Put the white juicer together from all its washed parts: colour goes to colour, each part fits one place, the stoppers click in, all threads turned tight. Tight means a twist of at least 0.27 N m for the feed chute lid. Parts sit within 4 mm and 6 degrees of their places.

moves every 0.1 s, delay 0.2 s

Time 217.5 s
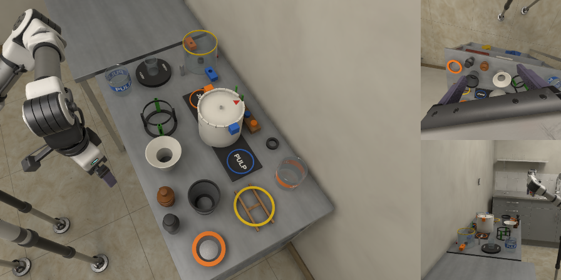C561 R429663321500600501422500562110e389629398

hold
R500501500
Re501498501
Re501495502
Re501491503
Re502490504
Re502489505
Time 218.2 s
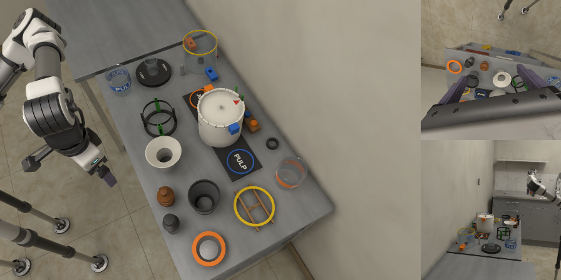C561 R429664321500600501422500562110e390628398

Re502488505
Re502489504
Re502489503
R500500500e501492503
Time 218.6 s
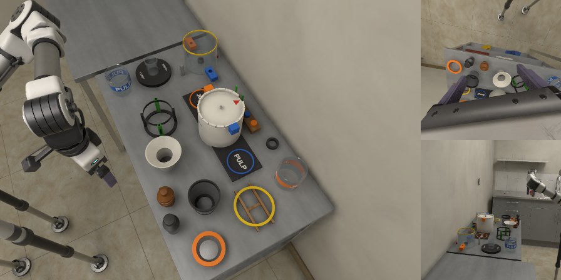C561 R429664321500600501422500562110e390624400

R500499500e501494502
Re500496501
hold
hold
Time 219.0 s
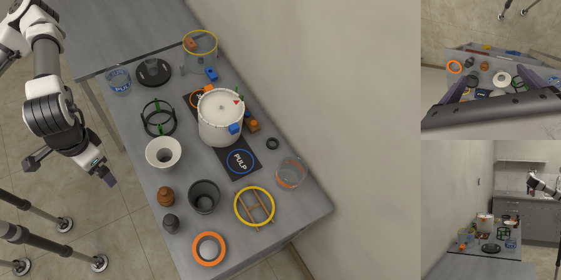C561 R429664321500600501422500562110e391620401

hold
B503498497
B510492488
B519484476
B529475464
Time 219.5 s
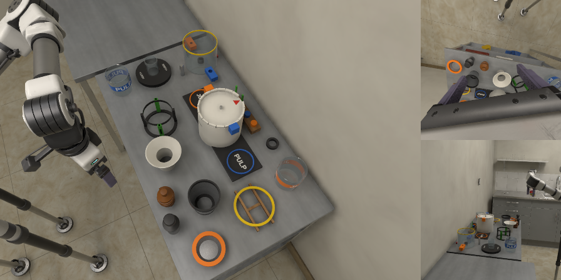C561 R429663321500600501422500562110e391620401

B537468454
B544462446
B548458440
B550455437
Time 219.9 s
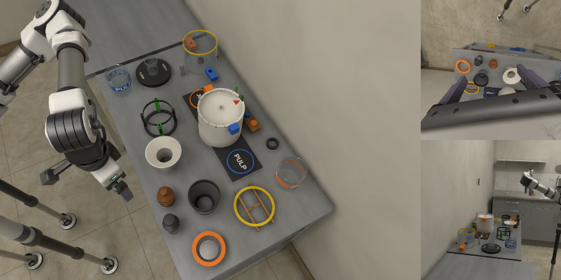C561 R444663311500600501428500569110e413620394

B550455437
B548457439
B543461444
B537467452
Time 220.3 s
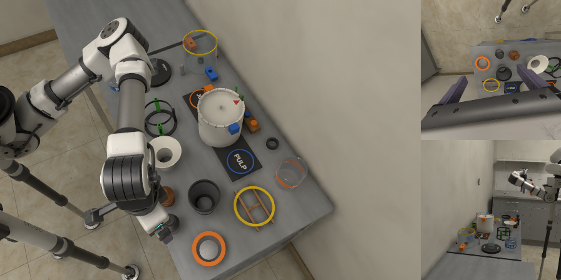C561 R470663289500600501441500580110e454620376

B530474462
B522482474
B512490486
hold
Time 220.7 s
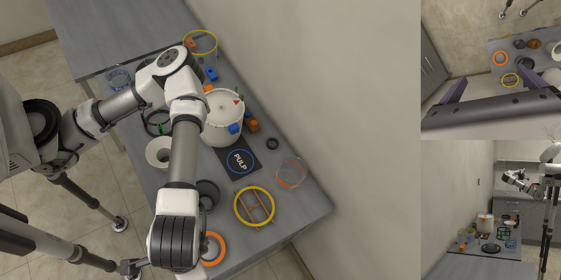C561 R488664267500600501452499588110e483620355

hold
hold
hold
hold
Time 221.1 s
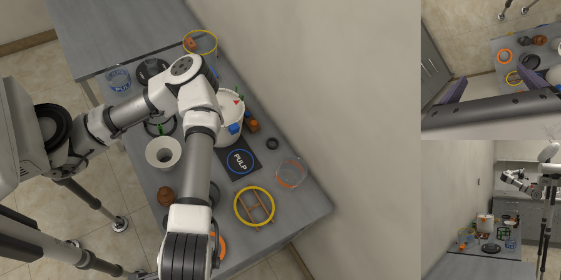C561 R490663263500600501455500589110e489620351

hold
hold
R497502509
R494504519500499500500
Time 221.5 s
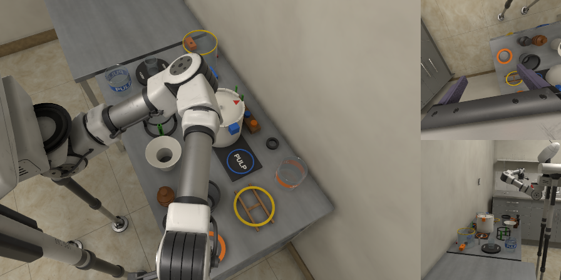C561 R490663263500600501454500589110e488620352

R490506535500491500500
R487508546500482500500
R488510555500475500500
R491510557500473501500
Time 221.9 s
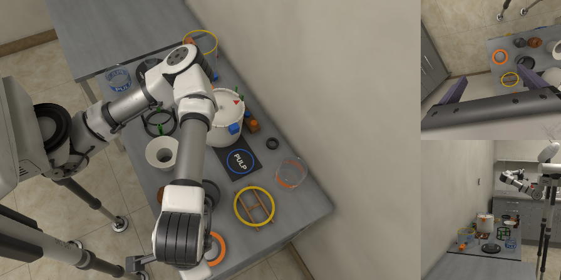C561 R487665273501600501448500585110e486620359

R493511558500471501500
R495511557500471501500
R496512558500470500500
R496512558501471500500
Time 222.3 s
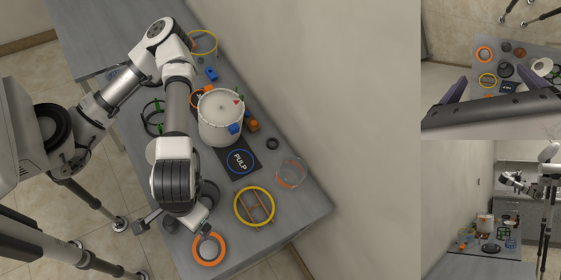C561 R484670296500600500420500559110e474621381

R495513558501471500500
R495513557501471501500
R494513557500470501500
R492514557500471500500
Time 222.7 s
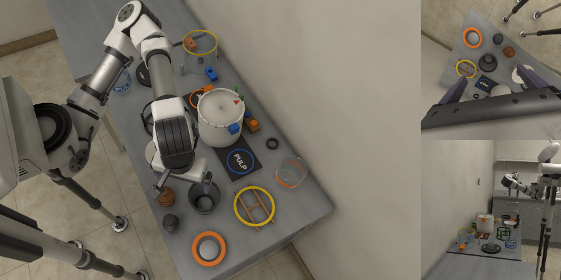C561 R482675319501600500403500522110e454625401

R490515557501471500500
R489515556501471500500
R487514555500471500500
R485514555500471500500
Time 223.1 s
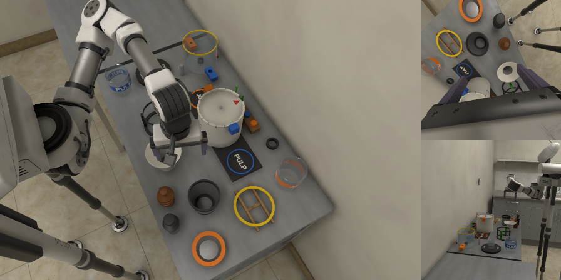C561 R478681342500600500402500481110e428631413

R483514555501471500500
R482513555501471501500
R480513554501471500500
R478512554500470500500
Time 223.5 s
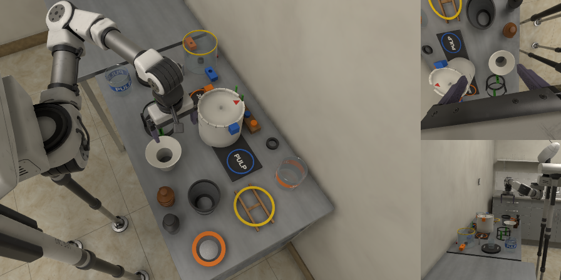C561 R471686364500600500417500444110e402637416

R476511553500470500500
R475510552500471500500
R473509551501471500500
R472509551501471501500
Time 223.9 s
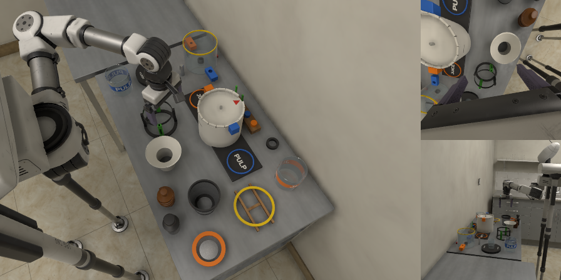C561 R462691385500600500447500415110e379641412

R470510550501471501500
R469511549501471500500
R467512548500471500500
R467512547500471500500
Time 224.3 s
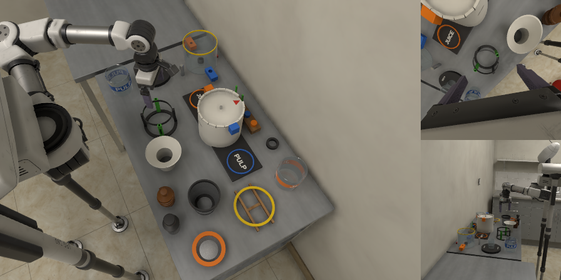C561 R450695405499600500485500401110e363644405

R466514546501471500500
R465516545501471501500
R464518543501471501500
R463520542500471500500
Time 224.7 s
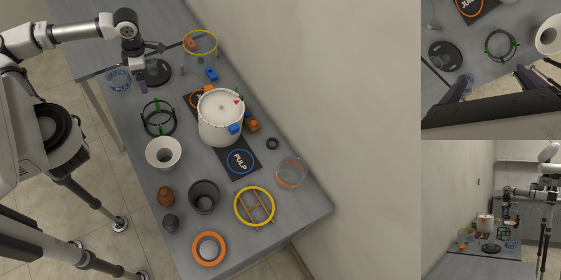C561 R436700424500600500526500403110e352646398

R463522540501470500500
R463524539501470500500e489515491
R463526537501471500500
R463528535500472500500
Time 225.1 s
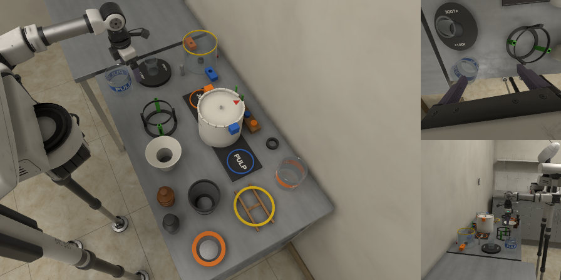C561 R421709441499600500563500422110e346650393

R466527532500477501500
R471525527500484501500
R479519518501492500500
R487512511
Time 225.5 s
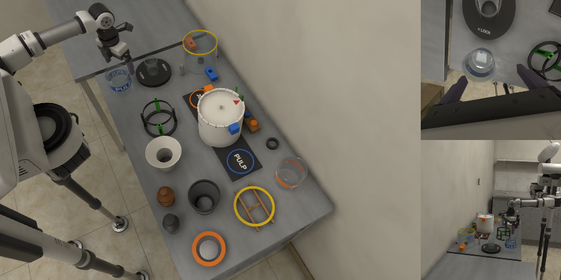C561 R407719454499600499586500449110e344656391

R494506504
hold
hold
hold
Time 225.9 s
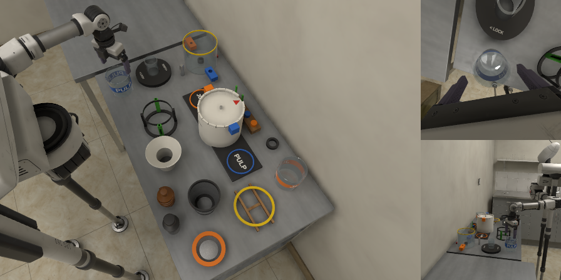C561 R402724458500600500588500453110e344659391

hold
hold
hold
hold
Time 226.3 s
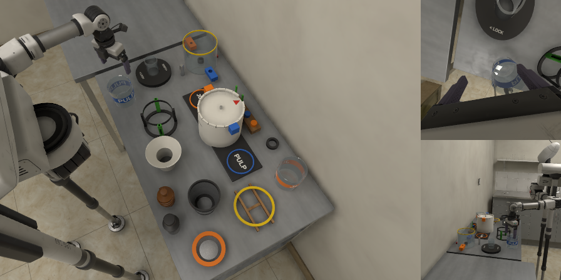C561 R402724458499600500588501453110e344658390

hold
B492500500
B479500500
B466500500
B463500500
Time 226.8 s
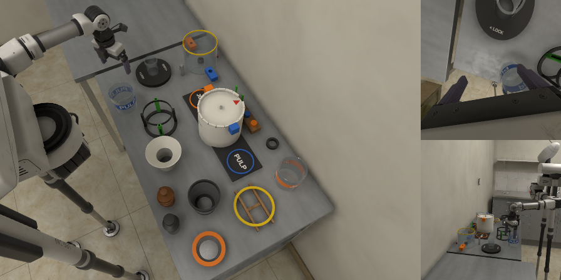C561 R402724458499600500588501453110e343658390

B473500500
hold
hold
R502502501
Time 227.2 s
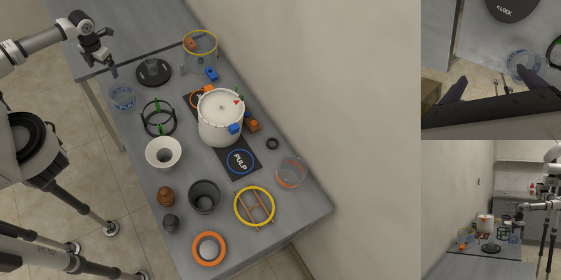C561 R389723451500600500588500453110e331658384

hold
hold
hold
hold
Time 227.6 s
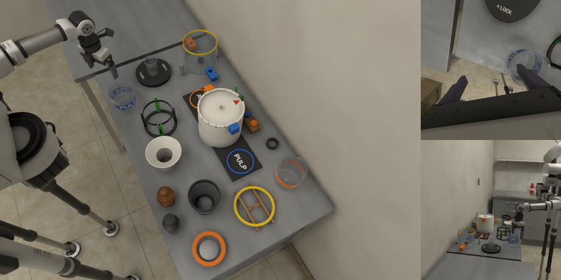C561 R390724452499600500588501453110e332659384

R502493499500501500500
R506486496
R519482488500503500500
R530485480500504500500
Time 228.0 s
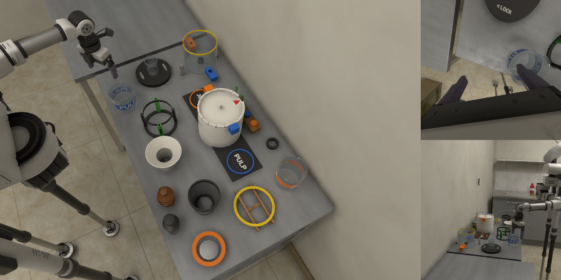C561 R390723452499600500588501453110e332658384

R533498478500505500500
R527511482500505500500
R517518489
R508514495
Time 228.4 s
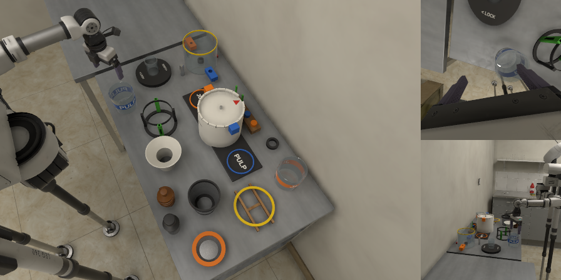C561 R400718445499600501586501448110e333655386

R503508498
hold
R500501500500501500500
hold
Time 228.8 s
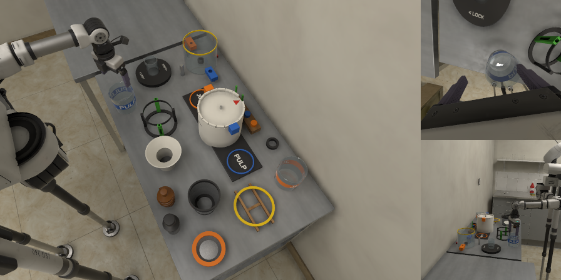C561 R405724442499600500584501446110e334658387

hold
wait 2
R501493497
R503487493
R506490484
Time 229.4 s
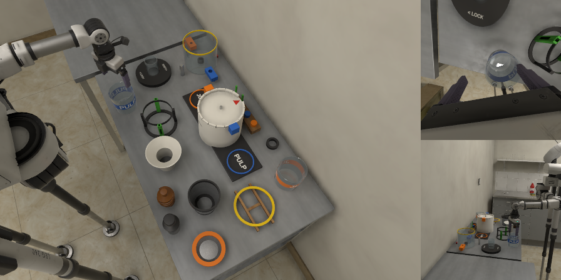C561 R405724442499600500584501445110e334658387

R508499476499500500500
R506507479
R503509489
R501507497
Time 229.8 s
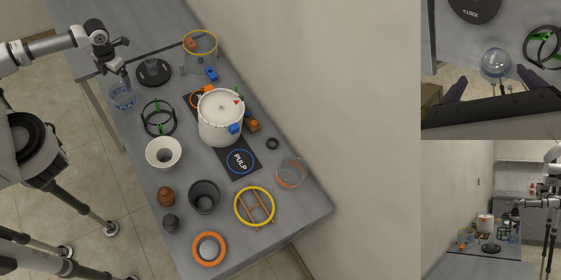C561 R407721437499600500584501445110e333656386

R501503500
hold
hold
hold
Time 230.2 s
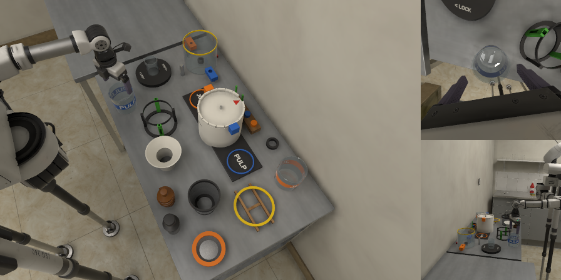C561 R408724434499600500584501446110e333657386

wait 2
R500508500
R500516499
R501526499
R501530500e501519500
R500526500
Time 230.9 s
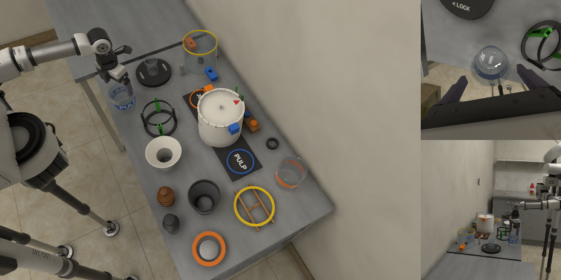C561 R408728434499600500584500446110e333659386

R500518500
R499508500
R500503500
hold
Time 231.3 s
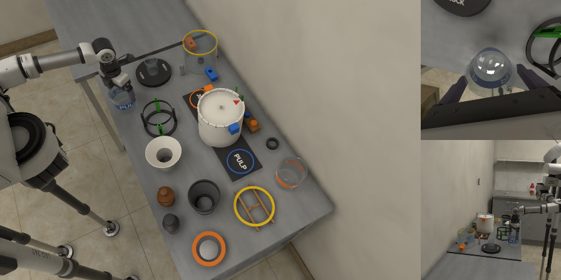C561 R408737434499600500584500445110e334665386

R500500500501501500460
R500500500500501500460
R500500500500500500460
R500500500500500500460
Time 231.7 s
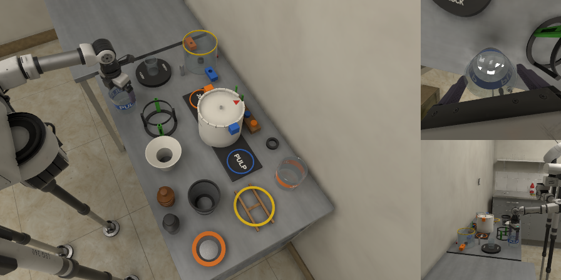C561 R408737434499600500583501445109e334665386

R500500500500500500490
R500500500500500500490
R500500500500500500490
hold
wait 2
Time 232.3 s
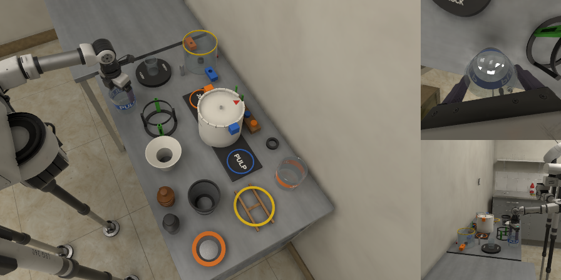C561 R408737434499600500583501445098e334665386

hold
R500491500
R500481500
R500471500
R500471500
R500484500
R500501500
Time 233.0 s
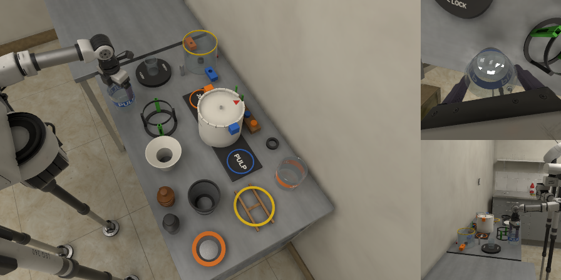C561 R408731434499600500583501445098e333661386

R500512500
R500513500
R500509500
hold
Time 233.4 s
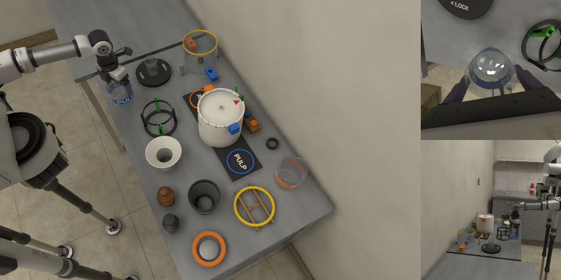C561 R408729434499600500583501445098e333660386

hold
hold
B505500500
B516501500
B529501500
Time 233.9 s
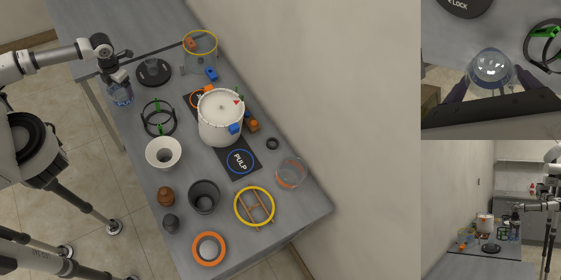C561 R408731434499600500583501445098e333661386

B534502500
B527501500
hold
hold
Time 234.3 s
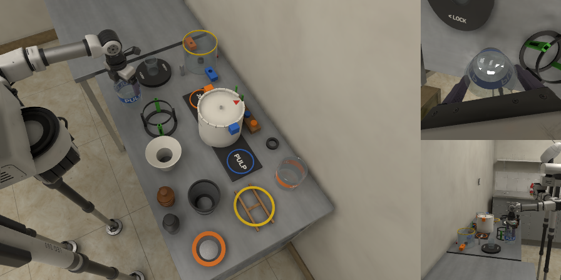C561 R416731439499600500583501445098e341661390

hold
R500500500
hold
hold
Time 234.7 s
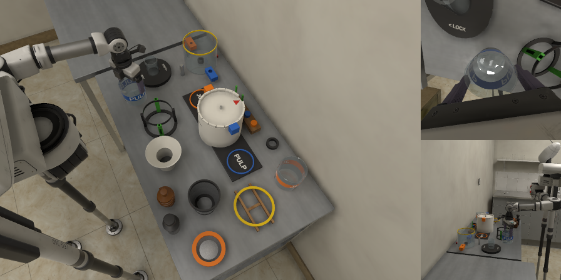C561 R418731440499600500583501445098e344661392

hold
R501490499
R503479499500501500500
R508464495500506500500
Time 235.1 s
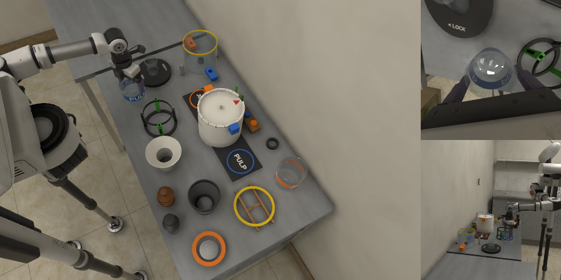C561 R418731440499600500583501445098e344661392

R515454490500511500500
R524452484500515500500
R532456478500516500500
R538462474500517500500
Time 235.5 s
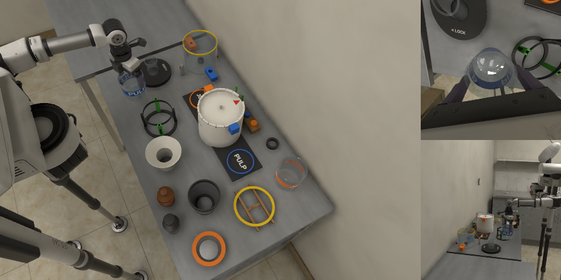C561 R422719438499600500579501439098e344655393

R541466472500517500500
R543469472499517500500
R544471471499517500500
R544472471500517500500e534487520
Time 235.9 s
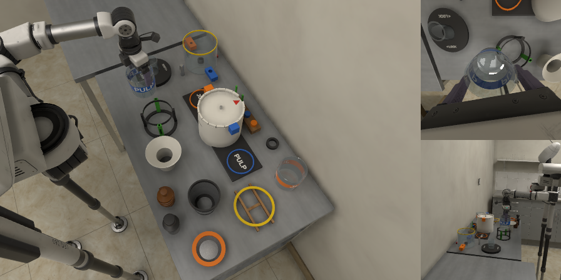C561 R436703428499600501563501422098e352646398

R544473470500517500500e538489520
R545474470500517500500
R546476469500517500500
R547478469500516499500
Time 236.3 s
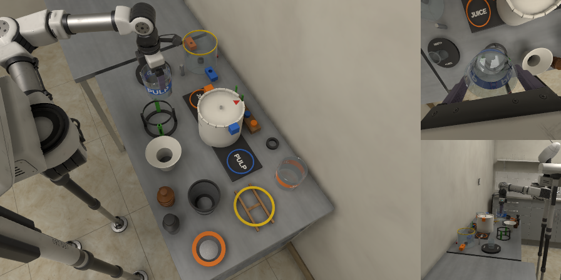C561 R454691417499600501543501410098e365640406

R547480468499516499500
R548482468499517500500
R548484468500517500500
R548485468500517500500
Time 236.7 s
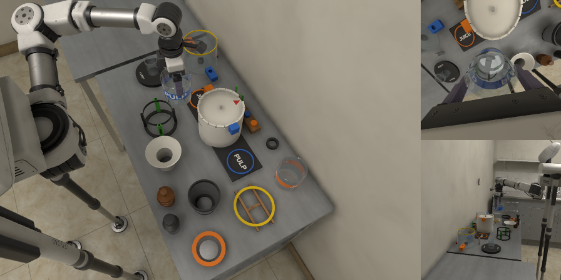C561 R473682404499600501521501402098e384635413

R548484468500517499500
R548483468500517499500
R548482468500517500500
R547480468500517500500
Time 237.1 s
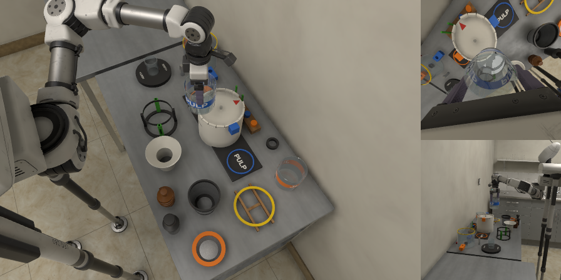C561 R492676392499600500497500400098e407630415

R545481470500516500500
R541494473500515499500
R535512476500515499500
R527533482500515499500
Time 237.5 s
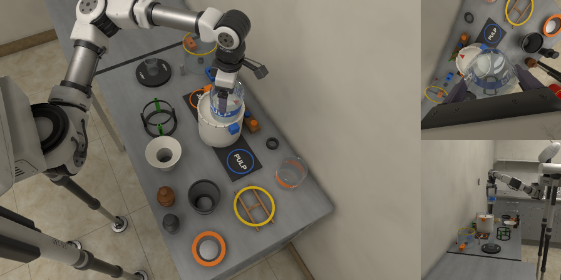C561 R511668379499600500473500404098e429626411

R519548487500516500500
R512557492500517500500
R508559493500517500500
R505559496500517500500
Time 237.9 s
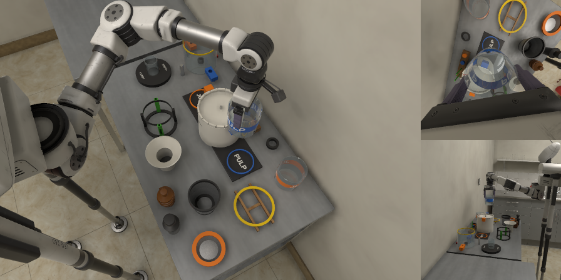C561 R523679371499600501453500412098e442632408

R503559497500517500500
R502557498500516499500
R501553498500514499500
R500544499500511500500
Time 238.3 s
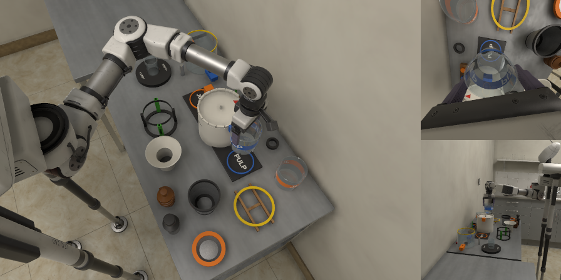C561 R526703369499600501434500425098e446644409

R500535500500507500500
R500530500500505500500
R500527500500504500500
R500518499500503500500
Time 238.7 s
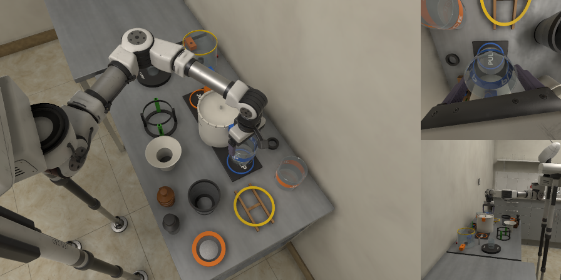C561 R526722369500600501422500437098e447654410

hold
hold
hold
hold
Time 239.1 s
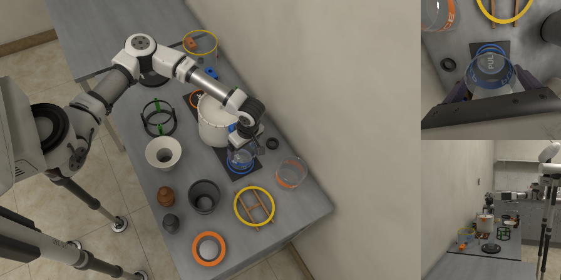C561 R526729369500600501420500440098e448658409

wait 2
R500504501
R500509501e499510500
R500512501e500509500
R500511500e500506500
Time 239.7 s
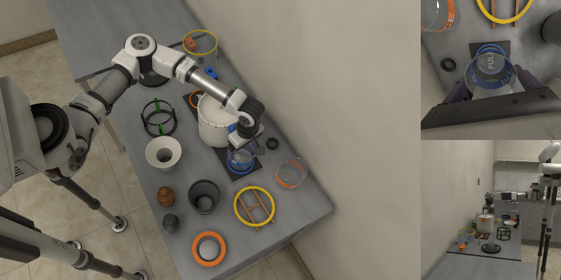C561 R526730369500600501420500440098e448658409

R500510500e500504500
R500507500e501505499
hold
hold
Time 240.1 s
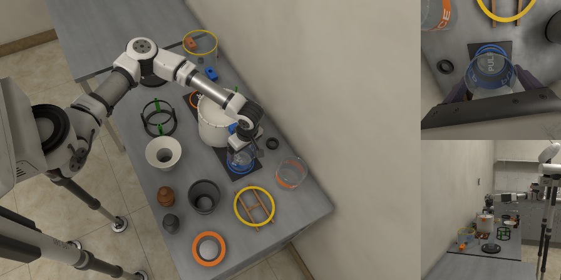C561 R526735369500600501420500440098e448661409

hold
R500501500500500500512
hold
hold
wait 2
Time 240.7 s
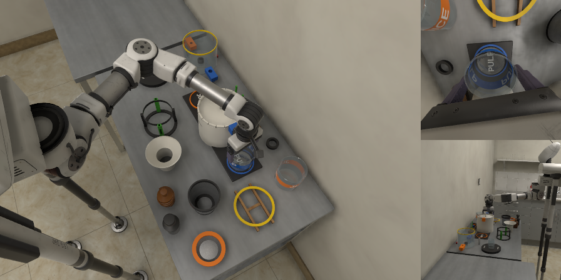C561 R526735369500600501420500440098e448662409

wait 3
R500490500
R501479500
R505464498500501500500
R513456495500502500500
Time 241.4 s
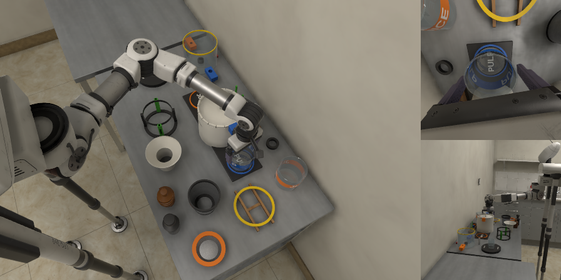C561 R526735369500600501420500440110e448661409

R527457489500504500500
R541467483500505500500
R550480478500505500500
R554490478500505500500
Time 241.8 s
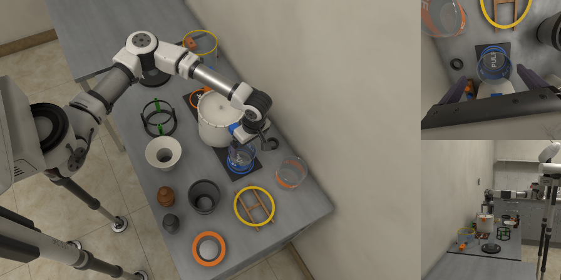C561 R531719367500600501418501442110e452653407

R555500478500506500500
R554507478500506500500
R547517481501505499500
R537524485501504499500
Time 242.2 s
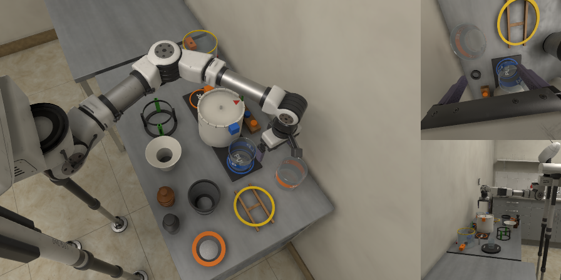C561 R552713359499600500414500449110e470652394

R523524492
R511519496500502499500
R503511500
hold
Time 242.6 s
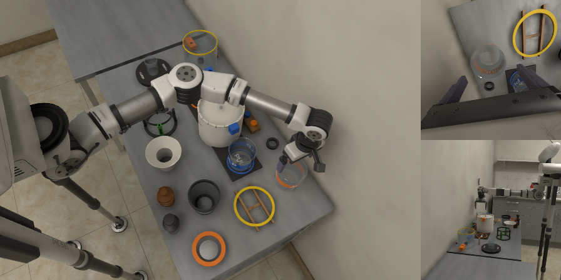C561 R568721352499600501411499454110e483656379

hold
R501500500
hold
hold
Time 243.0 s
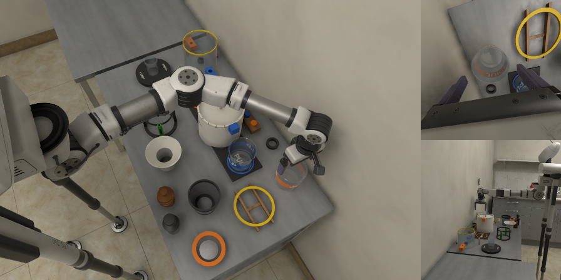C561 R568723352500600501411500455110e483658379

hold
R500507500
R500516499
R500527499
R500531499
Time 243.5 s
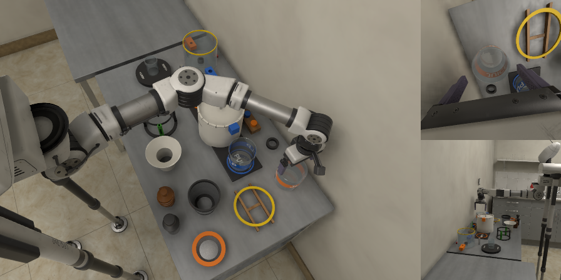C561 R569724352500600501411500455110e483658378

R500527500
R500517500
R500508500
hold
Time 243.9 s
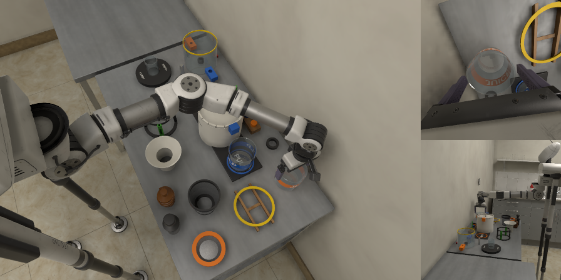C561 R569735352500600501411500455110e484664377

hold
R500500500500500500460
R500500500500500500460
R500500500500500500460
R500500500500500500460
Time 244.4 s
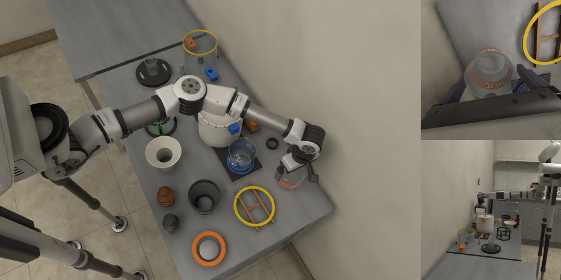C561 R569737352500600501411500455110e484665377

R500500500500500500490
R500500500500500500490
R500500500500500500490
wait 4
R500491501
R499481503
R495468514
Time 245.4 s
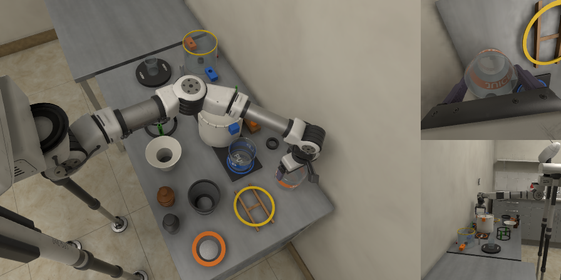C561 R569737352500600501411500455098e484665377

R490460526
R487456536
R485457538
R483460539
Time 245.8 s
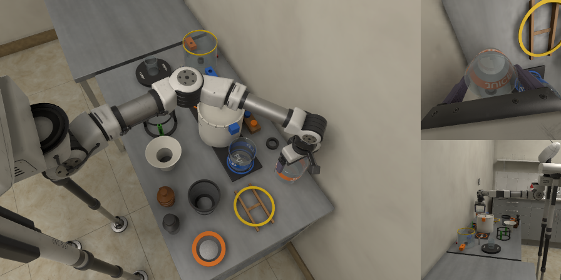C561 R567726357500600501411501455098e481659382

R481461539
R479463541
R478464541
R476467542
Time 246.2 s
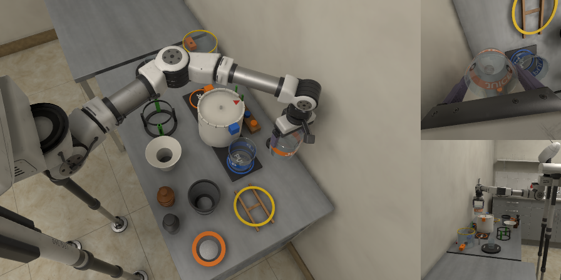C561 R560710372500600501411501455098e472650392

R474470542
R470473543
R468475543e467492520
R466478543
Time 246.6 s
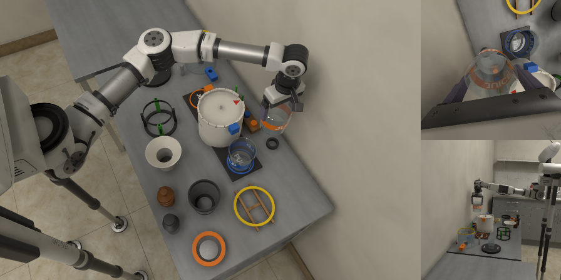C561 R550696389500600501411500455098e461643400

R465481542
R462483541
R460484540
R458485539
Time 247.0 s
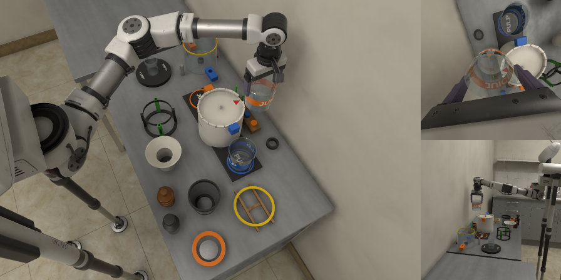C561 R536687406500600501411500455098e447640408

R458484537
R457480535
R457477533
R457474530
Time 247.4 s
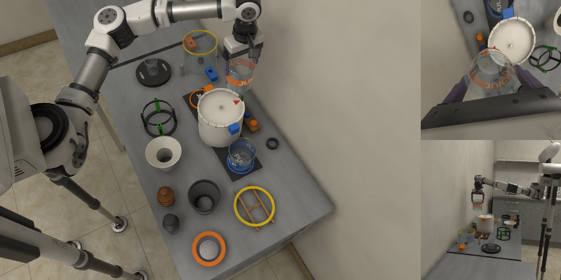C561 R520681421500600501411500455098e431637413

R458475527
R462488523
R467505519
R474528515
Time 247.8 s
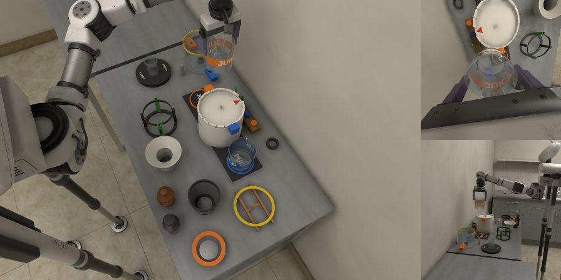C561 R502671434500600501411500455098e417633415

R481544511
R487555507
R491557504
R494558502
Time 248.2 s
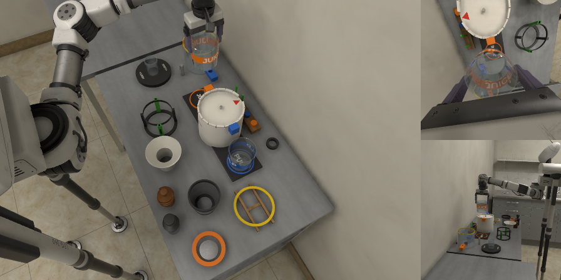C561 R491680440500600501411500455098e406638417

R496558501
R497556501
R498551501
R499542500
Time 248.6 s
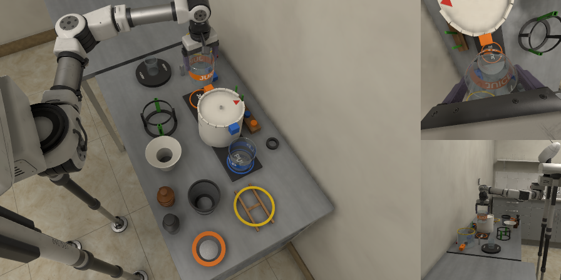C561 R488703441500600501411500455098e402649418

R499534500
R499529500
R500527500
R500517500
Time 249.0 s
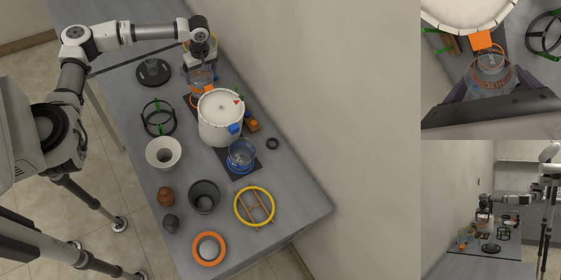C561 R488721442500600501411500455098e401658418

hold
hold
R500499500
hold
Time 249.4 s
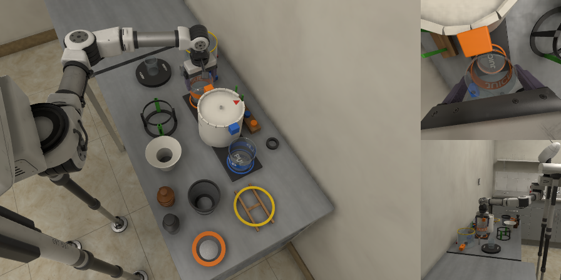C561 R488729442500600501411500455098e401662418

hold
hold
R500504500
R500509500
R500513500
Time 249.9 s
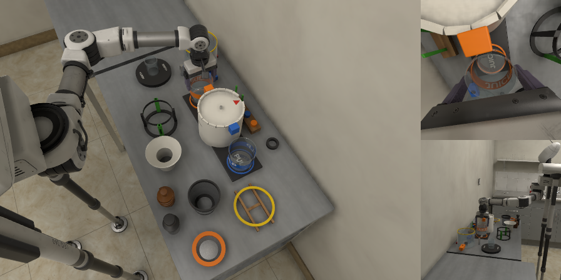C561 R488729442500600501411500455098e401662418

R500512500e499510499
R500510500
R500508500
hold
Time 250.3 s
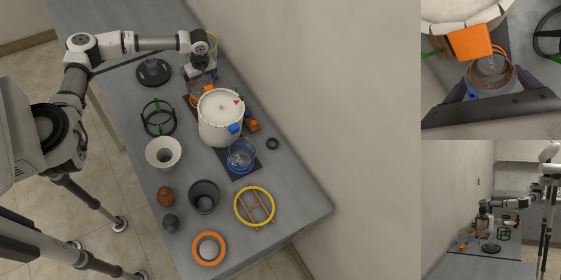C561 R488734442500600501411500455098e402664418

hold
hold
R500501500501500500512
hold
hold
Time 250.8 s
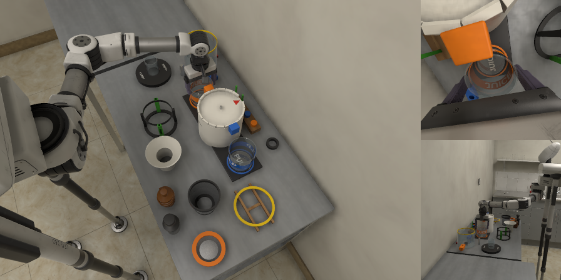C561 R488735442500600501411500455098e402666418

hold
hold
hold
hold
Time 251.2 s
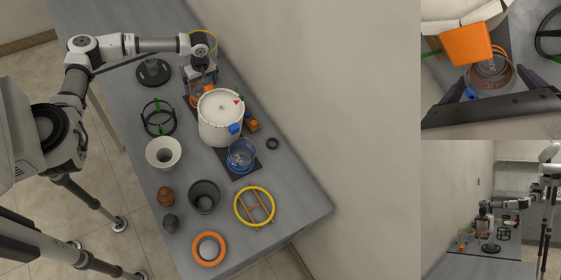C561 R488735442500600501411500455110e402666418

hold
R500491500
R500480500
R503464500
R508454498
R521451494
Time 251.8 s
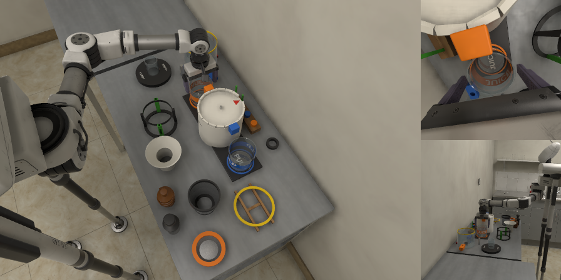C561 R488730442500600502411501455110e401664418

R532456490499500500460
R542464488499500500460
R546470487500500500460
R551478485
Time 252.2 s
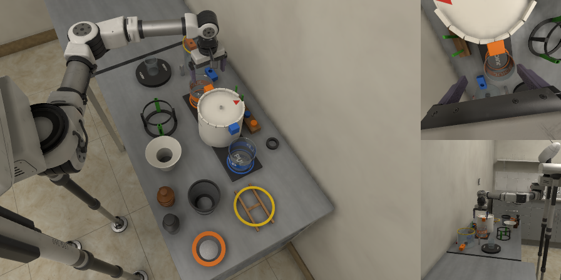C561 R497712439500600501411500455110e408655419

R553486484500500500460
R551502485500500500460
R546517487500500500460
R531531491500500500468
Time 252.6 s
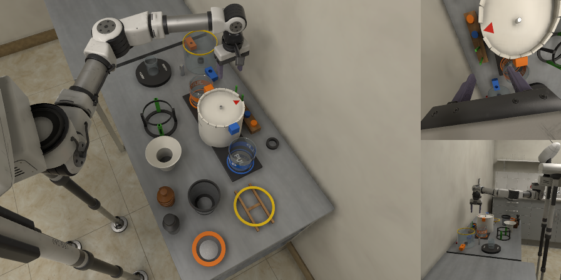C561 R517704433500600500411500455063e427650416

R517537495
R505532499
R501521499
R500510500
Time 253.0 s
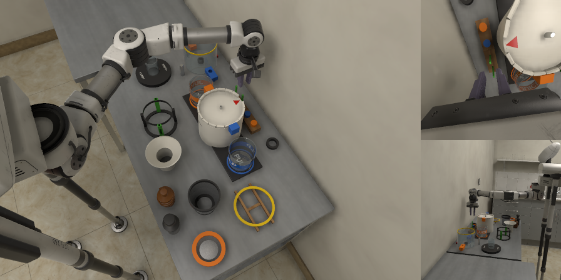C561 R529716430499600500411499455024e441655412

hold
hold
hold
hold
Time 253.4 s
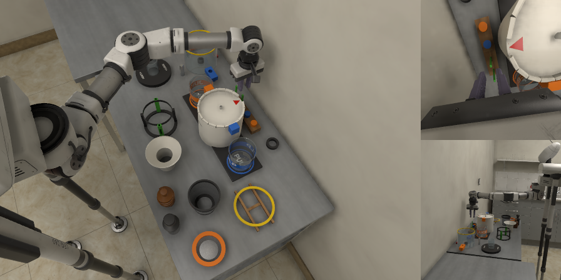C561 R529720430500600500411500455024e441658412

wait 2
R500507500500501500500
R500516500500503500500
R500527500500503500500
R500531500500502500500
R500527499
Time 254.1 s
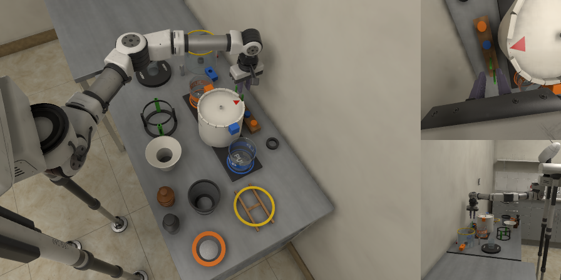C561 R529724430500600500410500457024e441659412

R500518499
R500508500
hold
hold
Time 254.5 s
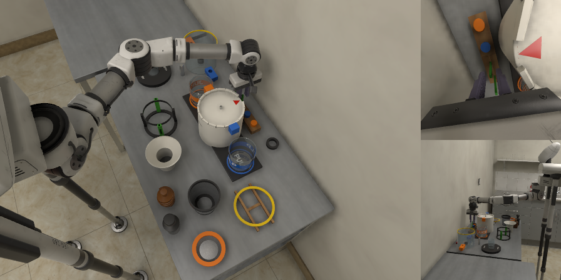C561 R529733430499600500409500458024e442664412

R500500500500500500476
hold
hold
hold
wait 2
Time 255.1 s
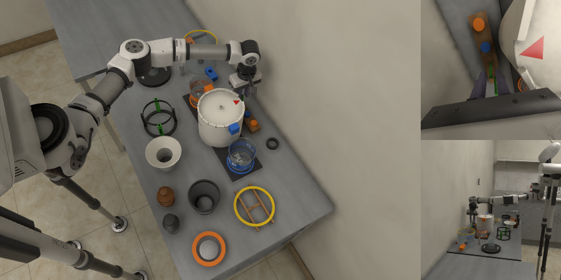C561 R529734430500600500409500458014e442664412

hold
hold
R500493500
R500485500
R500478500
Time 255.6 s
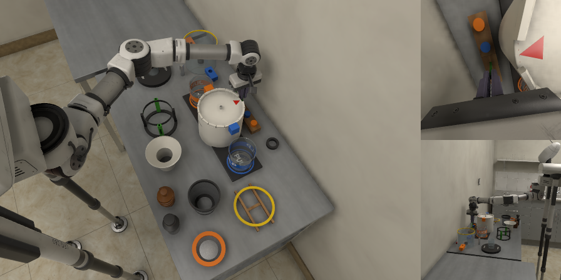C561 R529734430500600500409500458005e442664412

R500474500
R500464500500501500500
R499454500
R496445498500502500500e495477502
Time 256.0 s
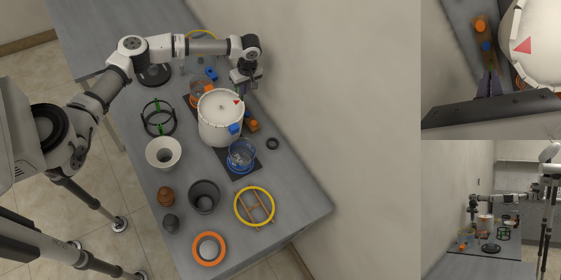C561 R529726430500600500409500458005e441660412

R492442496500503500500e492475502
R485443494500504501500
R477448491500504501500
R467455486500503500500
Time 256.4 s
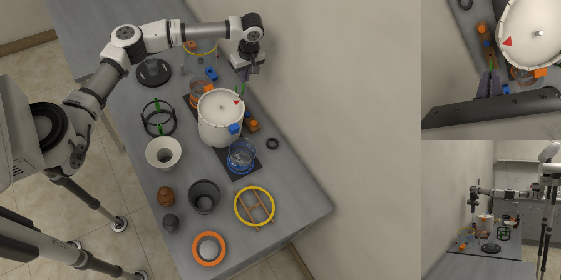C561 R528705429500600501408500461005e439651413

R456468482499503500500
R449482479499503501500
R446492478499504501500
R444500476499504501500
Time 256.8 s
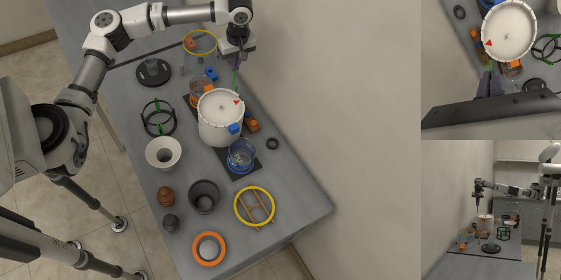C561 R515687424500600501406501465005e426642415

R444504476499504500500
R444507476499503500500
R444509477499503501500
R444510477499503501500
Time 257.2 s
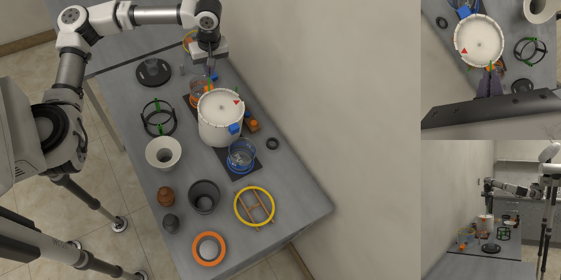C561 R493686414500600501405500470005e405641417

R445511477499504500500
R446515477499504500500
R448519478499504501500
R455525481499503501500
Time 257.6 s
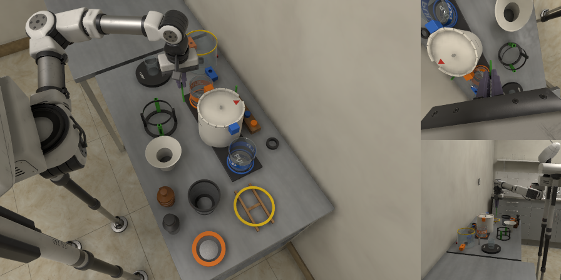C561 R471689405500600501403500475005e383644414

R464528484499503500500e463524484
R477525490
R489518495
R497510499
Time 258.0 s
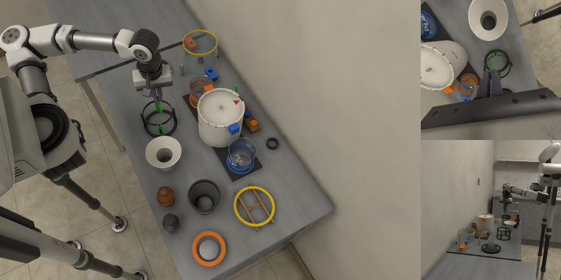C561 R453698397499600501402499479005e364651407

R500504500
hold
hold
hold
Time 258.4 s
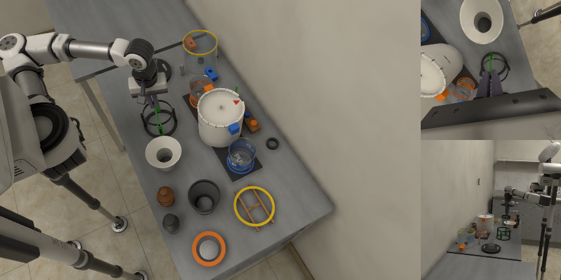C561 R450703396499600500402499480005e361654406

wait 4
R499508500501499500500
R499516501501498501500
R499523501
R500523501
R500519500
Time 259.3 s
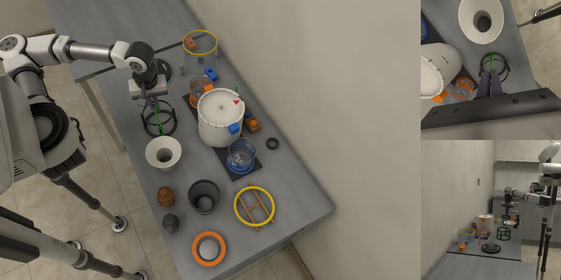C561 R449706396499600501402499479005e361655406

R500513500
hold
R500502500
hold
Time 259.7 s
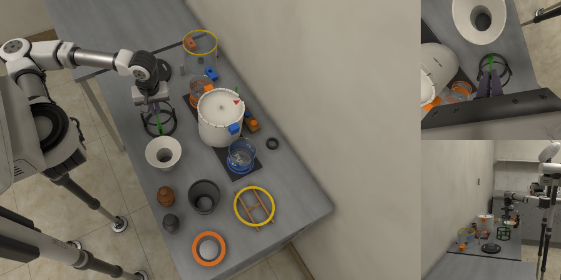C561 R449714397498600501402499478005e361659406

hold
R500507500
R500515500
R500524500
R499529500
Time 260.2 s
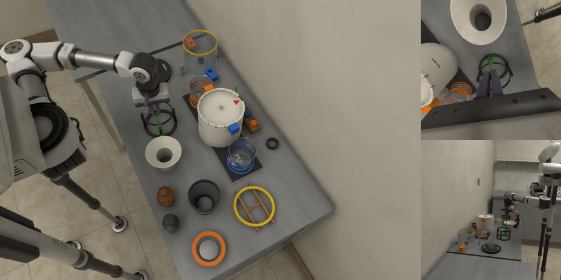C561 R449716397499600501402499478005e361660405

R499532500
R500531500e500519498
R500524500e499516498
R500516500e500509499
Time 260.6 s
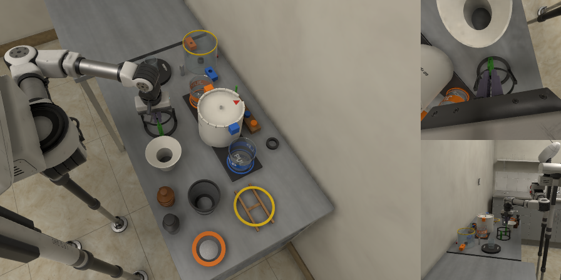C561 R449728397499600501402499478005e361665405

R500507500
hold
hold
R500502500500500500515
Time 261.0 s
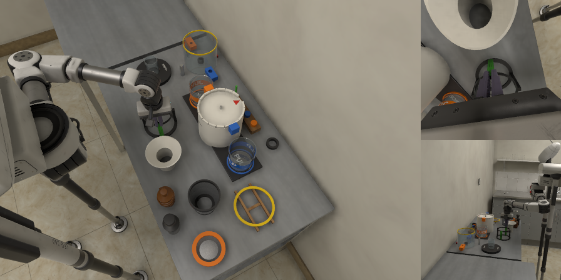C561 R449733397499600501402499478005e361669405

hold
hold
hold
hold
hold
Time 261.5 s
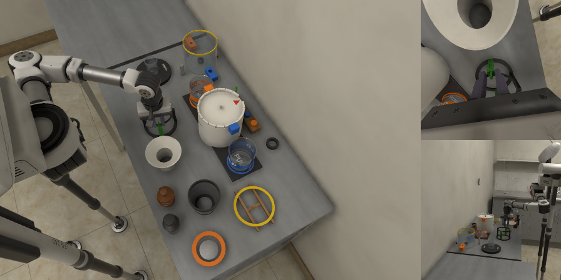C561 R449734397499600501402499478020e361669405

R500499500
R500494500
R500486500
R504474496
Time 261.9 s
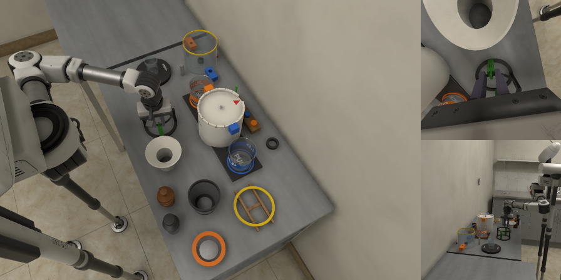C561 R449734397499600501402499478020e361669405

R512463489
R522461478500499500500
R531470467e542491522
R537481459499499500525
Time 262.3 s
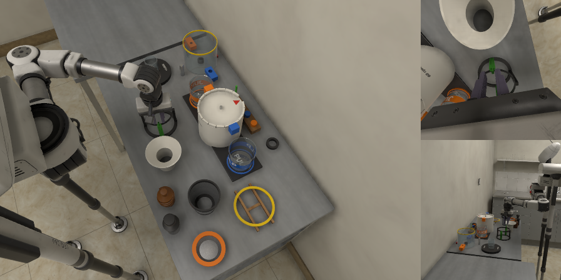C561 R451724395499600501402499478020e363664406

R539490455499499500500
R537494453
R535498450500499500500
R533501449500499499500e569502507
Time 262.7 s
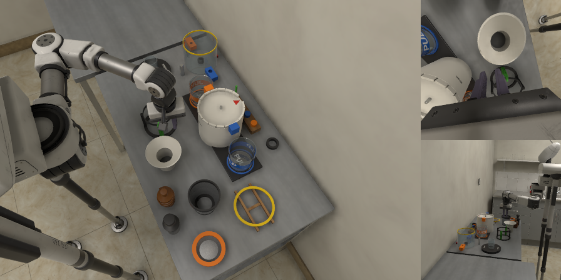C561 R465715380499600501403499476021e383661415

R531504448e570504501
R528505447499499499500e570507494
R526505445
R524506444499499500500
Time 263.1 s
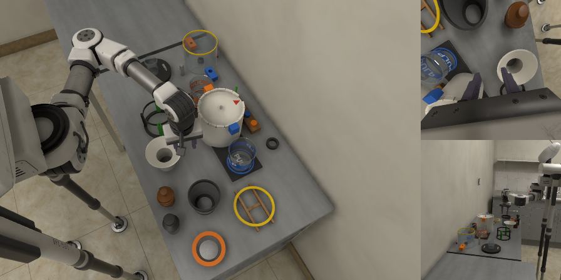C561 R479715360499600502403500475045e412661418

R522506444500499500500
R519507443
R516508443500499499500
R514510442499499499500e556511465
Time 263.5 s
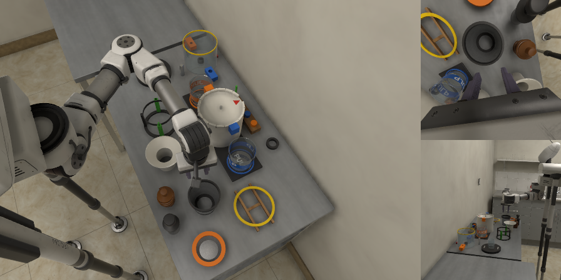C561 R489717338499600501403500474045e441662412

R512512442499499499500
R509517443499499500500
R506521444500499500500
R504524449500499500500
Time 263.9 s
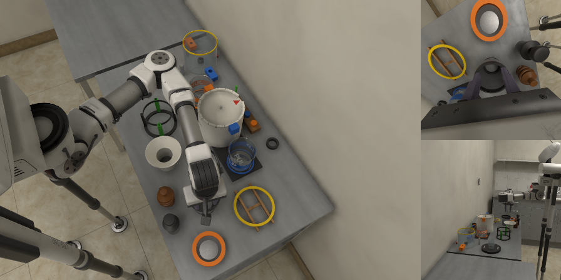C561 R495721315500600501404500473045e464665398

R503528457
R501527470499499499500
R500522484
R500513494
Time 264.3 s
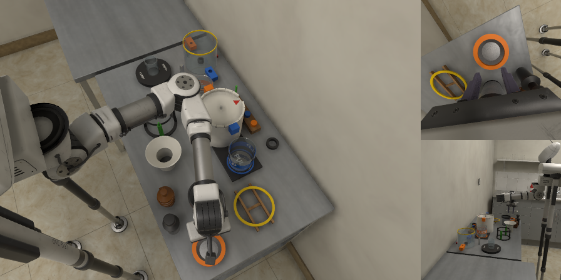C561 R498731294500600501404500471045e480670381

R500506498
hold
hold
hold
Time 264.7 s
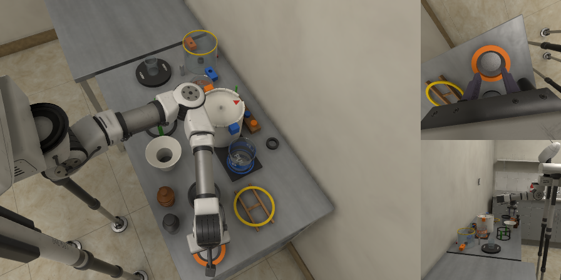C561 R498737289501600501404501470045e482673377

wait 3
R501507501
R501516501
R500526501e497516498
R500530500
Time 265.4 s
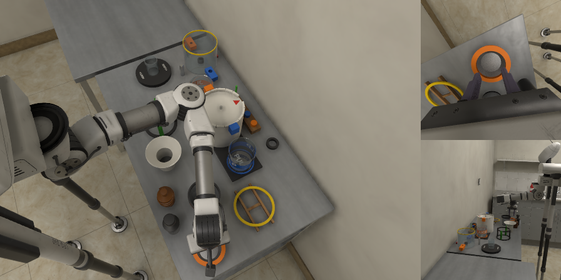C561 R498739290501600501404501471045e482674377

R500527500
R500518500500500500519
R500508500
R500503500
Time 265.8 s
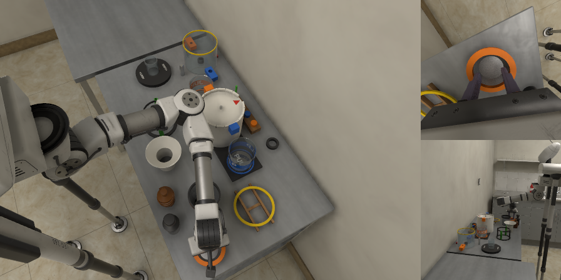C561 R498750290501600501404501471045e481680377

hold
hold
hold
hold
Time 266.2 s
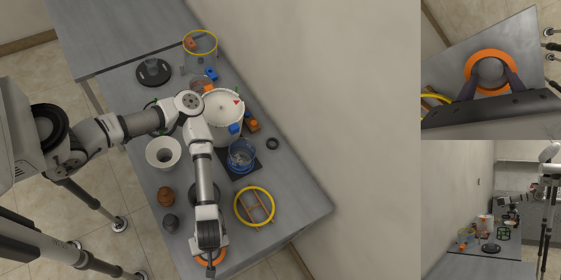C561 R498751290501600501404501471060e480681377

hold
R500490500
R500479501
R500463503
R500452507
R499445515
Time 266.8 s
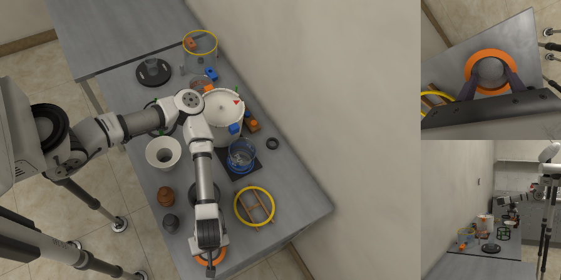C561 R498747290501600501404501471061e481679377

R499447524500499500500e488475523
R498454534e479480531
R498461543500499501500
R498470550
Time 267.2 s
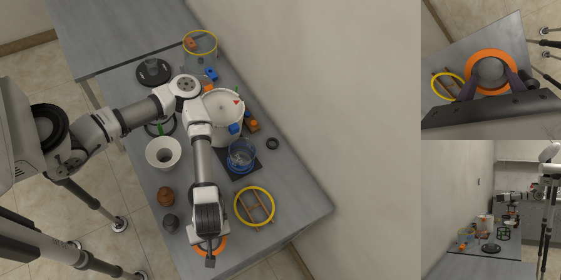C561 R498727295501600501405501470061e479668383

R497477554500499501500
R497484557501499500500
R497488558501499500500e450497535
R497491559500499500500
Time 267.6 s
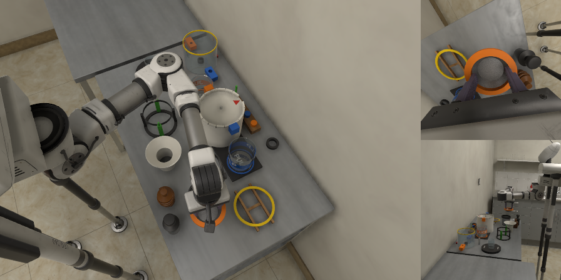C561 R496714314500600500405500469061e465662398

R497492559500499500500
R497493559
R497493559501499500500
R497491559
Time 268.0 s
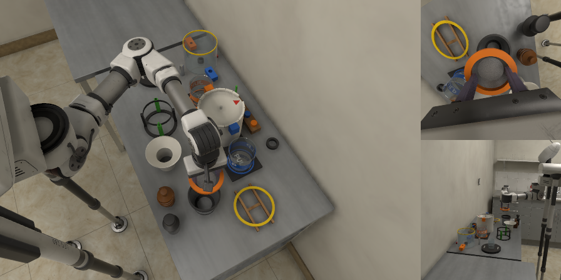C561 R495710338500600500405500468061e444661411

R497489559500498500500e455500510
R497487558e459496507
R497486558
R497484558501499500500e467473502
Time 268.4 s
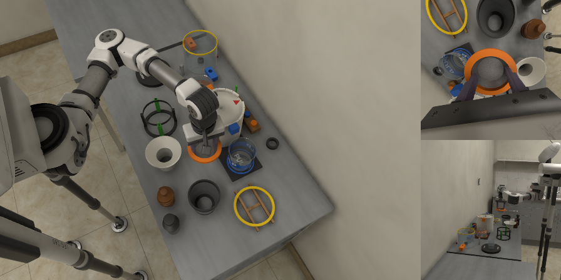C561 R493706362500600500406500467061e424660417

R497484557
R497483558
R497485558500499500500
R497487558
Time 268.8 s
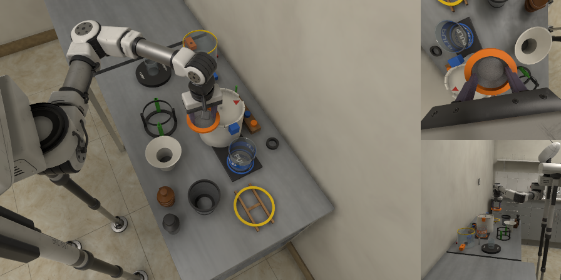C561 R491700385500600500406500465061e409653419

R497491558
R497499558501499500500
R497506559
R497514557
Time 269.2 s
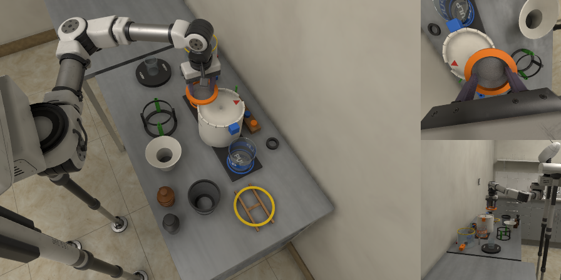C561 R490695408500600500407500464061e402651418

R497520555500499500500
R497527549
R498532541501499500500
R499538524e502520500
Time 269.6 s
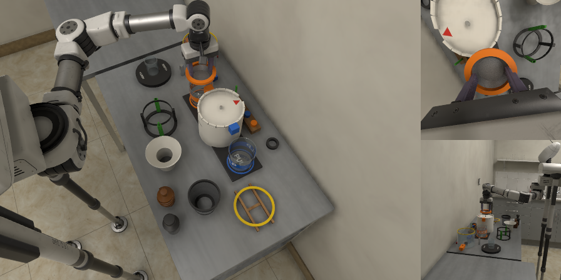C561 R488699431499600499407499463061e401653418

R501541509e502523500
R501534500e499521499
R501522499e499513499
R500509499e501503500
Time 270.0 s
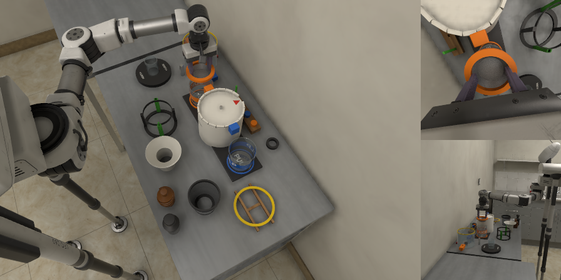C561 R487713442499600500407499462061e402660418

R500504499
hold
hold
hold
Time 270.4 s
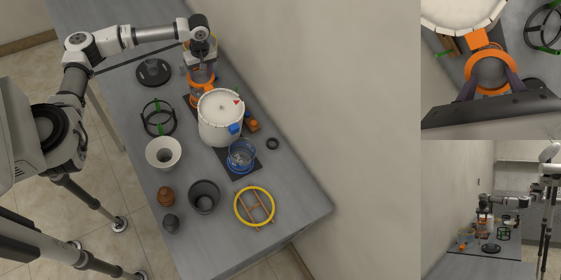C561 R488719442499600500407500462061e402663418

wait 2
R500507499
R500515499
R500521499
R500520500
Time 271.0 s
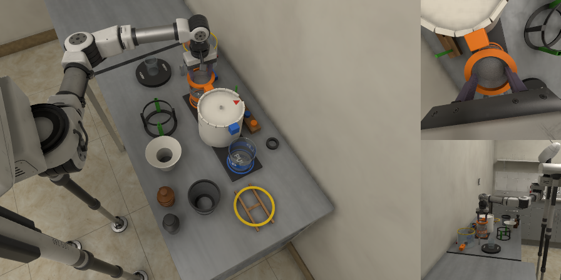C561 R488721442500600500407500462061e401664418

R500516500
R499511500
R499506500
hold
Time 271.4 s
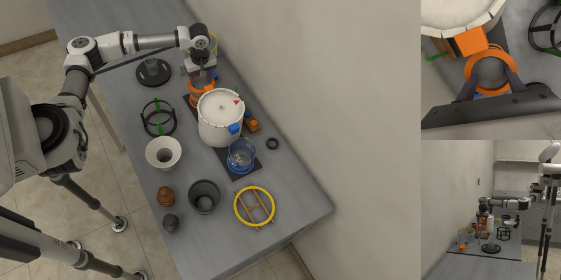C561 R488728442499600500407500462061e401667418

hold
R500501500500500500490
hold
hold
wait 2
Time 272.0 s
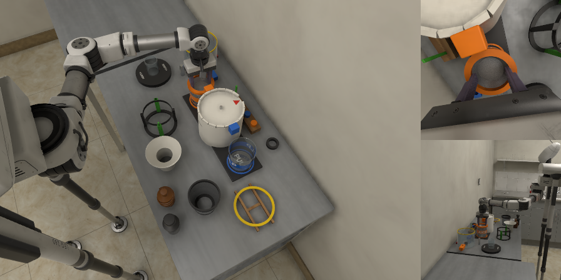C561 R487729442500600500407500462061e401668418

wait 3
R500491500
R502481500
R511467500500499500500
R522461499500498500500
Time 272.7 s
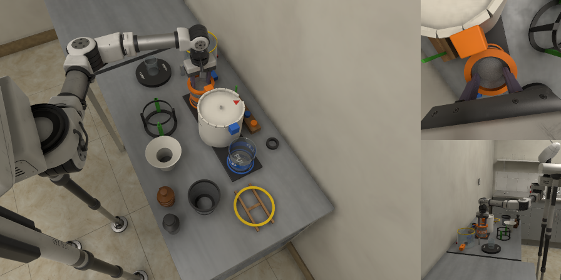C561 R487728442500600500407500462051e401668418

R536464498500497500500
R547475498500497500474
R555488498500497500500
R555500498500496500500
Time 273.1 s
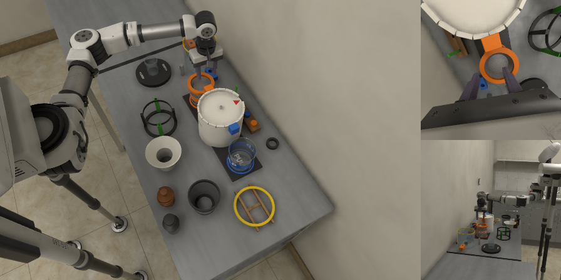C561 R495715442500600500408500460051e409660419

R548512498500496500500
R538520498501497500500
R523521499
R511517500
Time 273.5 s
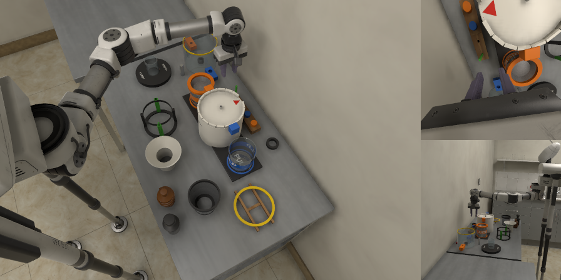C561 R517713441499600499410499456028e431658416

R503509501
hold
hold
hold
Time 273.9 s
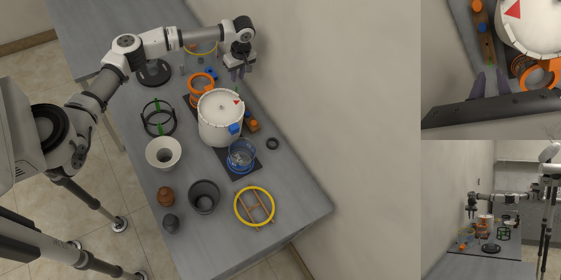C561 R523720441499600500411499455025e438661413

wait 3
R500508500
R500517500
R500527500500499500500
R500531500
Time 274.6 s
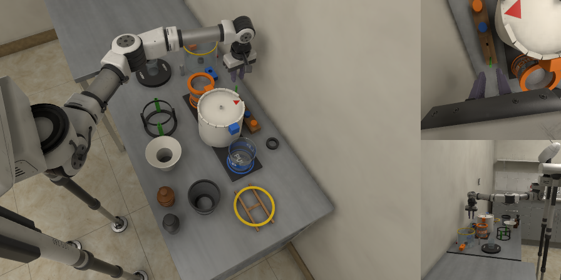C561 R523720441500600500411500455025e437661414

R500527500
R499518500
R500508500
R500503500
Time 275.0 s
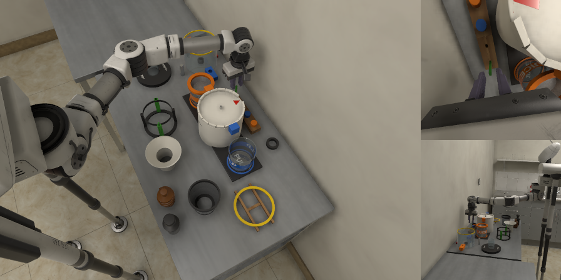C561 R523731441499600500411500454025e438667413

hold
R500500500500500500476
hold
hold
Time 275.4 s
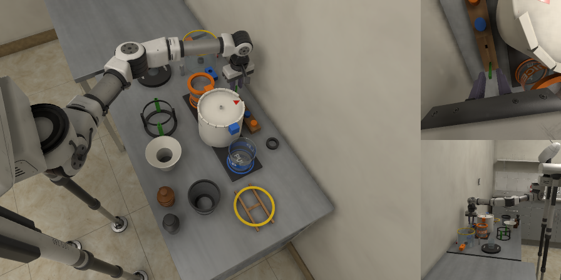C561 R523734441499600500411500454025e438668413

hold
hold
hold
hold
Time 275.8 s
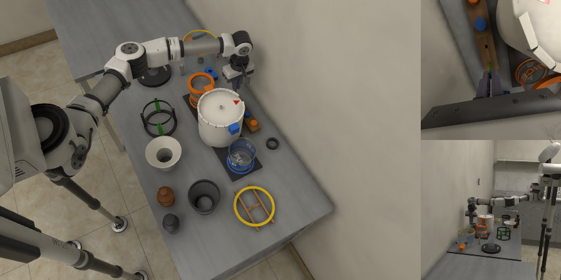C561 R523734441500600500411500454005e438668413

hold
R500493500
R500486500e497497500
R500479500
R499476500
R496467502500501500500
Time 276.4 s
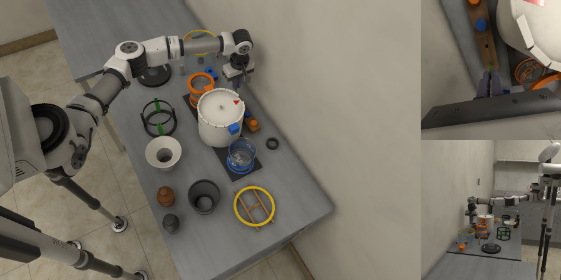C561 R523731441500600501411500454005e438667413

R490457504500502500500
R480453507500503500500
R470454510500504500500
R461458512500505500500
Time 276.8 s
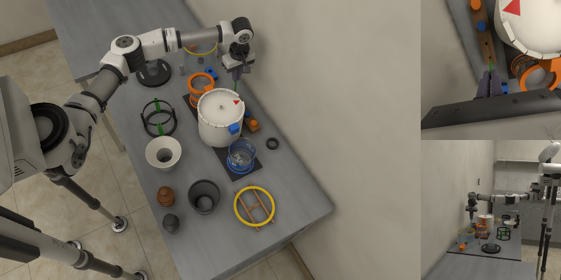C561 R521718441500600501411500455005e435661414

R456463511499505501500
R451471509499505501500
R447478506499505501500
R443486502500504500500
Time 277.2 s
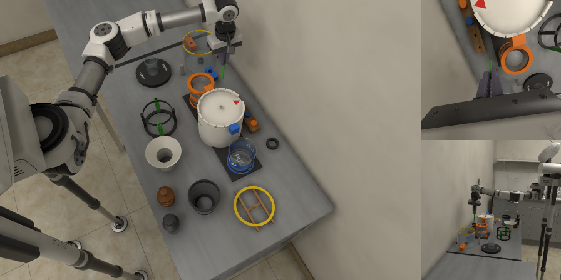C561 R507701445500600501408500461005e422653418

R442490497500504500500
R442493492500505501500
R443495488499505501500e444491490
R445498482499505501500e444489486
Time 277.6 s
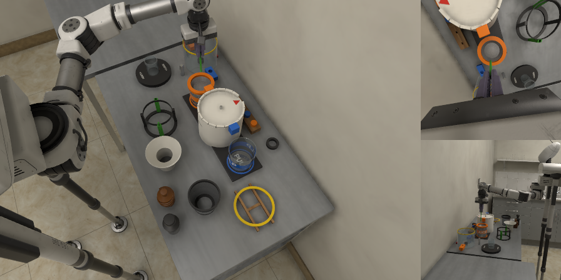C561 R485694446500600501406500466005e400650418

R445500478499505500500e445495483
R448505473499505500500e448503481
R452511471499504500500e450510479
R460518472499504501500
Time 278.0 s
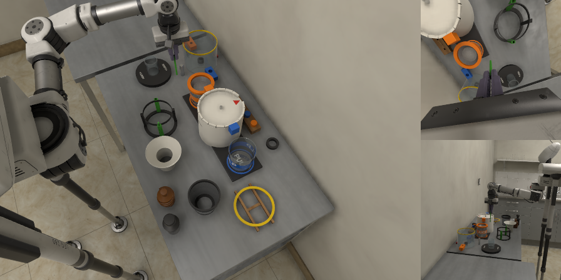C561 R462693439499600501404500474005e378647413

R469523476500504501500
R481522484
R491517492
R498509497
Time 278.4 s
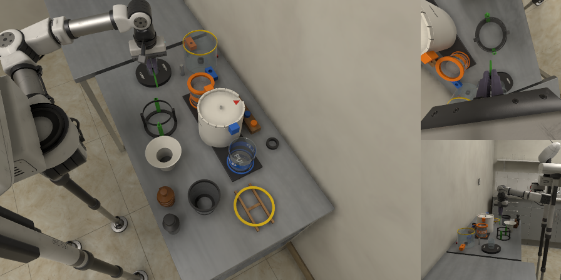C561 R445699429499600501402499479005e360652405

hold
hold
hold
hold
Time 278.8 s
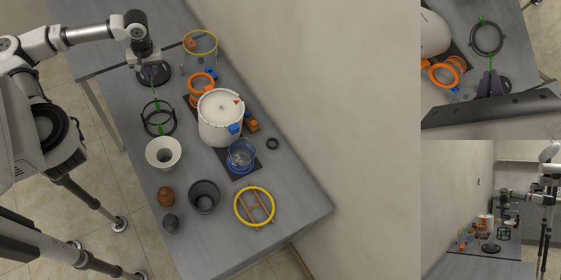C561 R443703426499600501402499480005e357654403

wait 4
R500509501
R500517501499499500500
R500523501
R500522500
R500518500
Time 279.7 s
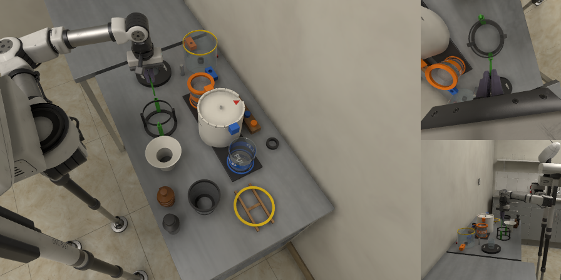C561 R443708427498600500402499479005e358656403

R500513500
hold
R500502500
hold
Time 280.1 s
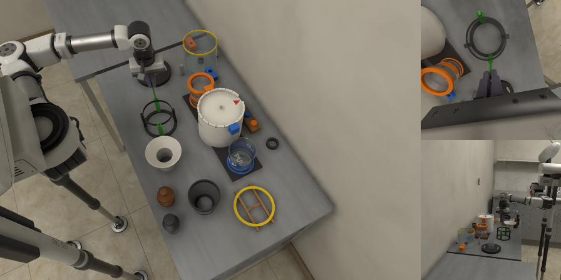C561 R443715427498600500402499479005e357659403

hold
R500507500
R500516500
R500525500
R500529500
R500531500e499518498
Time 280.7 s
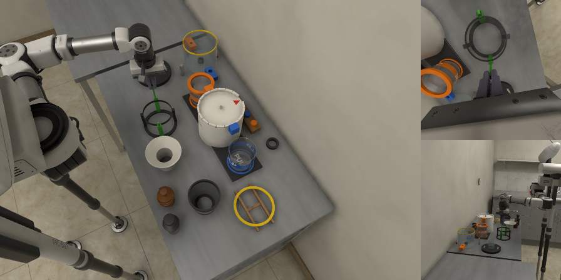C561 R443717427499600500402499479005e357661403

R500530500e500518498
R500524500
R500516500
R500508499
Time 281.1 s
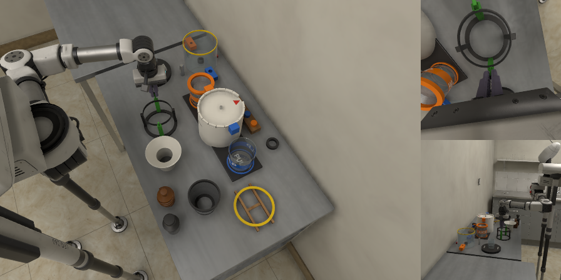C561 R443729427499600500402499479005e358667403

hold
hold
R500502500500500500515
hold
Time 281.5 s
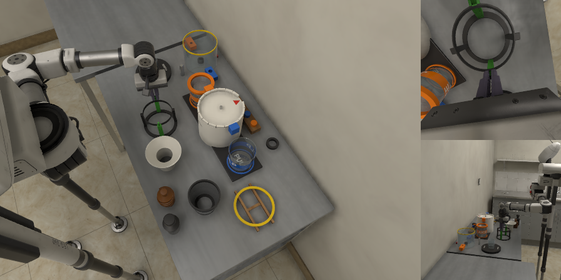C561 R443733427499600501402499479005e358669402

hold
hold
hold
hold
hold
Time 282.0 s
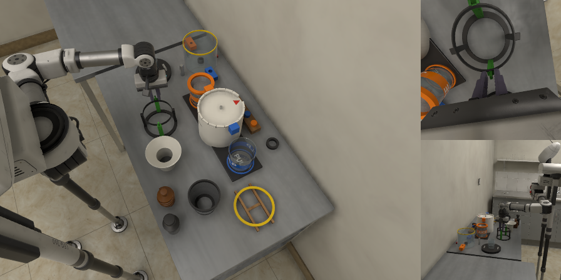C561 R443734427499600500402499479020e358669402

hold
R500491500
R500481501
R503468508500504500500
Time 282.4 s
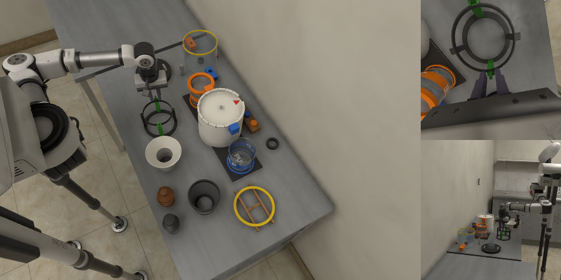C561 R443734427499600500402499479020e358669402

R507462518500508500500
R514466532500513500500
R519477543500516500520e528489517
R522489550500518500500e533495518
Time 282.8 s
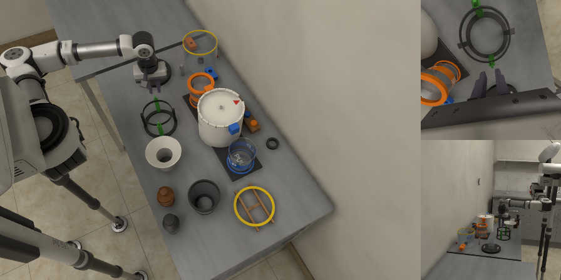C561 R444723430499600501401499484020e359663404

R523498552500519500500e538500518
R523503553500519500500
R523508553500519500500
R522514552501519499500
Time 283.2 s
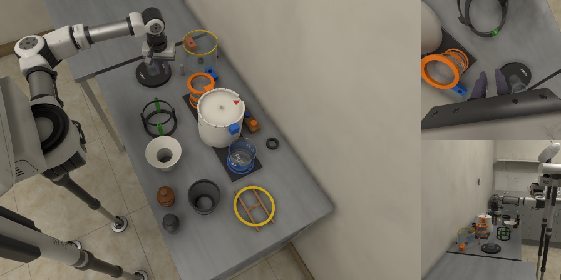C561 R452717449499600500400499508021e372660411

R521518549501519499500
R517524541501517500500
R513528531501514500500
R508526519501509500500
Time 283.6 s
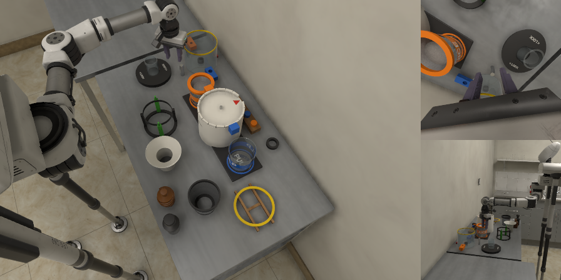C561 R461721469500600499406500534040e389661416

R503518510501505500500
R501510504
hold
R500501500
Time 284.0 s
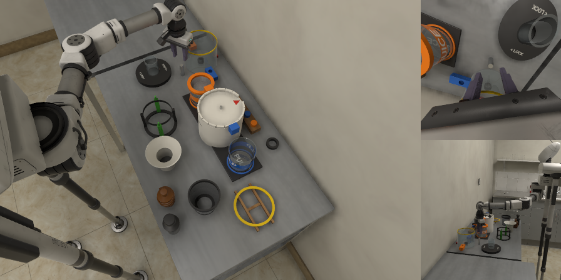C561 R465730478500600499412500547040e399665418

hold
hold
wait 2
R500508499
R500516498
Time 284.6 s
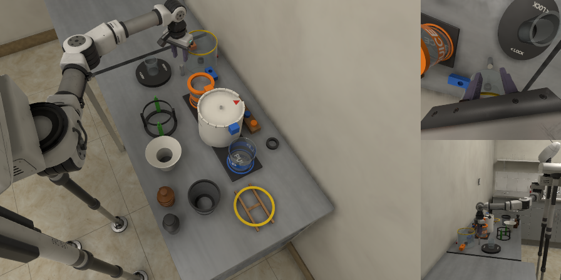C561 R465731478500600500412500547040e399665418

R500526498
R500530499
R499527499
R500518499
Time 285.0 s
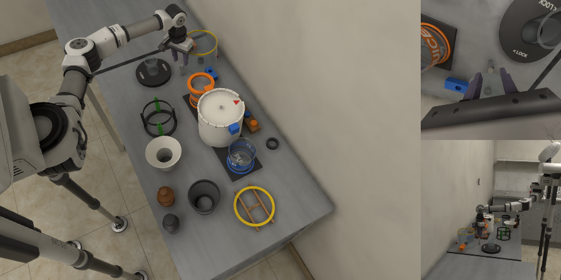C561 R465738478500600499412500547040e399668417

R500509499
hold
hold
R500500500500500500460
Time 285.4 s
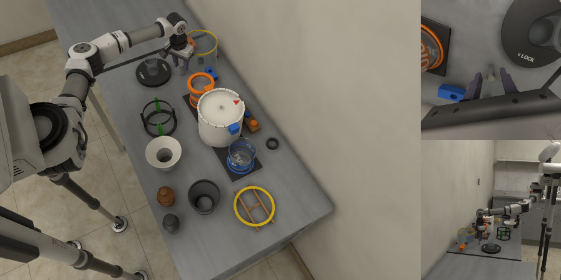C561 R465745477500600500412500547040e400672417

hold
hold
hold
hold
hold
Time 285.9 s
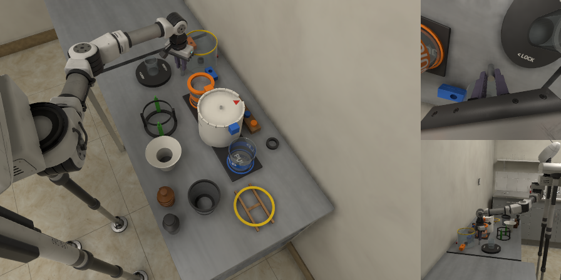C561 R465745477500600500412500547017e400672417

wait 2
R500491500
R501480498
R505465491
R510455482
R514450476e492479502
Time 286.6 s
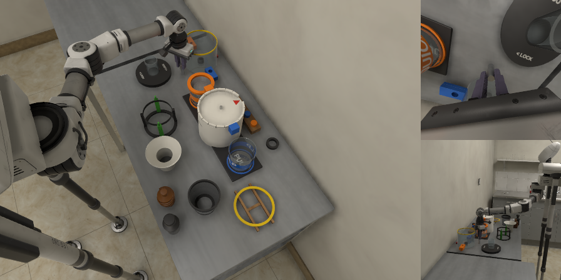C561 R465741477500600500412500547017e400670417

R516451472
R518455468
R520456465
R522461461
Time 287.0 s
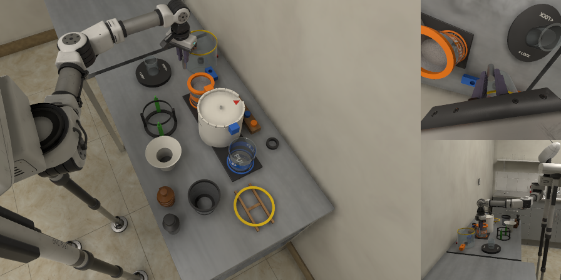C561 R470723468500600500412500547017e396662418

R524466458
R526471456
R526473454
R526474454
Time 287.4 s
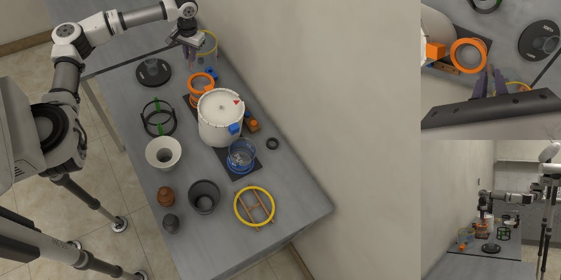C561 R479707453500600500412499547017e397654418

R526474454
R526476454
R527477453
R528484451
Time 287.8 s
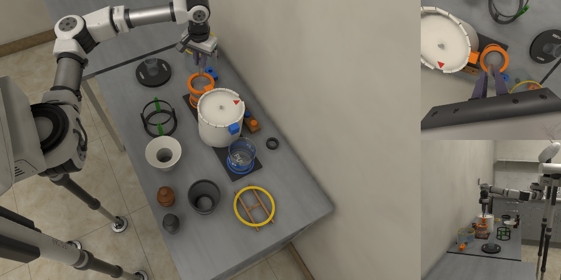C561 R489696435499600500412499547017e402648418

R528492451e528497499
R525504455
R521514463
R513517477
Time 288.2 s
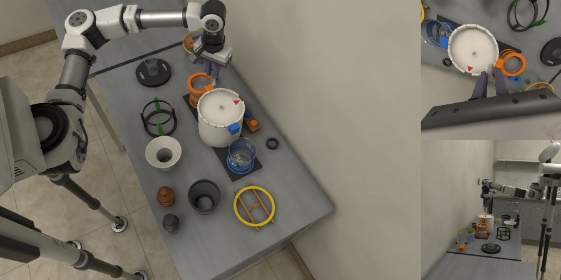C561 R501690416499600501412499547017e412644418

R506515489
R502508497
hold
hold
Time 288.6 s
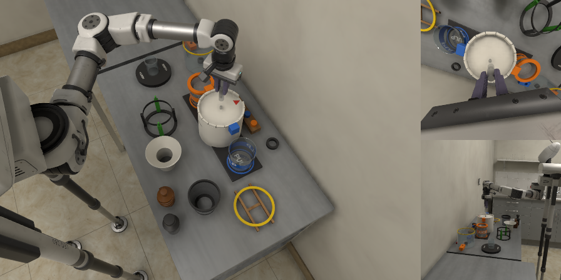C561 R507695405499600500412499547017e419647418

hold
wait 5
R500507500
R500513499
R500518499
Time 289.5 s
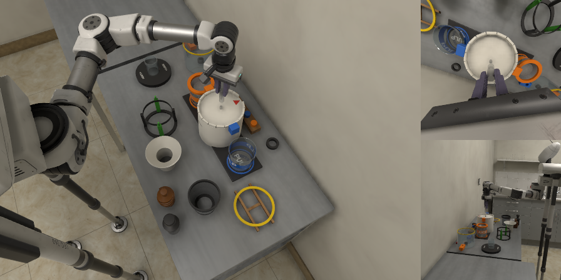C561 R507696405500600500412500547017e419647418

R500517500
R500515500
R500513500
R500511500
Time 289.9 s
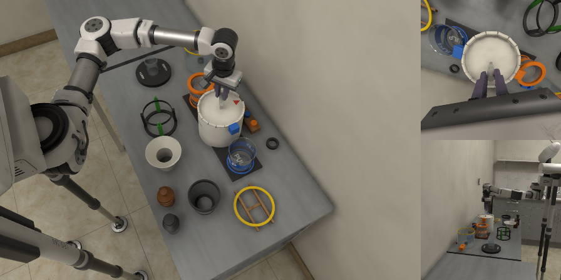C561 R507702405500600500412499547017e419650418

R500509500
R500505500500499500500
R500502500
hold
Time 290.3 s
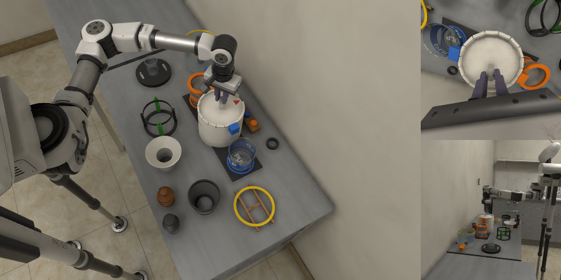C561 R507707405500600500412499547017e418653418

hold
R500501500500500500515
hold
hold
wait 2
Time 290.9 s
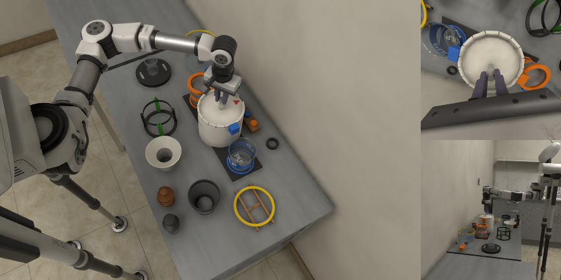C561 R507708405500600500412500547018e418653418

hold
hold
hold
hold
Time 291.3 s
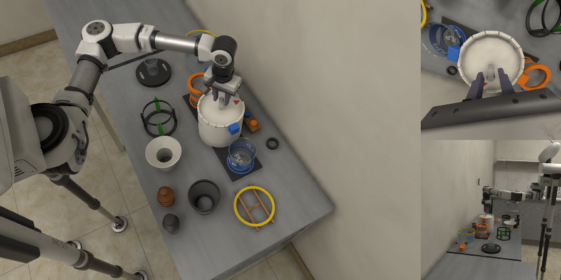C561 R507708405500600500411500547032e418653418

R500491500
R502481501
R510469505499501500500
R520467510498502501500
R533482516497503502500
R542506520497504502505
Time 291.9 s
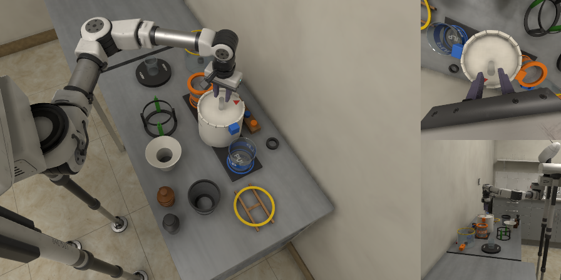C561 R508701406500600500412500547032e420650418

R543528521497504502500
R539539519497504502500
R531547515497504502500
R525551512497504502500
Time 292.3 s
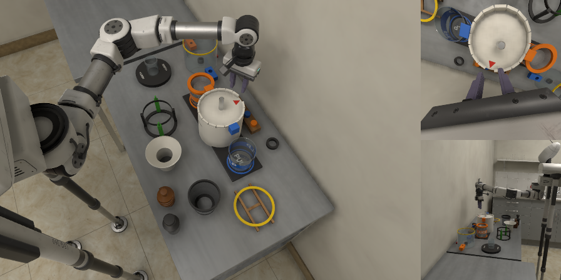C561 R523700413497600495414500551032e435650414

R517552509497503502500
R510547505498503501500
R504535502499502501500
R502522501
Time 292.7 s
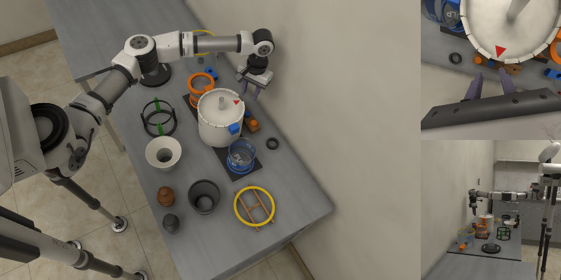C561 R534719418493599490417500556037e449659409

R500511501
hold
R500500500
hold
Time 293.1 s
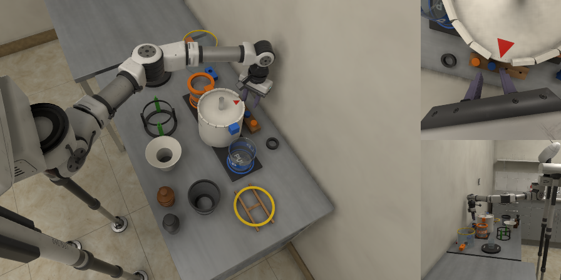C561 R535730419492599489418499557037e452664407

hold
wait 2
R500506500
R500513500
R500523499
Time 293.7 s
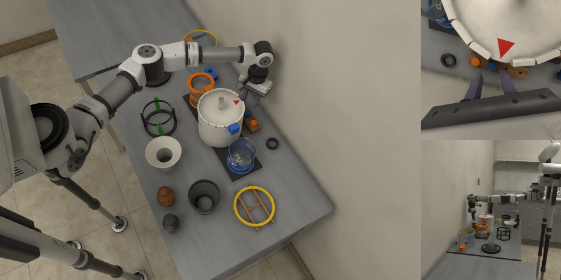C561 R535730419492599489418500557037e452664407

R500529499
R500532500
R500529500
R500522500
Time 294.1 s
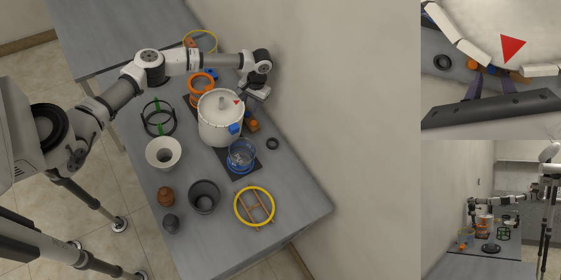C561 R535739418492599489418500557037e452668406

R500514499
R500507500
hold
hold
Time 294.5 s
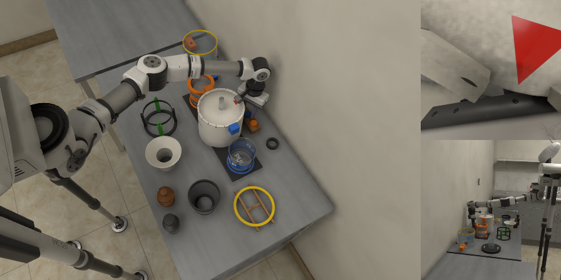C561 R535747418492599489418500557037e453673405

R500499500500500500463
hold
hold
hold
hold
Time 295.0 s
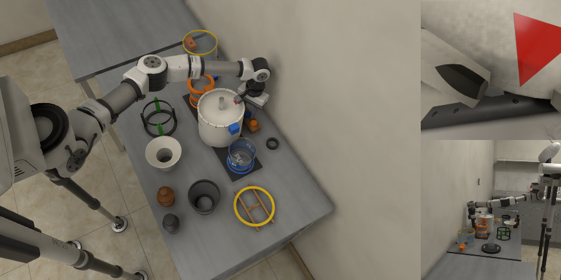C561 R535747418492599489418500557037e453673404

hold
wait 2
R500494501
R500486501
R499476501500499500500
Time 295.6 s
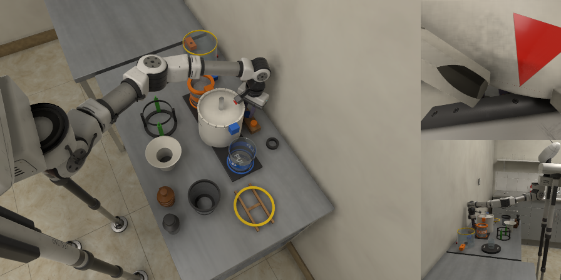C561 R535747418492599489418500557024e453673405

R498471502500496500500
R497475504500487500500
R496482507499478500500
R494487510499471500500
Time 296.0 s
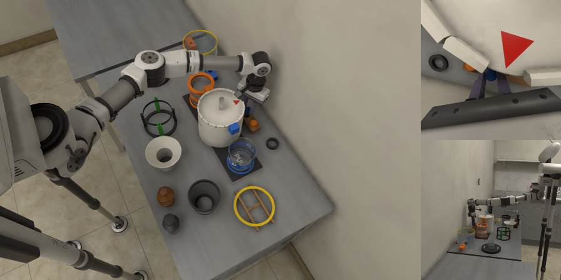C561 R534739419492599489417500555024e452669406

R493488512500468500500
R492489513500467500500e483500508
R491490514500468500500
R491492516500468500500
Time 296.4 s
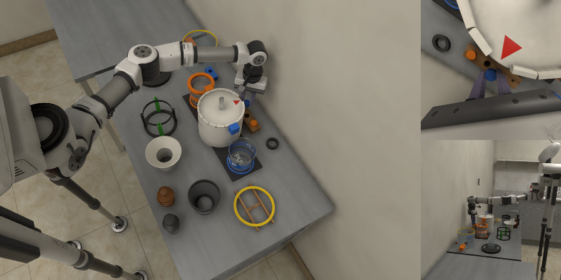C561 R532733423497599487402500522024e447666409

R491492516500467500500
R491494516500467500500
R490495516500467500500
R490496516500468500500
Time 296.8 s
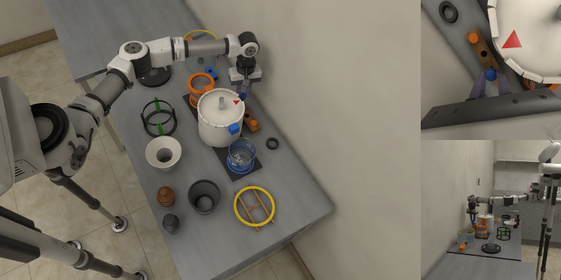C561 R529729428503599487403500477024e440666412

R490496517500467500500
R489496517500467500500
R489497517500467500500
R489498518500468499500
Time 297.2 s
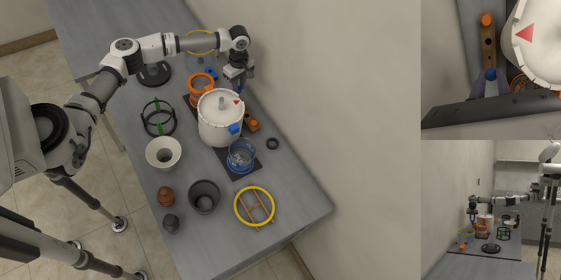C561 R524727435508599490423500436024e434665414

R490498518500468500500
R490498518500467500500
R489498517500467500500
R488499518500467500500
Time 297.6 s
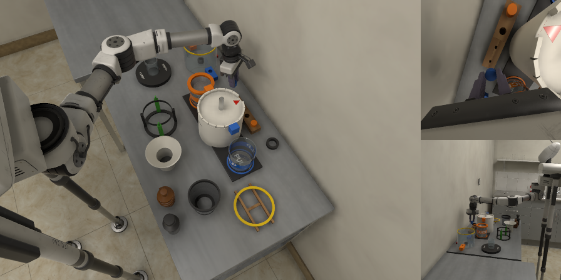C561 R520726442513599495459500409024e428664416

R489499518500467500500
R489499518500467500500
R489499517500468500500
R488499517500468500500e493500501
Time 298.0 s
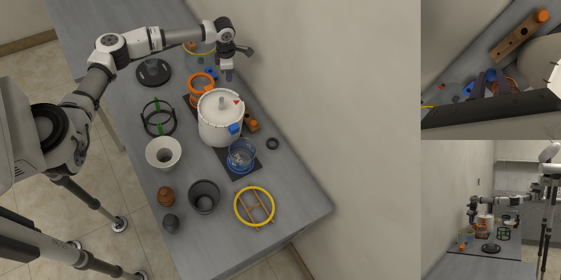C561 R516726449513599501504500400024e424663417

R488499518500467500500e493501500
R488500518500467500500
R489501517500467500500
R488502517501467500500
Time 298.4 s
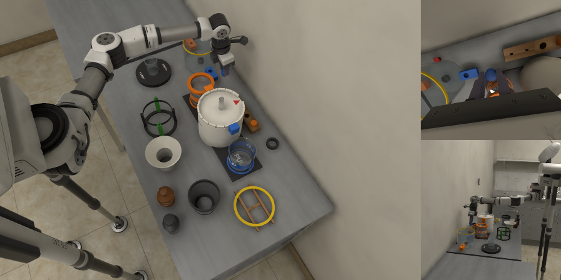C561 R511725456512599507548500412024e421663417

R488502517501467500500
R488503517500467500500
R488505517500468500500
R488507516500468500500
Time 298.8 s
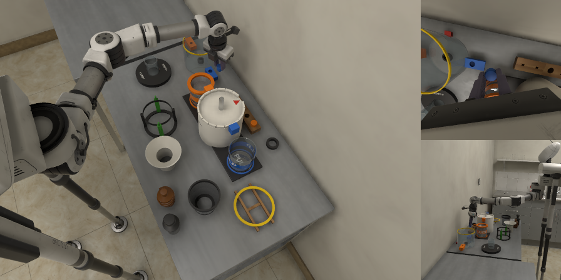C561 R506726463508599512582501443024e420662418

R489508515500467500500
R489509514500467500500
R489510514500468500500
R491511512500471500500
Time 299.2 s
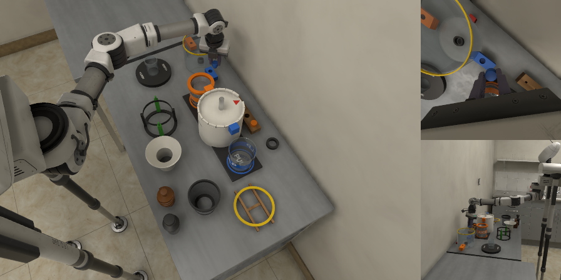C561 R501728469502599514599500484024e422663417

R494511509501475500500
R496512505501483500500
R497512503500491500500
R498508502
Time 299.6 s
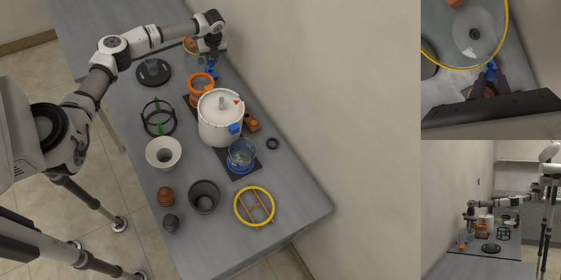C561 R498733474496599514597500525024e426665416

hold
R500500500
hold
hold
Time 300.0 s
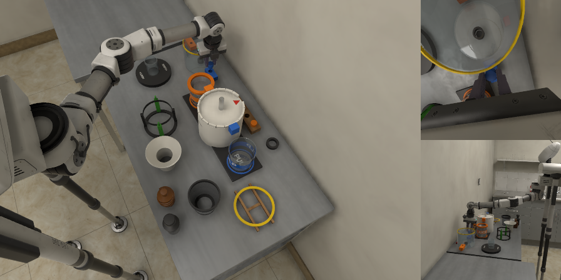C561 R497736475495599513594500533024e427667416

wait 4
R500505501501500500500
R500510501502500499500
R500514500
R500514500
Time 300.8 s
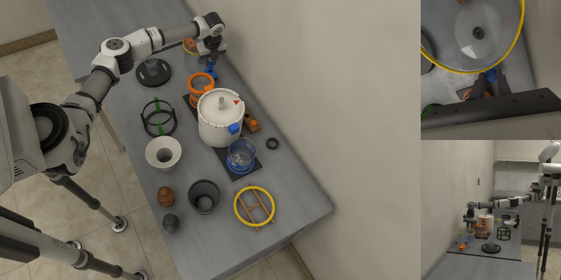C561 R497736475495599514594500533024e427667416

R500512500
R500509500
hold
hold
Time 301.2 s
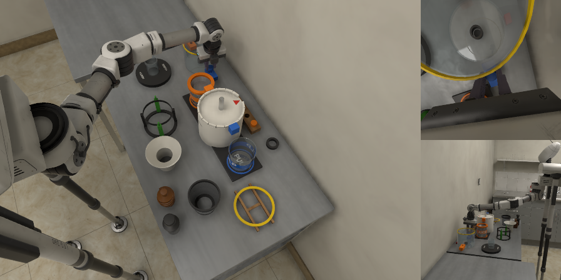C561 R497742475496599515594499533024e426670416

hold
R500500500500500500514
hold
hold
hold
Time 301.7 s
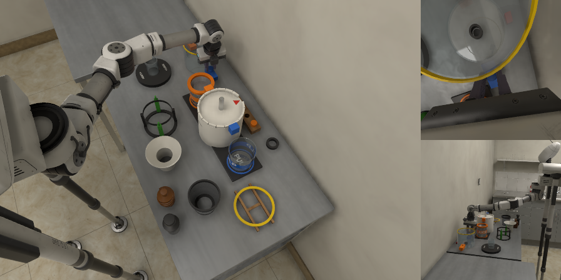C561 R497743475496599515594499533024e426670416

hold
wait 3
R500491500
R499480500500499500500
R498464501498495500500
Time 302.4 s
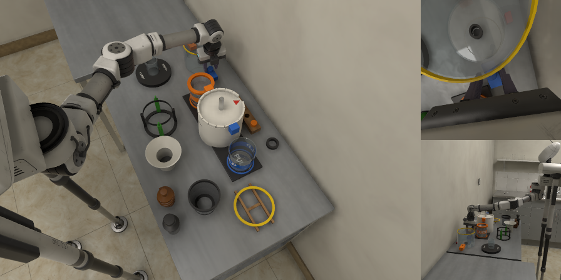C561 R497743475496599515594499533038e426670416

R494453502496490499500
R486448505495487498500
R475451508495485498486
R465461513494485498500
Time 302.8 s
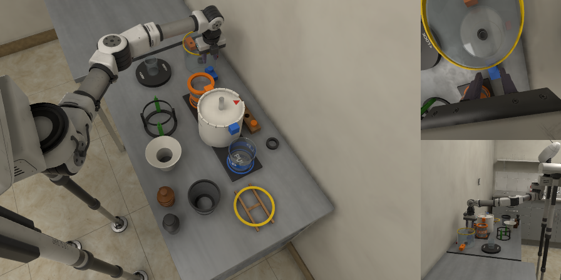C561 R495728476496599512591499541038e425664417

R458472516494485497500
R457491517495486497500
R462506515496488498500
R476515510497492499500
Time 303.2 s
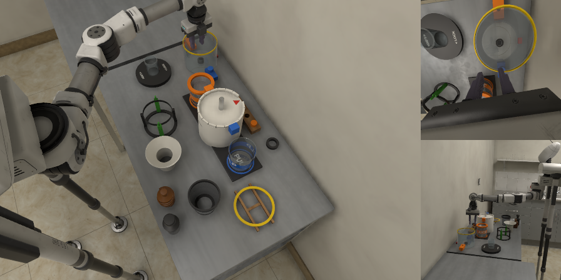C561 R481713481498600503581500559026e417657418

R489514505498495499500
R497508501
hold
hold
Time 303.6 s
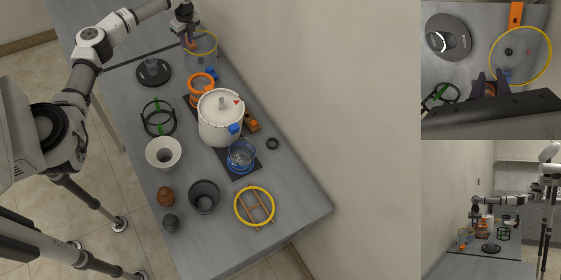C561 R472718484500600499574500567024e411659419

R500501500
hold
hold
hold
R500506500
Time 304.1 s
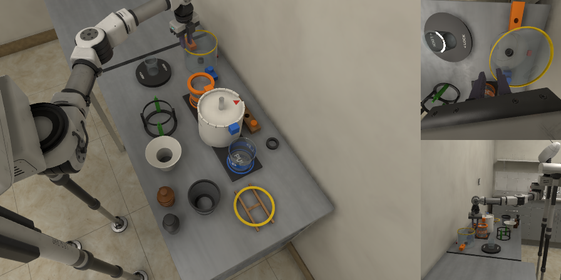C561 R472718484500600499574501567024e411659419

R500514500
R500524500
R500530500
R500533500
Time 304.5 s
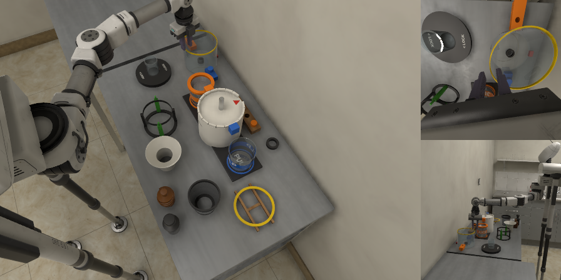C561 R472722484500600499574501567024e411661418

R500531500
R500523500
R500515500
R500507500
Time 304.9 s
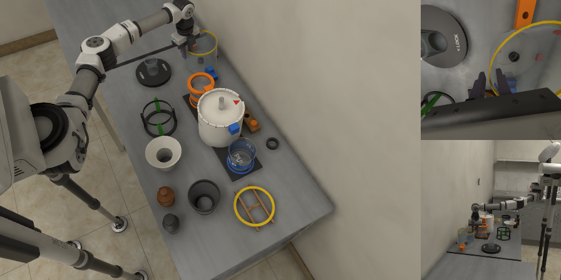C561 R472735484500600499574501567024e412667418

hold
hold
R500499500501500500476
hold
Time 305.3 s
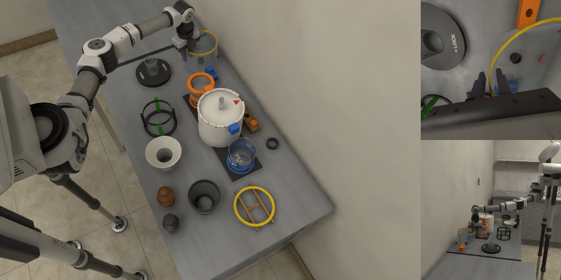C561 R472737484500600499574501567024e413669418

hold
hold
hold
hold
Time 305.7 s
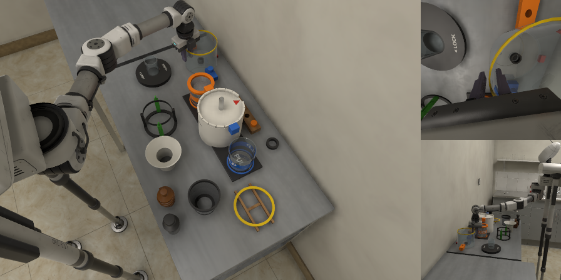C561 R472737484500600500574500567016e412669418

hold
R500500500500500500500
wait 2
R501492500
R501482500
R502465496e493486503
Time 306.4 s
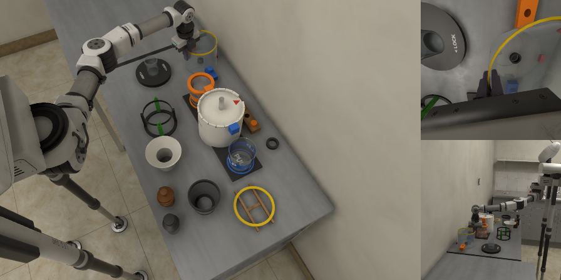C561 R472737484499600500574500567005e412669418

R503452490e486481503
R504446483
R505448476
R507452470
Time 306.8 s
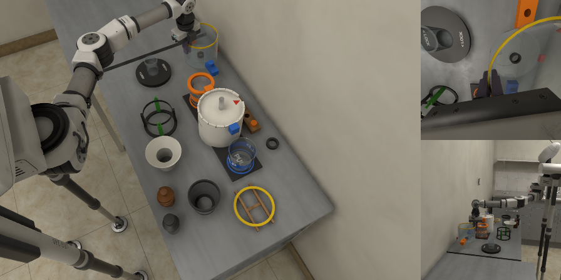C561 R473723482499600500574501567005e410664418

R508454467
R509457464
R509460460
R510463457
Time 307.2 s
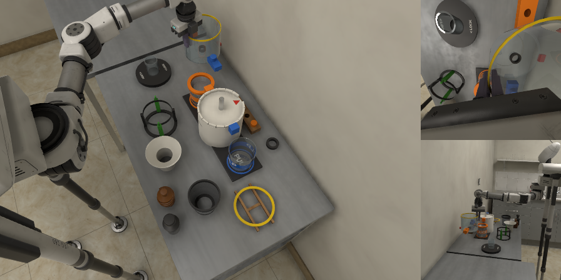C561 R475704470499600500574501567005e403654419

R511466455
R511469454
R511471452e494477496
R512473451e497476496
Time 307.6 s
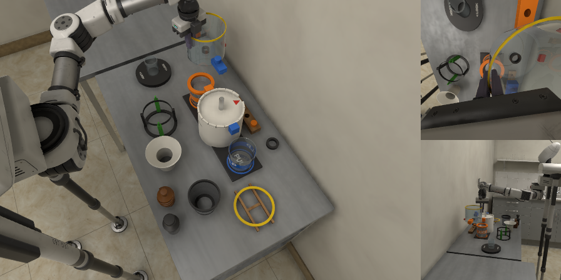C561 R479690452498600500574501567005e399647418

R512475450e500478496
R513477449
R513479448
R513482447500501499500
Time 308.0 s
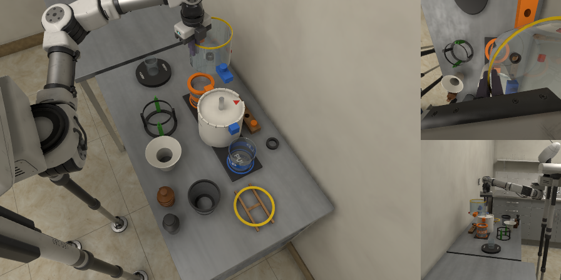C561 R484680433498600501574501567005e398639416

R513485446
R513491446
R513498447
R511508453
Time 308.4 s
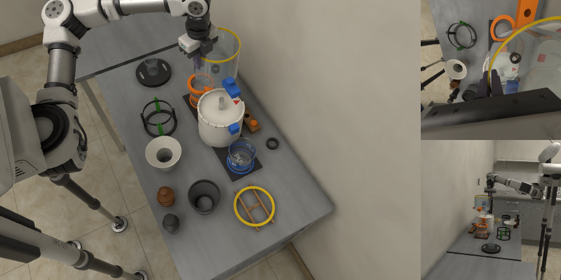C561 R489674412498600501575501567005e401633415

R509514463e513505502
R505515478
R503513489
R501507497
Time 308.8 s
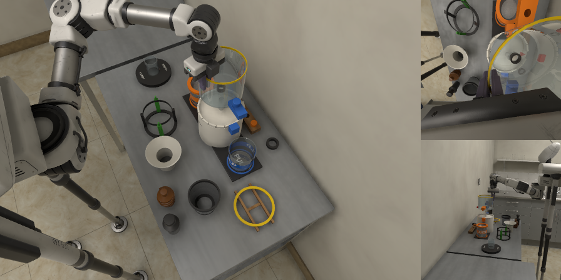C561 R493678395498600501575501567005e407632415

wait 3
R500498500501500499500
hold
hold
R499504501501500498500
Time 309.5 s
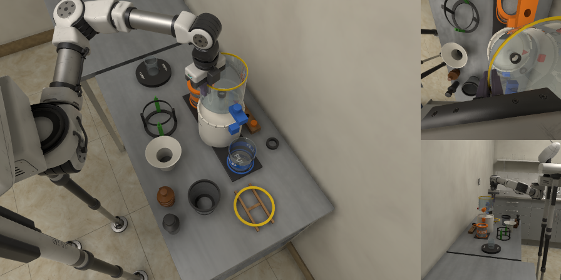C561 R494681393499600500575501567005e408633416

R499509501
R499512501501500499500
R500513500
R500518500
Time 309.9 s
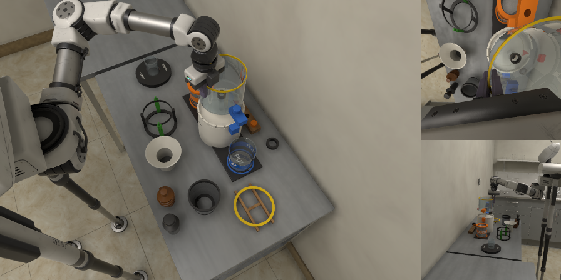C561 R493684393500600501575500567005e407634416

R500524500
R500527500
R500526500
R500520500
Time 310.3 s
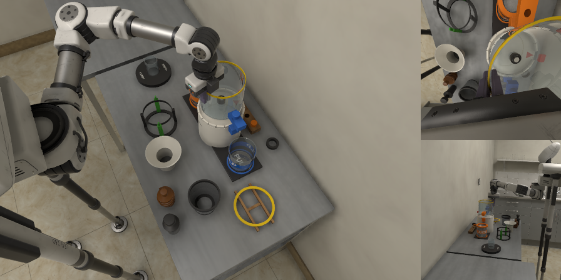C561 R493692393499600501575500567005e407638417

R500513500
R500506500
hold
hold
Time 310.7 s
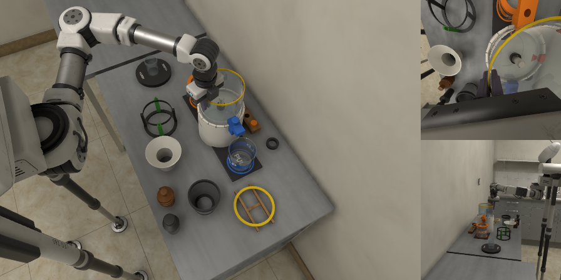C561 R494700393500600501575500567005e407642417

R500501500500500500515
hold
hold
R500501500
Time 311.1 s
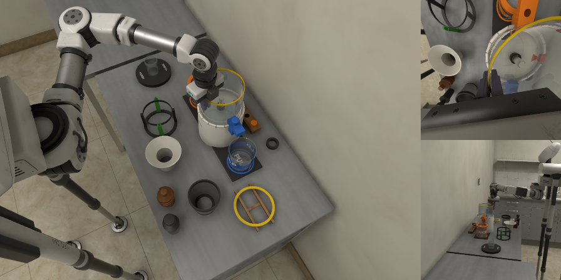C561 R494700393499600501575500567007e408642417

hold
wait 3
R500492500
R500483500
R500468500
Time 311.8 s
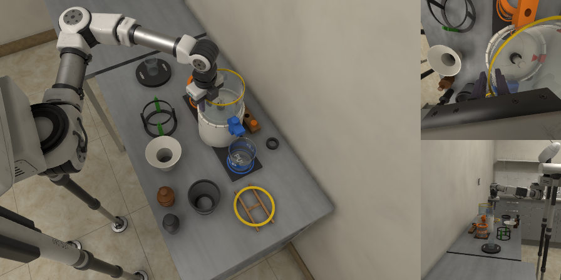C561 R493700393500600501575499567020e407642417

R502458499e504482496
R511454496500502500500e514480495
R522460492500504500500e525483495
R535478487500506500500
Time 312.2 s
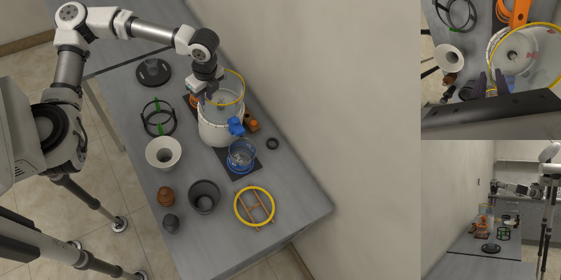C561 R494689393500600501575499567020e408637416

R543497483500507500518
R544517483500507501500
R539528485500506500500
R527535490500506500500
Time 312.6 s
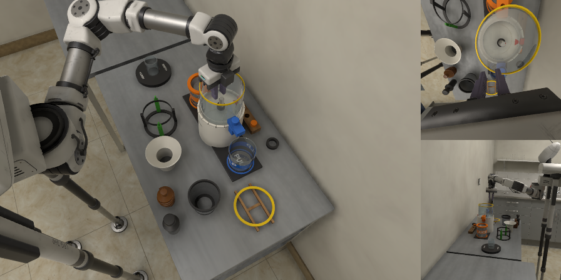C561 R506679389500600501579499561020e421632414

R515535494500505499500
R506528498
R502518499500502499500
R500508500
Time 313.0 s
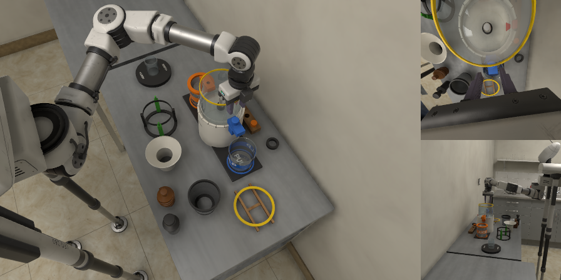C561 R518691384499600501584500554038e434637413

R500503500500500500500
hold
R500500500
hold
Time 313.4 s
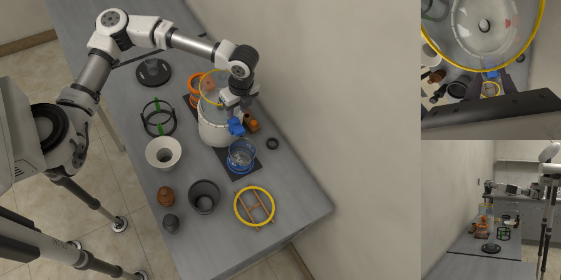C561 R518696384500600501585500553038e434640413

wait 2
R500506500
R500513500
R499521500
R499525500
R500522500
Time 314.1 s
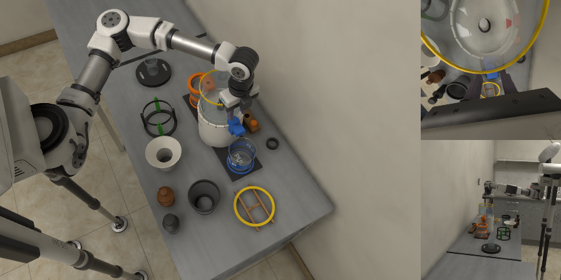C561 R518698384500600501585500553038e434641413

R500515500
hold
R500502500
hold
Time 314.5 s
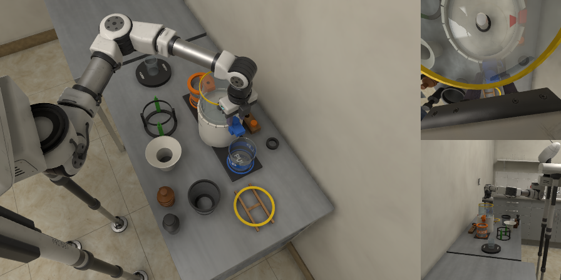C561 R518707384499600501585500553038e434645414

R500500500500500500462
hold
hold
hold
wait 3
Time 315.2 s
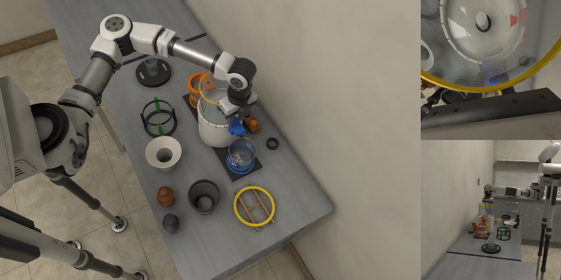C561 R518707384500600501585500553026e434645414

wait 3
R500503500
R500506500
R500509500
R500512500e500509501
R500514500
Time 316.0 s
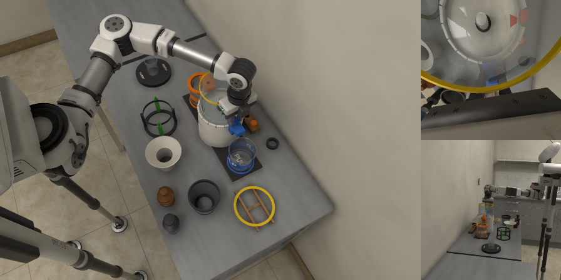C561 R518707384500600501585499553024e434645414

R500516500
hold
hold
hold
R500510500
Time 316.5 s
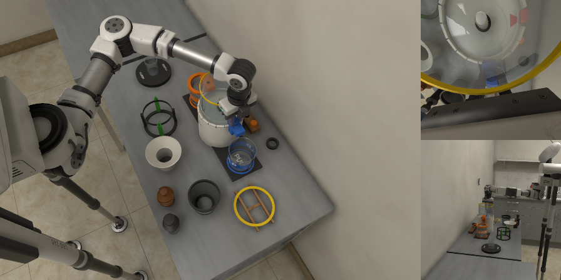C561 R518708384500600501585499553024e434646414

R500505500
R500500500
R500495500
hold
R500496500
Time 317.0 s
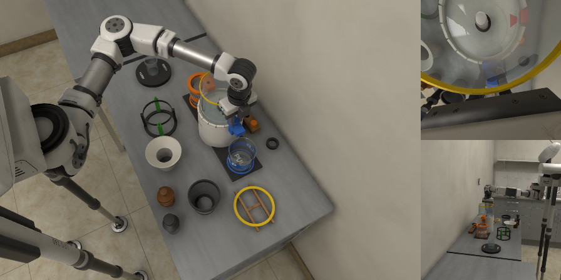C561 R518708384500600501585500553024e434646414

hold
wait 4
R499500500
R499502500
R500503500
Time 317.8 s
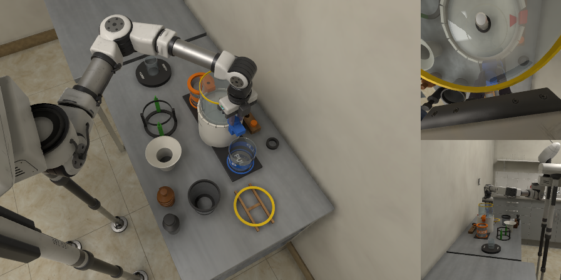C561 R518706384500600501585500553024e434645414

R500503500500500500514
hold
hold
hold
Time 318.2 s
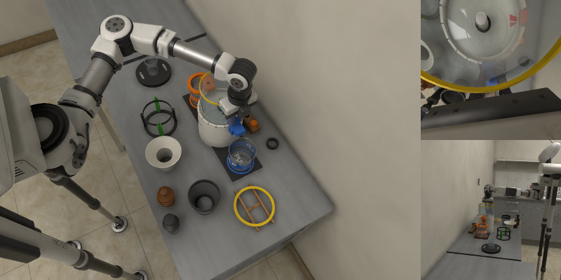C561 R518707384500600502585500553024e434646414

hold
hold
hold
hold
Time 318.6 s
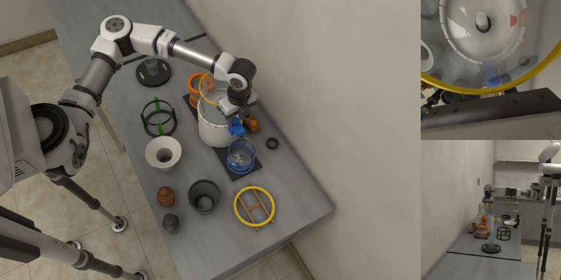C561 R518708384500600501585500553038e434646414

R500492500
R500482500
R501466501500497500500
R501454503500493500500
R502447509499490500500
R502447516499488500532
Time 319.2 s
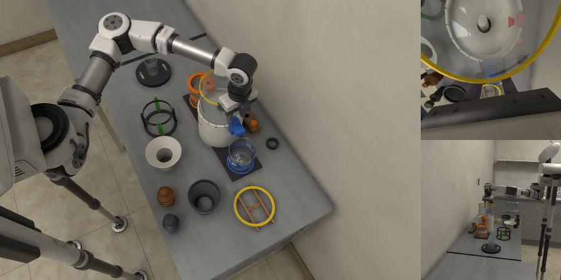C561 R518701384500600501584500554038e434642414

R504454527499487500500e497482496
R505463536500487500500
R506482541500489500500
R505498538500491499500
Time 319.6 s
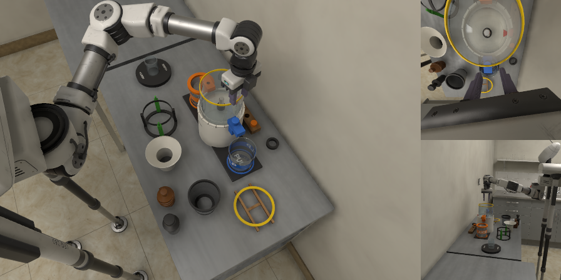C561 R519680390500600500575500566038e433632412

R503511526500493500500
R502512514
R501508504
hold
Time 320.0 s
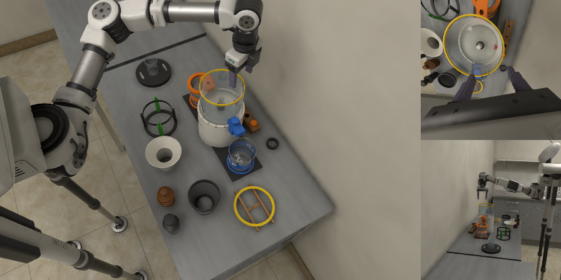C561 R521677404500600499565500576070e432632412

hold
hold
B500499500
B500495500
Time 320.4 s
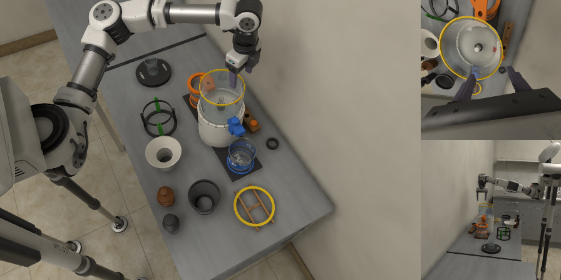C561 R521679405500600500564500576070e432633412

B500489500
B500483500
B500477500
B500472500
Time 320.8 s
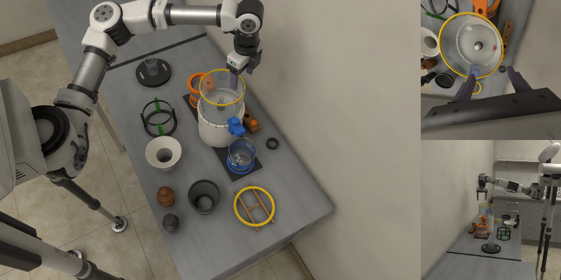C561 R522679403500600499564500576070e433633410

B500467500
B500464500
B500460500
B500458500
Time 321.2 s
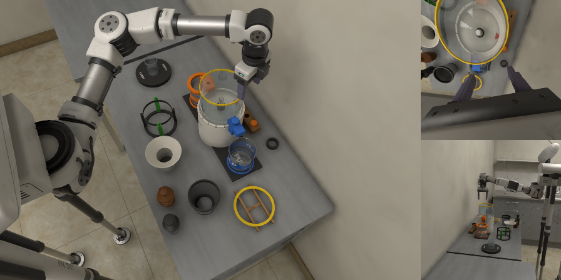C561 R528679393500600500564500576070e438633401

B500455500
B500455500
B501454501
B501455501
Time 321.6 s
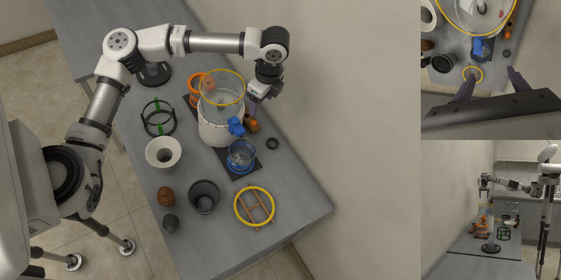C561 R536679377500600500564500576070e446633386

B500456500
B500459500
R500500500 B500462500
B500465500
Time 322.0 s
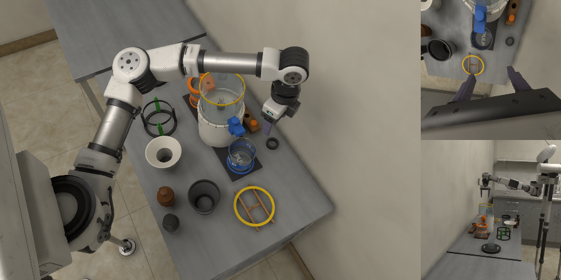C561 R544679361500600500564500576070e454633370

B500470500
B500475500
B500480500
B500485500
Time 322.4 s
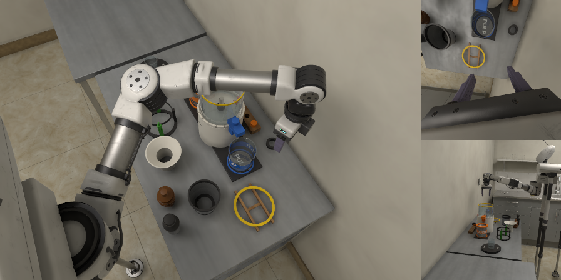C561 R550679349500600500564500577070e461633357

B500491500
hold
hold
hold
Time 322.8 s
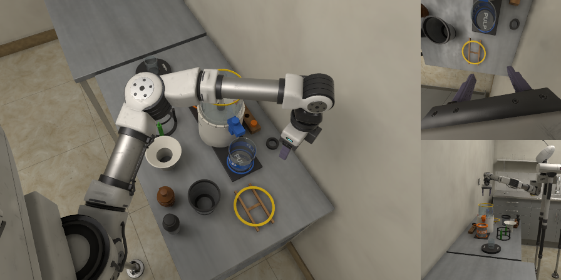C561 R553679345500600500564500577070e464633351

hold
hold
R501507506500499500500
R501516514500497500500
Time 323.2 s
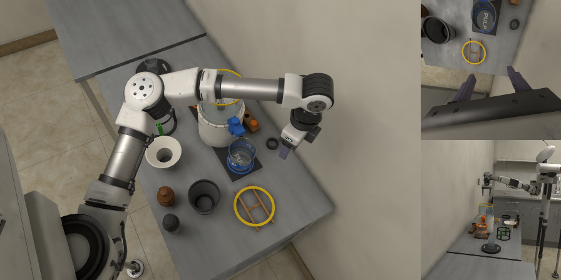C561 R553679345500600500564500577070e464633351

R503529524500492500500
R504538532500488499500
R505544536499486499500
R504546538500485499500
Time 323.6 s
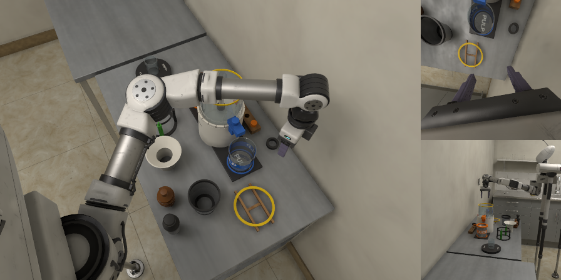C561 R553687351500600500559500581070e464636352

R505547538500484499500
R505546538500484499500
R505546538500485499500
R505547537500485499500
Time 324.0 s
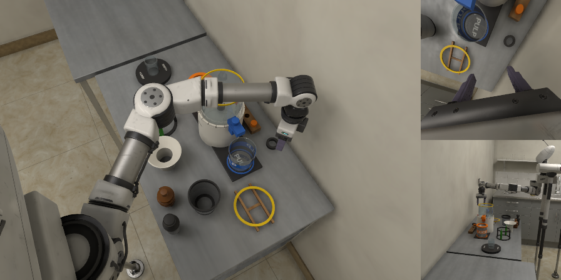C561 R555705367502600499540500592070e465645354

R504549535501485499500
R504549532501485498500
R504546527501486498500
R503542522500488499500
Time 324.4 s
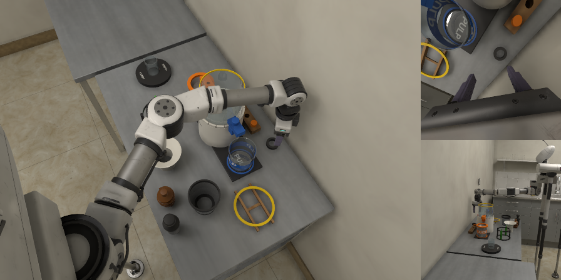C561 R557725381503600499520500598070e470656353

R502532513500492499500
R501521506
R501509502501499500500
hold
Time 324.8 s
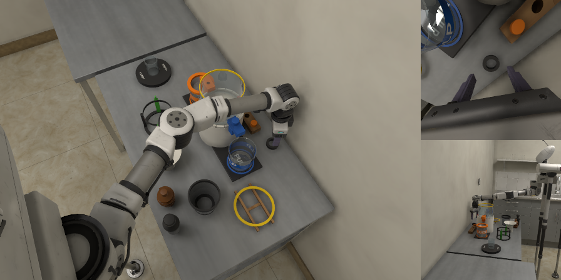C561 R558740389505600499506501600070e475665350

hold
hold
hold
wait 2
R500508499
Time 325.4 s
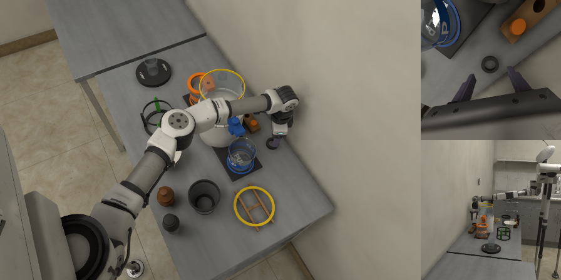C561 R558741389504600500505500600070e476667350

R501517498
R501527498
R502530499500500499500
R500526500
R500518500
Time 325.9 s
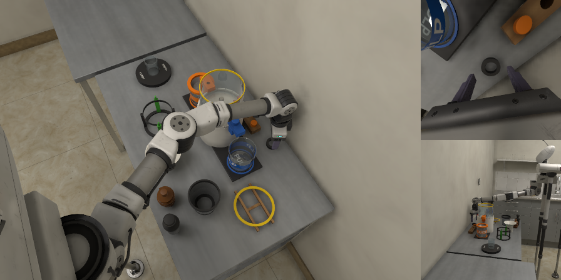C561 R558747389504600500506500600070e477670349

R500509500
hold
hold
R500499500500500500460
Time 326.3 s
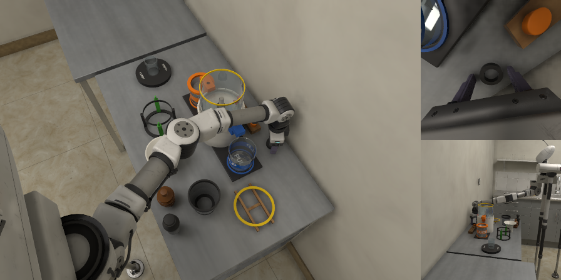C561 R558755388505600500505500600070e479674347

R500499501500500500460
R500500500500500500460
R500500500500500500460
R500500500500500500460
R500500500500500500490
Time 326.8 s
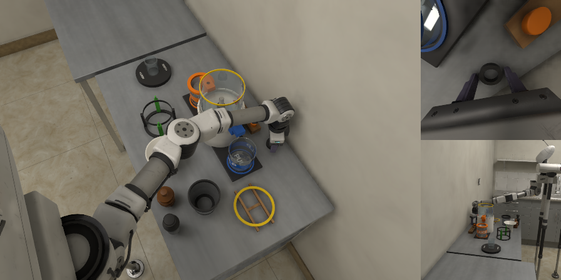C561 R558755389505600500505500600052e479674347

R500500500500500500490
R500500500500500500490
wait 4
R500491500
R500479500500502500500
R498463501500510500500
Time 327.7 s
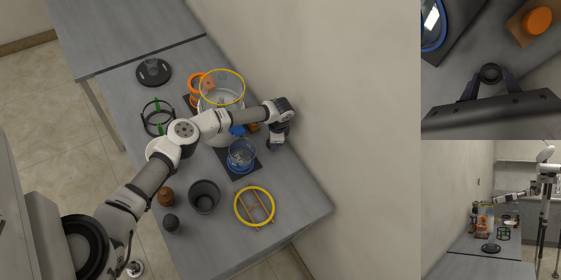C561 R558755389505600500505500600049e479674347

R496454501500520500500
R494448502500528500500
R492448502500533501500
R490449503500534501500
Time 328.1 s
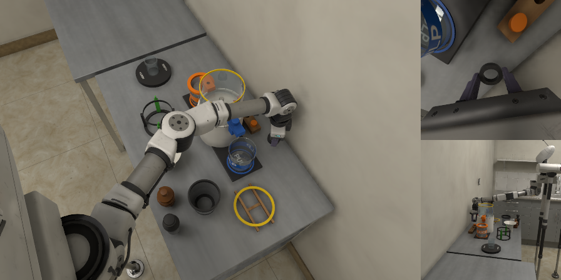C561 R558743389505600500519499598049e475667350

R489449503499534500500
R487450504499534500500
R486450504500534500500
R484451505500534500500
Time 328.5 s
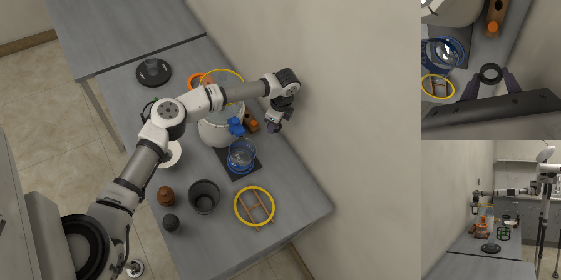C561 R554722390504600497561500580049e471657352

R482451505500534500500
R480452507500534501500
R478454507500534501500
R474456509500534500500
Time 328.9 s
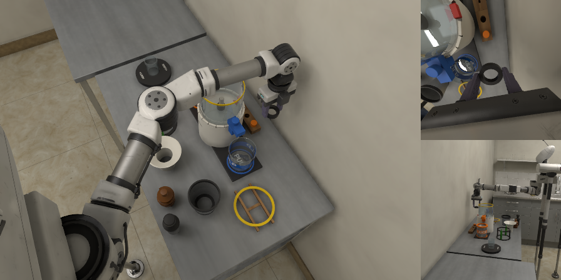C561 R548702391503600495590500543049e466647353

R469459510500534500500
R464464512499534500500
R460471513499534500500
R456481515500534500500
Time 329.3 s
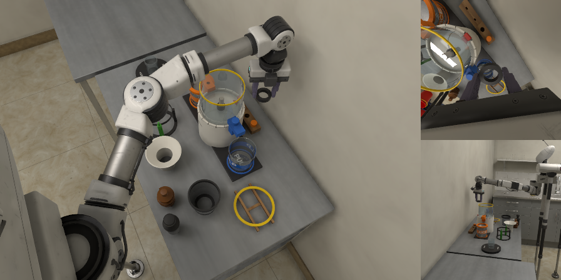C561 R537684395500600495600500497049e460638354

R453492516500534501500e464500503
R453505516500534501500e464506504
R457519515499532500500e466513505
R469536511500523500500
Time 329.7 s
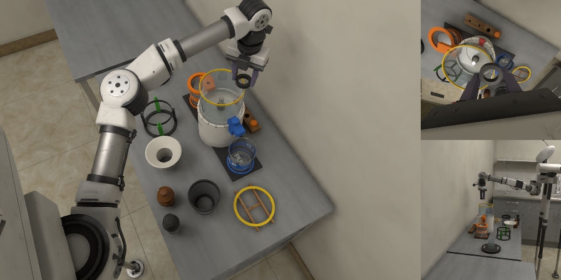C561 R520675400497600495588500452049e448635355

R483549506500512500500
R494553502
R499548500
R500535500
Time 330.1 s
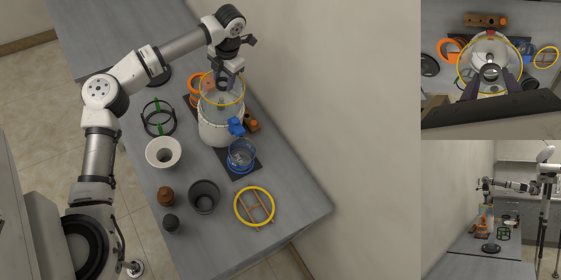C561 R507688405496600496567500426049e436642357

R500522500
R500510500
hold
R500500500
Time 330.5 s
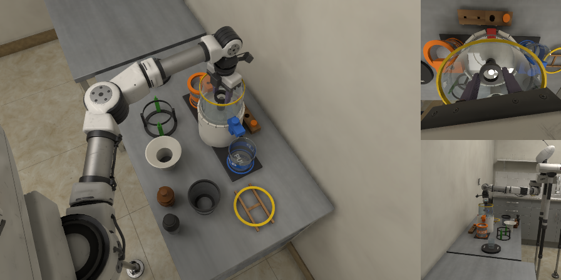C561 R506703405496600496567500426049e434649358

hold
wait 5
R500507500
R500514500
R500521499
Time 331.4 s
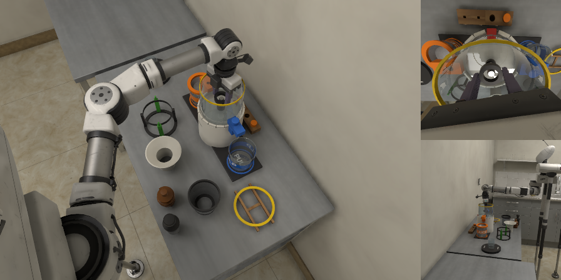C561 R506704405496600496567500426049e434650358

R500522499
R500519500
R500515500
R501512500
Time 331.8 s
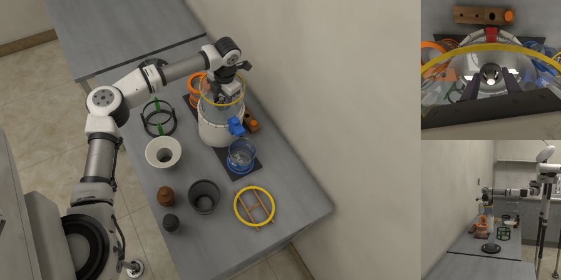C561 R506712405496600496567500426049e434653358

R501510500
R500505500
hold
hold
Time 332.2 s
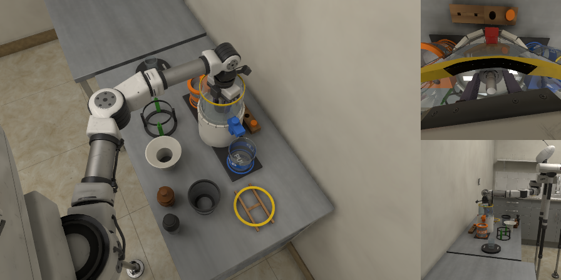C561 R507716405496600496567500426049e434656358

R500501500
hold
hold
R500501500500500500513
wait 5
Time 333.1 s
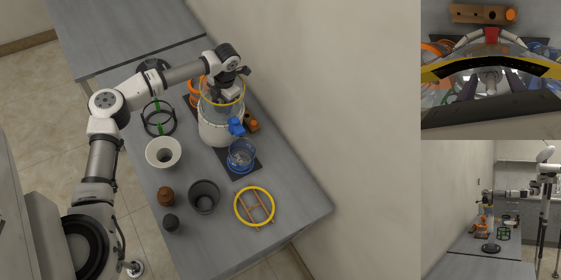C561 R506716405496600496567500426062e434656358

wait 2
R500491500
R500480500
R500463500
R500452500
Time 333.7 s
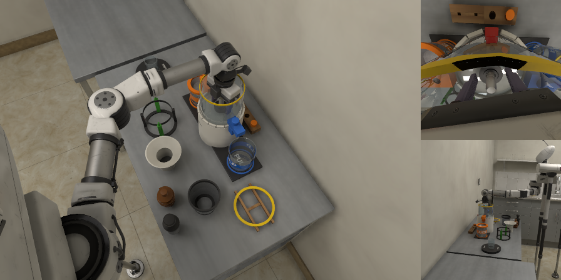C561 R506714405496600496567500426062e434656358

R500444501
R501444500500501500478
R504452497499503501500
R509462493499507502500
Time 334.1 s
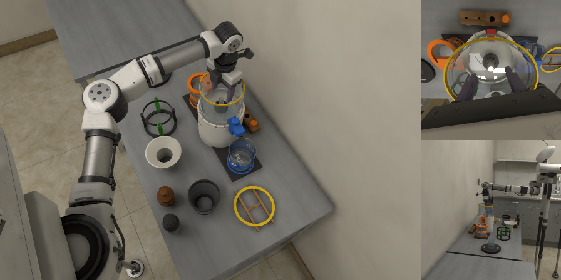C561 R506695405496600496567500426062e434647357

R517473488498517503500
R523480484497526505500e530481495
R528485481496531507500
R529488481497532507500
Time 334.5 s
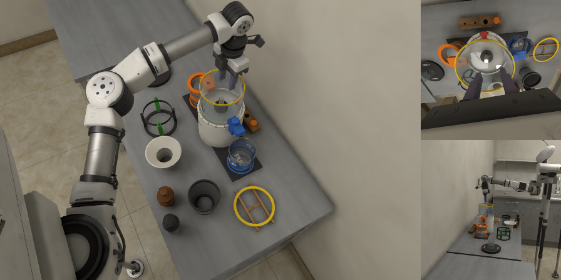C561 R511681401492600495554500416040e440638356

R528494485498532507500
R525501490499532508500
R523508496500532508500
R521515501501532507500
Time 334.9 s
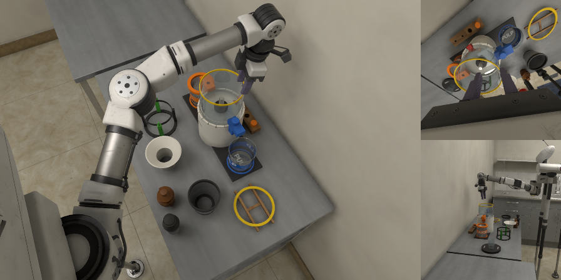C561 R522677395481598497513499401040e454633354

R518522507502532507500
R517527512502532507500
R516532515503532507500
R516534516504532506500
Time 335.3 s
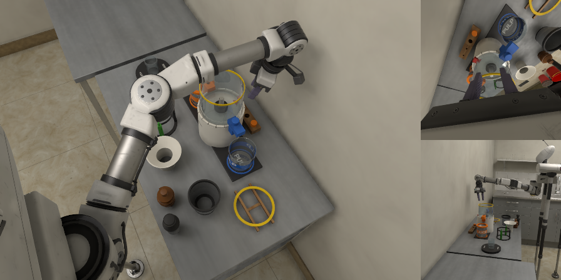C561 R530683396471595509468500405040e466635351

R515535516505532506500
R513536514505530505500
R511541512504522503500
R508546510502512501500
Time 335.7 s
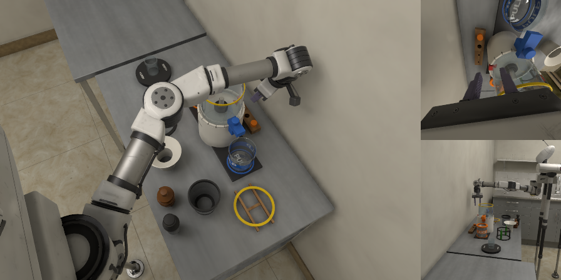C561 R537697402471592527431499428040e471640351

R506552508
R503555506500501500500
R501553505
R500546504
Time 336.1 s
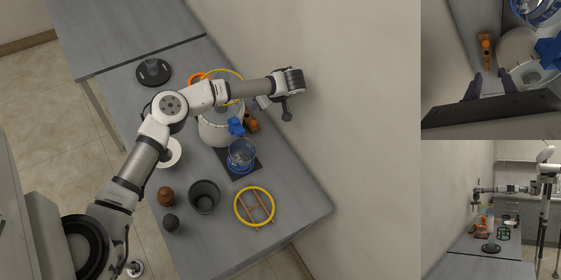C561 R540716406474590533420499440040e473649351

R500533502
R500521502
R501509501
hold
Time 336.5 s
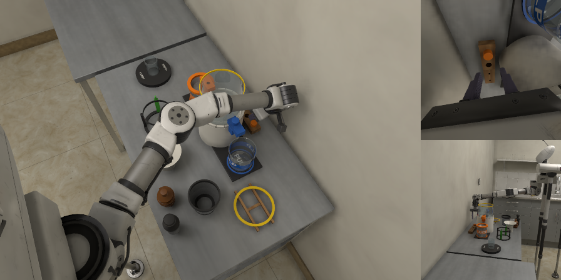C561 R540733408473590533420499439040e476659350

hold
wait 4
R500508500
R500516500
R500527500
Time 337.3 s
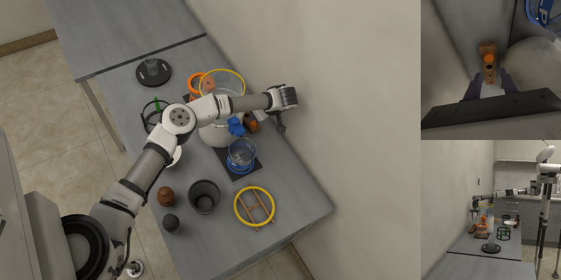C561 R540734408474591533420499439040e476661350

R500530500
R499527500
R500518500
hold
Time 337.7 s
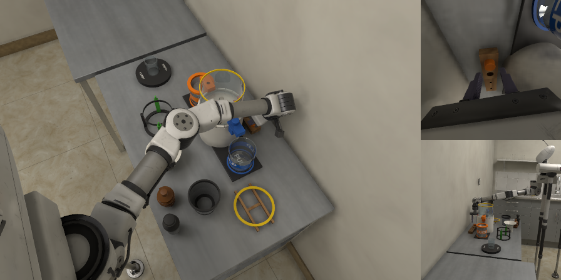C561 R540743408474591533420499439040e478666349

R501503499
R500500500
R500500500500500500460
hold
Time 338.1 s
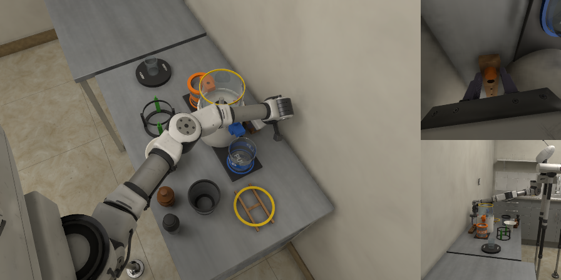C561 R540748408474590533420499439040e479668348

R500500500
hold
hold
hold
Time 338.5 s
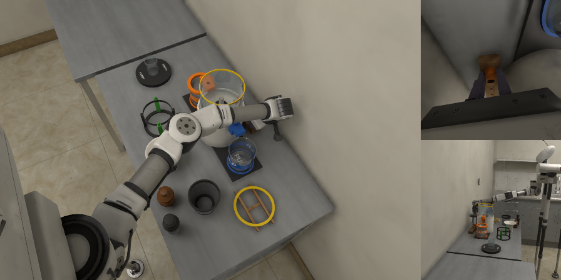C561 R540748408474590533420499439024e479668348

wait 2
R500493500
R500484500
R500471498500498500500
R499461494500494500500
R498452485500484500500
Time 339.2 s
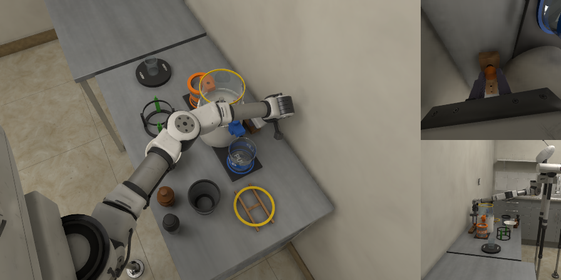C561 R540744408474590533420499439024e478667349

R496448477500474500500
R495448470500468500500
R493449466499467500500
R490451462499467500500
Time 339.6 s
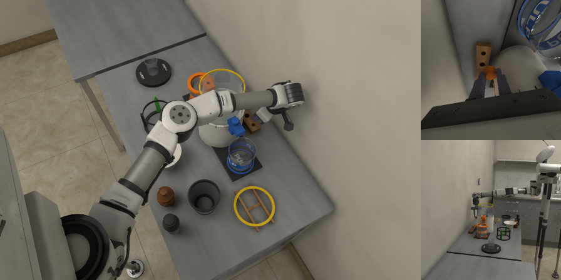C561 R539725401467590526438500421024e477657350

R487453460499467501500e492473501
R484457458500467501500e487463500
R481461456500466501500e482456499
R474466454499466500500e470460502
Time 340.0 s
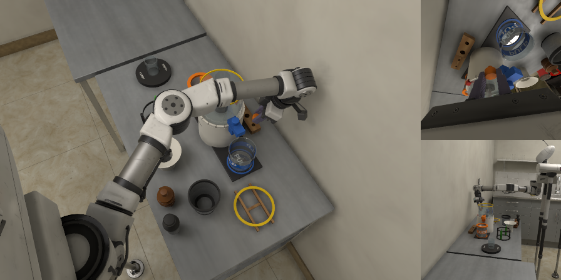C561 R535705386459591509478500402024e475647350

R469471454499466500500
R463478456499466500500
R458484459499466500500
R453492464499467500500e440488505
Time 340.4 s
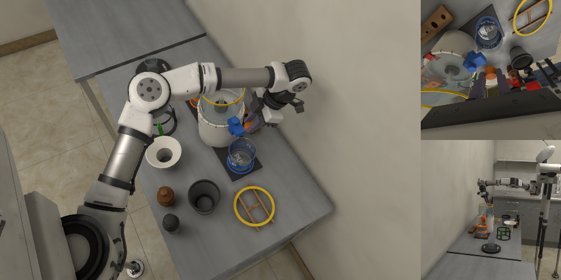C561 R524692368459591491523501403024e464631351

R451500469499467500500e437494503
R454511476499469500500e442498500
R462518483499474500500
R476520490499484500500
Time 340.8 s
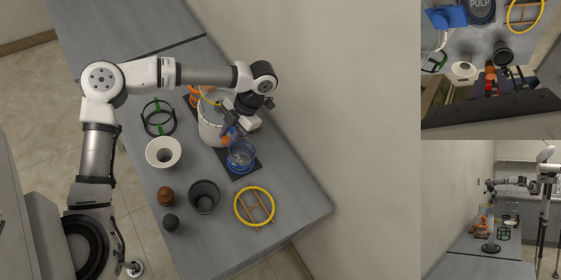C561 R506690354467591474563501423024e441626352

R488516496499493500500
R496510499
hold
hold
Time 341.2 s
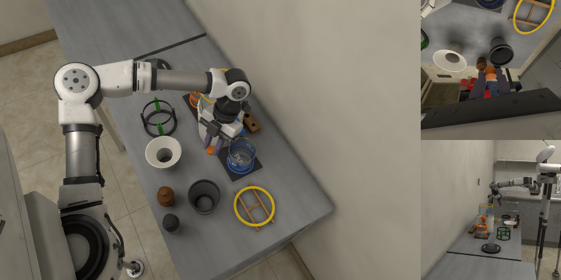C561 R497697350473591467577500436024e427626352

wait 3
B499503500
B498507500
B497513500
B496517500
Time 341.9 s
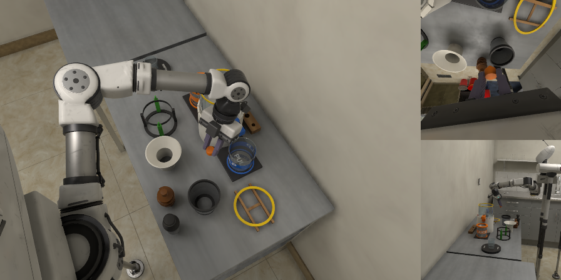C561 R497698350473591468577500436024e427627352

B495522500
B493527500
B492532500
B491535500
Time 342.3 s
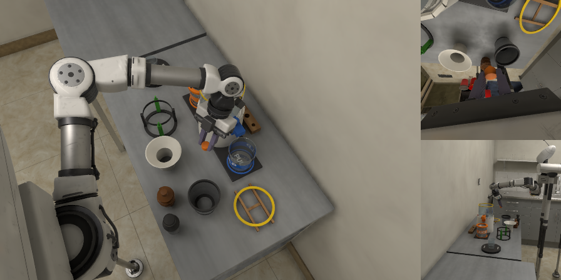C561 R493698355473591468577500436024e422627357

B490538500
B490541500
B489544500
B489545500
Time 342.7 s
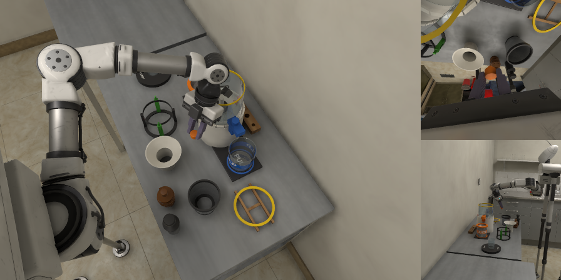C561 R483698366473591468577500436024e413627368

B488546500
B488547500
B488547500
B489546500
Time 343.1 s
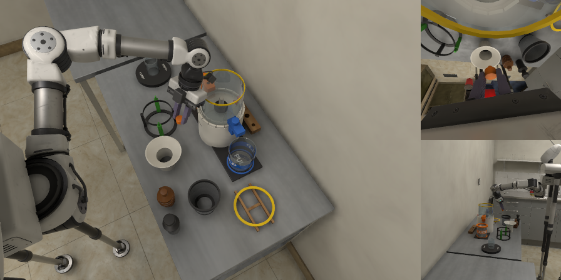C561 R471698380473591467577500436024e401627382

B489544500
B489543500
B490540500
B491537500
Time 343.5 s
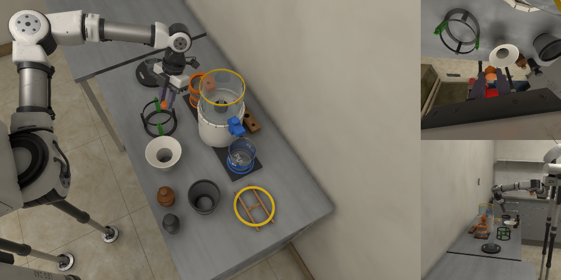C561 R458698394473591467577500436024e388627396

B492534500
B493530500
B494525500
B494520500
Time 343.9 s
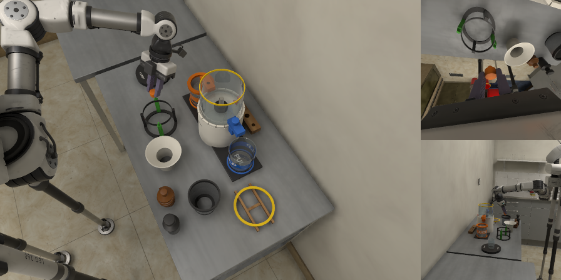C561 R448698406473591467577500436024e378627408

B496516500
B497511500
hold
hold
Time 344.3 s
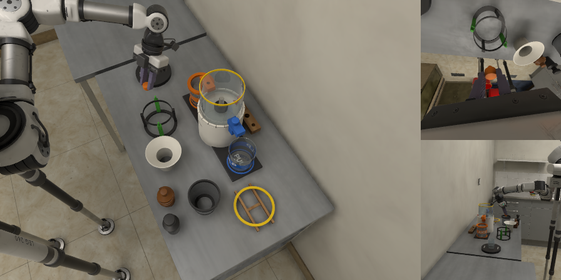C561 R442698413473591467577500436024e372627415

hold
R507498501500498500500
R516495505500495500500
R531491508500487500500
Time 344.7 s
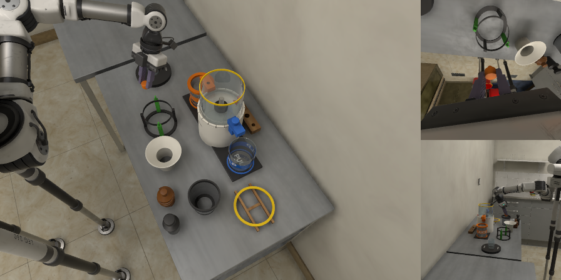C561 R441698414473591468577500436024e371627416

R544489509500480500500
R552488511500476500500
R554488512500475500500
R554489512501474500500
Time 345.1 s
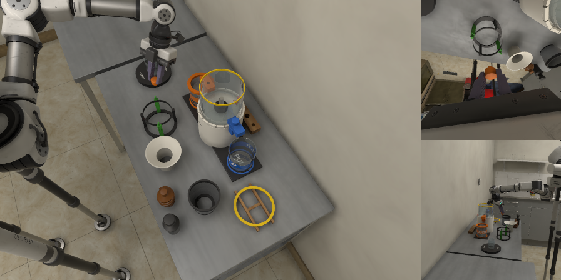C561 R452694417478591463586500450024e379627417

R554492512501474500500
R555498513501474499500
R554506513500474499500
R545515512500476500500
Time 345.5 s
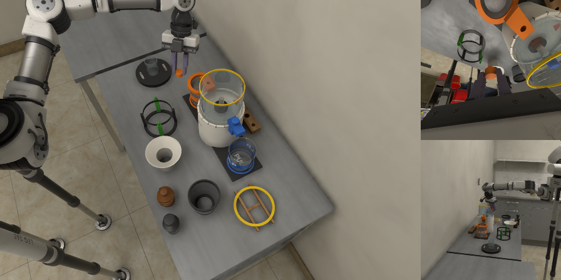C561 R474690422492591459598501483024e394629416

R535521509500480500500
R521520505501487499500
R510515503501494499500
R502508501
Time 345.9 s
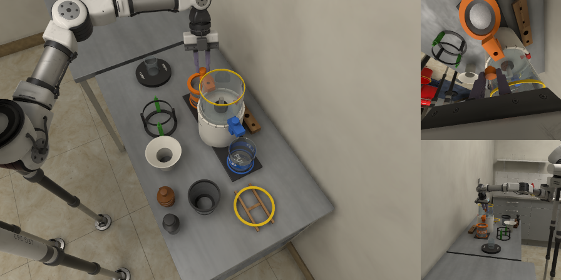C561 R492695426505591458599501515024e407634416

hold
hold
hold
hold
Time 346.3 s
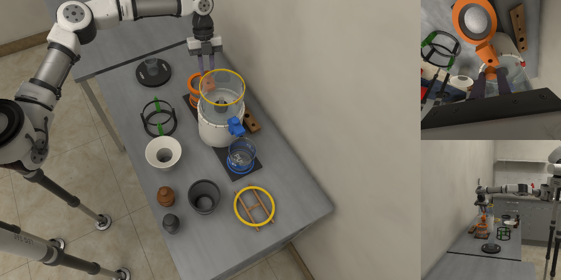C561 R495699427508591459598500520024e408636416

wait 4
R502507498498500501500
R503513497496500501500
R503517497
R501516498
R500513499
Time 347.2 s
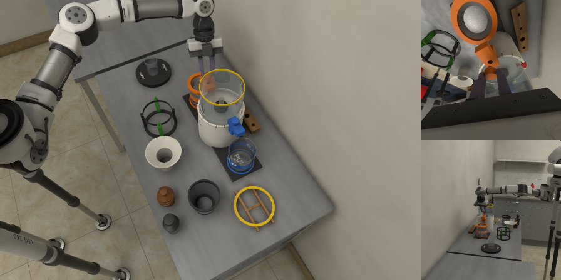C561 R495701426507590457598502520024e409638416

R500511500
hold
hold
hold
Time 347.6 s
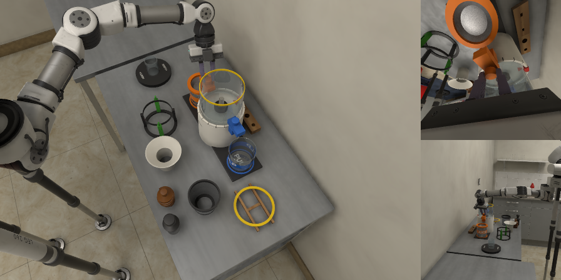C561 R495707426508589456598502520024e410641416

R500505499
R501509498
R501513497
R501516497
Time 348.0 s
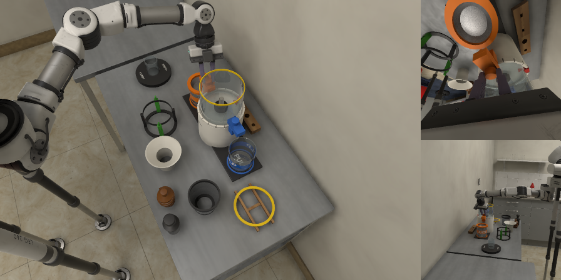C561 R495707426508589456598501520024e409642416

hold
hold
R501516496500500502500
hold
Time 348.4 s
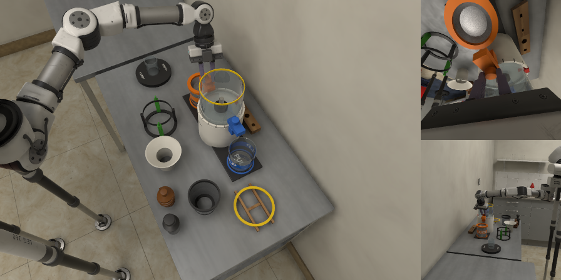C561 R495707426509589456598500520024e409642417

hold
R501510497
R501504498
R501499498
R501495499
hold
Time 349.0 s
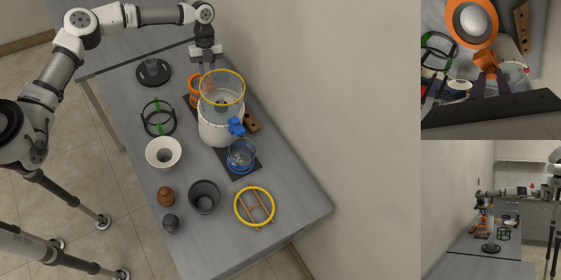C561 R495707426508589456598501520024e409642416

hold
R500498500
hold
hold
hold
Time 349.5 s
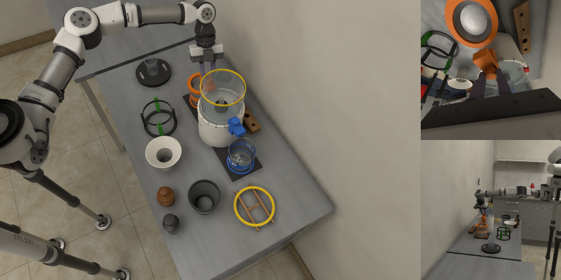C561 R496706426507590456598502520024e410641416

hold
R499500500
R500501500
R500502500
R500503500500500500514
hold
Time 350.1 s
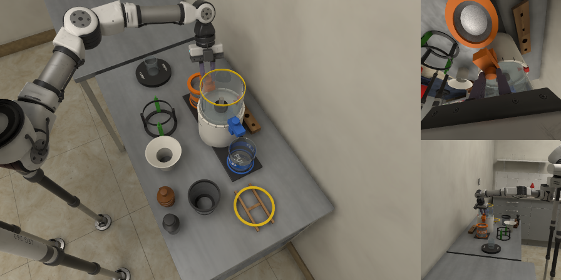C561 R496706426507589456598502520024e410641416

hold
hold
hold
hold
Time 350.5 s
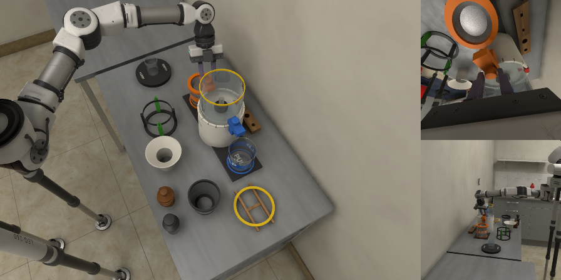C561 R496707426508589456598502520037e410642416

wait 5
R499500501
hold
hold
hold
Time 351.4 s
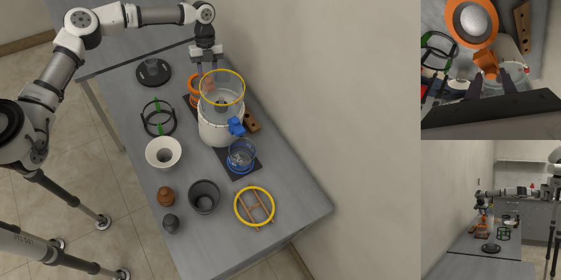C561 R495707426507589456598502520038e410642416

R500494502
R499488506
R499481510
R497476510
R490466505502504500500
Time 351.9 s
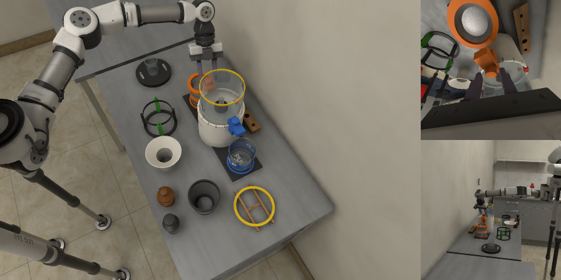C561 R495705427507589456598502520038e410641416

R480460498505507501500
R468462489508511501500
R457474484509513501538e456468499
R451493481510514500500e447485504
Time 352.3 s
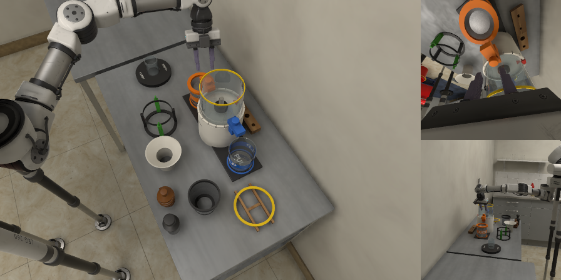C561 R491692429505591458599502516038e407634415

R450510481510514500500e445503507
R454525482510513499500e449514507
R457533484510513499500e456511503
R461540485510514499500
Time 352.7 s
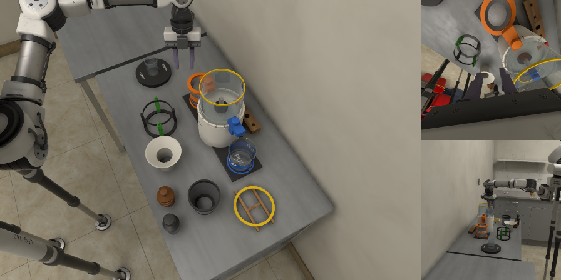C561 R473687422498596471600501498042e387626416

R465542486510514498500
R468546487509514497500
R471547489509513497500
R476544491508512497500
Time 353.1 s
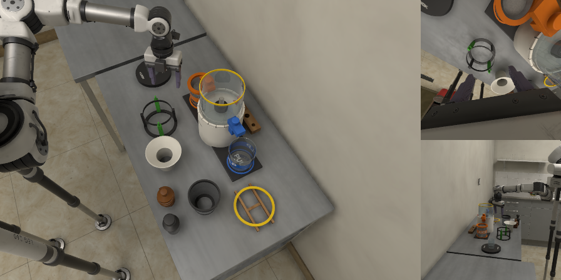C561 R457702416496599486598501479076e371630417

R483539494507510497500
R490529497505507498500
R495519498
R498509499
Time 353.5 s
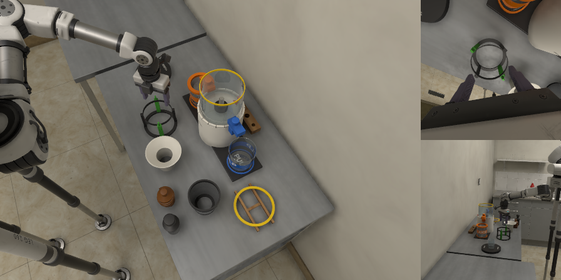C561 R447720412499600498593500463076e362634416

hold
hold
hold
hold
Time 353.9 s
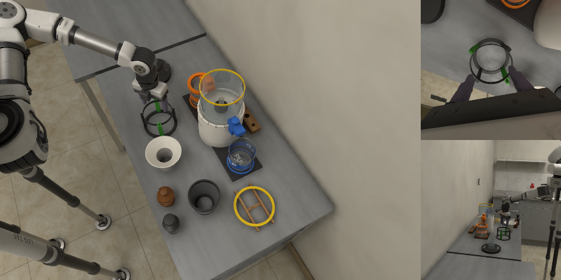C561 R446725412500600500592500461076e362636417

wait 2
R501508501
R501516501
R501526500
R501530499
R500526499
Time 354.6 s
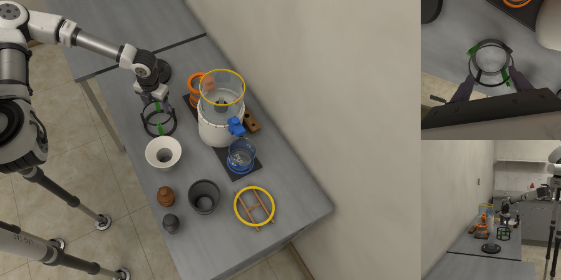C561 R446729412500600500592500461076e363637417

R500518500500500500517
hold
R500503500
hold
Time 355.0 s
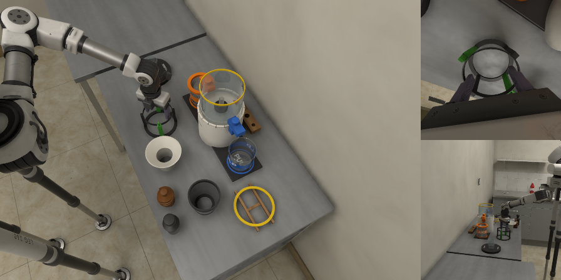C561 R446739412499600500592501461077e365643419

hold
hold
hold
R500491500
R501480500
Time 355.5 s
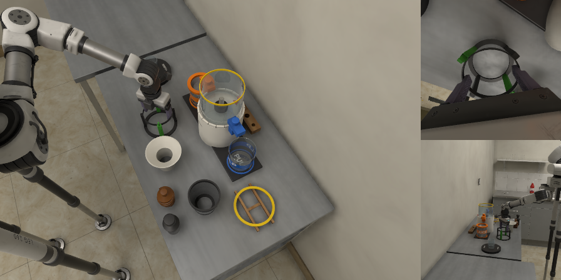C561 R446739412500600500592501461090e365643419

R504464500500499500500
R507452499500498500500e498476494
R510444499500497500500e499474493
R511442499500496500500e501474493
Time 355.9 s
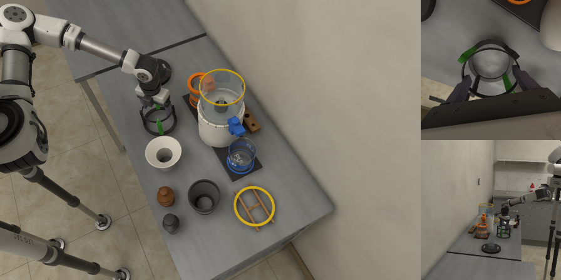C561 R447732412499600500592501461090e364639418

R512442499500495500500e502482495
R513442498500495500500e503489497
R513443499500495500500e506491498
R515443499500496500500e510494500
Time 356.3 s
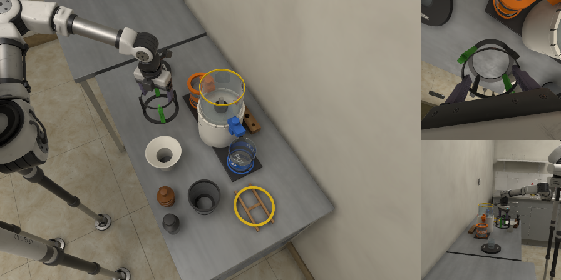C561 R451708412500600501594501466090e364629415

R516444499500496500500e514492500
R519445498499496500500e519495501
R523446497500496500500e527495502
R528450497500495500500
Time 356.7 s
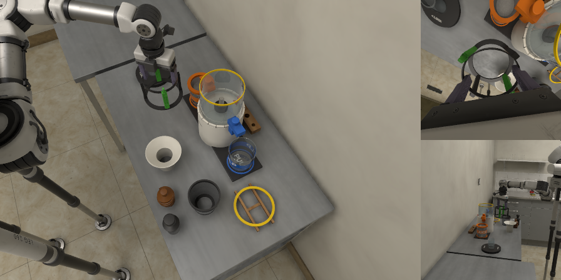C561 R457685411500600500596500472090e367626415

R537457496500495500500
R545465495500496500500
R552475494500496500500
R555484494500496500500
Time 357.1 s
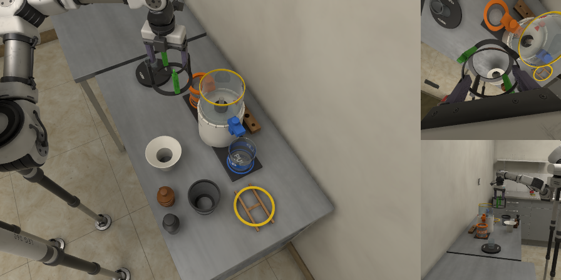C561 R468665410500600500598500478090e380622414

R557494494500495500500
R557502494501496500500
R551513495501496499500
R540521496501497499500
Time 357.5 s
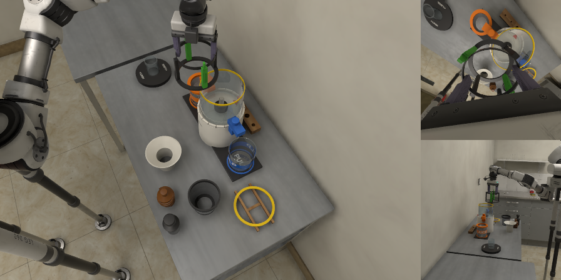C561 R489657407499600499599501484090e402618410

R524522498
R512517500500499500500
R504510500
R501504500
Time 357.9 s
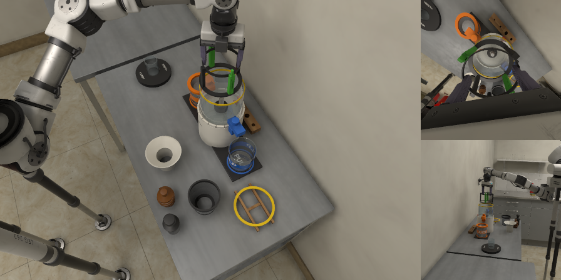C561 R506664405499600500599501488090e418621407

hold
hold
hold
hold
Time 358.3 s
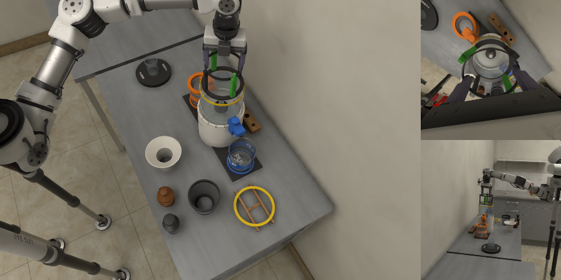C561 R507666406499600500599501489090e419622407

hold
hold
R500505500
R500511500
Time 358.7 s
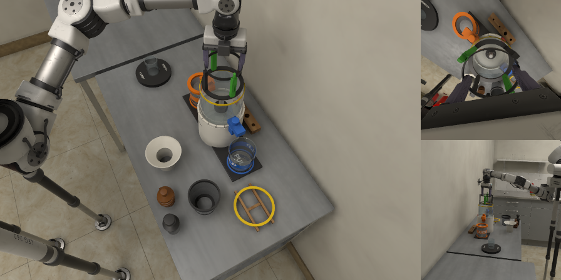C561 R507666406499600500599501489090e419622407

R499515500
R500516500
R500521500
R500527500
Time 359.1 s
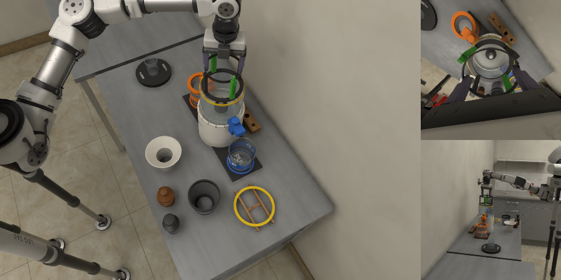C561 R507670406499600500599501489090e418624408

R500531500
R500532500
R500532500
R499532500
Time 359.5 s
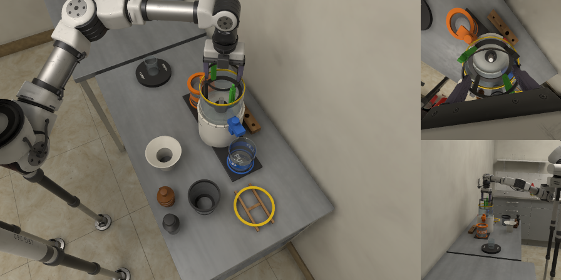C561 R507680406499600500599501489090e418628410

R499532500
R500530500
R500523500
R500515499
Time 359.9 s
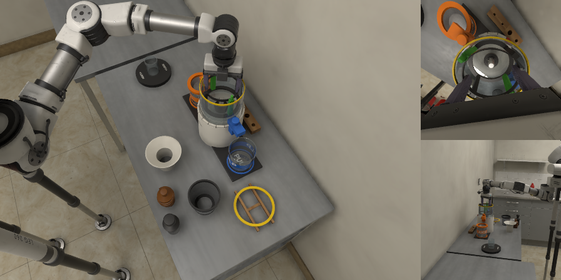C561 R507693406499600500599501489090e418634412

R500507500
hold
hold
hold
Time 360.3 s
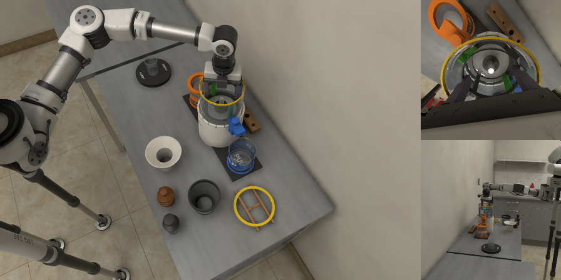C561 R507700406500600500599500489090e418637412

R500502500500500500490
R500502500500500500490
R500502500500500500490
hold
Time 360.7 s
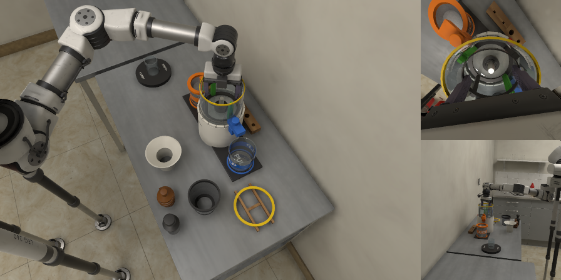C561 R507700406500600500599500489090e418637412

R500501501500500500497
hold
R500499500
hold
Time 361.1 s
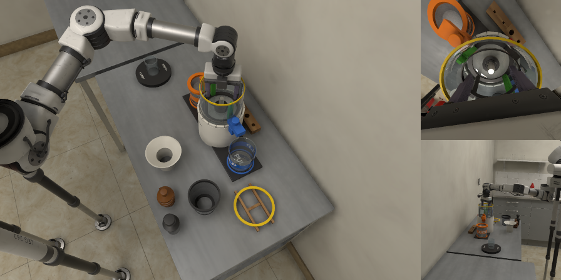C561 R507700406500600500599500489080e418637412

hold
hold
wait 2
R500491500
R500480500
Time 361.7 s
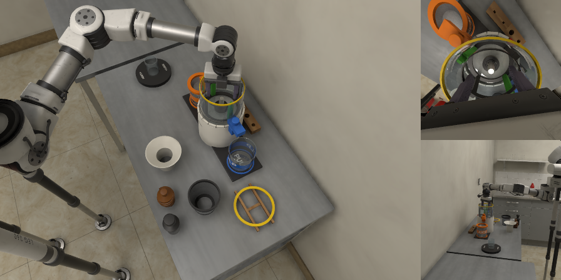C561 R507700406500600500599500489078e418637412

R500463500
R499452497500501500500
R497453482500504500500e499480494
R494464465500506500484
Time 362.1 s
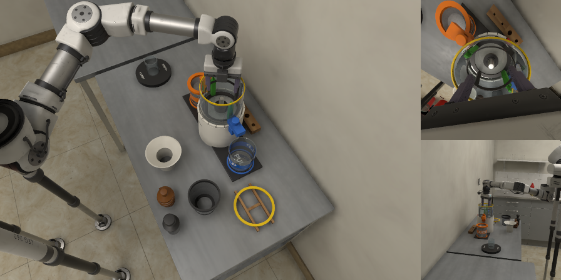C561 R507690406500600500599500489078e417634412

R491484451500509500500
R490500446500510500500
R489514445500510500500
R490521446500510501500
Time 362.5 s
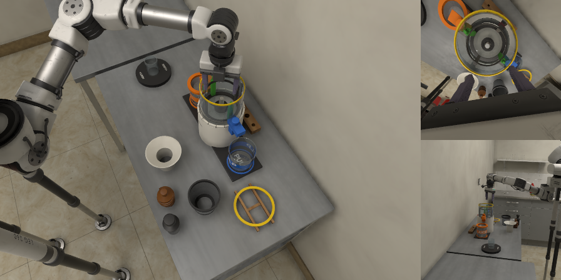C561 R504678391500600500598500479078e417626409

R490526447500510501500
R490527447499511500500
R490527447499511500500
R490527448499510500500
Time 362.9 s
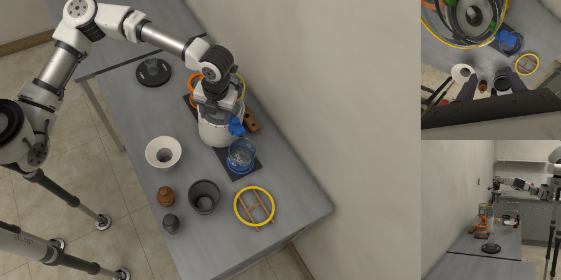C561 R501687369500600501594501466062e419627408

R491529448500510500500
R491531450500510500500
R491535454500511500500e526518489
R492539458500510500500
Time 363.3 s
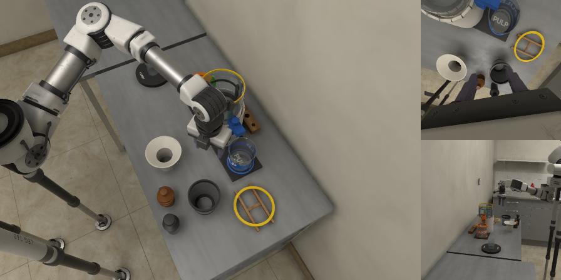C561 R497698348500600501588500452062e427630406

R493540464499509500500
R494537471500508500500
R496528481500505500500
R498518488
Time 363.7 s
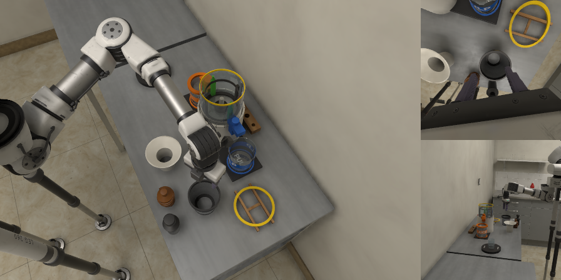C561 R494714332500600501581501441062e437637401

R499508496
R499503499
hold
hold
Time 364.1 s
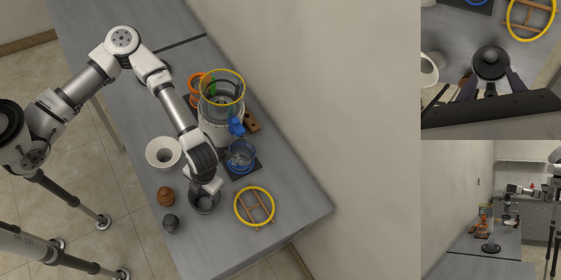C561 R493720328500600501579501439062e442641398

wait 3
R501508500
R501516500
R501526500
R500530500
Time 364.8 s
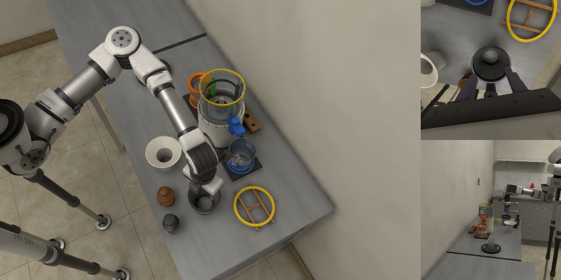C561 R493722328500600501579501439062e442642398

R500526500
R499518500500501500518
R500509500
R500503500
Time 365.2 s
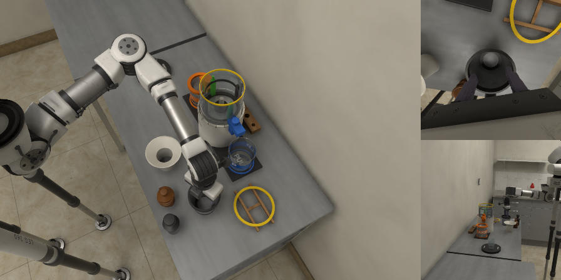C561 R494732328500600501579501439062e444647398

hold
hold
hold
hold
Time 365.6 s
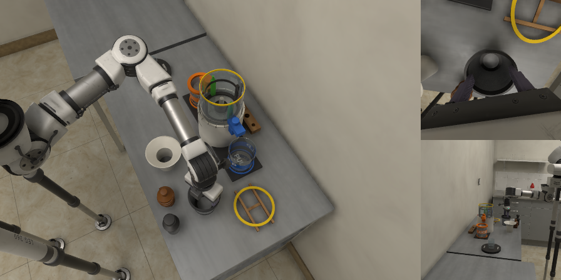C561 R493734328500600501578501438077e444648398

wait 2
R500491500
R501480501
R502464507
R502453514500502500500
R503446520500503500500
R504445521500504500500
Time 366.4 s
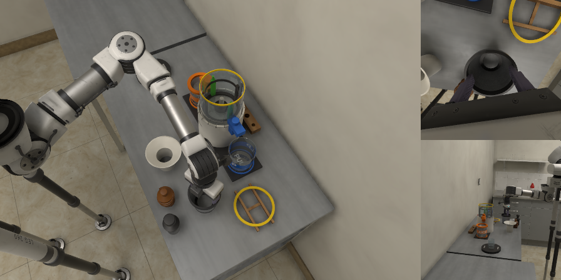C561 R494727329500600501578501438077e442644398

R505445523500504500500
R505446524500504500500
R505447526500503500500e481482507
R505448528500504500500
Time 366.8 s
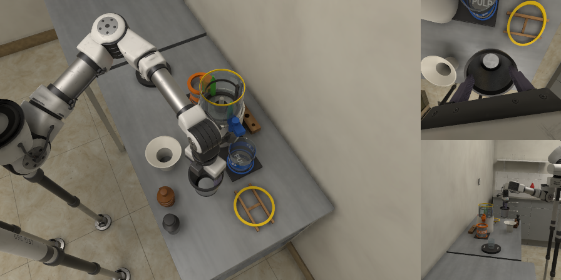C561 R495705337500600501575500434077e434634402

R506450530500504500500
R507452533500504500500
R508454536500503500500
R508456539500503501500
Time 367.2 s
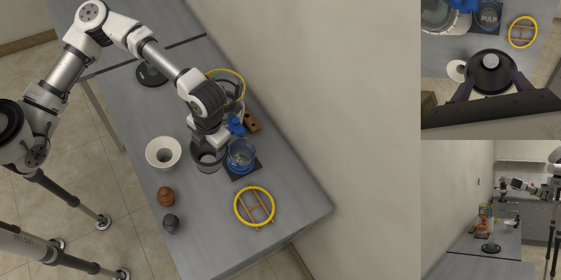C561 R497684349500600501571500430077e427626404

R508459542500504500500
R509463545501504500500
R509468548501504500500
R510473550500504500500
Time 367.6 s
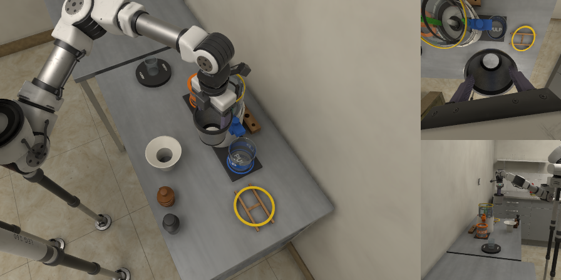C561 R500666364500600500568500426077e421621405

R510481554500504500500
R511490556500503500500
R511505556501503500500
R510518551501503500500
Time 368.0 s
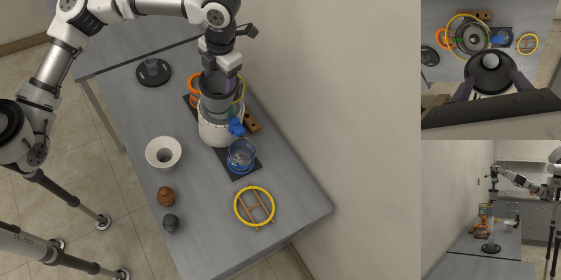C561 R503655384499600500563500423077e420619405

R507531536501502500500
R504537519
R502533506
R500522501
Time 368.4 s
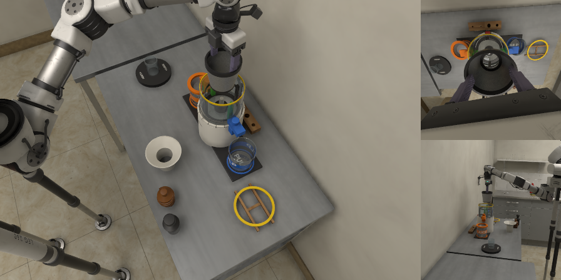C561 R507660404499600500561501420077e421624407

R500510500
R500503500
hold
hold
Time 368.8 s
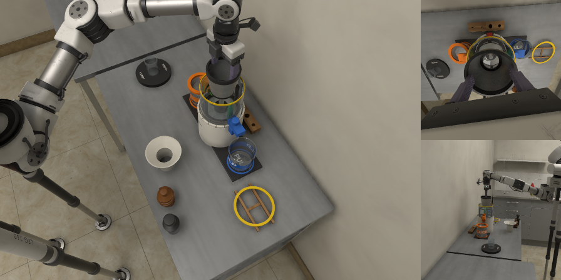C561 R507670405499600501560501420077e420629409

hold
hold
R500499500500501500500
hold
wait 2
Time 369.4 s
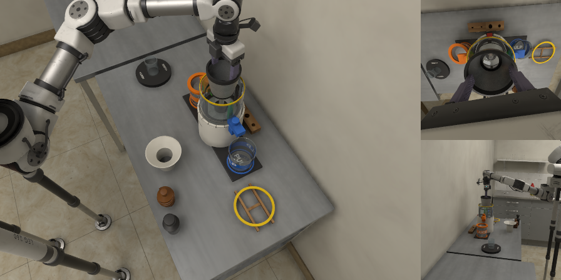C561 R507670405499600501560501420077e420629409

R500509500
R499519500
R499530500
R499535499
R499538499
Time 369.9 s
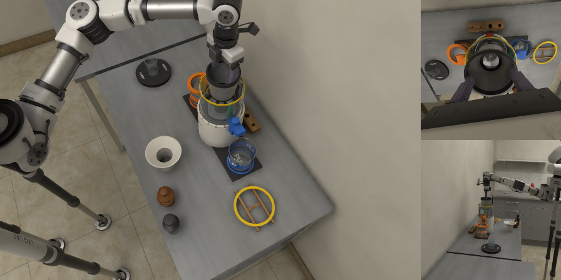C561 R507675405499600501560501420077e419630410

R500535500e498521506
R500528500
R500520500
R500513500
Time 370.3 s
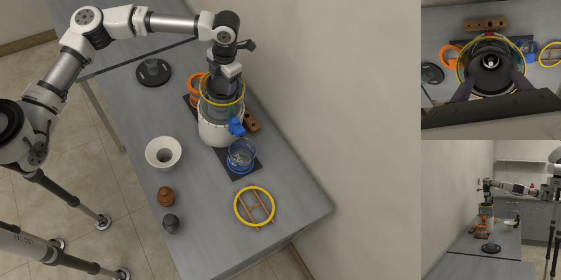C561 R507689405499600501560501420077e418637412

R500510500
R500506500
hold
hold
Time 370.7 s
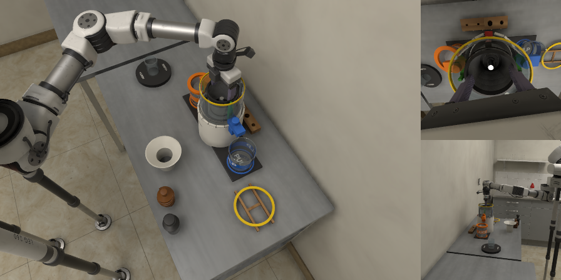C561 R507695405499600501560501420077e418641413

hold
R500501500500500500490
hold
hold
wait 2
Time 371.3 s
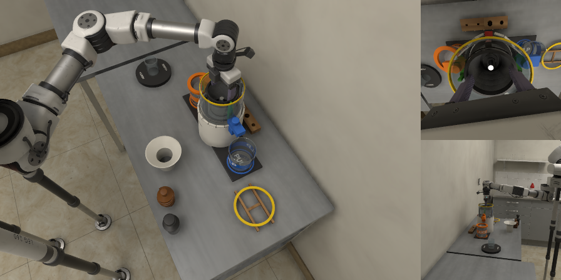C561 R507695405500600501560501420077e418642413

hold
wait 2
R500492500
R500482500
R498466497
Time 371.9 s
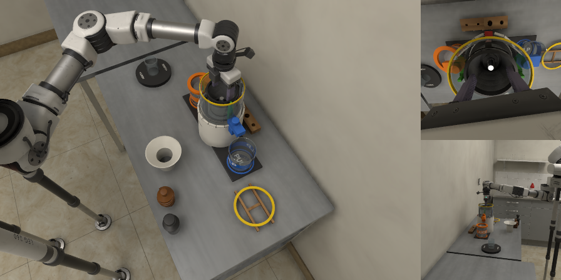C561 R507695405499600501560501420067e418642413

R495458492
R486462479500501500500
R477476465500502500477
R472493456500503500500
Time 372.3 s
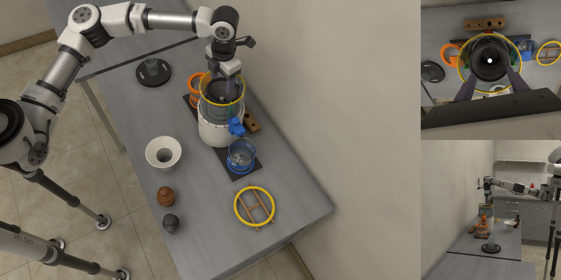C561 R506682403500600501560501420067e418636412

R471505454500503501500
R471516455499503501500
R471522456499503500500
R471526457499503500500
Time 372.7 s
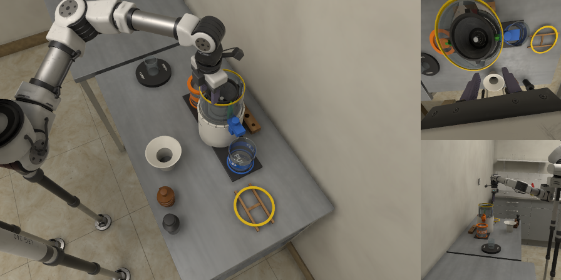C561 R495679386500600501557501418044e411631413

R472526457
R473525457499502501500
R472523456499503500500e503509501
R471523456500503500500
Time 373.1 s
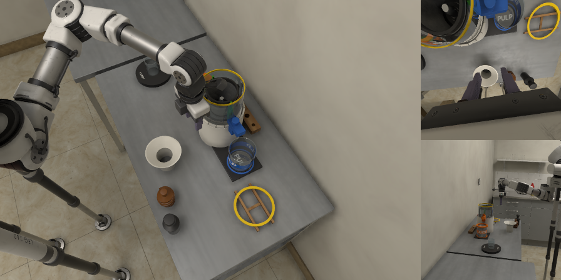C561 R484689369500600501554501416044e408633415

R472523456500503500500
R473526458500503501500
R474529460499503501500
R476534463499503500500
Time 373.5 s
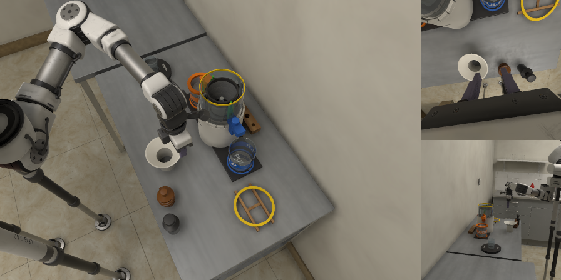C561 R473699351500600501550501414044e410636415

R478537466499503500500
R481537471500503500500
R485533477500502500500
R490525485
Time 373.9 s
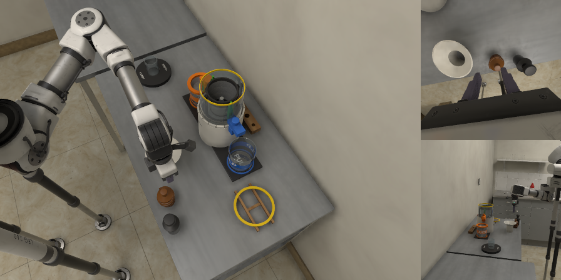C561 R464713337500600501547501412044e417640413

R494516492
R498508496
hold
hold
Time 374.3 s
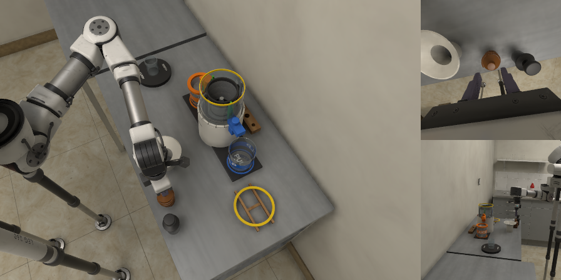C561 R460722331500600501545501411044e424644411

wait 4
R500508501
R499517501
R499526500e504517500
R500530500e505521499
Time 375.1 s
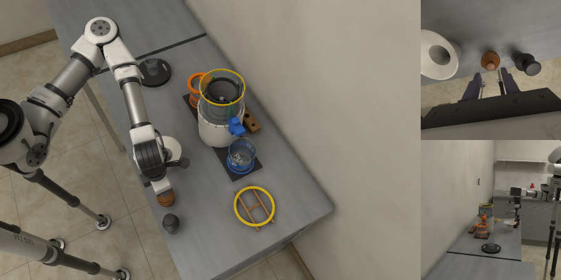C561 R460723331500600501545501411044e425645411

R500526500
R500518500
R500508500
hold
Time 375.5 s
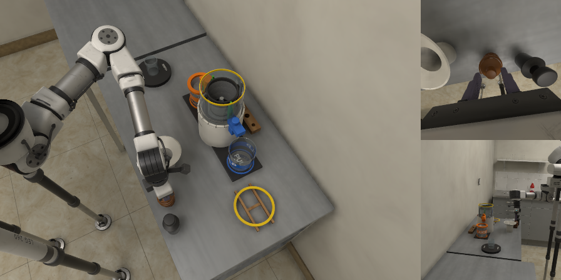C561 R460734331500600501545501411044e426652411

hold
R500500500500500500460
R500500500500500500460
R500500500500500500460
hold
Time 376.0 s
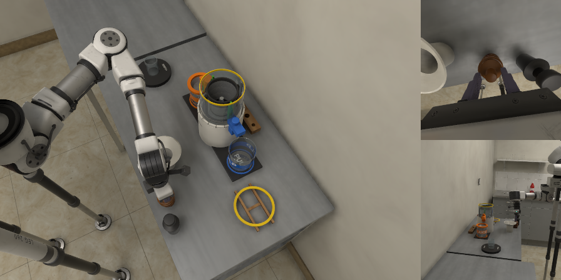C561 R460736331500600501545501411044e426653411

R500500500500500500465
hold
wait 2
R500491501
R501481502
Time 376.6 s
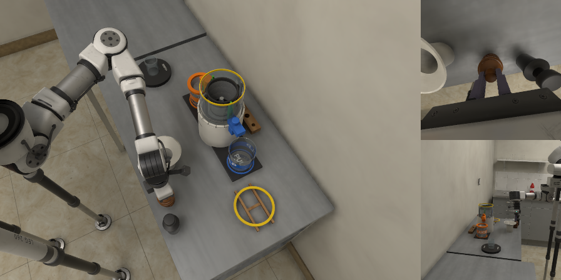C561 R460736331500600501545501411023e427653410

R506465508
R510454515
R514448521
R515448523
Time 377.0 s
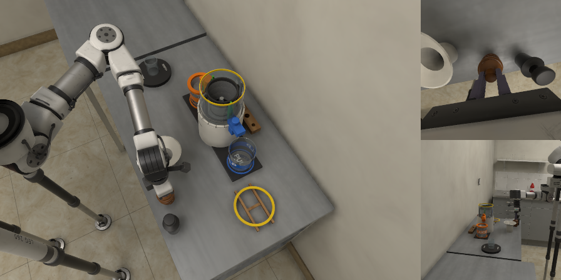C561 R461729332500600501545501411023e424649411

R516449524
R517450526
R518452528
R519453530
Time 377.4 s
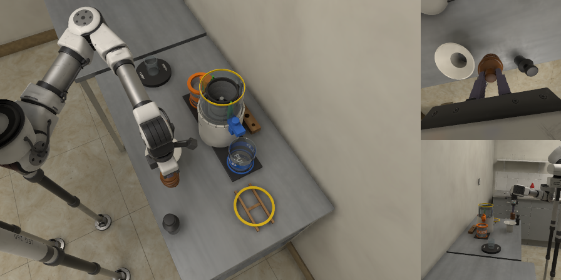C561 R466708341500600501545501411023e415638414

R521455531e489489501
R522456533
R523459534
R523460536
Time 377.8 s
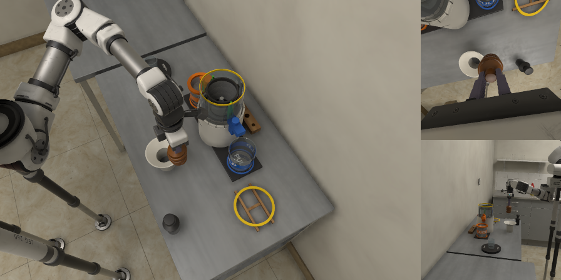C561 R474689353500600501545501411023e408631414

R524461537
R525462538
R525465539
R526467540
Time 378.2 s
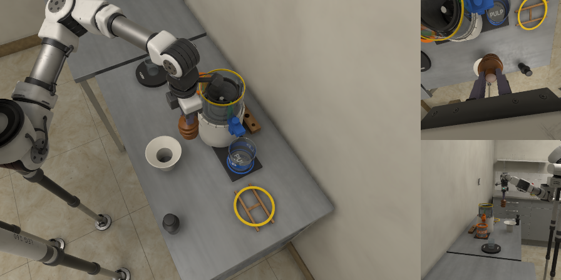C561 R483673367499600500545501411023e407627413

R528471543
R529477544
R530489546
R530502546
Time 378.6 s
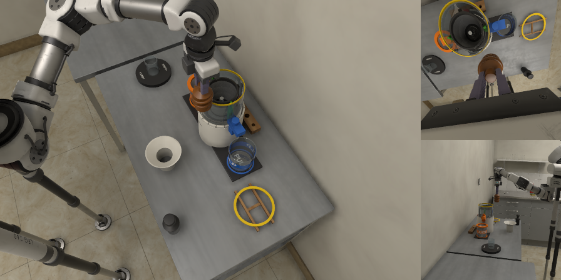C561 R493660383499600500545500411023e411623411

R526521540
R520536530
R511545517
R504544506
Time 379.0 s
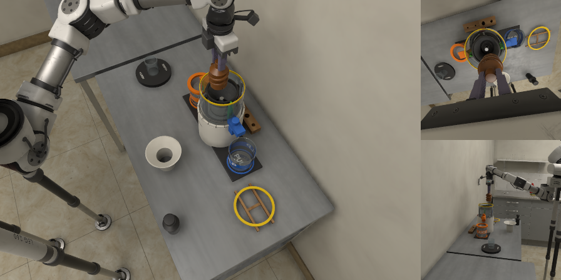C561 R504659401499600500545500411023e419625408

R500534500
R500522499
R500510499
hold
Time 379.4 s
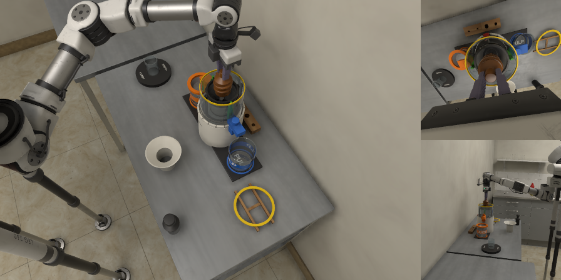C561 R507676406499600500545500411023e419633411

hold
hold
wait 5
R500505499
R500511499
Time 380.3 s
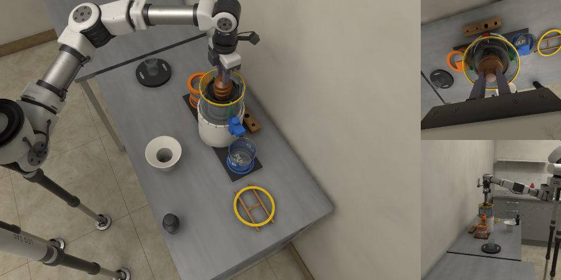C561 R507679406499600500545500411023e419634411

R499514500
R499513500
R499512500
R500510500
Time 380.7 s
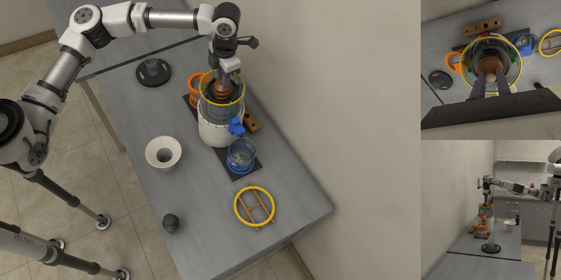C561 R507683405499600500545501411023e419636412

R500506500
hold
R500499500
hold
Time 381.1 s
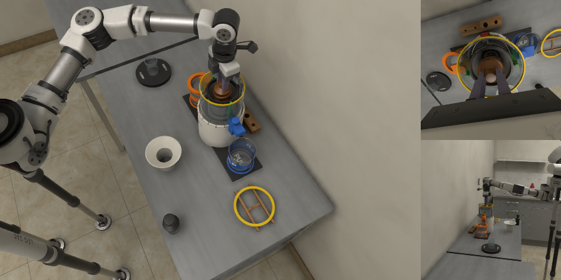C561 R507687405499600500545500411023e418638412

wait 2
R500507500
R500515500
R500518500
R500515500e500511502
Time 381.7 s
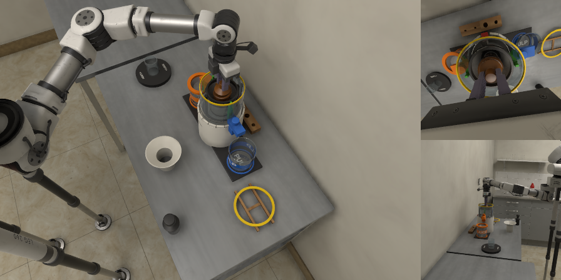C561 R507688405499600500545501411023e418638412

R500508499
hold
R500500500
hold
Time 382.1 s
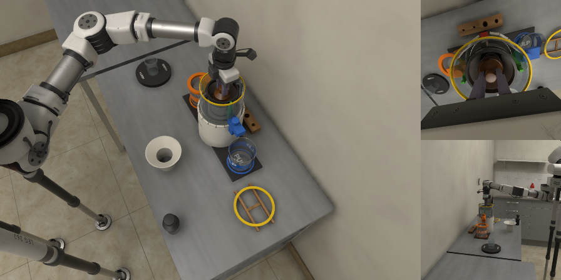C561 R507694405499600500546501411023e418642413

hold
R500501500500500500515
hold
hold
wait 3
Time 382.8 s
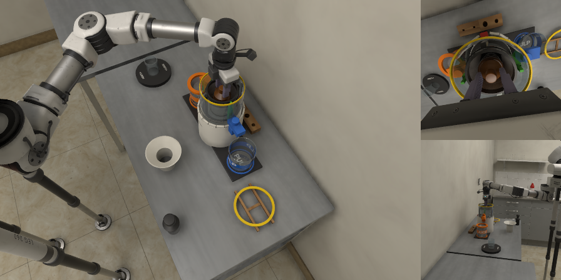C561 R507694405499600500545501411038e418642413

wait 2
R500490500
R500479499
R503464493
R506457484
R512463468
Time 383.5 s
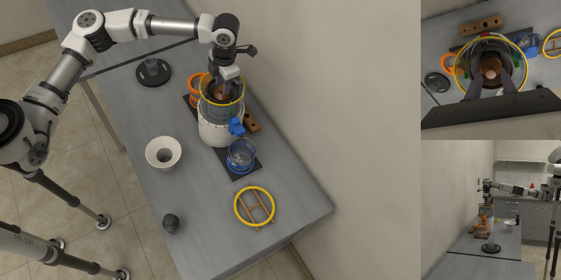C561 R507689405499600500545501411038e418641413

R516477454500500500540
R519494446500500500540
R520506444500500500540
R519517445500500500540
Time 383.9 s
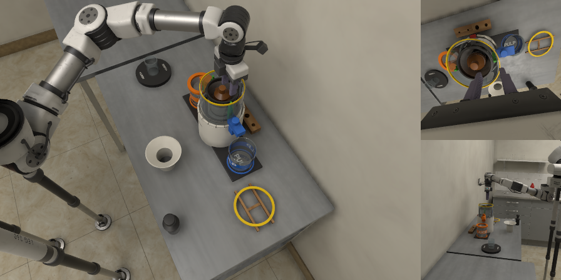C561 R512676391500600500545501411038e424633408

R519523448500500500540
R518529450500500500531
R517532451
R516535453
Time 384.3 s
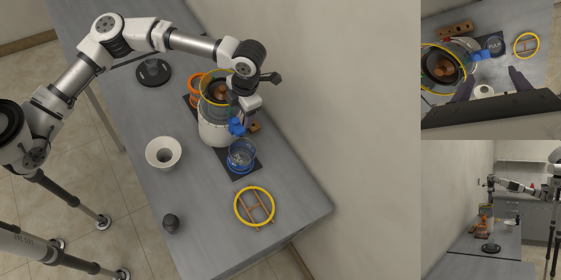C561 R520683370499600501546501411082e436634401

R516537455
R515541458
R514543460
R513546463
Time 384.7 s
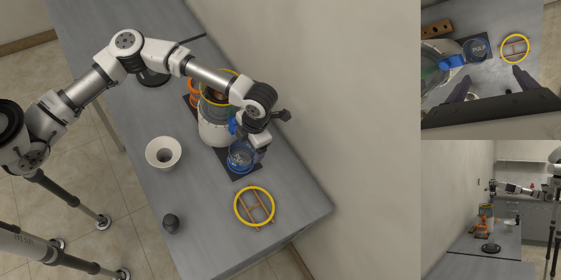C561 R527697351499600501545501411092e447640393

R513548466
R511550469
R510550471
R509548474
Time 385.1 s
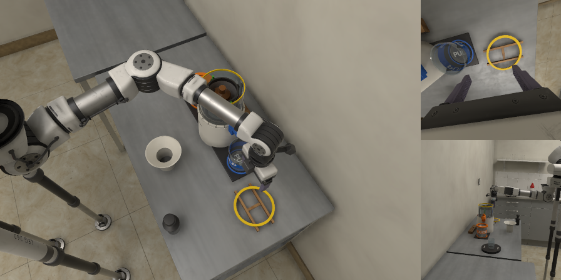C561 R533716337499600501546501411092e456649384

R508543478
R505532486
R503520492
R502509497
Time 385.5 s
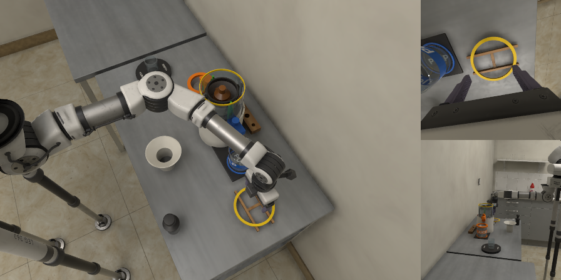C561 R536734327499600501546501411092e462659376

hold
hold
hold
hold
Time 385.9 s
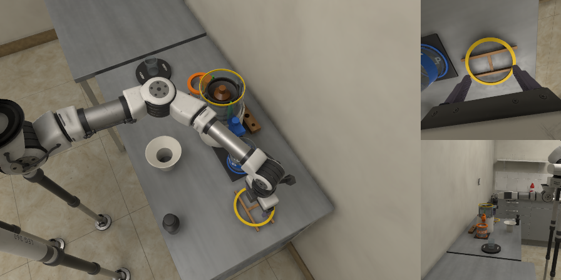C561 R537738325500600501546501411092e463662373

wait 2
R500508500
R499518501
R499529501e500519497
R500533501
R500529500499500500500
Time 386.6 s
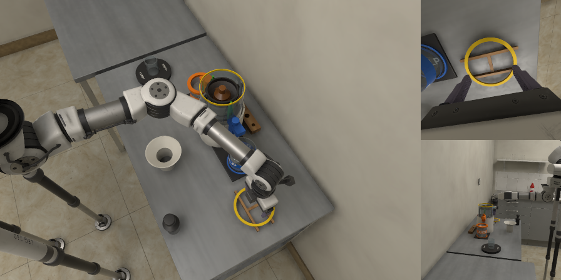C561 R536741326500600501546501411092e463664373

R500519500500500500517
R500509500
hold
hold
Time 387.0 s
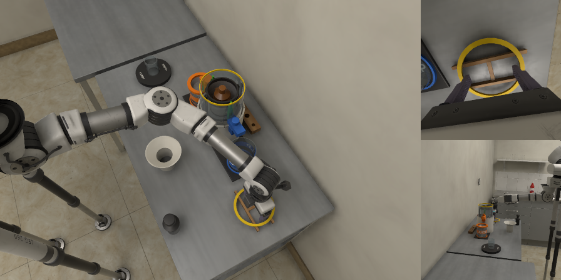C561 R537752326499600500546500411092e463671372

hold
hold
hold
hold
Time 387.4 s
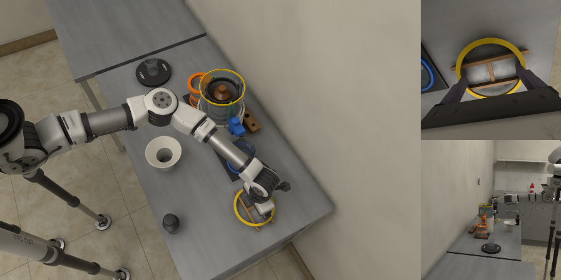C561 R536753326499600501545501411105e463671371

R500491500
R499481502
R497466508
R495455515
R494448521
R492447523
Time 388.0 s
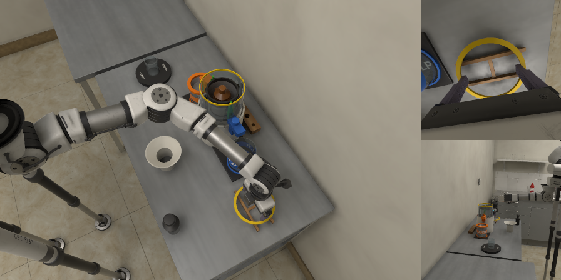C561 R536746327499600501545501411105e462667374

R491448525
R491449526
R490450528
R490451529
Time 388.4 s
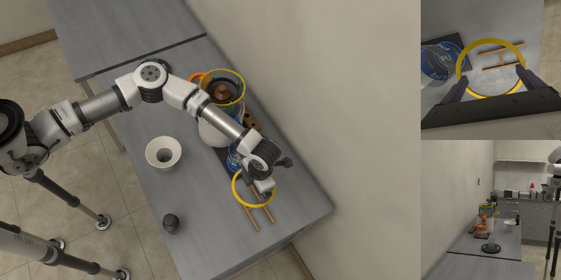C561 R533725336500600501545501411105e457656383

R489453531
R488454533
R487456536
R487457537
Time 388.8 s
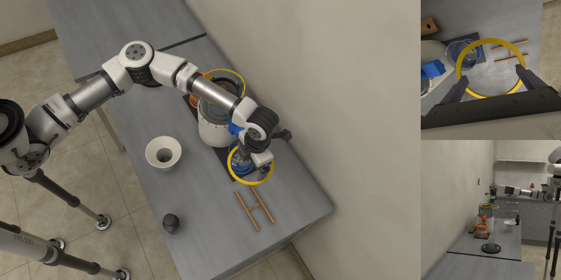C561 R529705347500600501545501411105e450645391

R486459539
R486461540
R485463542
R485464543
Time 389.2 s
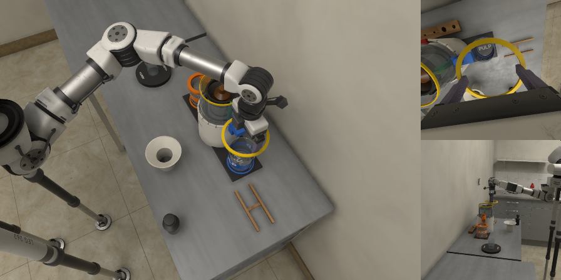C561 R523688362500600501545501411105e441637398

R484468546
R483472548e479492512
R482481550
R481490551
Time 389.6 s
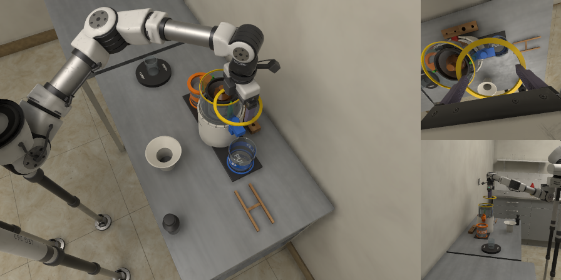C561 R517673379500600500545501411105e432630403

R483503547
R486512539
R492517524
R496515512
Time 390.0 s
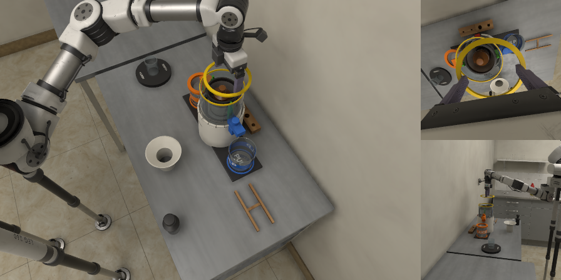C561 R509669399500600500545500411105e422630408

R499509503
hold
hold
hold
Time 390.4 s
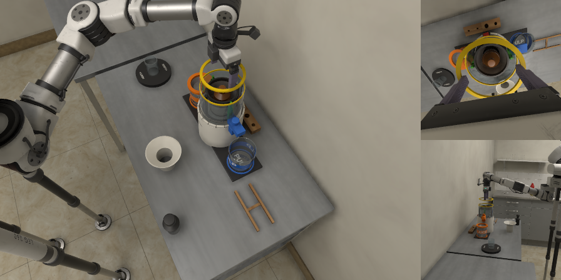C561 R507674406499600500545501411105e419633411

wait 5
R500507500
R500515500
R500524500
R500528499
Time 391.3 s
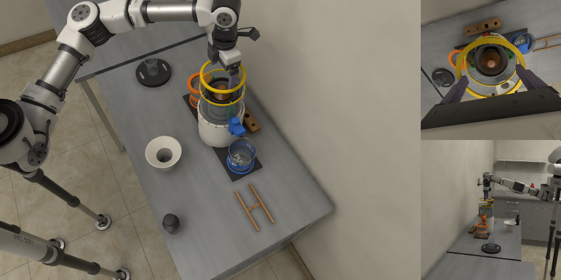C561 R507676405499600500545501411105e419633411

R500526499
R499521500
R500514500
R500510500
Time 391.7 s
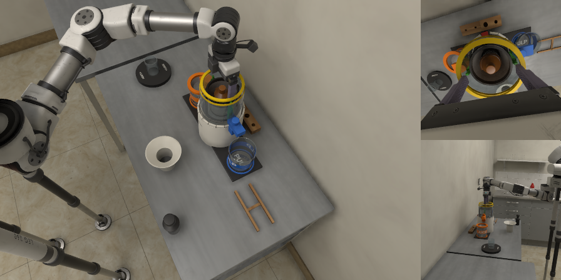C561 R507686405499600500545501411105e418638412

hold
R500502500
hold
hold
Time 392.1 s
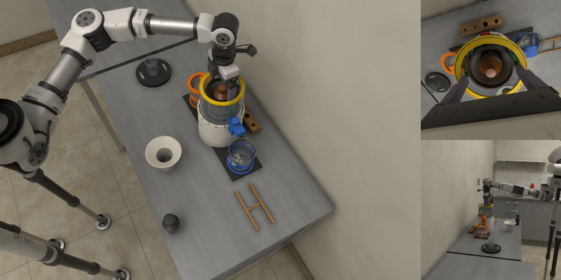C561 R507689405499600501545501411105e418640413

R500501500500500500490
R500501500500500500490
R500501500500500500490
hold
R500501500500500500490
R500500500500500500497
R500500500
hold
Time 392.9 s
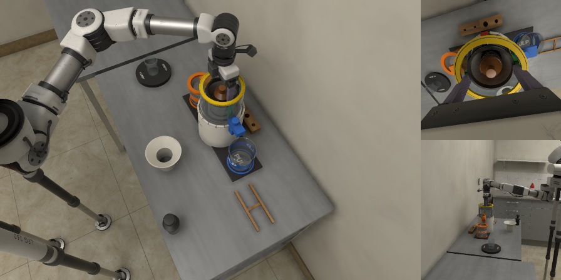C561 R507690405499600501545501411095e418640413

hold
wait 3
R500492500
R499482502
R492471509
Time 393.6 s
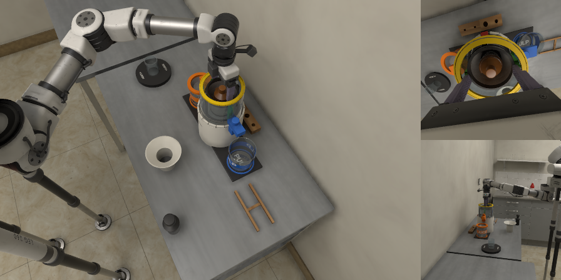C561 R507690405499600501545501411092e418640413

R482467518
R471475529500499500500
R463488537500499500488
R460501541499498500500
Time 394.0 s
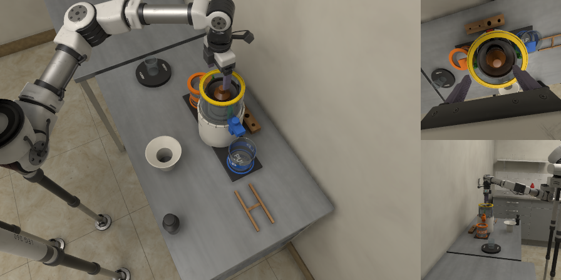C561 R502679410499600501545501411092e415635413

R461509540
R462515539500499501500
R462517539501499501500e465514508
R462520538e467516507
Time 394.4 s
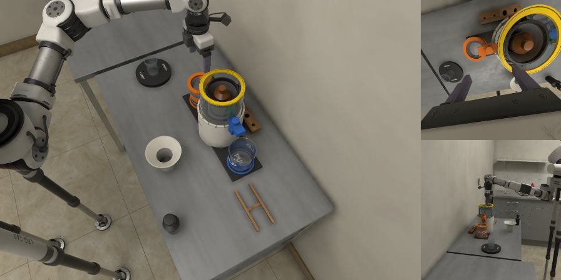C561 R486679426500600500547500412083e400635417

R462521538500498500500e467514505
R463522538
R463522538
R463523537500499500500
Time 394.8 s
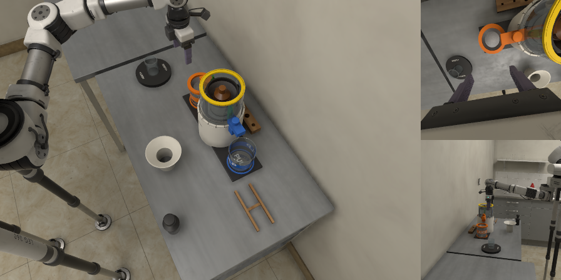C561 R471687441499600500549500413080e387641420

R463524536
R464526536500498500500
R466529535
R468532533
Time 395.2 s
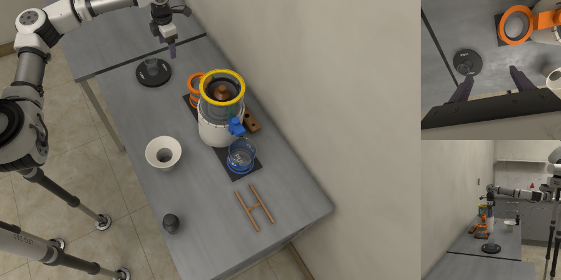C561 R456697456499600500550500413080e375646421

R469536531500499500500
R471539529
R472541528501498500500
R476539524
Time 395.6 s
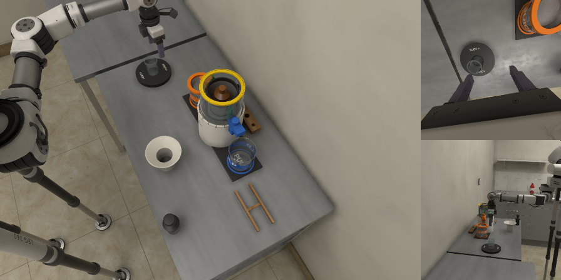C561 R443710469500600499552500414080e368652420

R480534520
R487526513
R493516507
R498508502
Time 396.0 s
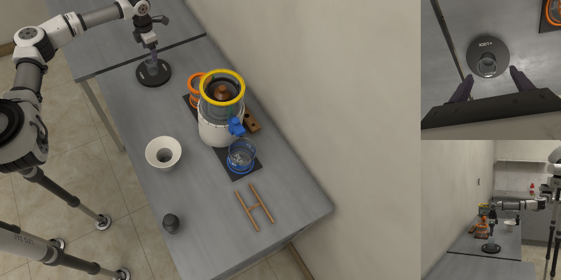C561 R434725478500600500553500415080e365660420

hold
hold
hold
hold
hold
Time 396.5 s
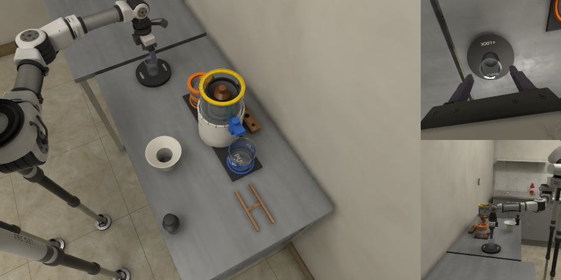C561 R433728479500600500553500415080e365662420

hold
R500506501
R500514501
R500524500
R499530500
R499532500
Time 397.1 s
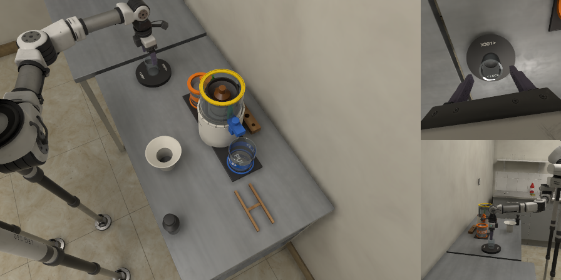C561 R433732479500600500553500415080e366663420

R500530500
R500523500
R500515500
hold
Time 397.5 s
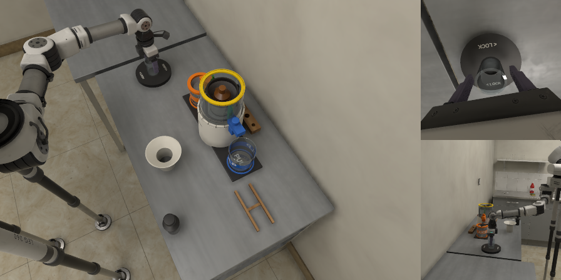C561 R433744479500600500553500415080e367669419

hold
R500500500
R500500500500500500460
R500500500499500500460
R500500500500500500460
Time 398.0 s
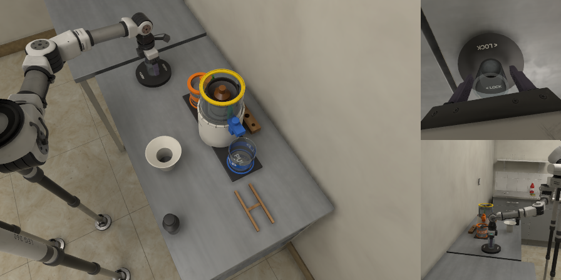C561 R432746479500600500553500415080e368671419

R500500500500500500500
hold
R500500500500500500460
R500500500500500500460
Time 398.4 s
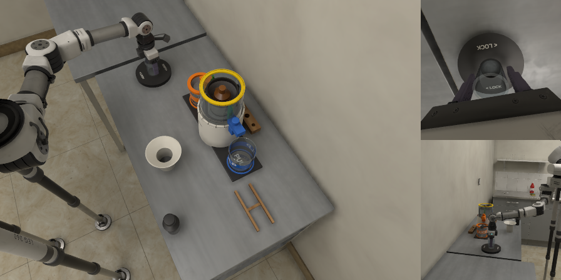C561 R432747479500600500553500415062e368671419

R500500500500500500490
R500500500500500500490
R500500500500500500490
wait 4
R500491500
R502480498
R508465493500499500500
R515455485e498481502
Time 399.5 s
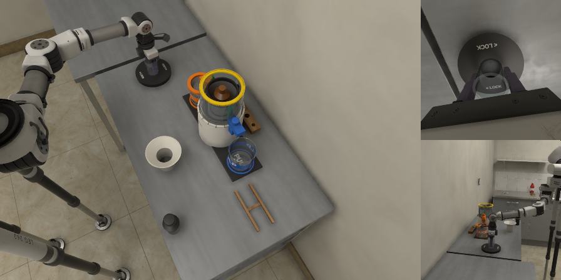C561 R432745479500600500553500415057e368671419

R520449481500498500500
R522449478
R523450477500498500500
R524451476500498500500
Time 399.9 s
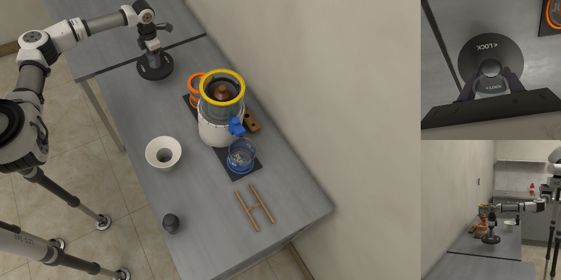C561 R439727473500600500555500416057e367663420

R525452475499497500500
R527453473
R528456472500498500500
R529457471500498500500
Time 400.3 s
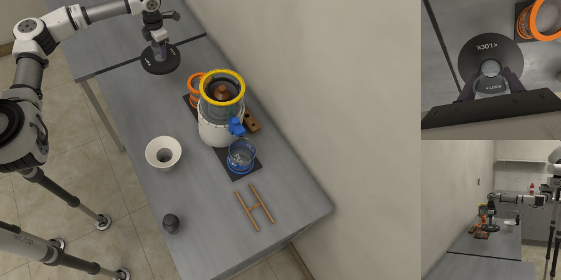C561 R448707463500600500557500418057e369653420

R530458470500498500500
R531460470500498500500
R531462469500498500500
R532462468500498500500
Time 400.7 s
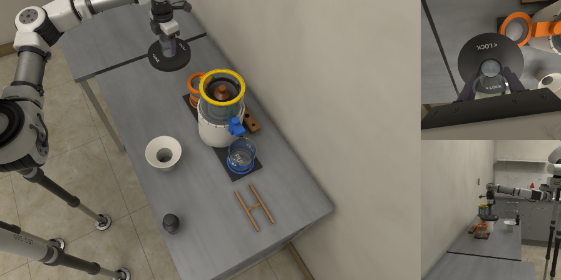C561 R460690452499600500559500419057e376644420

R533463467500498500500
R534465466500498500500
R535467465499498500500
R536469464499498500500
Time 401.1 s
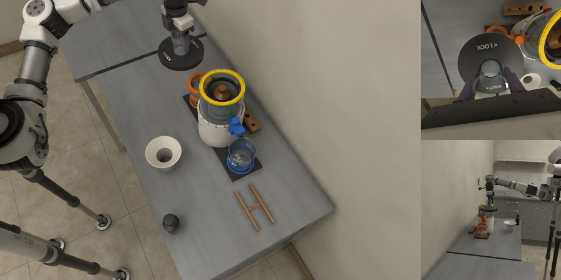C561 R473676439499600500562501421057e386635419

R537473463500497500500
R538478461
R539487460500498500500
R540496460500498500500e538498487
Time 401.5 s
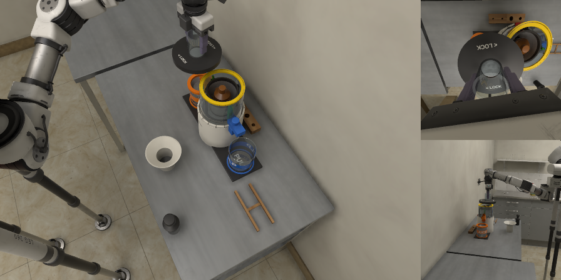C561 R488664424499600500564500424057e400628415

R536508464500498499500e534505490
R529516471500498499500
R518518482
R509515491
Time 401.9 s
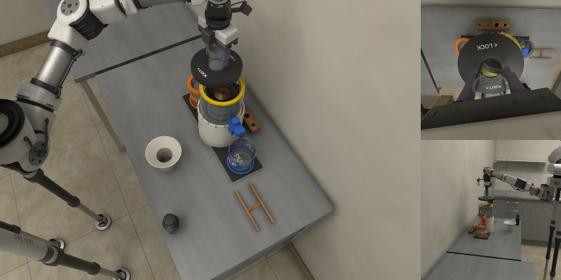C561 R503664409499600500566500425057e415627410

R503508497
R500503499
hold
hold
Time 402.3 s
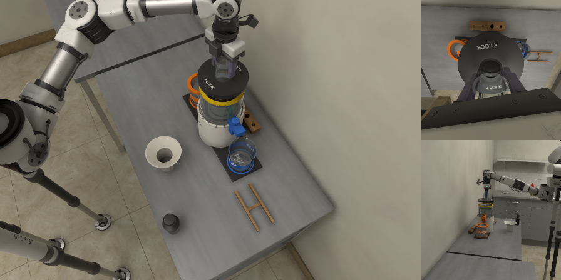C561 R507669405500600500567500426057e420630409

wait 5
R500508500
R499516499
R499521499
R500520500
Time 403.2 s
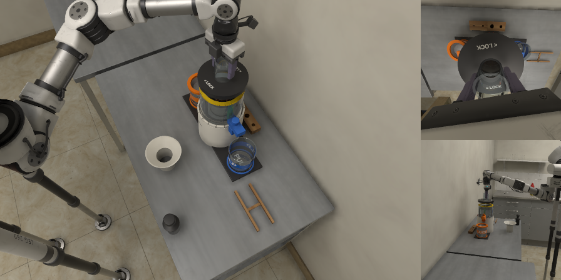C561 R507671405500600500567500426057e419630410

R500516500
R500512500
R500506500
hold
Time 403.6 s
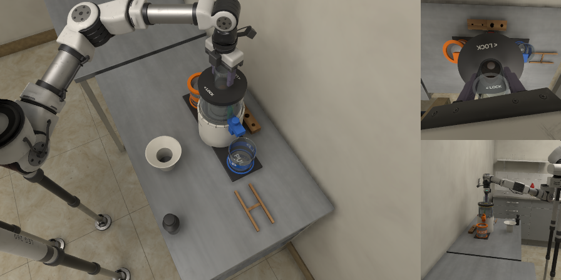C561 R507679405500600500567500426057e419634411

R500500500500500500500
hold
hold
hold
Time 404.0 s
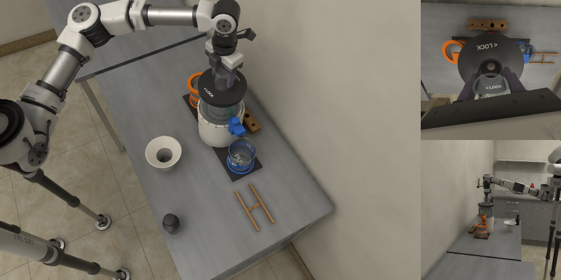C561 R507680405500600500567500426057e418634411

R500501500500510500500
R500502501500521500500
R500503501500535500500
R500504501500546500500
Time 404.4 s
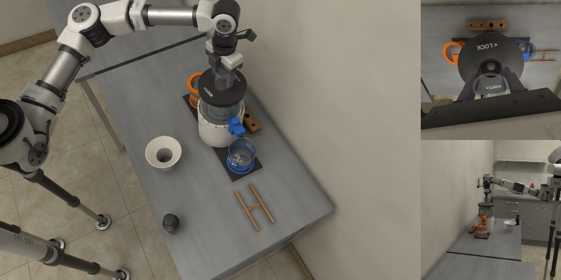C561 R507680405500600500560500420057e418634411

R500506501500554500500
R500507501500557500500
R500507501500558500500
R500508501500558500500
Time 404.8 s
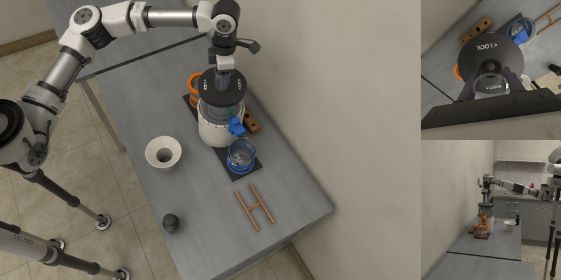C561 R507680405500600500501500400057e419637412

R500508501500558500500
R500508501500558500500
R500508501500558500500
R500508501500558500500
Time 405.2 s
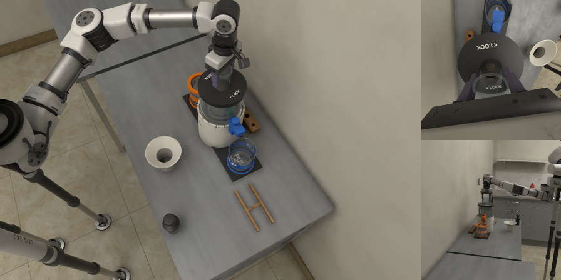C561 R507680405499600500429500430057e419639412

R500508501500557500500
R500508501500556500500
R500508501500552500500e499500501
R500508501500547500500e499495500
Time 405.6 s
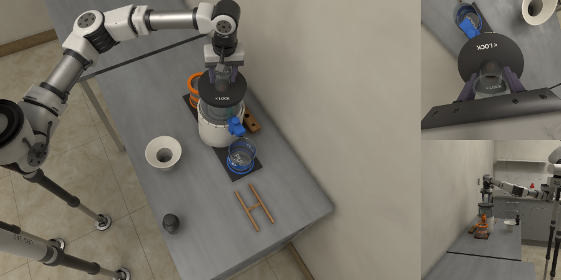C561 R507680405499600500400499501057e420641412

R500507501500540500500
R500507501500534500500
R500507501500526500500
R500507501500519500500
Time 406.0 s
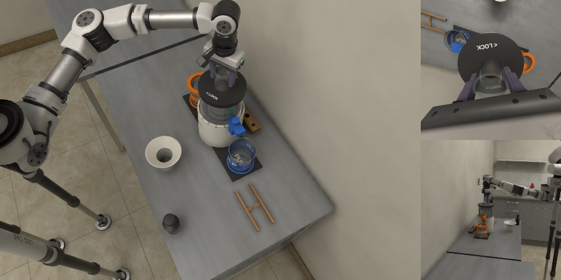C561 R507681405499600500419499558057e420639412

R500507501500512500500
R500507501500508500500
hold
hold
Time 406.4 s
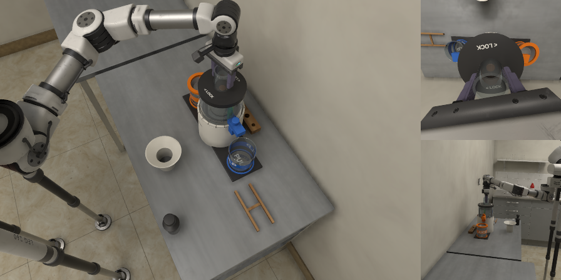C561 R507681405499600500433499574057e420640412

hold
R500504501500502500500
R500501501500501500516
hold
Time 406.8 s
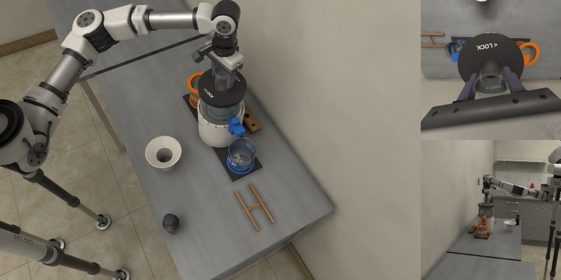C561 R507681405500600500433499575057e420640412

hold
hold
hold
hold
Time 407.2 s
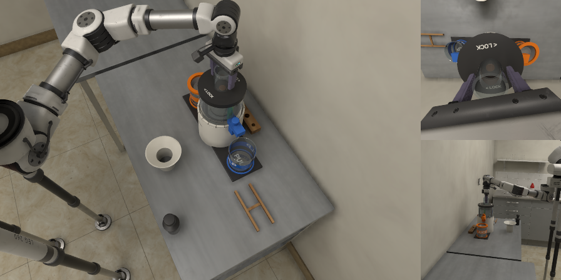C561 R507681406499600500434499575073e419640412

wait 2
R500491500
R500480500
R500463500e503475493
R497454499e499466491
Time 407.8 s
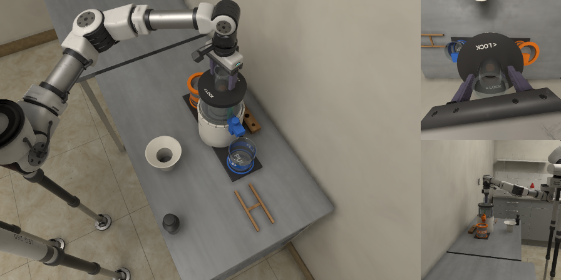C561 R507680406499600500434499575073e419639412

R483456494497500497500e483471499
R467471489494500495460
R456494487491500493460
R453515486489500491460
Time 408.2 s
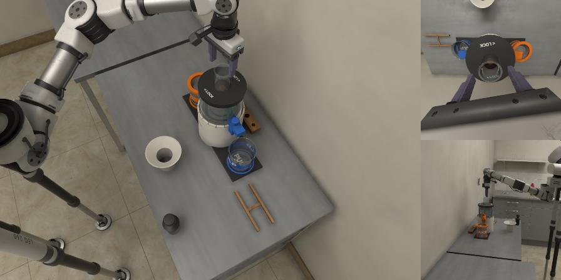C561 R505664405501600499434501575073e418629410

R455531485489500491460
R458538486489500491473
R461541486488500491500
R461541487488499491500
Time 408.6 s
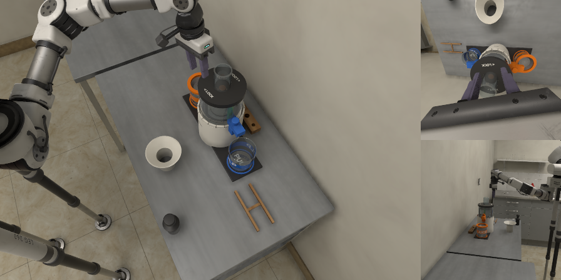C561 R487667399512598487435518574037e395636418

R461540487489500491500
R461539487489500491500
R461540487489500491500
R462540487489500491500
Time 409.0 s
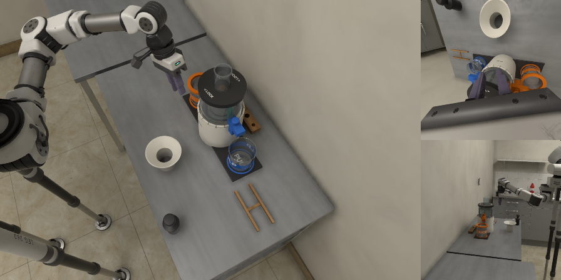C561 R471683394525593473438537570024e372655421

R464542488489500491500
R467543489489500491500
R470546489490500491500
R473547490490500492500e462547454
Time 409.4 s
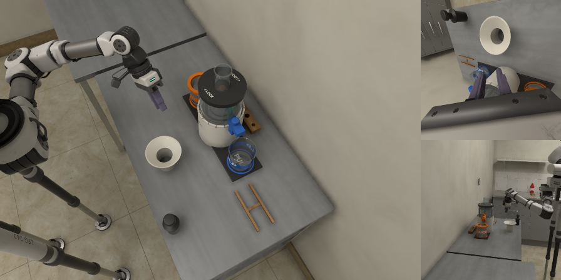C561 R456700389537584459444555563024e349679412

R477544492491500493500e469539456
R482539494492500494500
R488529495495500496500
R493519497
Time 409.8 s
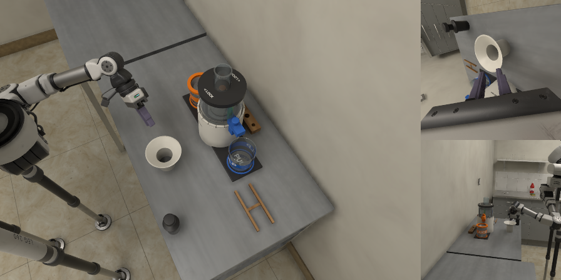C561 R445718385546572448452569554024e334699394

R496509499
hold
hold
hold
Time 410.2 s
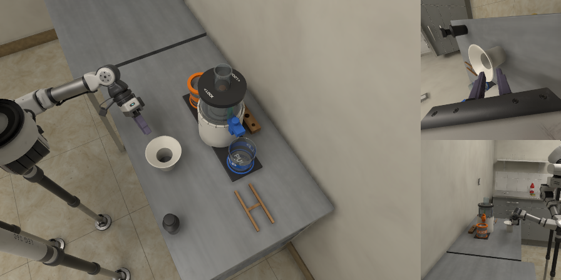C561 R442727383549568445455574550024e330705386

hold
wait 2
R504506496
R509513491
R515520485
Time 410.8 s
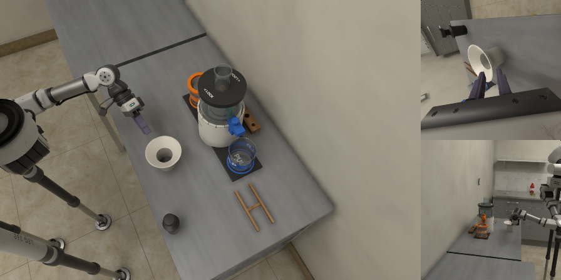C561 R442727383549568445455573551024e330704386

R517523482501500500500
R514520484
R509513489
R504506495
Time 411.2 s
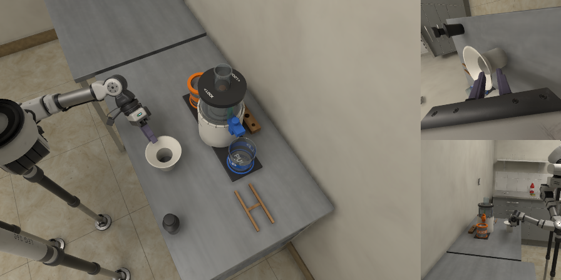C561 R447735377549568446455573551024e332708386

R502502498
hold
R500500500500500500476
hold
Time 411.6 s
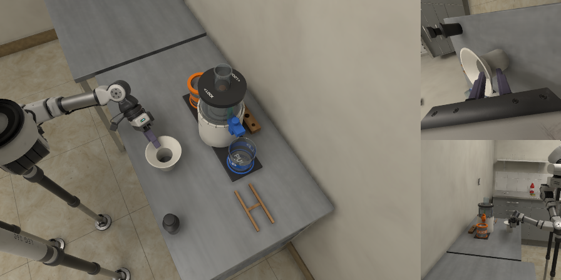C561 R449737375549568446455573551024e334709386

hold
hold
hold
hold
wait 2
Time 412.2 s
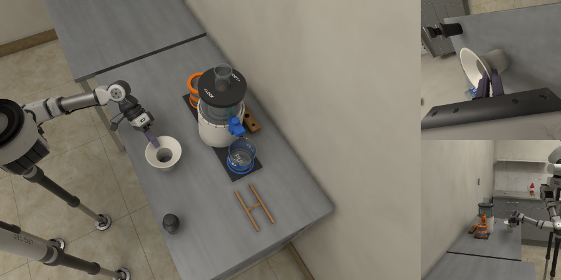C561 R449737375549568446455573551003e334709386

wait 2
R500492500
R501482501
R504467503e506493512
R508455505
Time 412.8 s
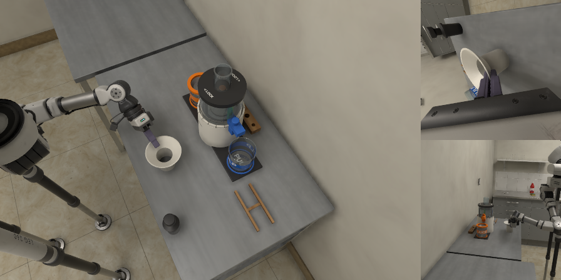C561 R449736375549568446455573551003e334709386

R511447507
R512446508
R512446509
R513446509
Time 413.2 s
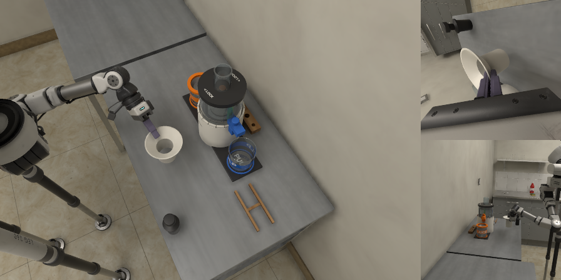C561 R452720377549569446454572552003e338704394

R515446510
R516447511
R517448512
R518449514
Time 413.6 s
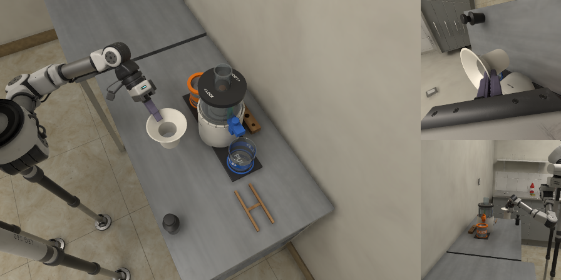C561 R457698381549569446454572552003e346693405

R521450515
R523451516
R525453517e528465515
R526454519e530462513
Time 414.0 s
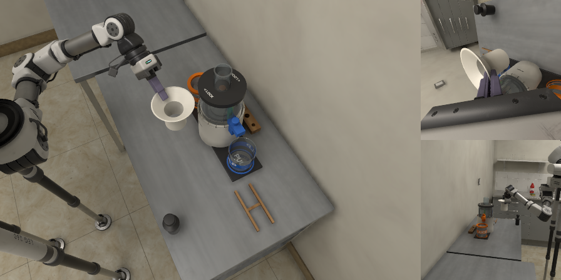C561 R464677386549569446454573552003e356679415

R528455520
R529456521
R530458522
R531461523
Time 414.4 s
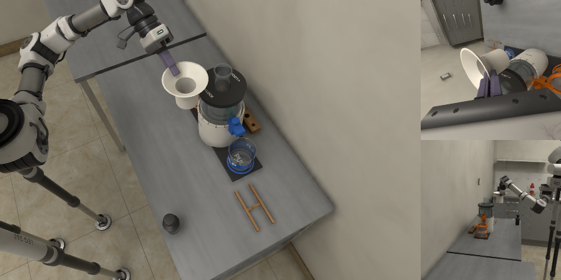C561 R475659394549569446455573552003e369664420

R535466525
R538475527
R537492526
R531508522501499499500
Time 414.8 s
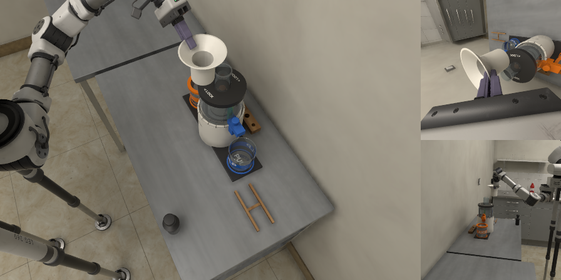C561 R487642403548568446455573551003e384651421

R520516515e514501499
R509515508
R502508503
R500504501
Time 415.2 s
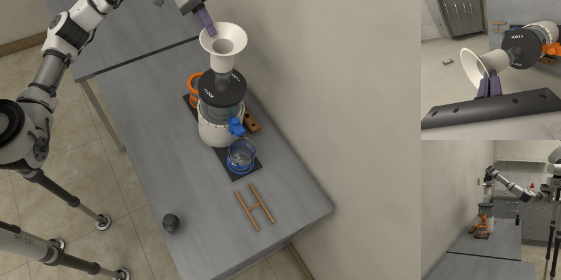C561 R500643412549568446455573552003e396648420

hold
hold
hold
hold
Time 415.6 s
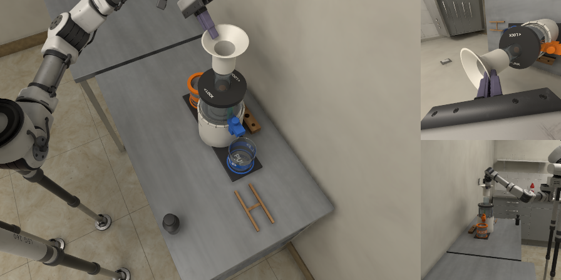C561 R500645412550568446455573552003e396649420

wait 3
R500504500499501500500
R499508500
R499511500499501499500
R499511500
R500510500
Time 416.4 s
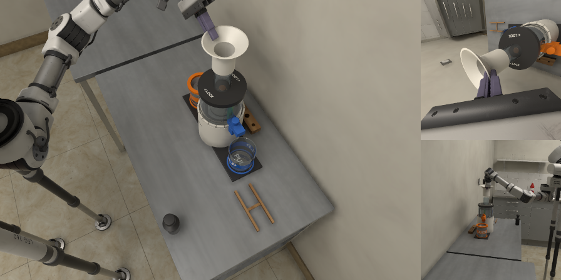C561 R500646412549568445455573551003e396650420

R500507500
R500504500
hold
hold
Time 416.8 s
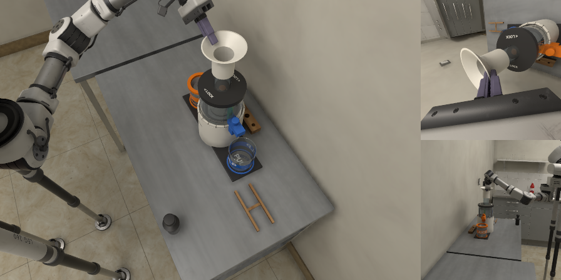C561 R500650412549568445456574551003e395653421

hold
R501505500
R501512500
R500521500
R500526500
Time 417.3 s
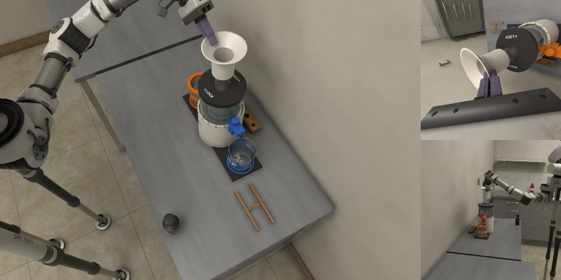C561 R500651412549568445456574551003e395654421

R500528500
R500526500
R499520500
R499514500
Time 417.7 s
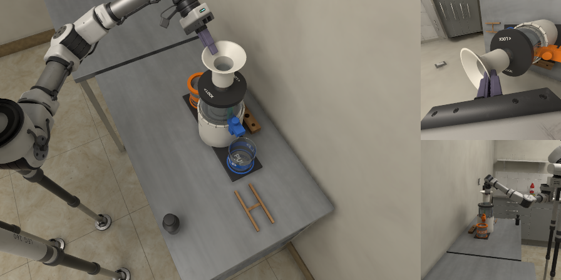C561 R500661412549567445456574551003e393660421

R500506500
hold
hold
R501501500500500501514
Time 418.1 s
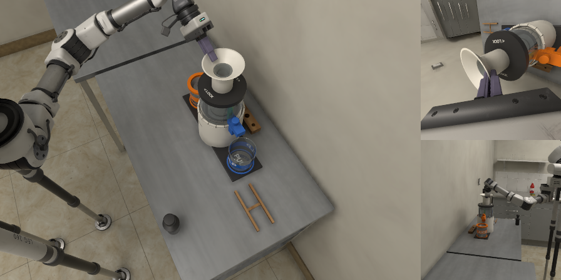C561 R500667413550567445456574551003e392663421

hold
hold
hold
hold
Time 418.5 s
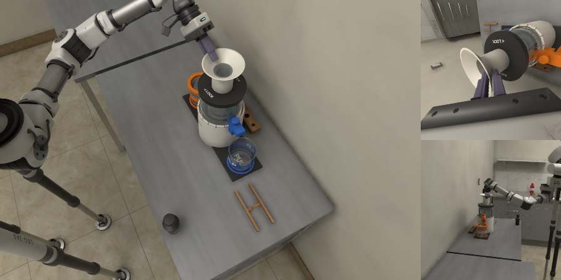C561 R500667413549568445456574551016e392663421

hold
R496496503
R493491507
R489485512
R488482513
R490478507
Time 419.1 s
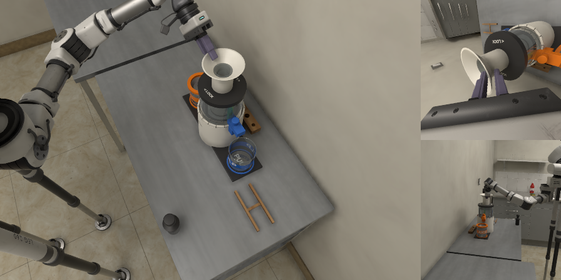C561 R499666414549568445456574551017e392662421

R493474496501500500500
R492472478504500503500e493479500
R489476461506500505540e489475500
R487486450507500507500
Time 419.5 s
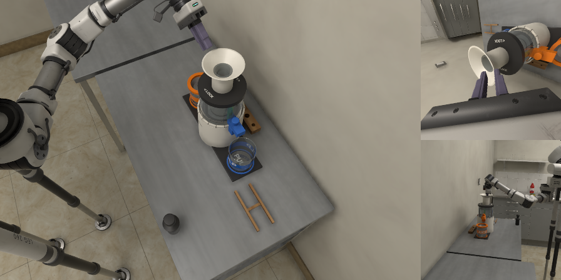C561 R495657416549568445456573552017e390658421

R487498447507500507500
R487511447507500507500
R487520449507500507500
R487526451507500507500
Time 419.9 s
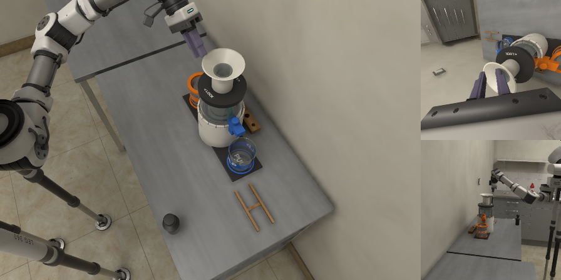C561 R490651398543577453450564558029e386649421

R487530453508500507500
R487532453508501507500
R488532454507501507500
R488532454507500507500
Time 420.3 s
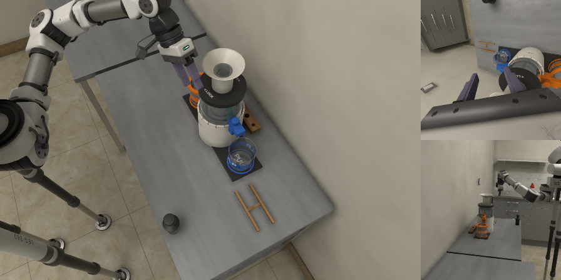C561 R485661378536585462444552564057e384646421

R488531454507500507500e515482497
R487529453507500506500
R487528452507500507500
R487528452507500507500
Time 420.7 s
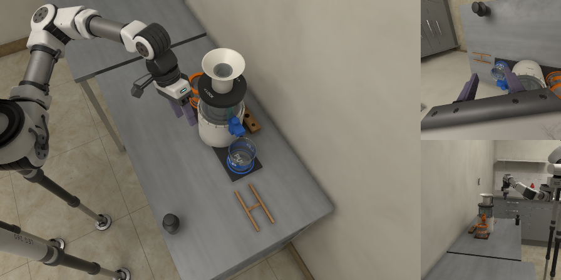C561 R481674360527592471439540569057e389641420

R488528452507500507500
R487530453507500507500
R487531454508500507500
R488534457508500506500
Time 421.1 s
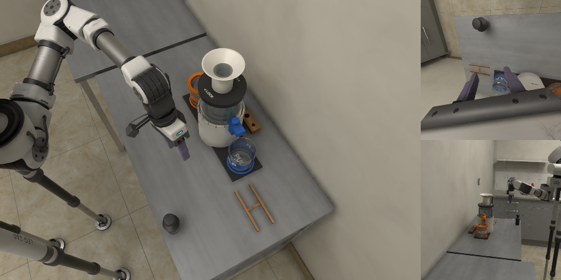C561 R476685341518596481436527572057e402632416

R489537459507500506500e557502473
R489540461507500507500e559517473
R489541463507500507500e557519470
R491539468506500506500
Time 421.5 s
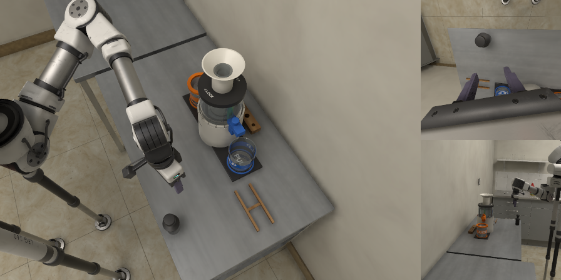C561 R471699323510599491434513574057e424628407

R492534473505500505500
R495525482
R497517490
R499508496
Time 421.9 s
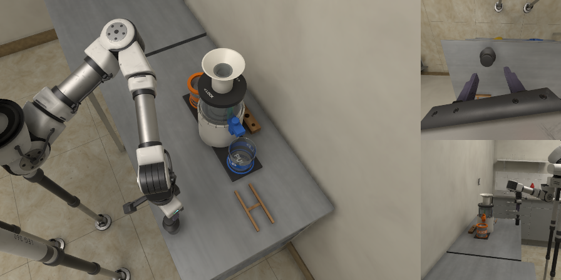C561 R468714310501600500433500574057e444634394

hold
hold
hold
hold
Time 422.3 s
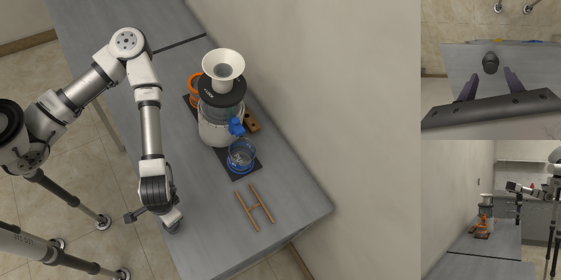C561 R467719307500600501433500574057e448636391

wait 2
R500508500
R500516500
R500526500
R500530500
R500526499
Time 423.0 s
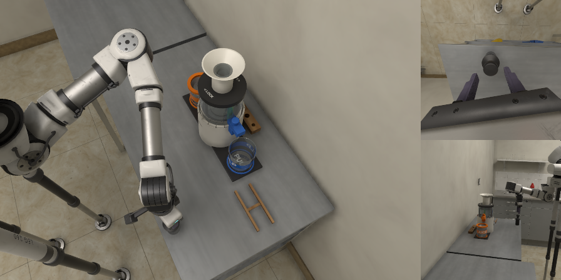C561 R467722307500600501433500574057e449638391

R500517500
R500508500
hold
hold
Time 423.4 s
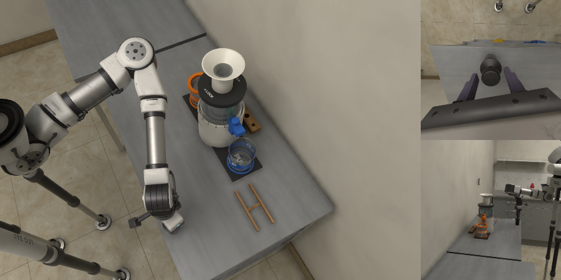C561 R467732307500600501433500574057e451643390

R500500500500500500460
R500500500500500500460
R500500500500500500460
R500500500500500500460
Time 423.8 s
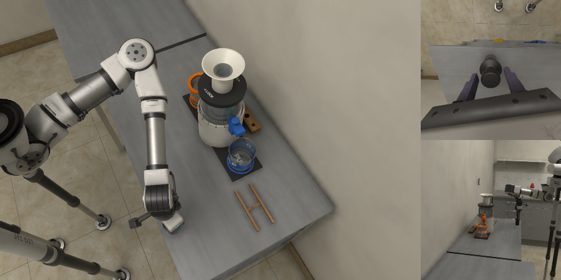C561 R467732307500600501433500574054e451644390

R500500500500500500490
R500500500500500500490
R500500500500500500490
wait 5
R501491501
R502479502
R504464509
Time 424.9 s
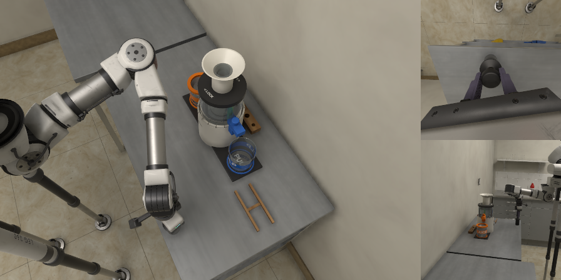C561 R467732307500600501433500574037e451644390

R507453517
R510447524
R511446526
R511447527
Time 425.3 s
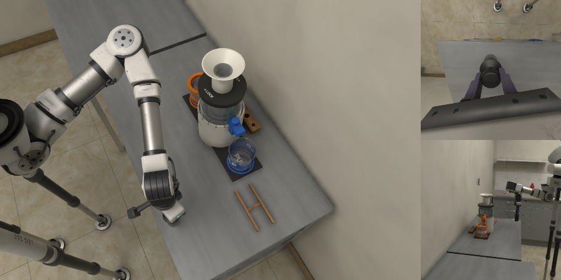C561 R469717311500600501433500574037e446636393

R511448527e472485516
R512449528e477501517
R513450530e480504515
R514451533
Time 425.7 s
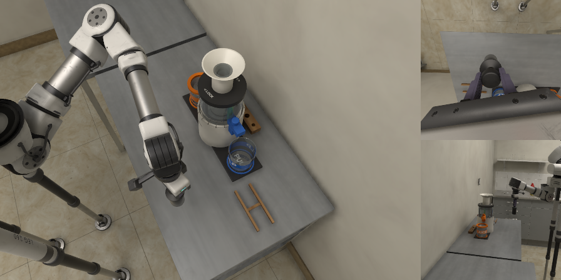C561 R473695322500600500433500574037e433627401

R514451534
R515453535
R515455536
R516456538
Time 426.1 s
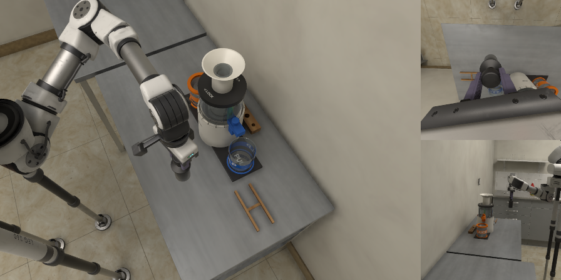C561 R478675335500600500433500575037e425626406

R516457539
R517458539
R517459540e490483496
R518460542e492481494
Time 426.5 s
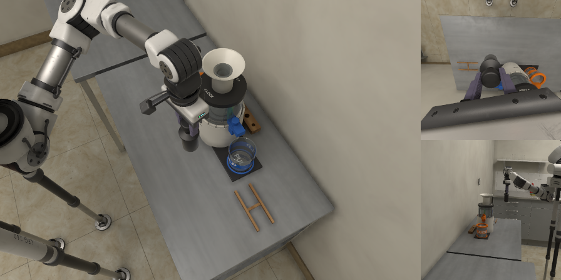C561 R484658351499600500433500575037e419622407

R518462543e496484493
R518464544
R519466545
R520470548
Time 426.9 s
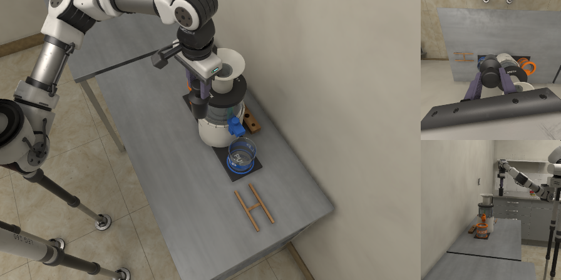C561 R491642367499600500433500575037e416616405

R521475550
R522483552e512492488
R523493553e513492487
R520507547
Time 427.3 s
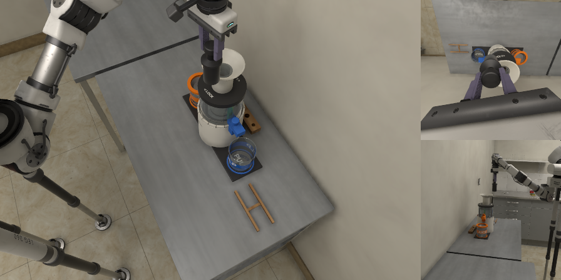C561 R499630387499600499433500575037e420613401

R516519537
R510523522
R505518509
R501510501
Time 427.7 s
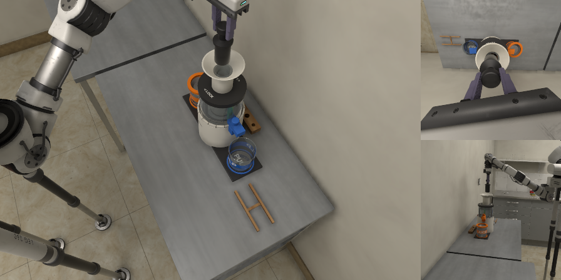C561 R506633404499600499433500575037e425613398

hold
hold
hold
hold
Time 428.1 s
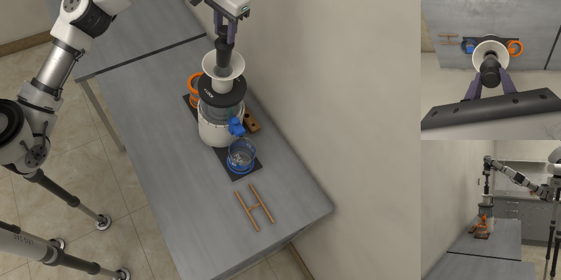C561 R506637405499600500433500575037e425615400

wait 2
R500505500
R500511500
R500516500
R500518500
R500517500
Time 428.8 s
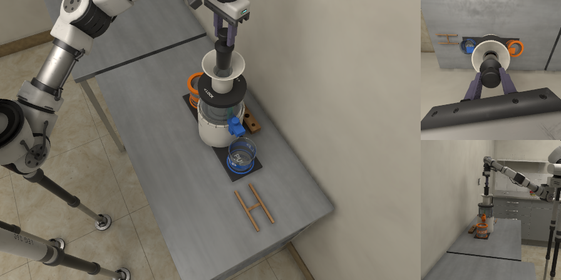C561 R507640405499600500433500574037e425616401

R500514500
R499511500
R499509500
R500505500
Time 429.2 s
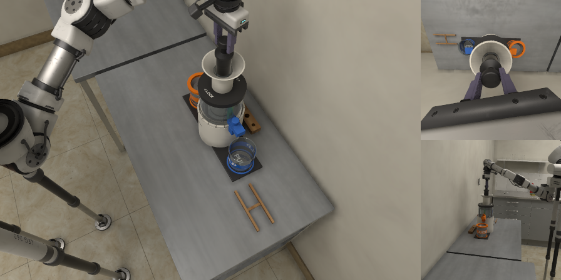C561 R507646405499600500433499574037e423619403

hold
hold
hold
R500508500
R500518500
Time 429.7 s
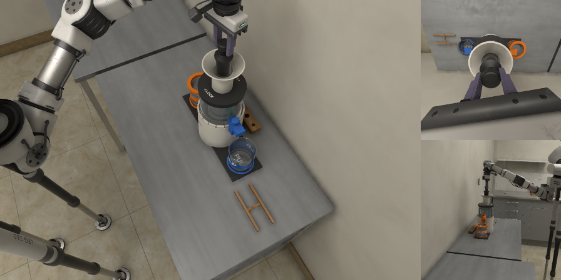C561 R506648405499600500433499574037e423621404

R500528500
R500531500
R500527500
R500519499
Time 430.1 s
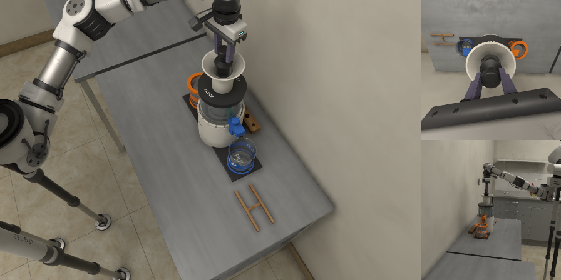C561 R507656405499600500433499574037e422623406

R500509499
hold
hold
R500502500500500499515
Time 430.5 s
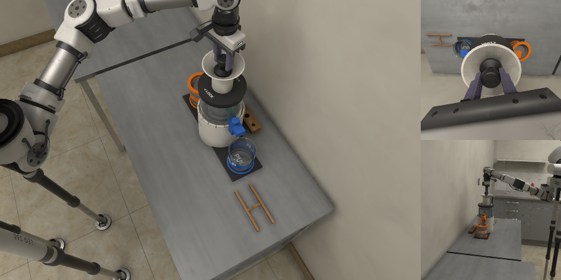C561 R507662405499600500433499575037e420627408

hold
R500502501
hold
hold
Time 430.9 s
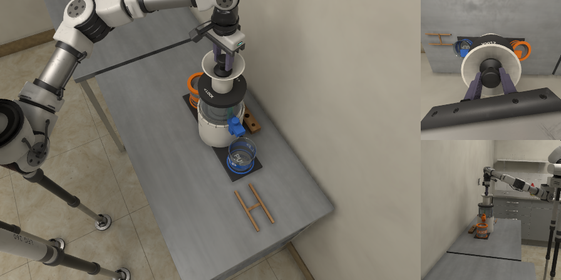C561 R506662405500600501433500574039e420627408

hold
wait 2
R500490500
R499479499
R496463497
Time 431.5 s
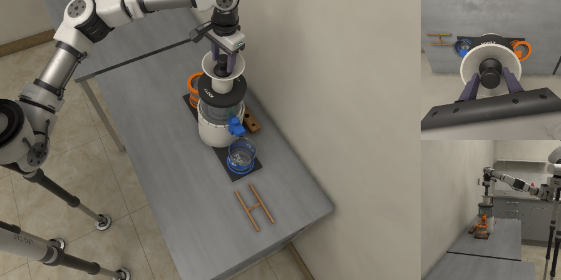C561 R507663405500600500433500574052e420628409

R490453495
R477453488
R464461481500500501540
R454473477500500501540
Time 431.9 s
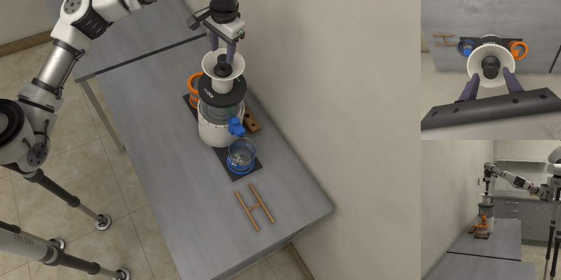C561 R505650404500600500433500574052e420622406

R449482475500500500540
R447492474499500500540e453493510
R447500473499500501540
R453511476499500501528
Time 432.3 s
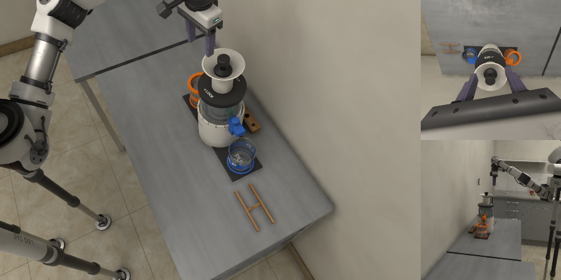C561 R488638395500600501433499575068e407615408

R462519480
R476521488
R488518494
R496511498
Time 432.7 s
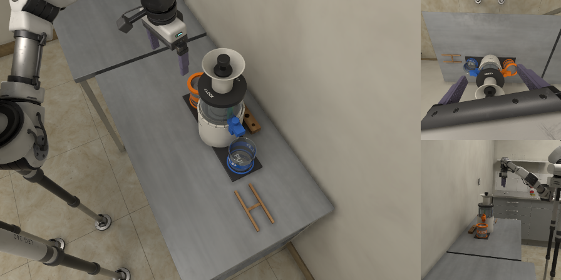C561 R470640386500600501433499575110e390616411

hold
hold
hold
hold
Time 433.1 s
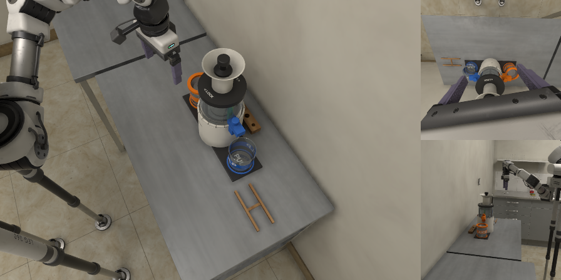C561 R467645384500600500433500575110e388618413

hold
hold
hold
hold
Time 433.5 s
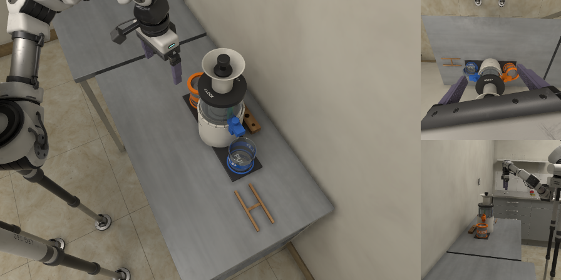C561 R467645384500600500433500575110e388618413

hold
hold
hold
hold
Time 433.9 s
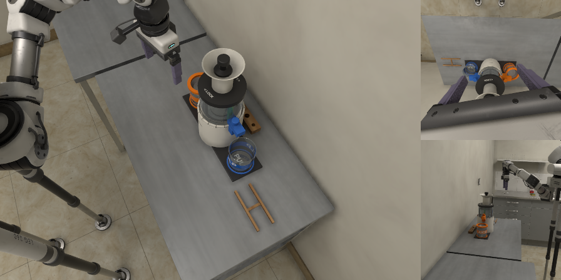C561 R467645384500600500433500575110e388618413

done
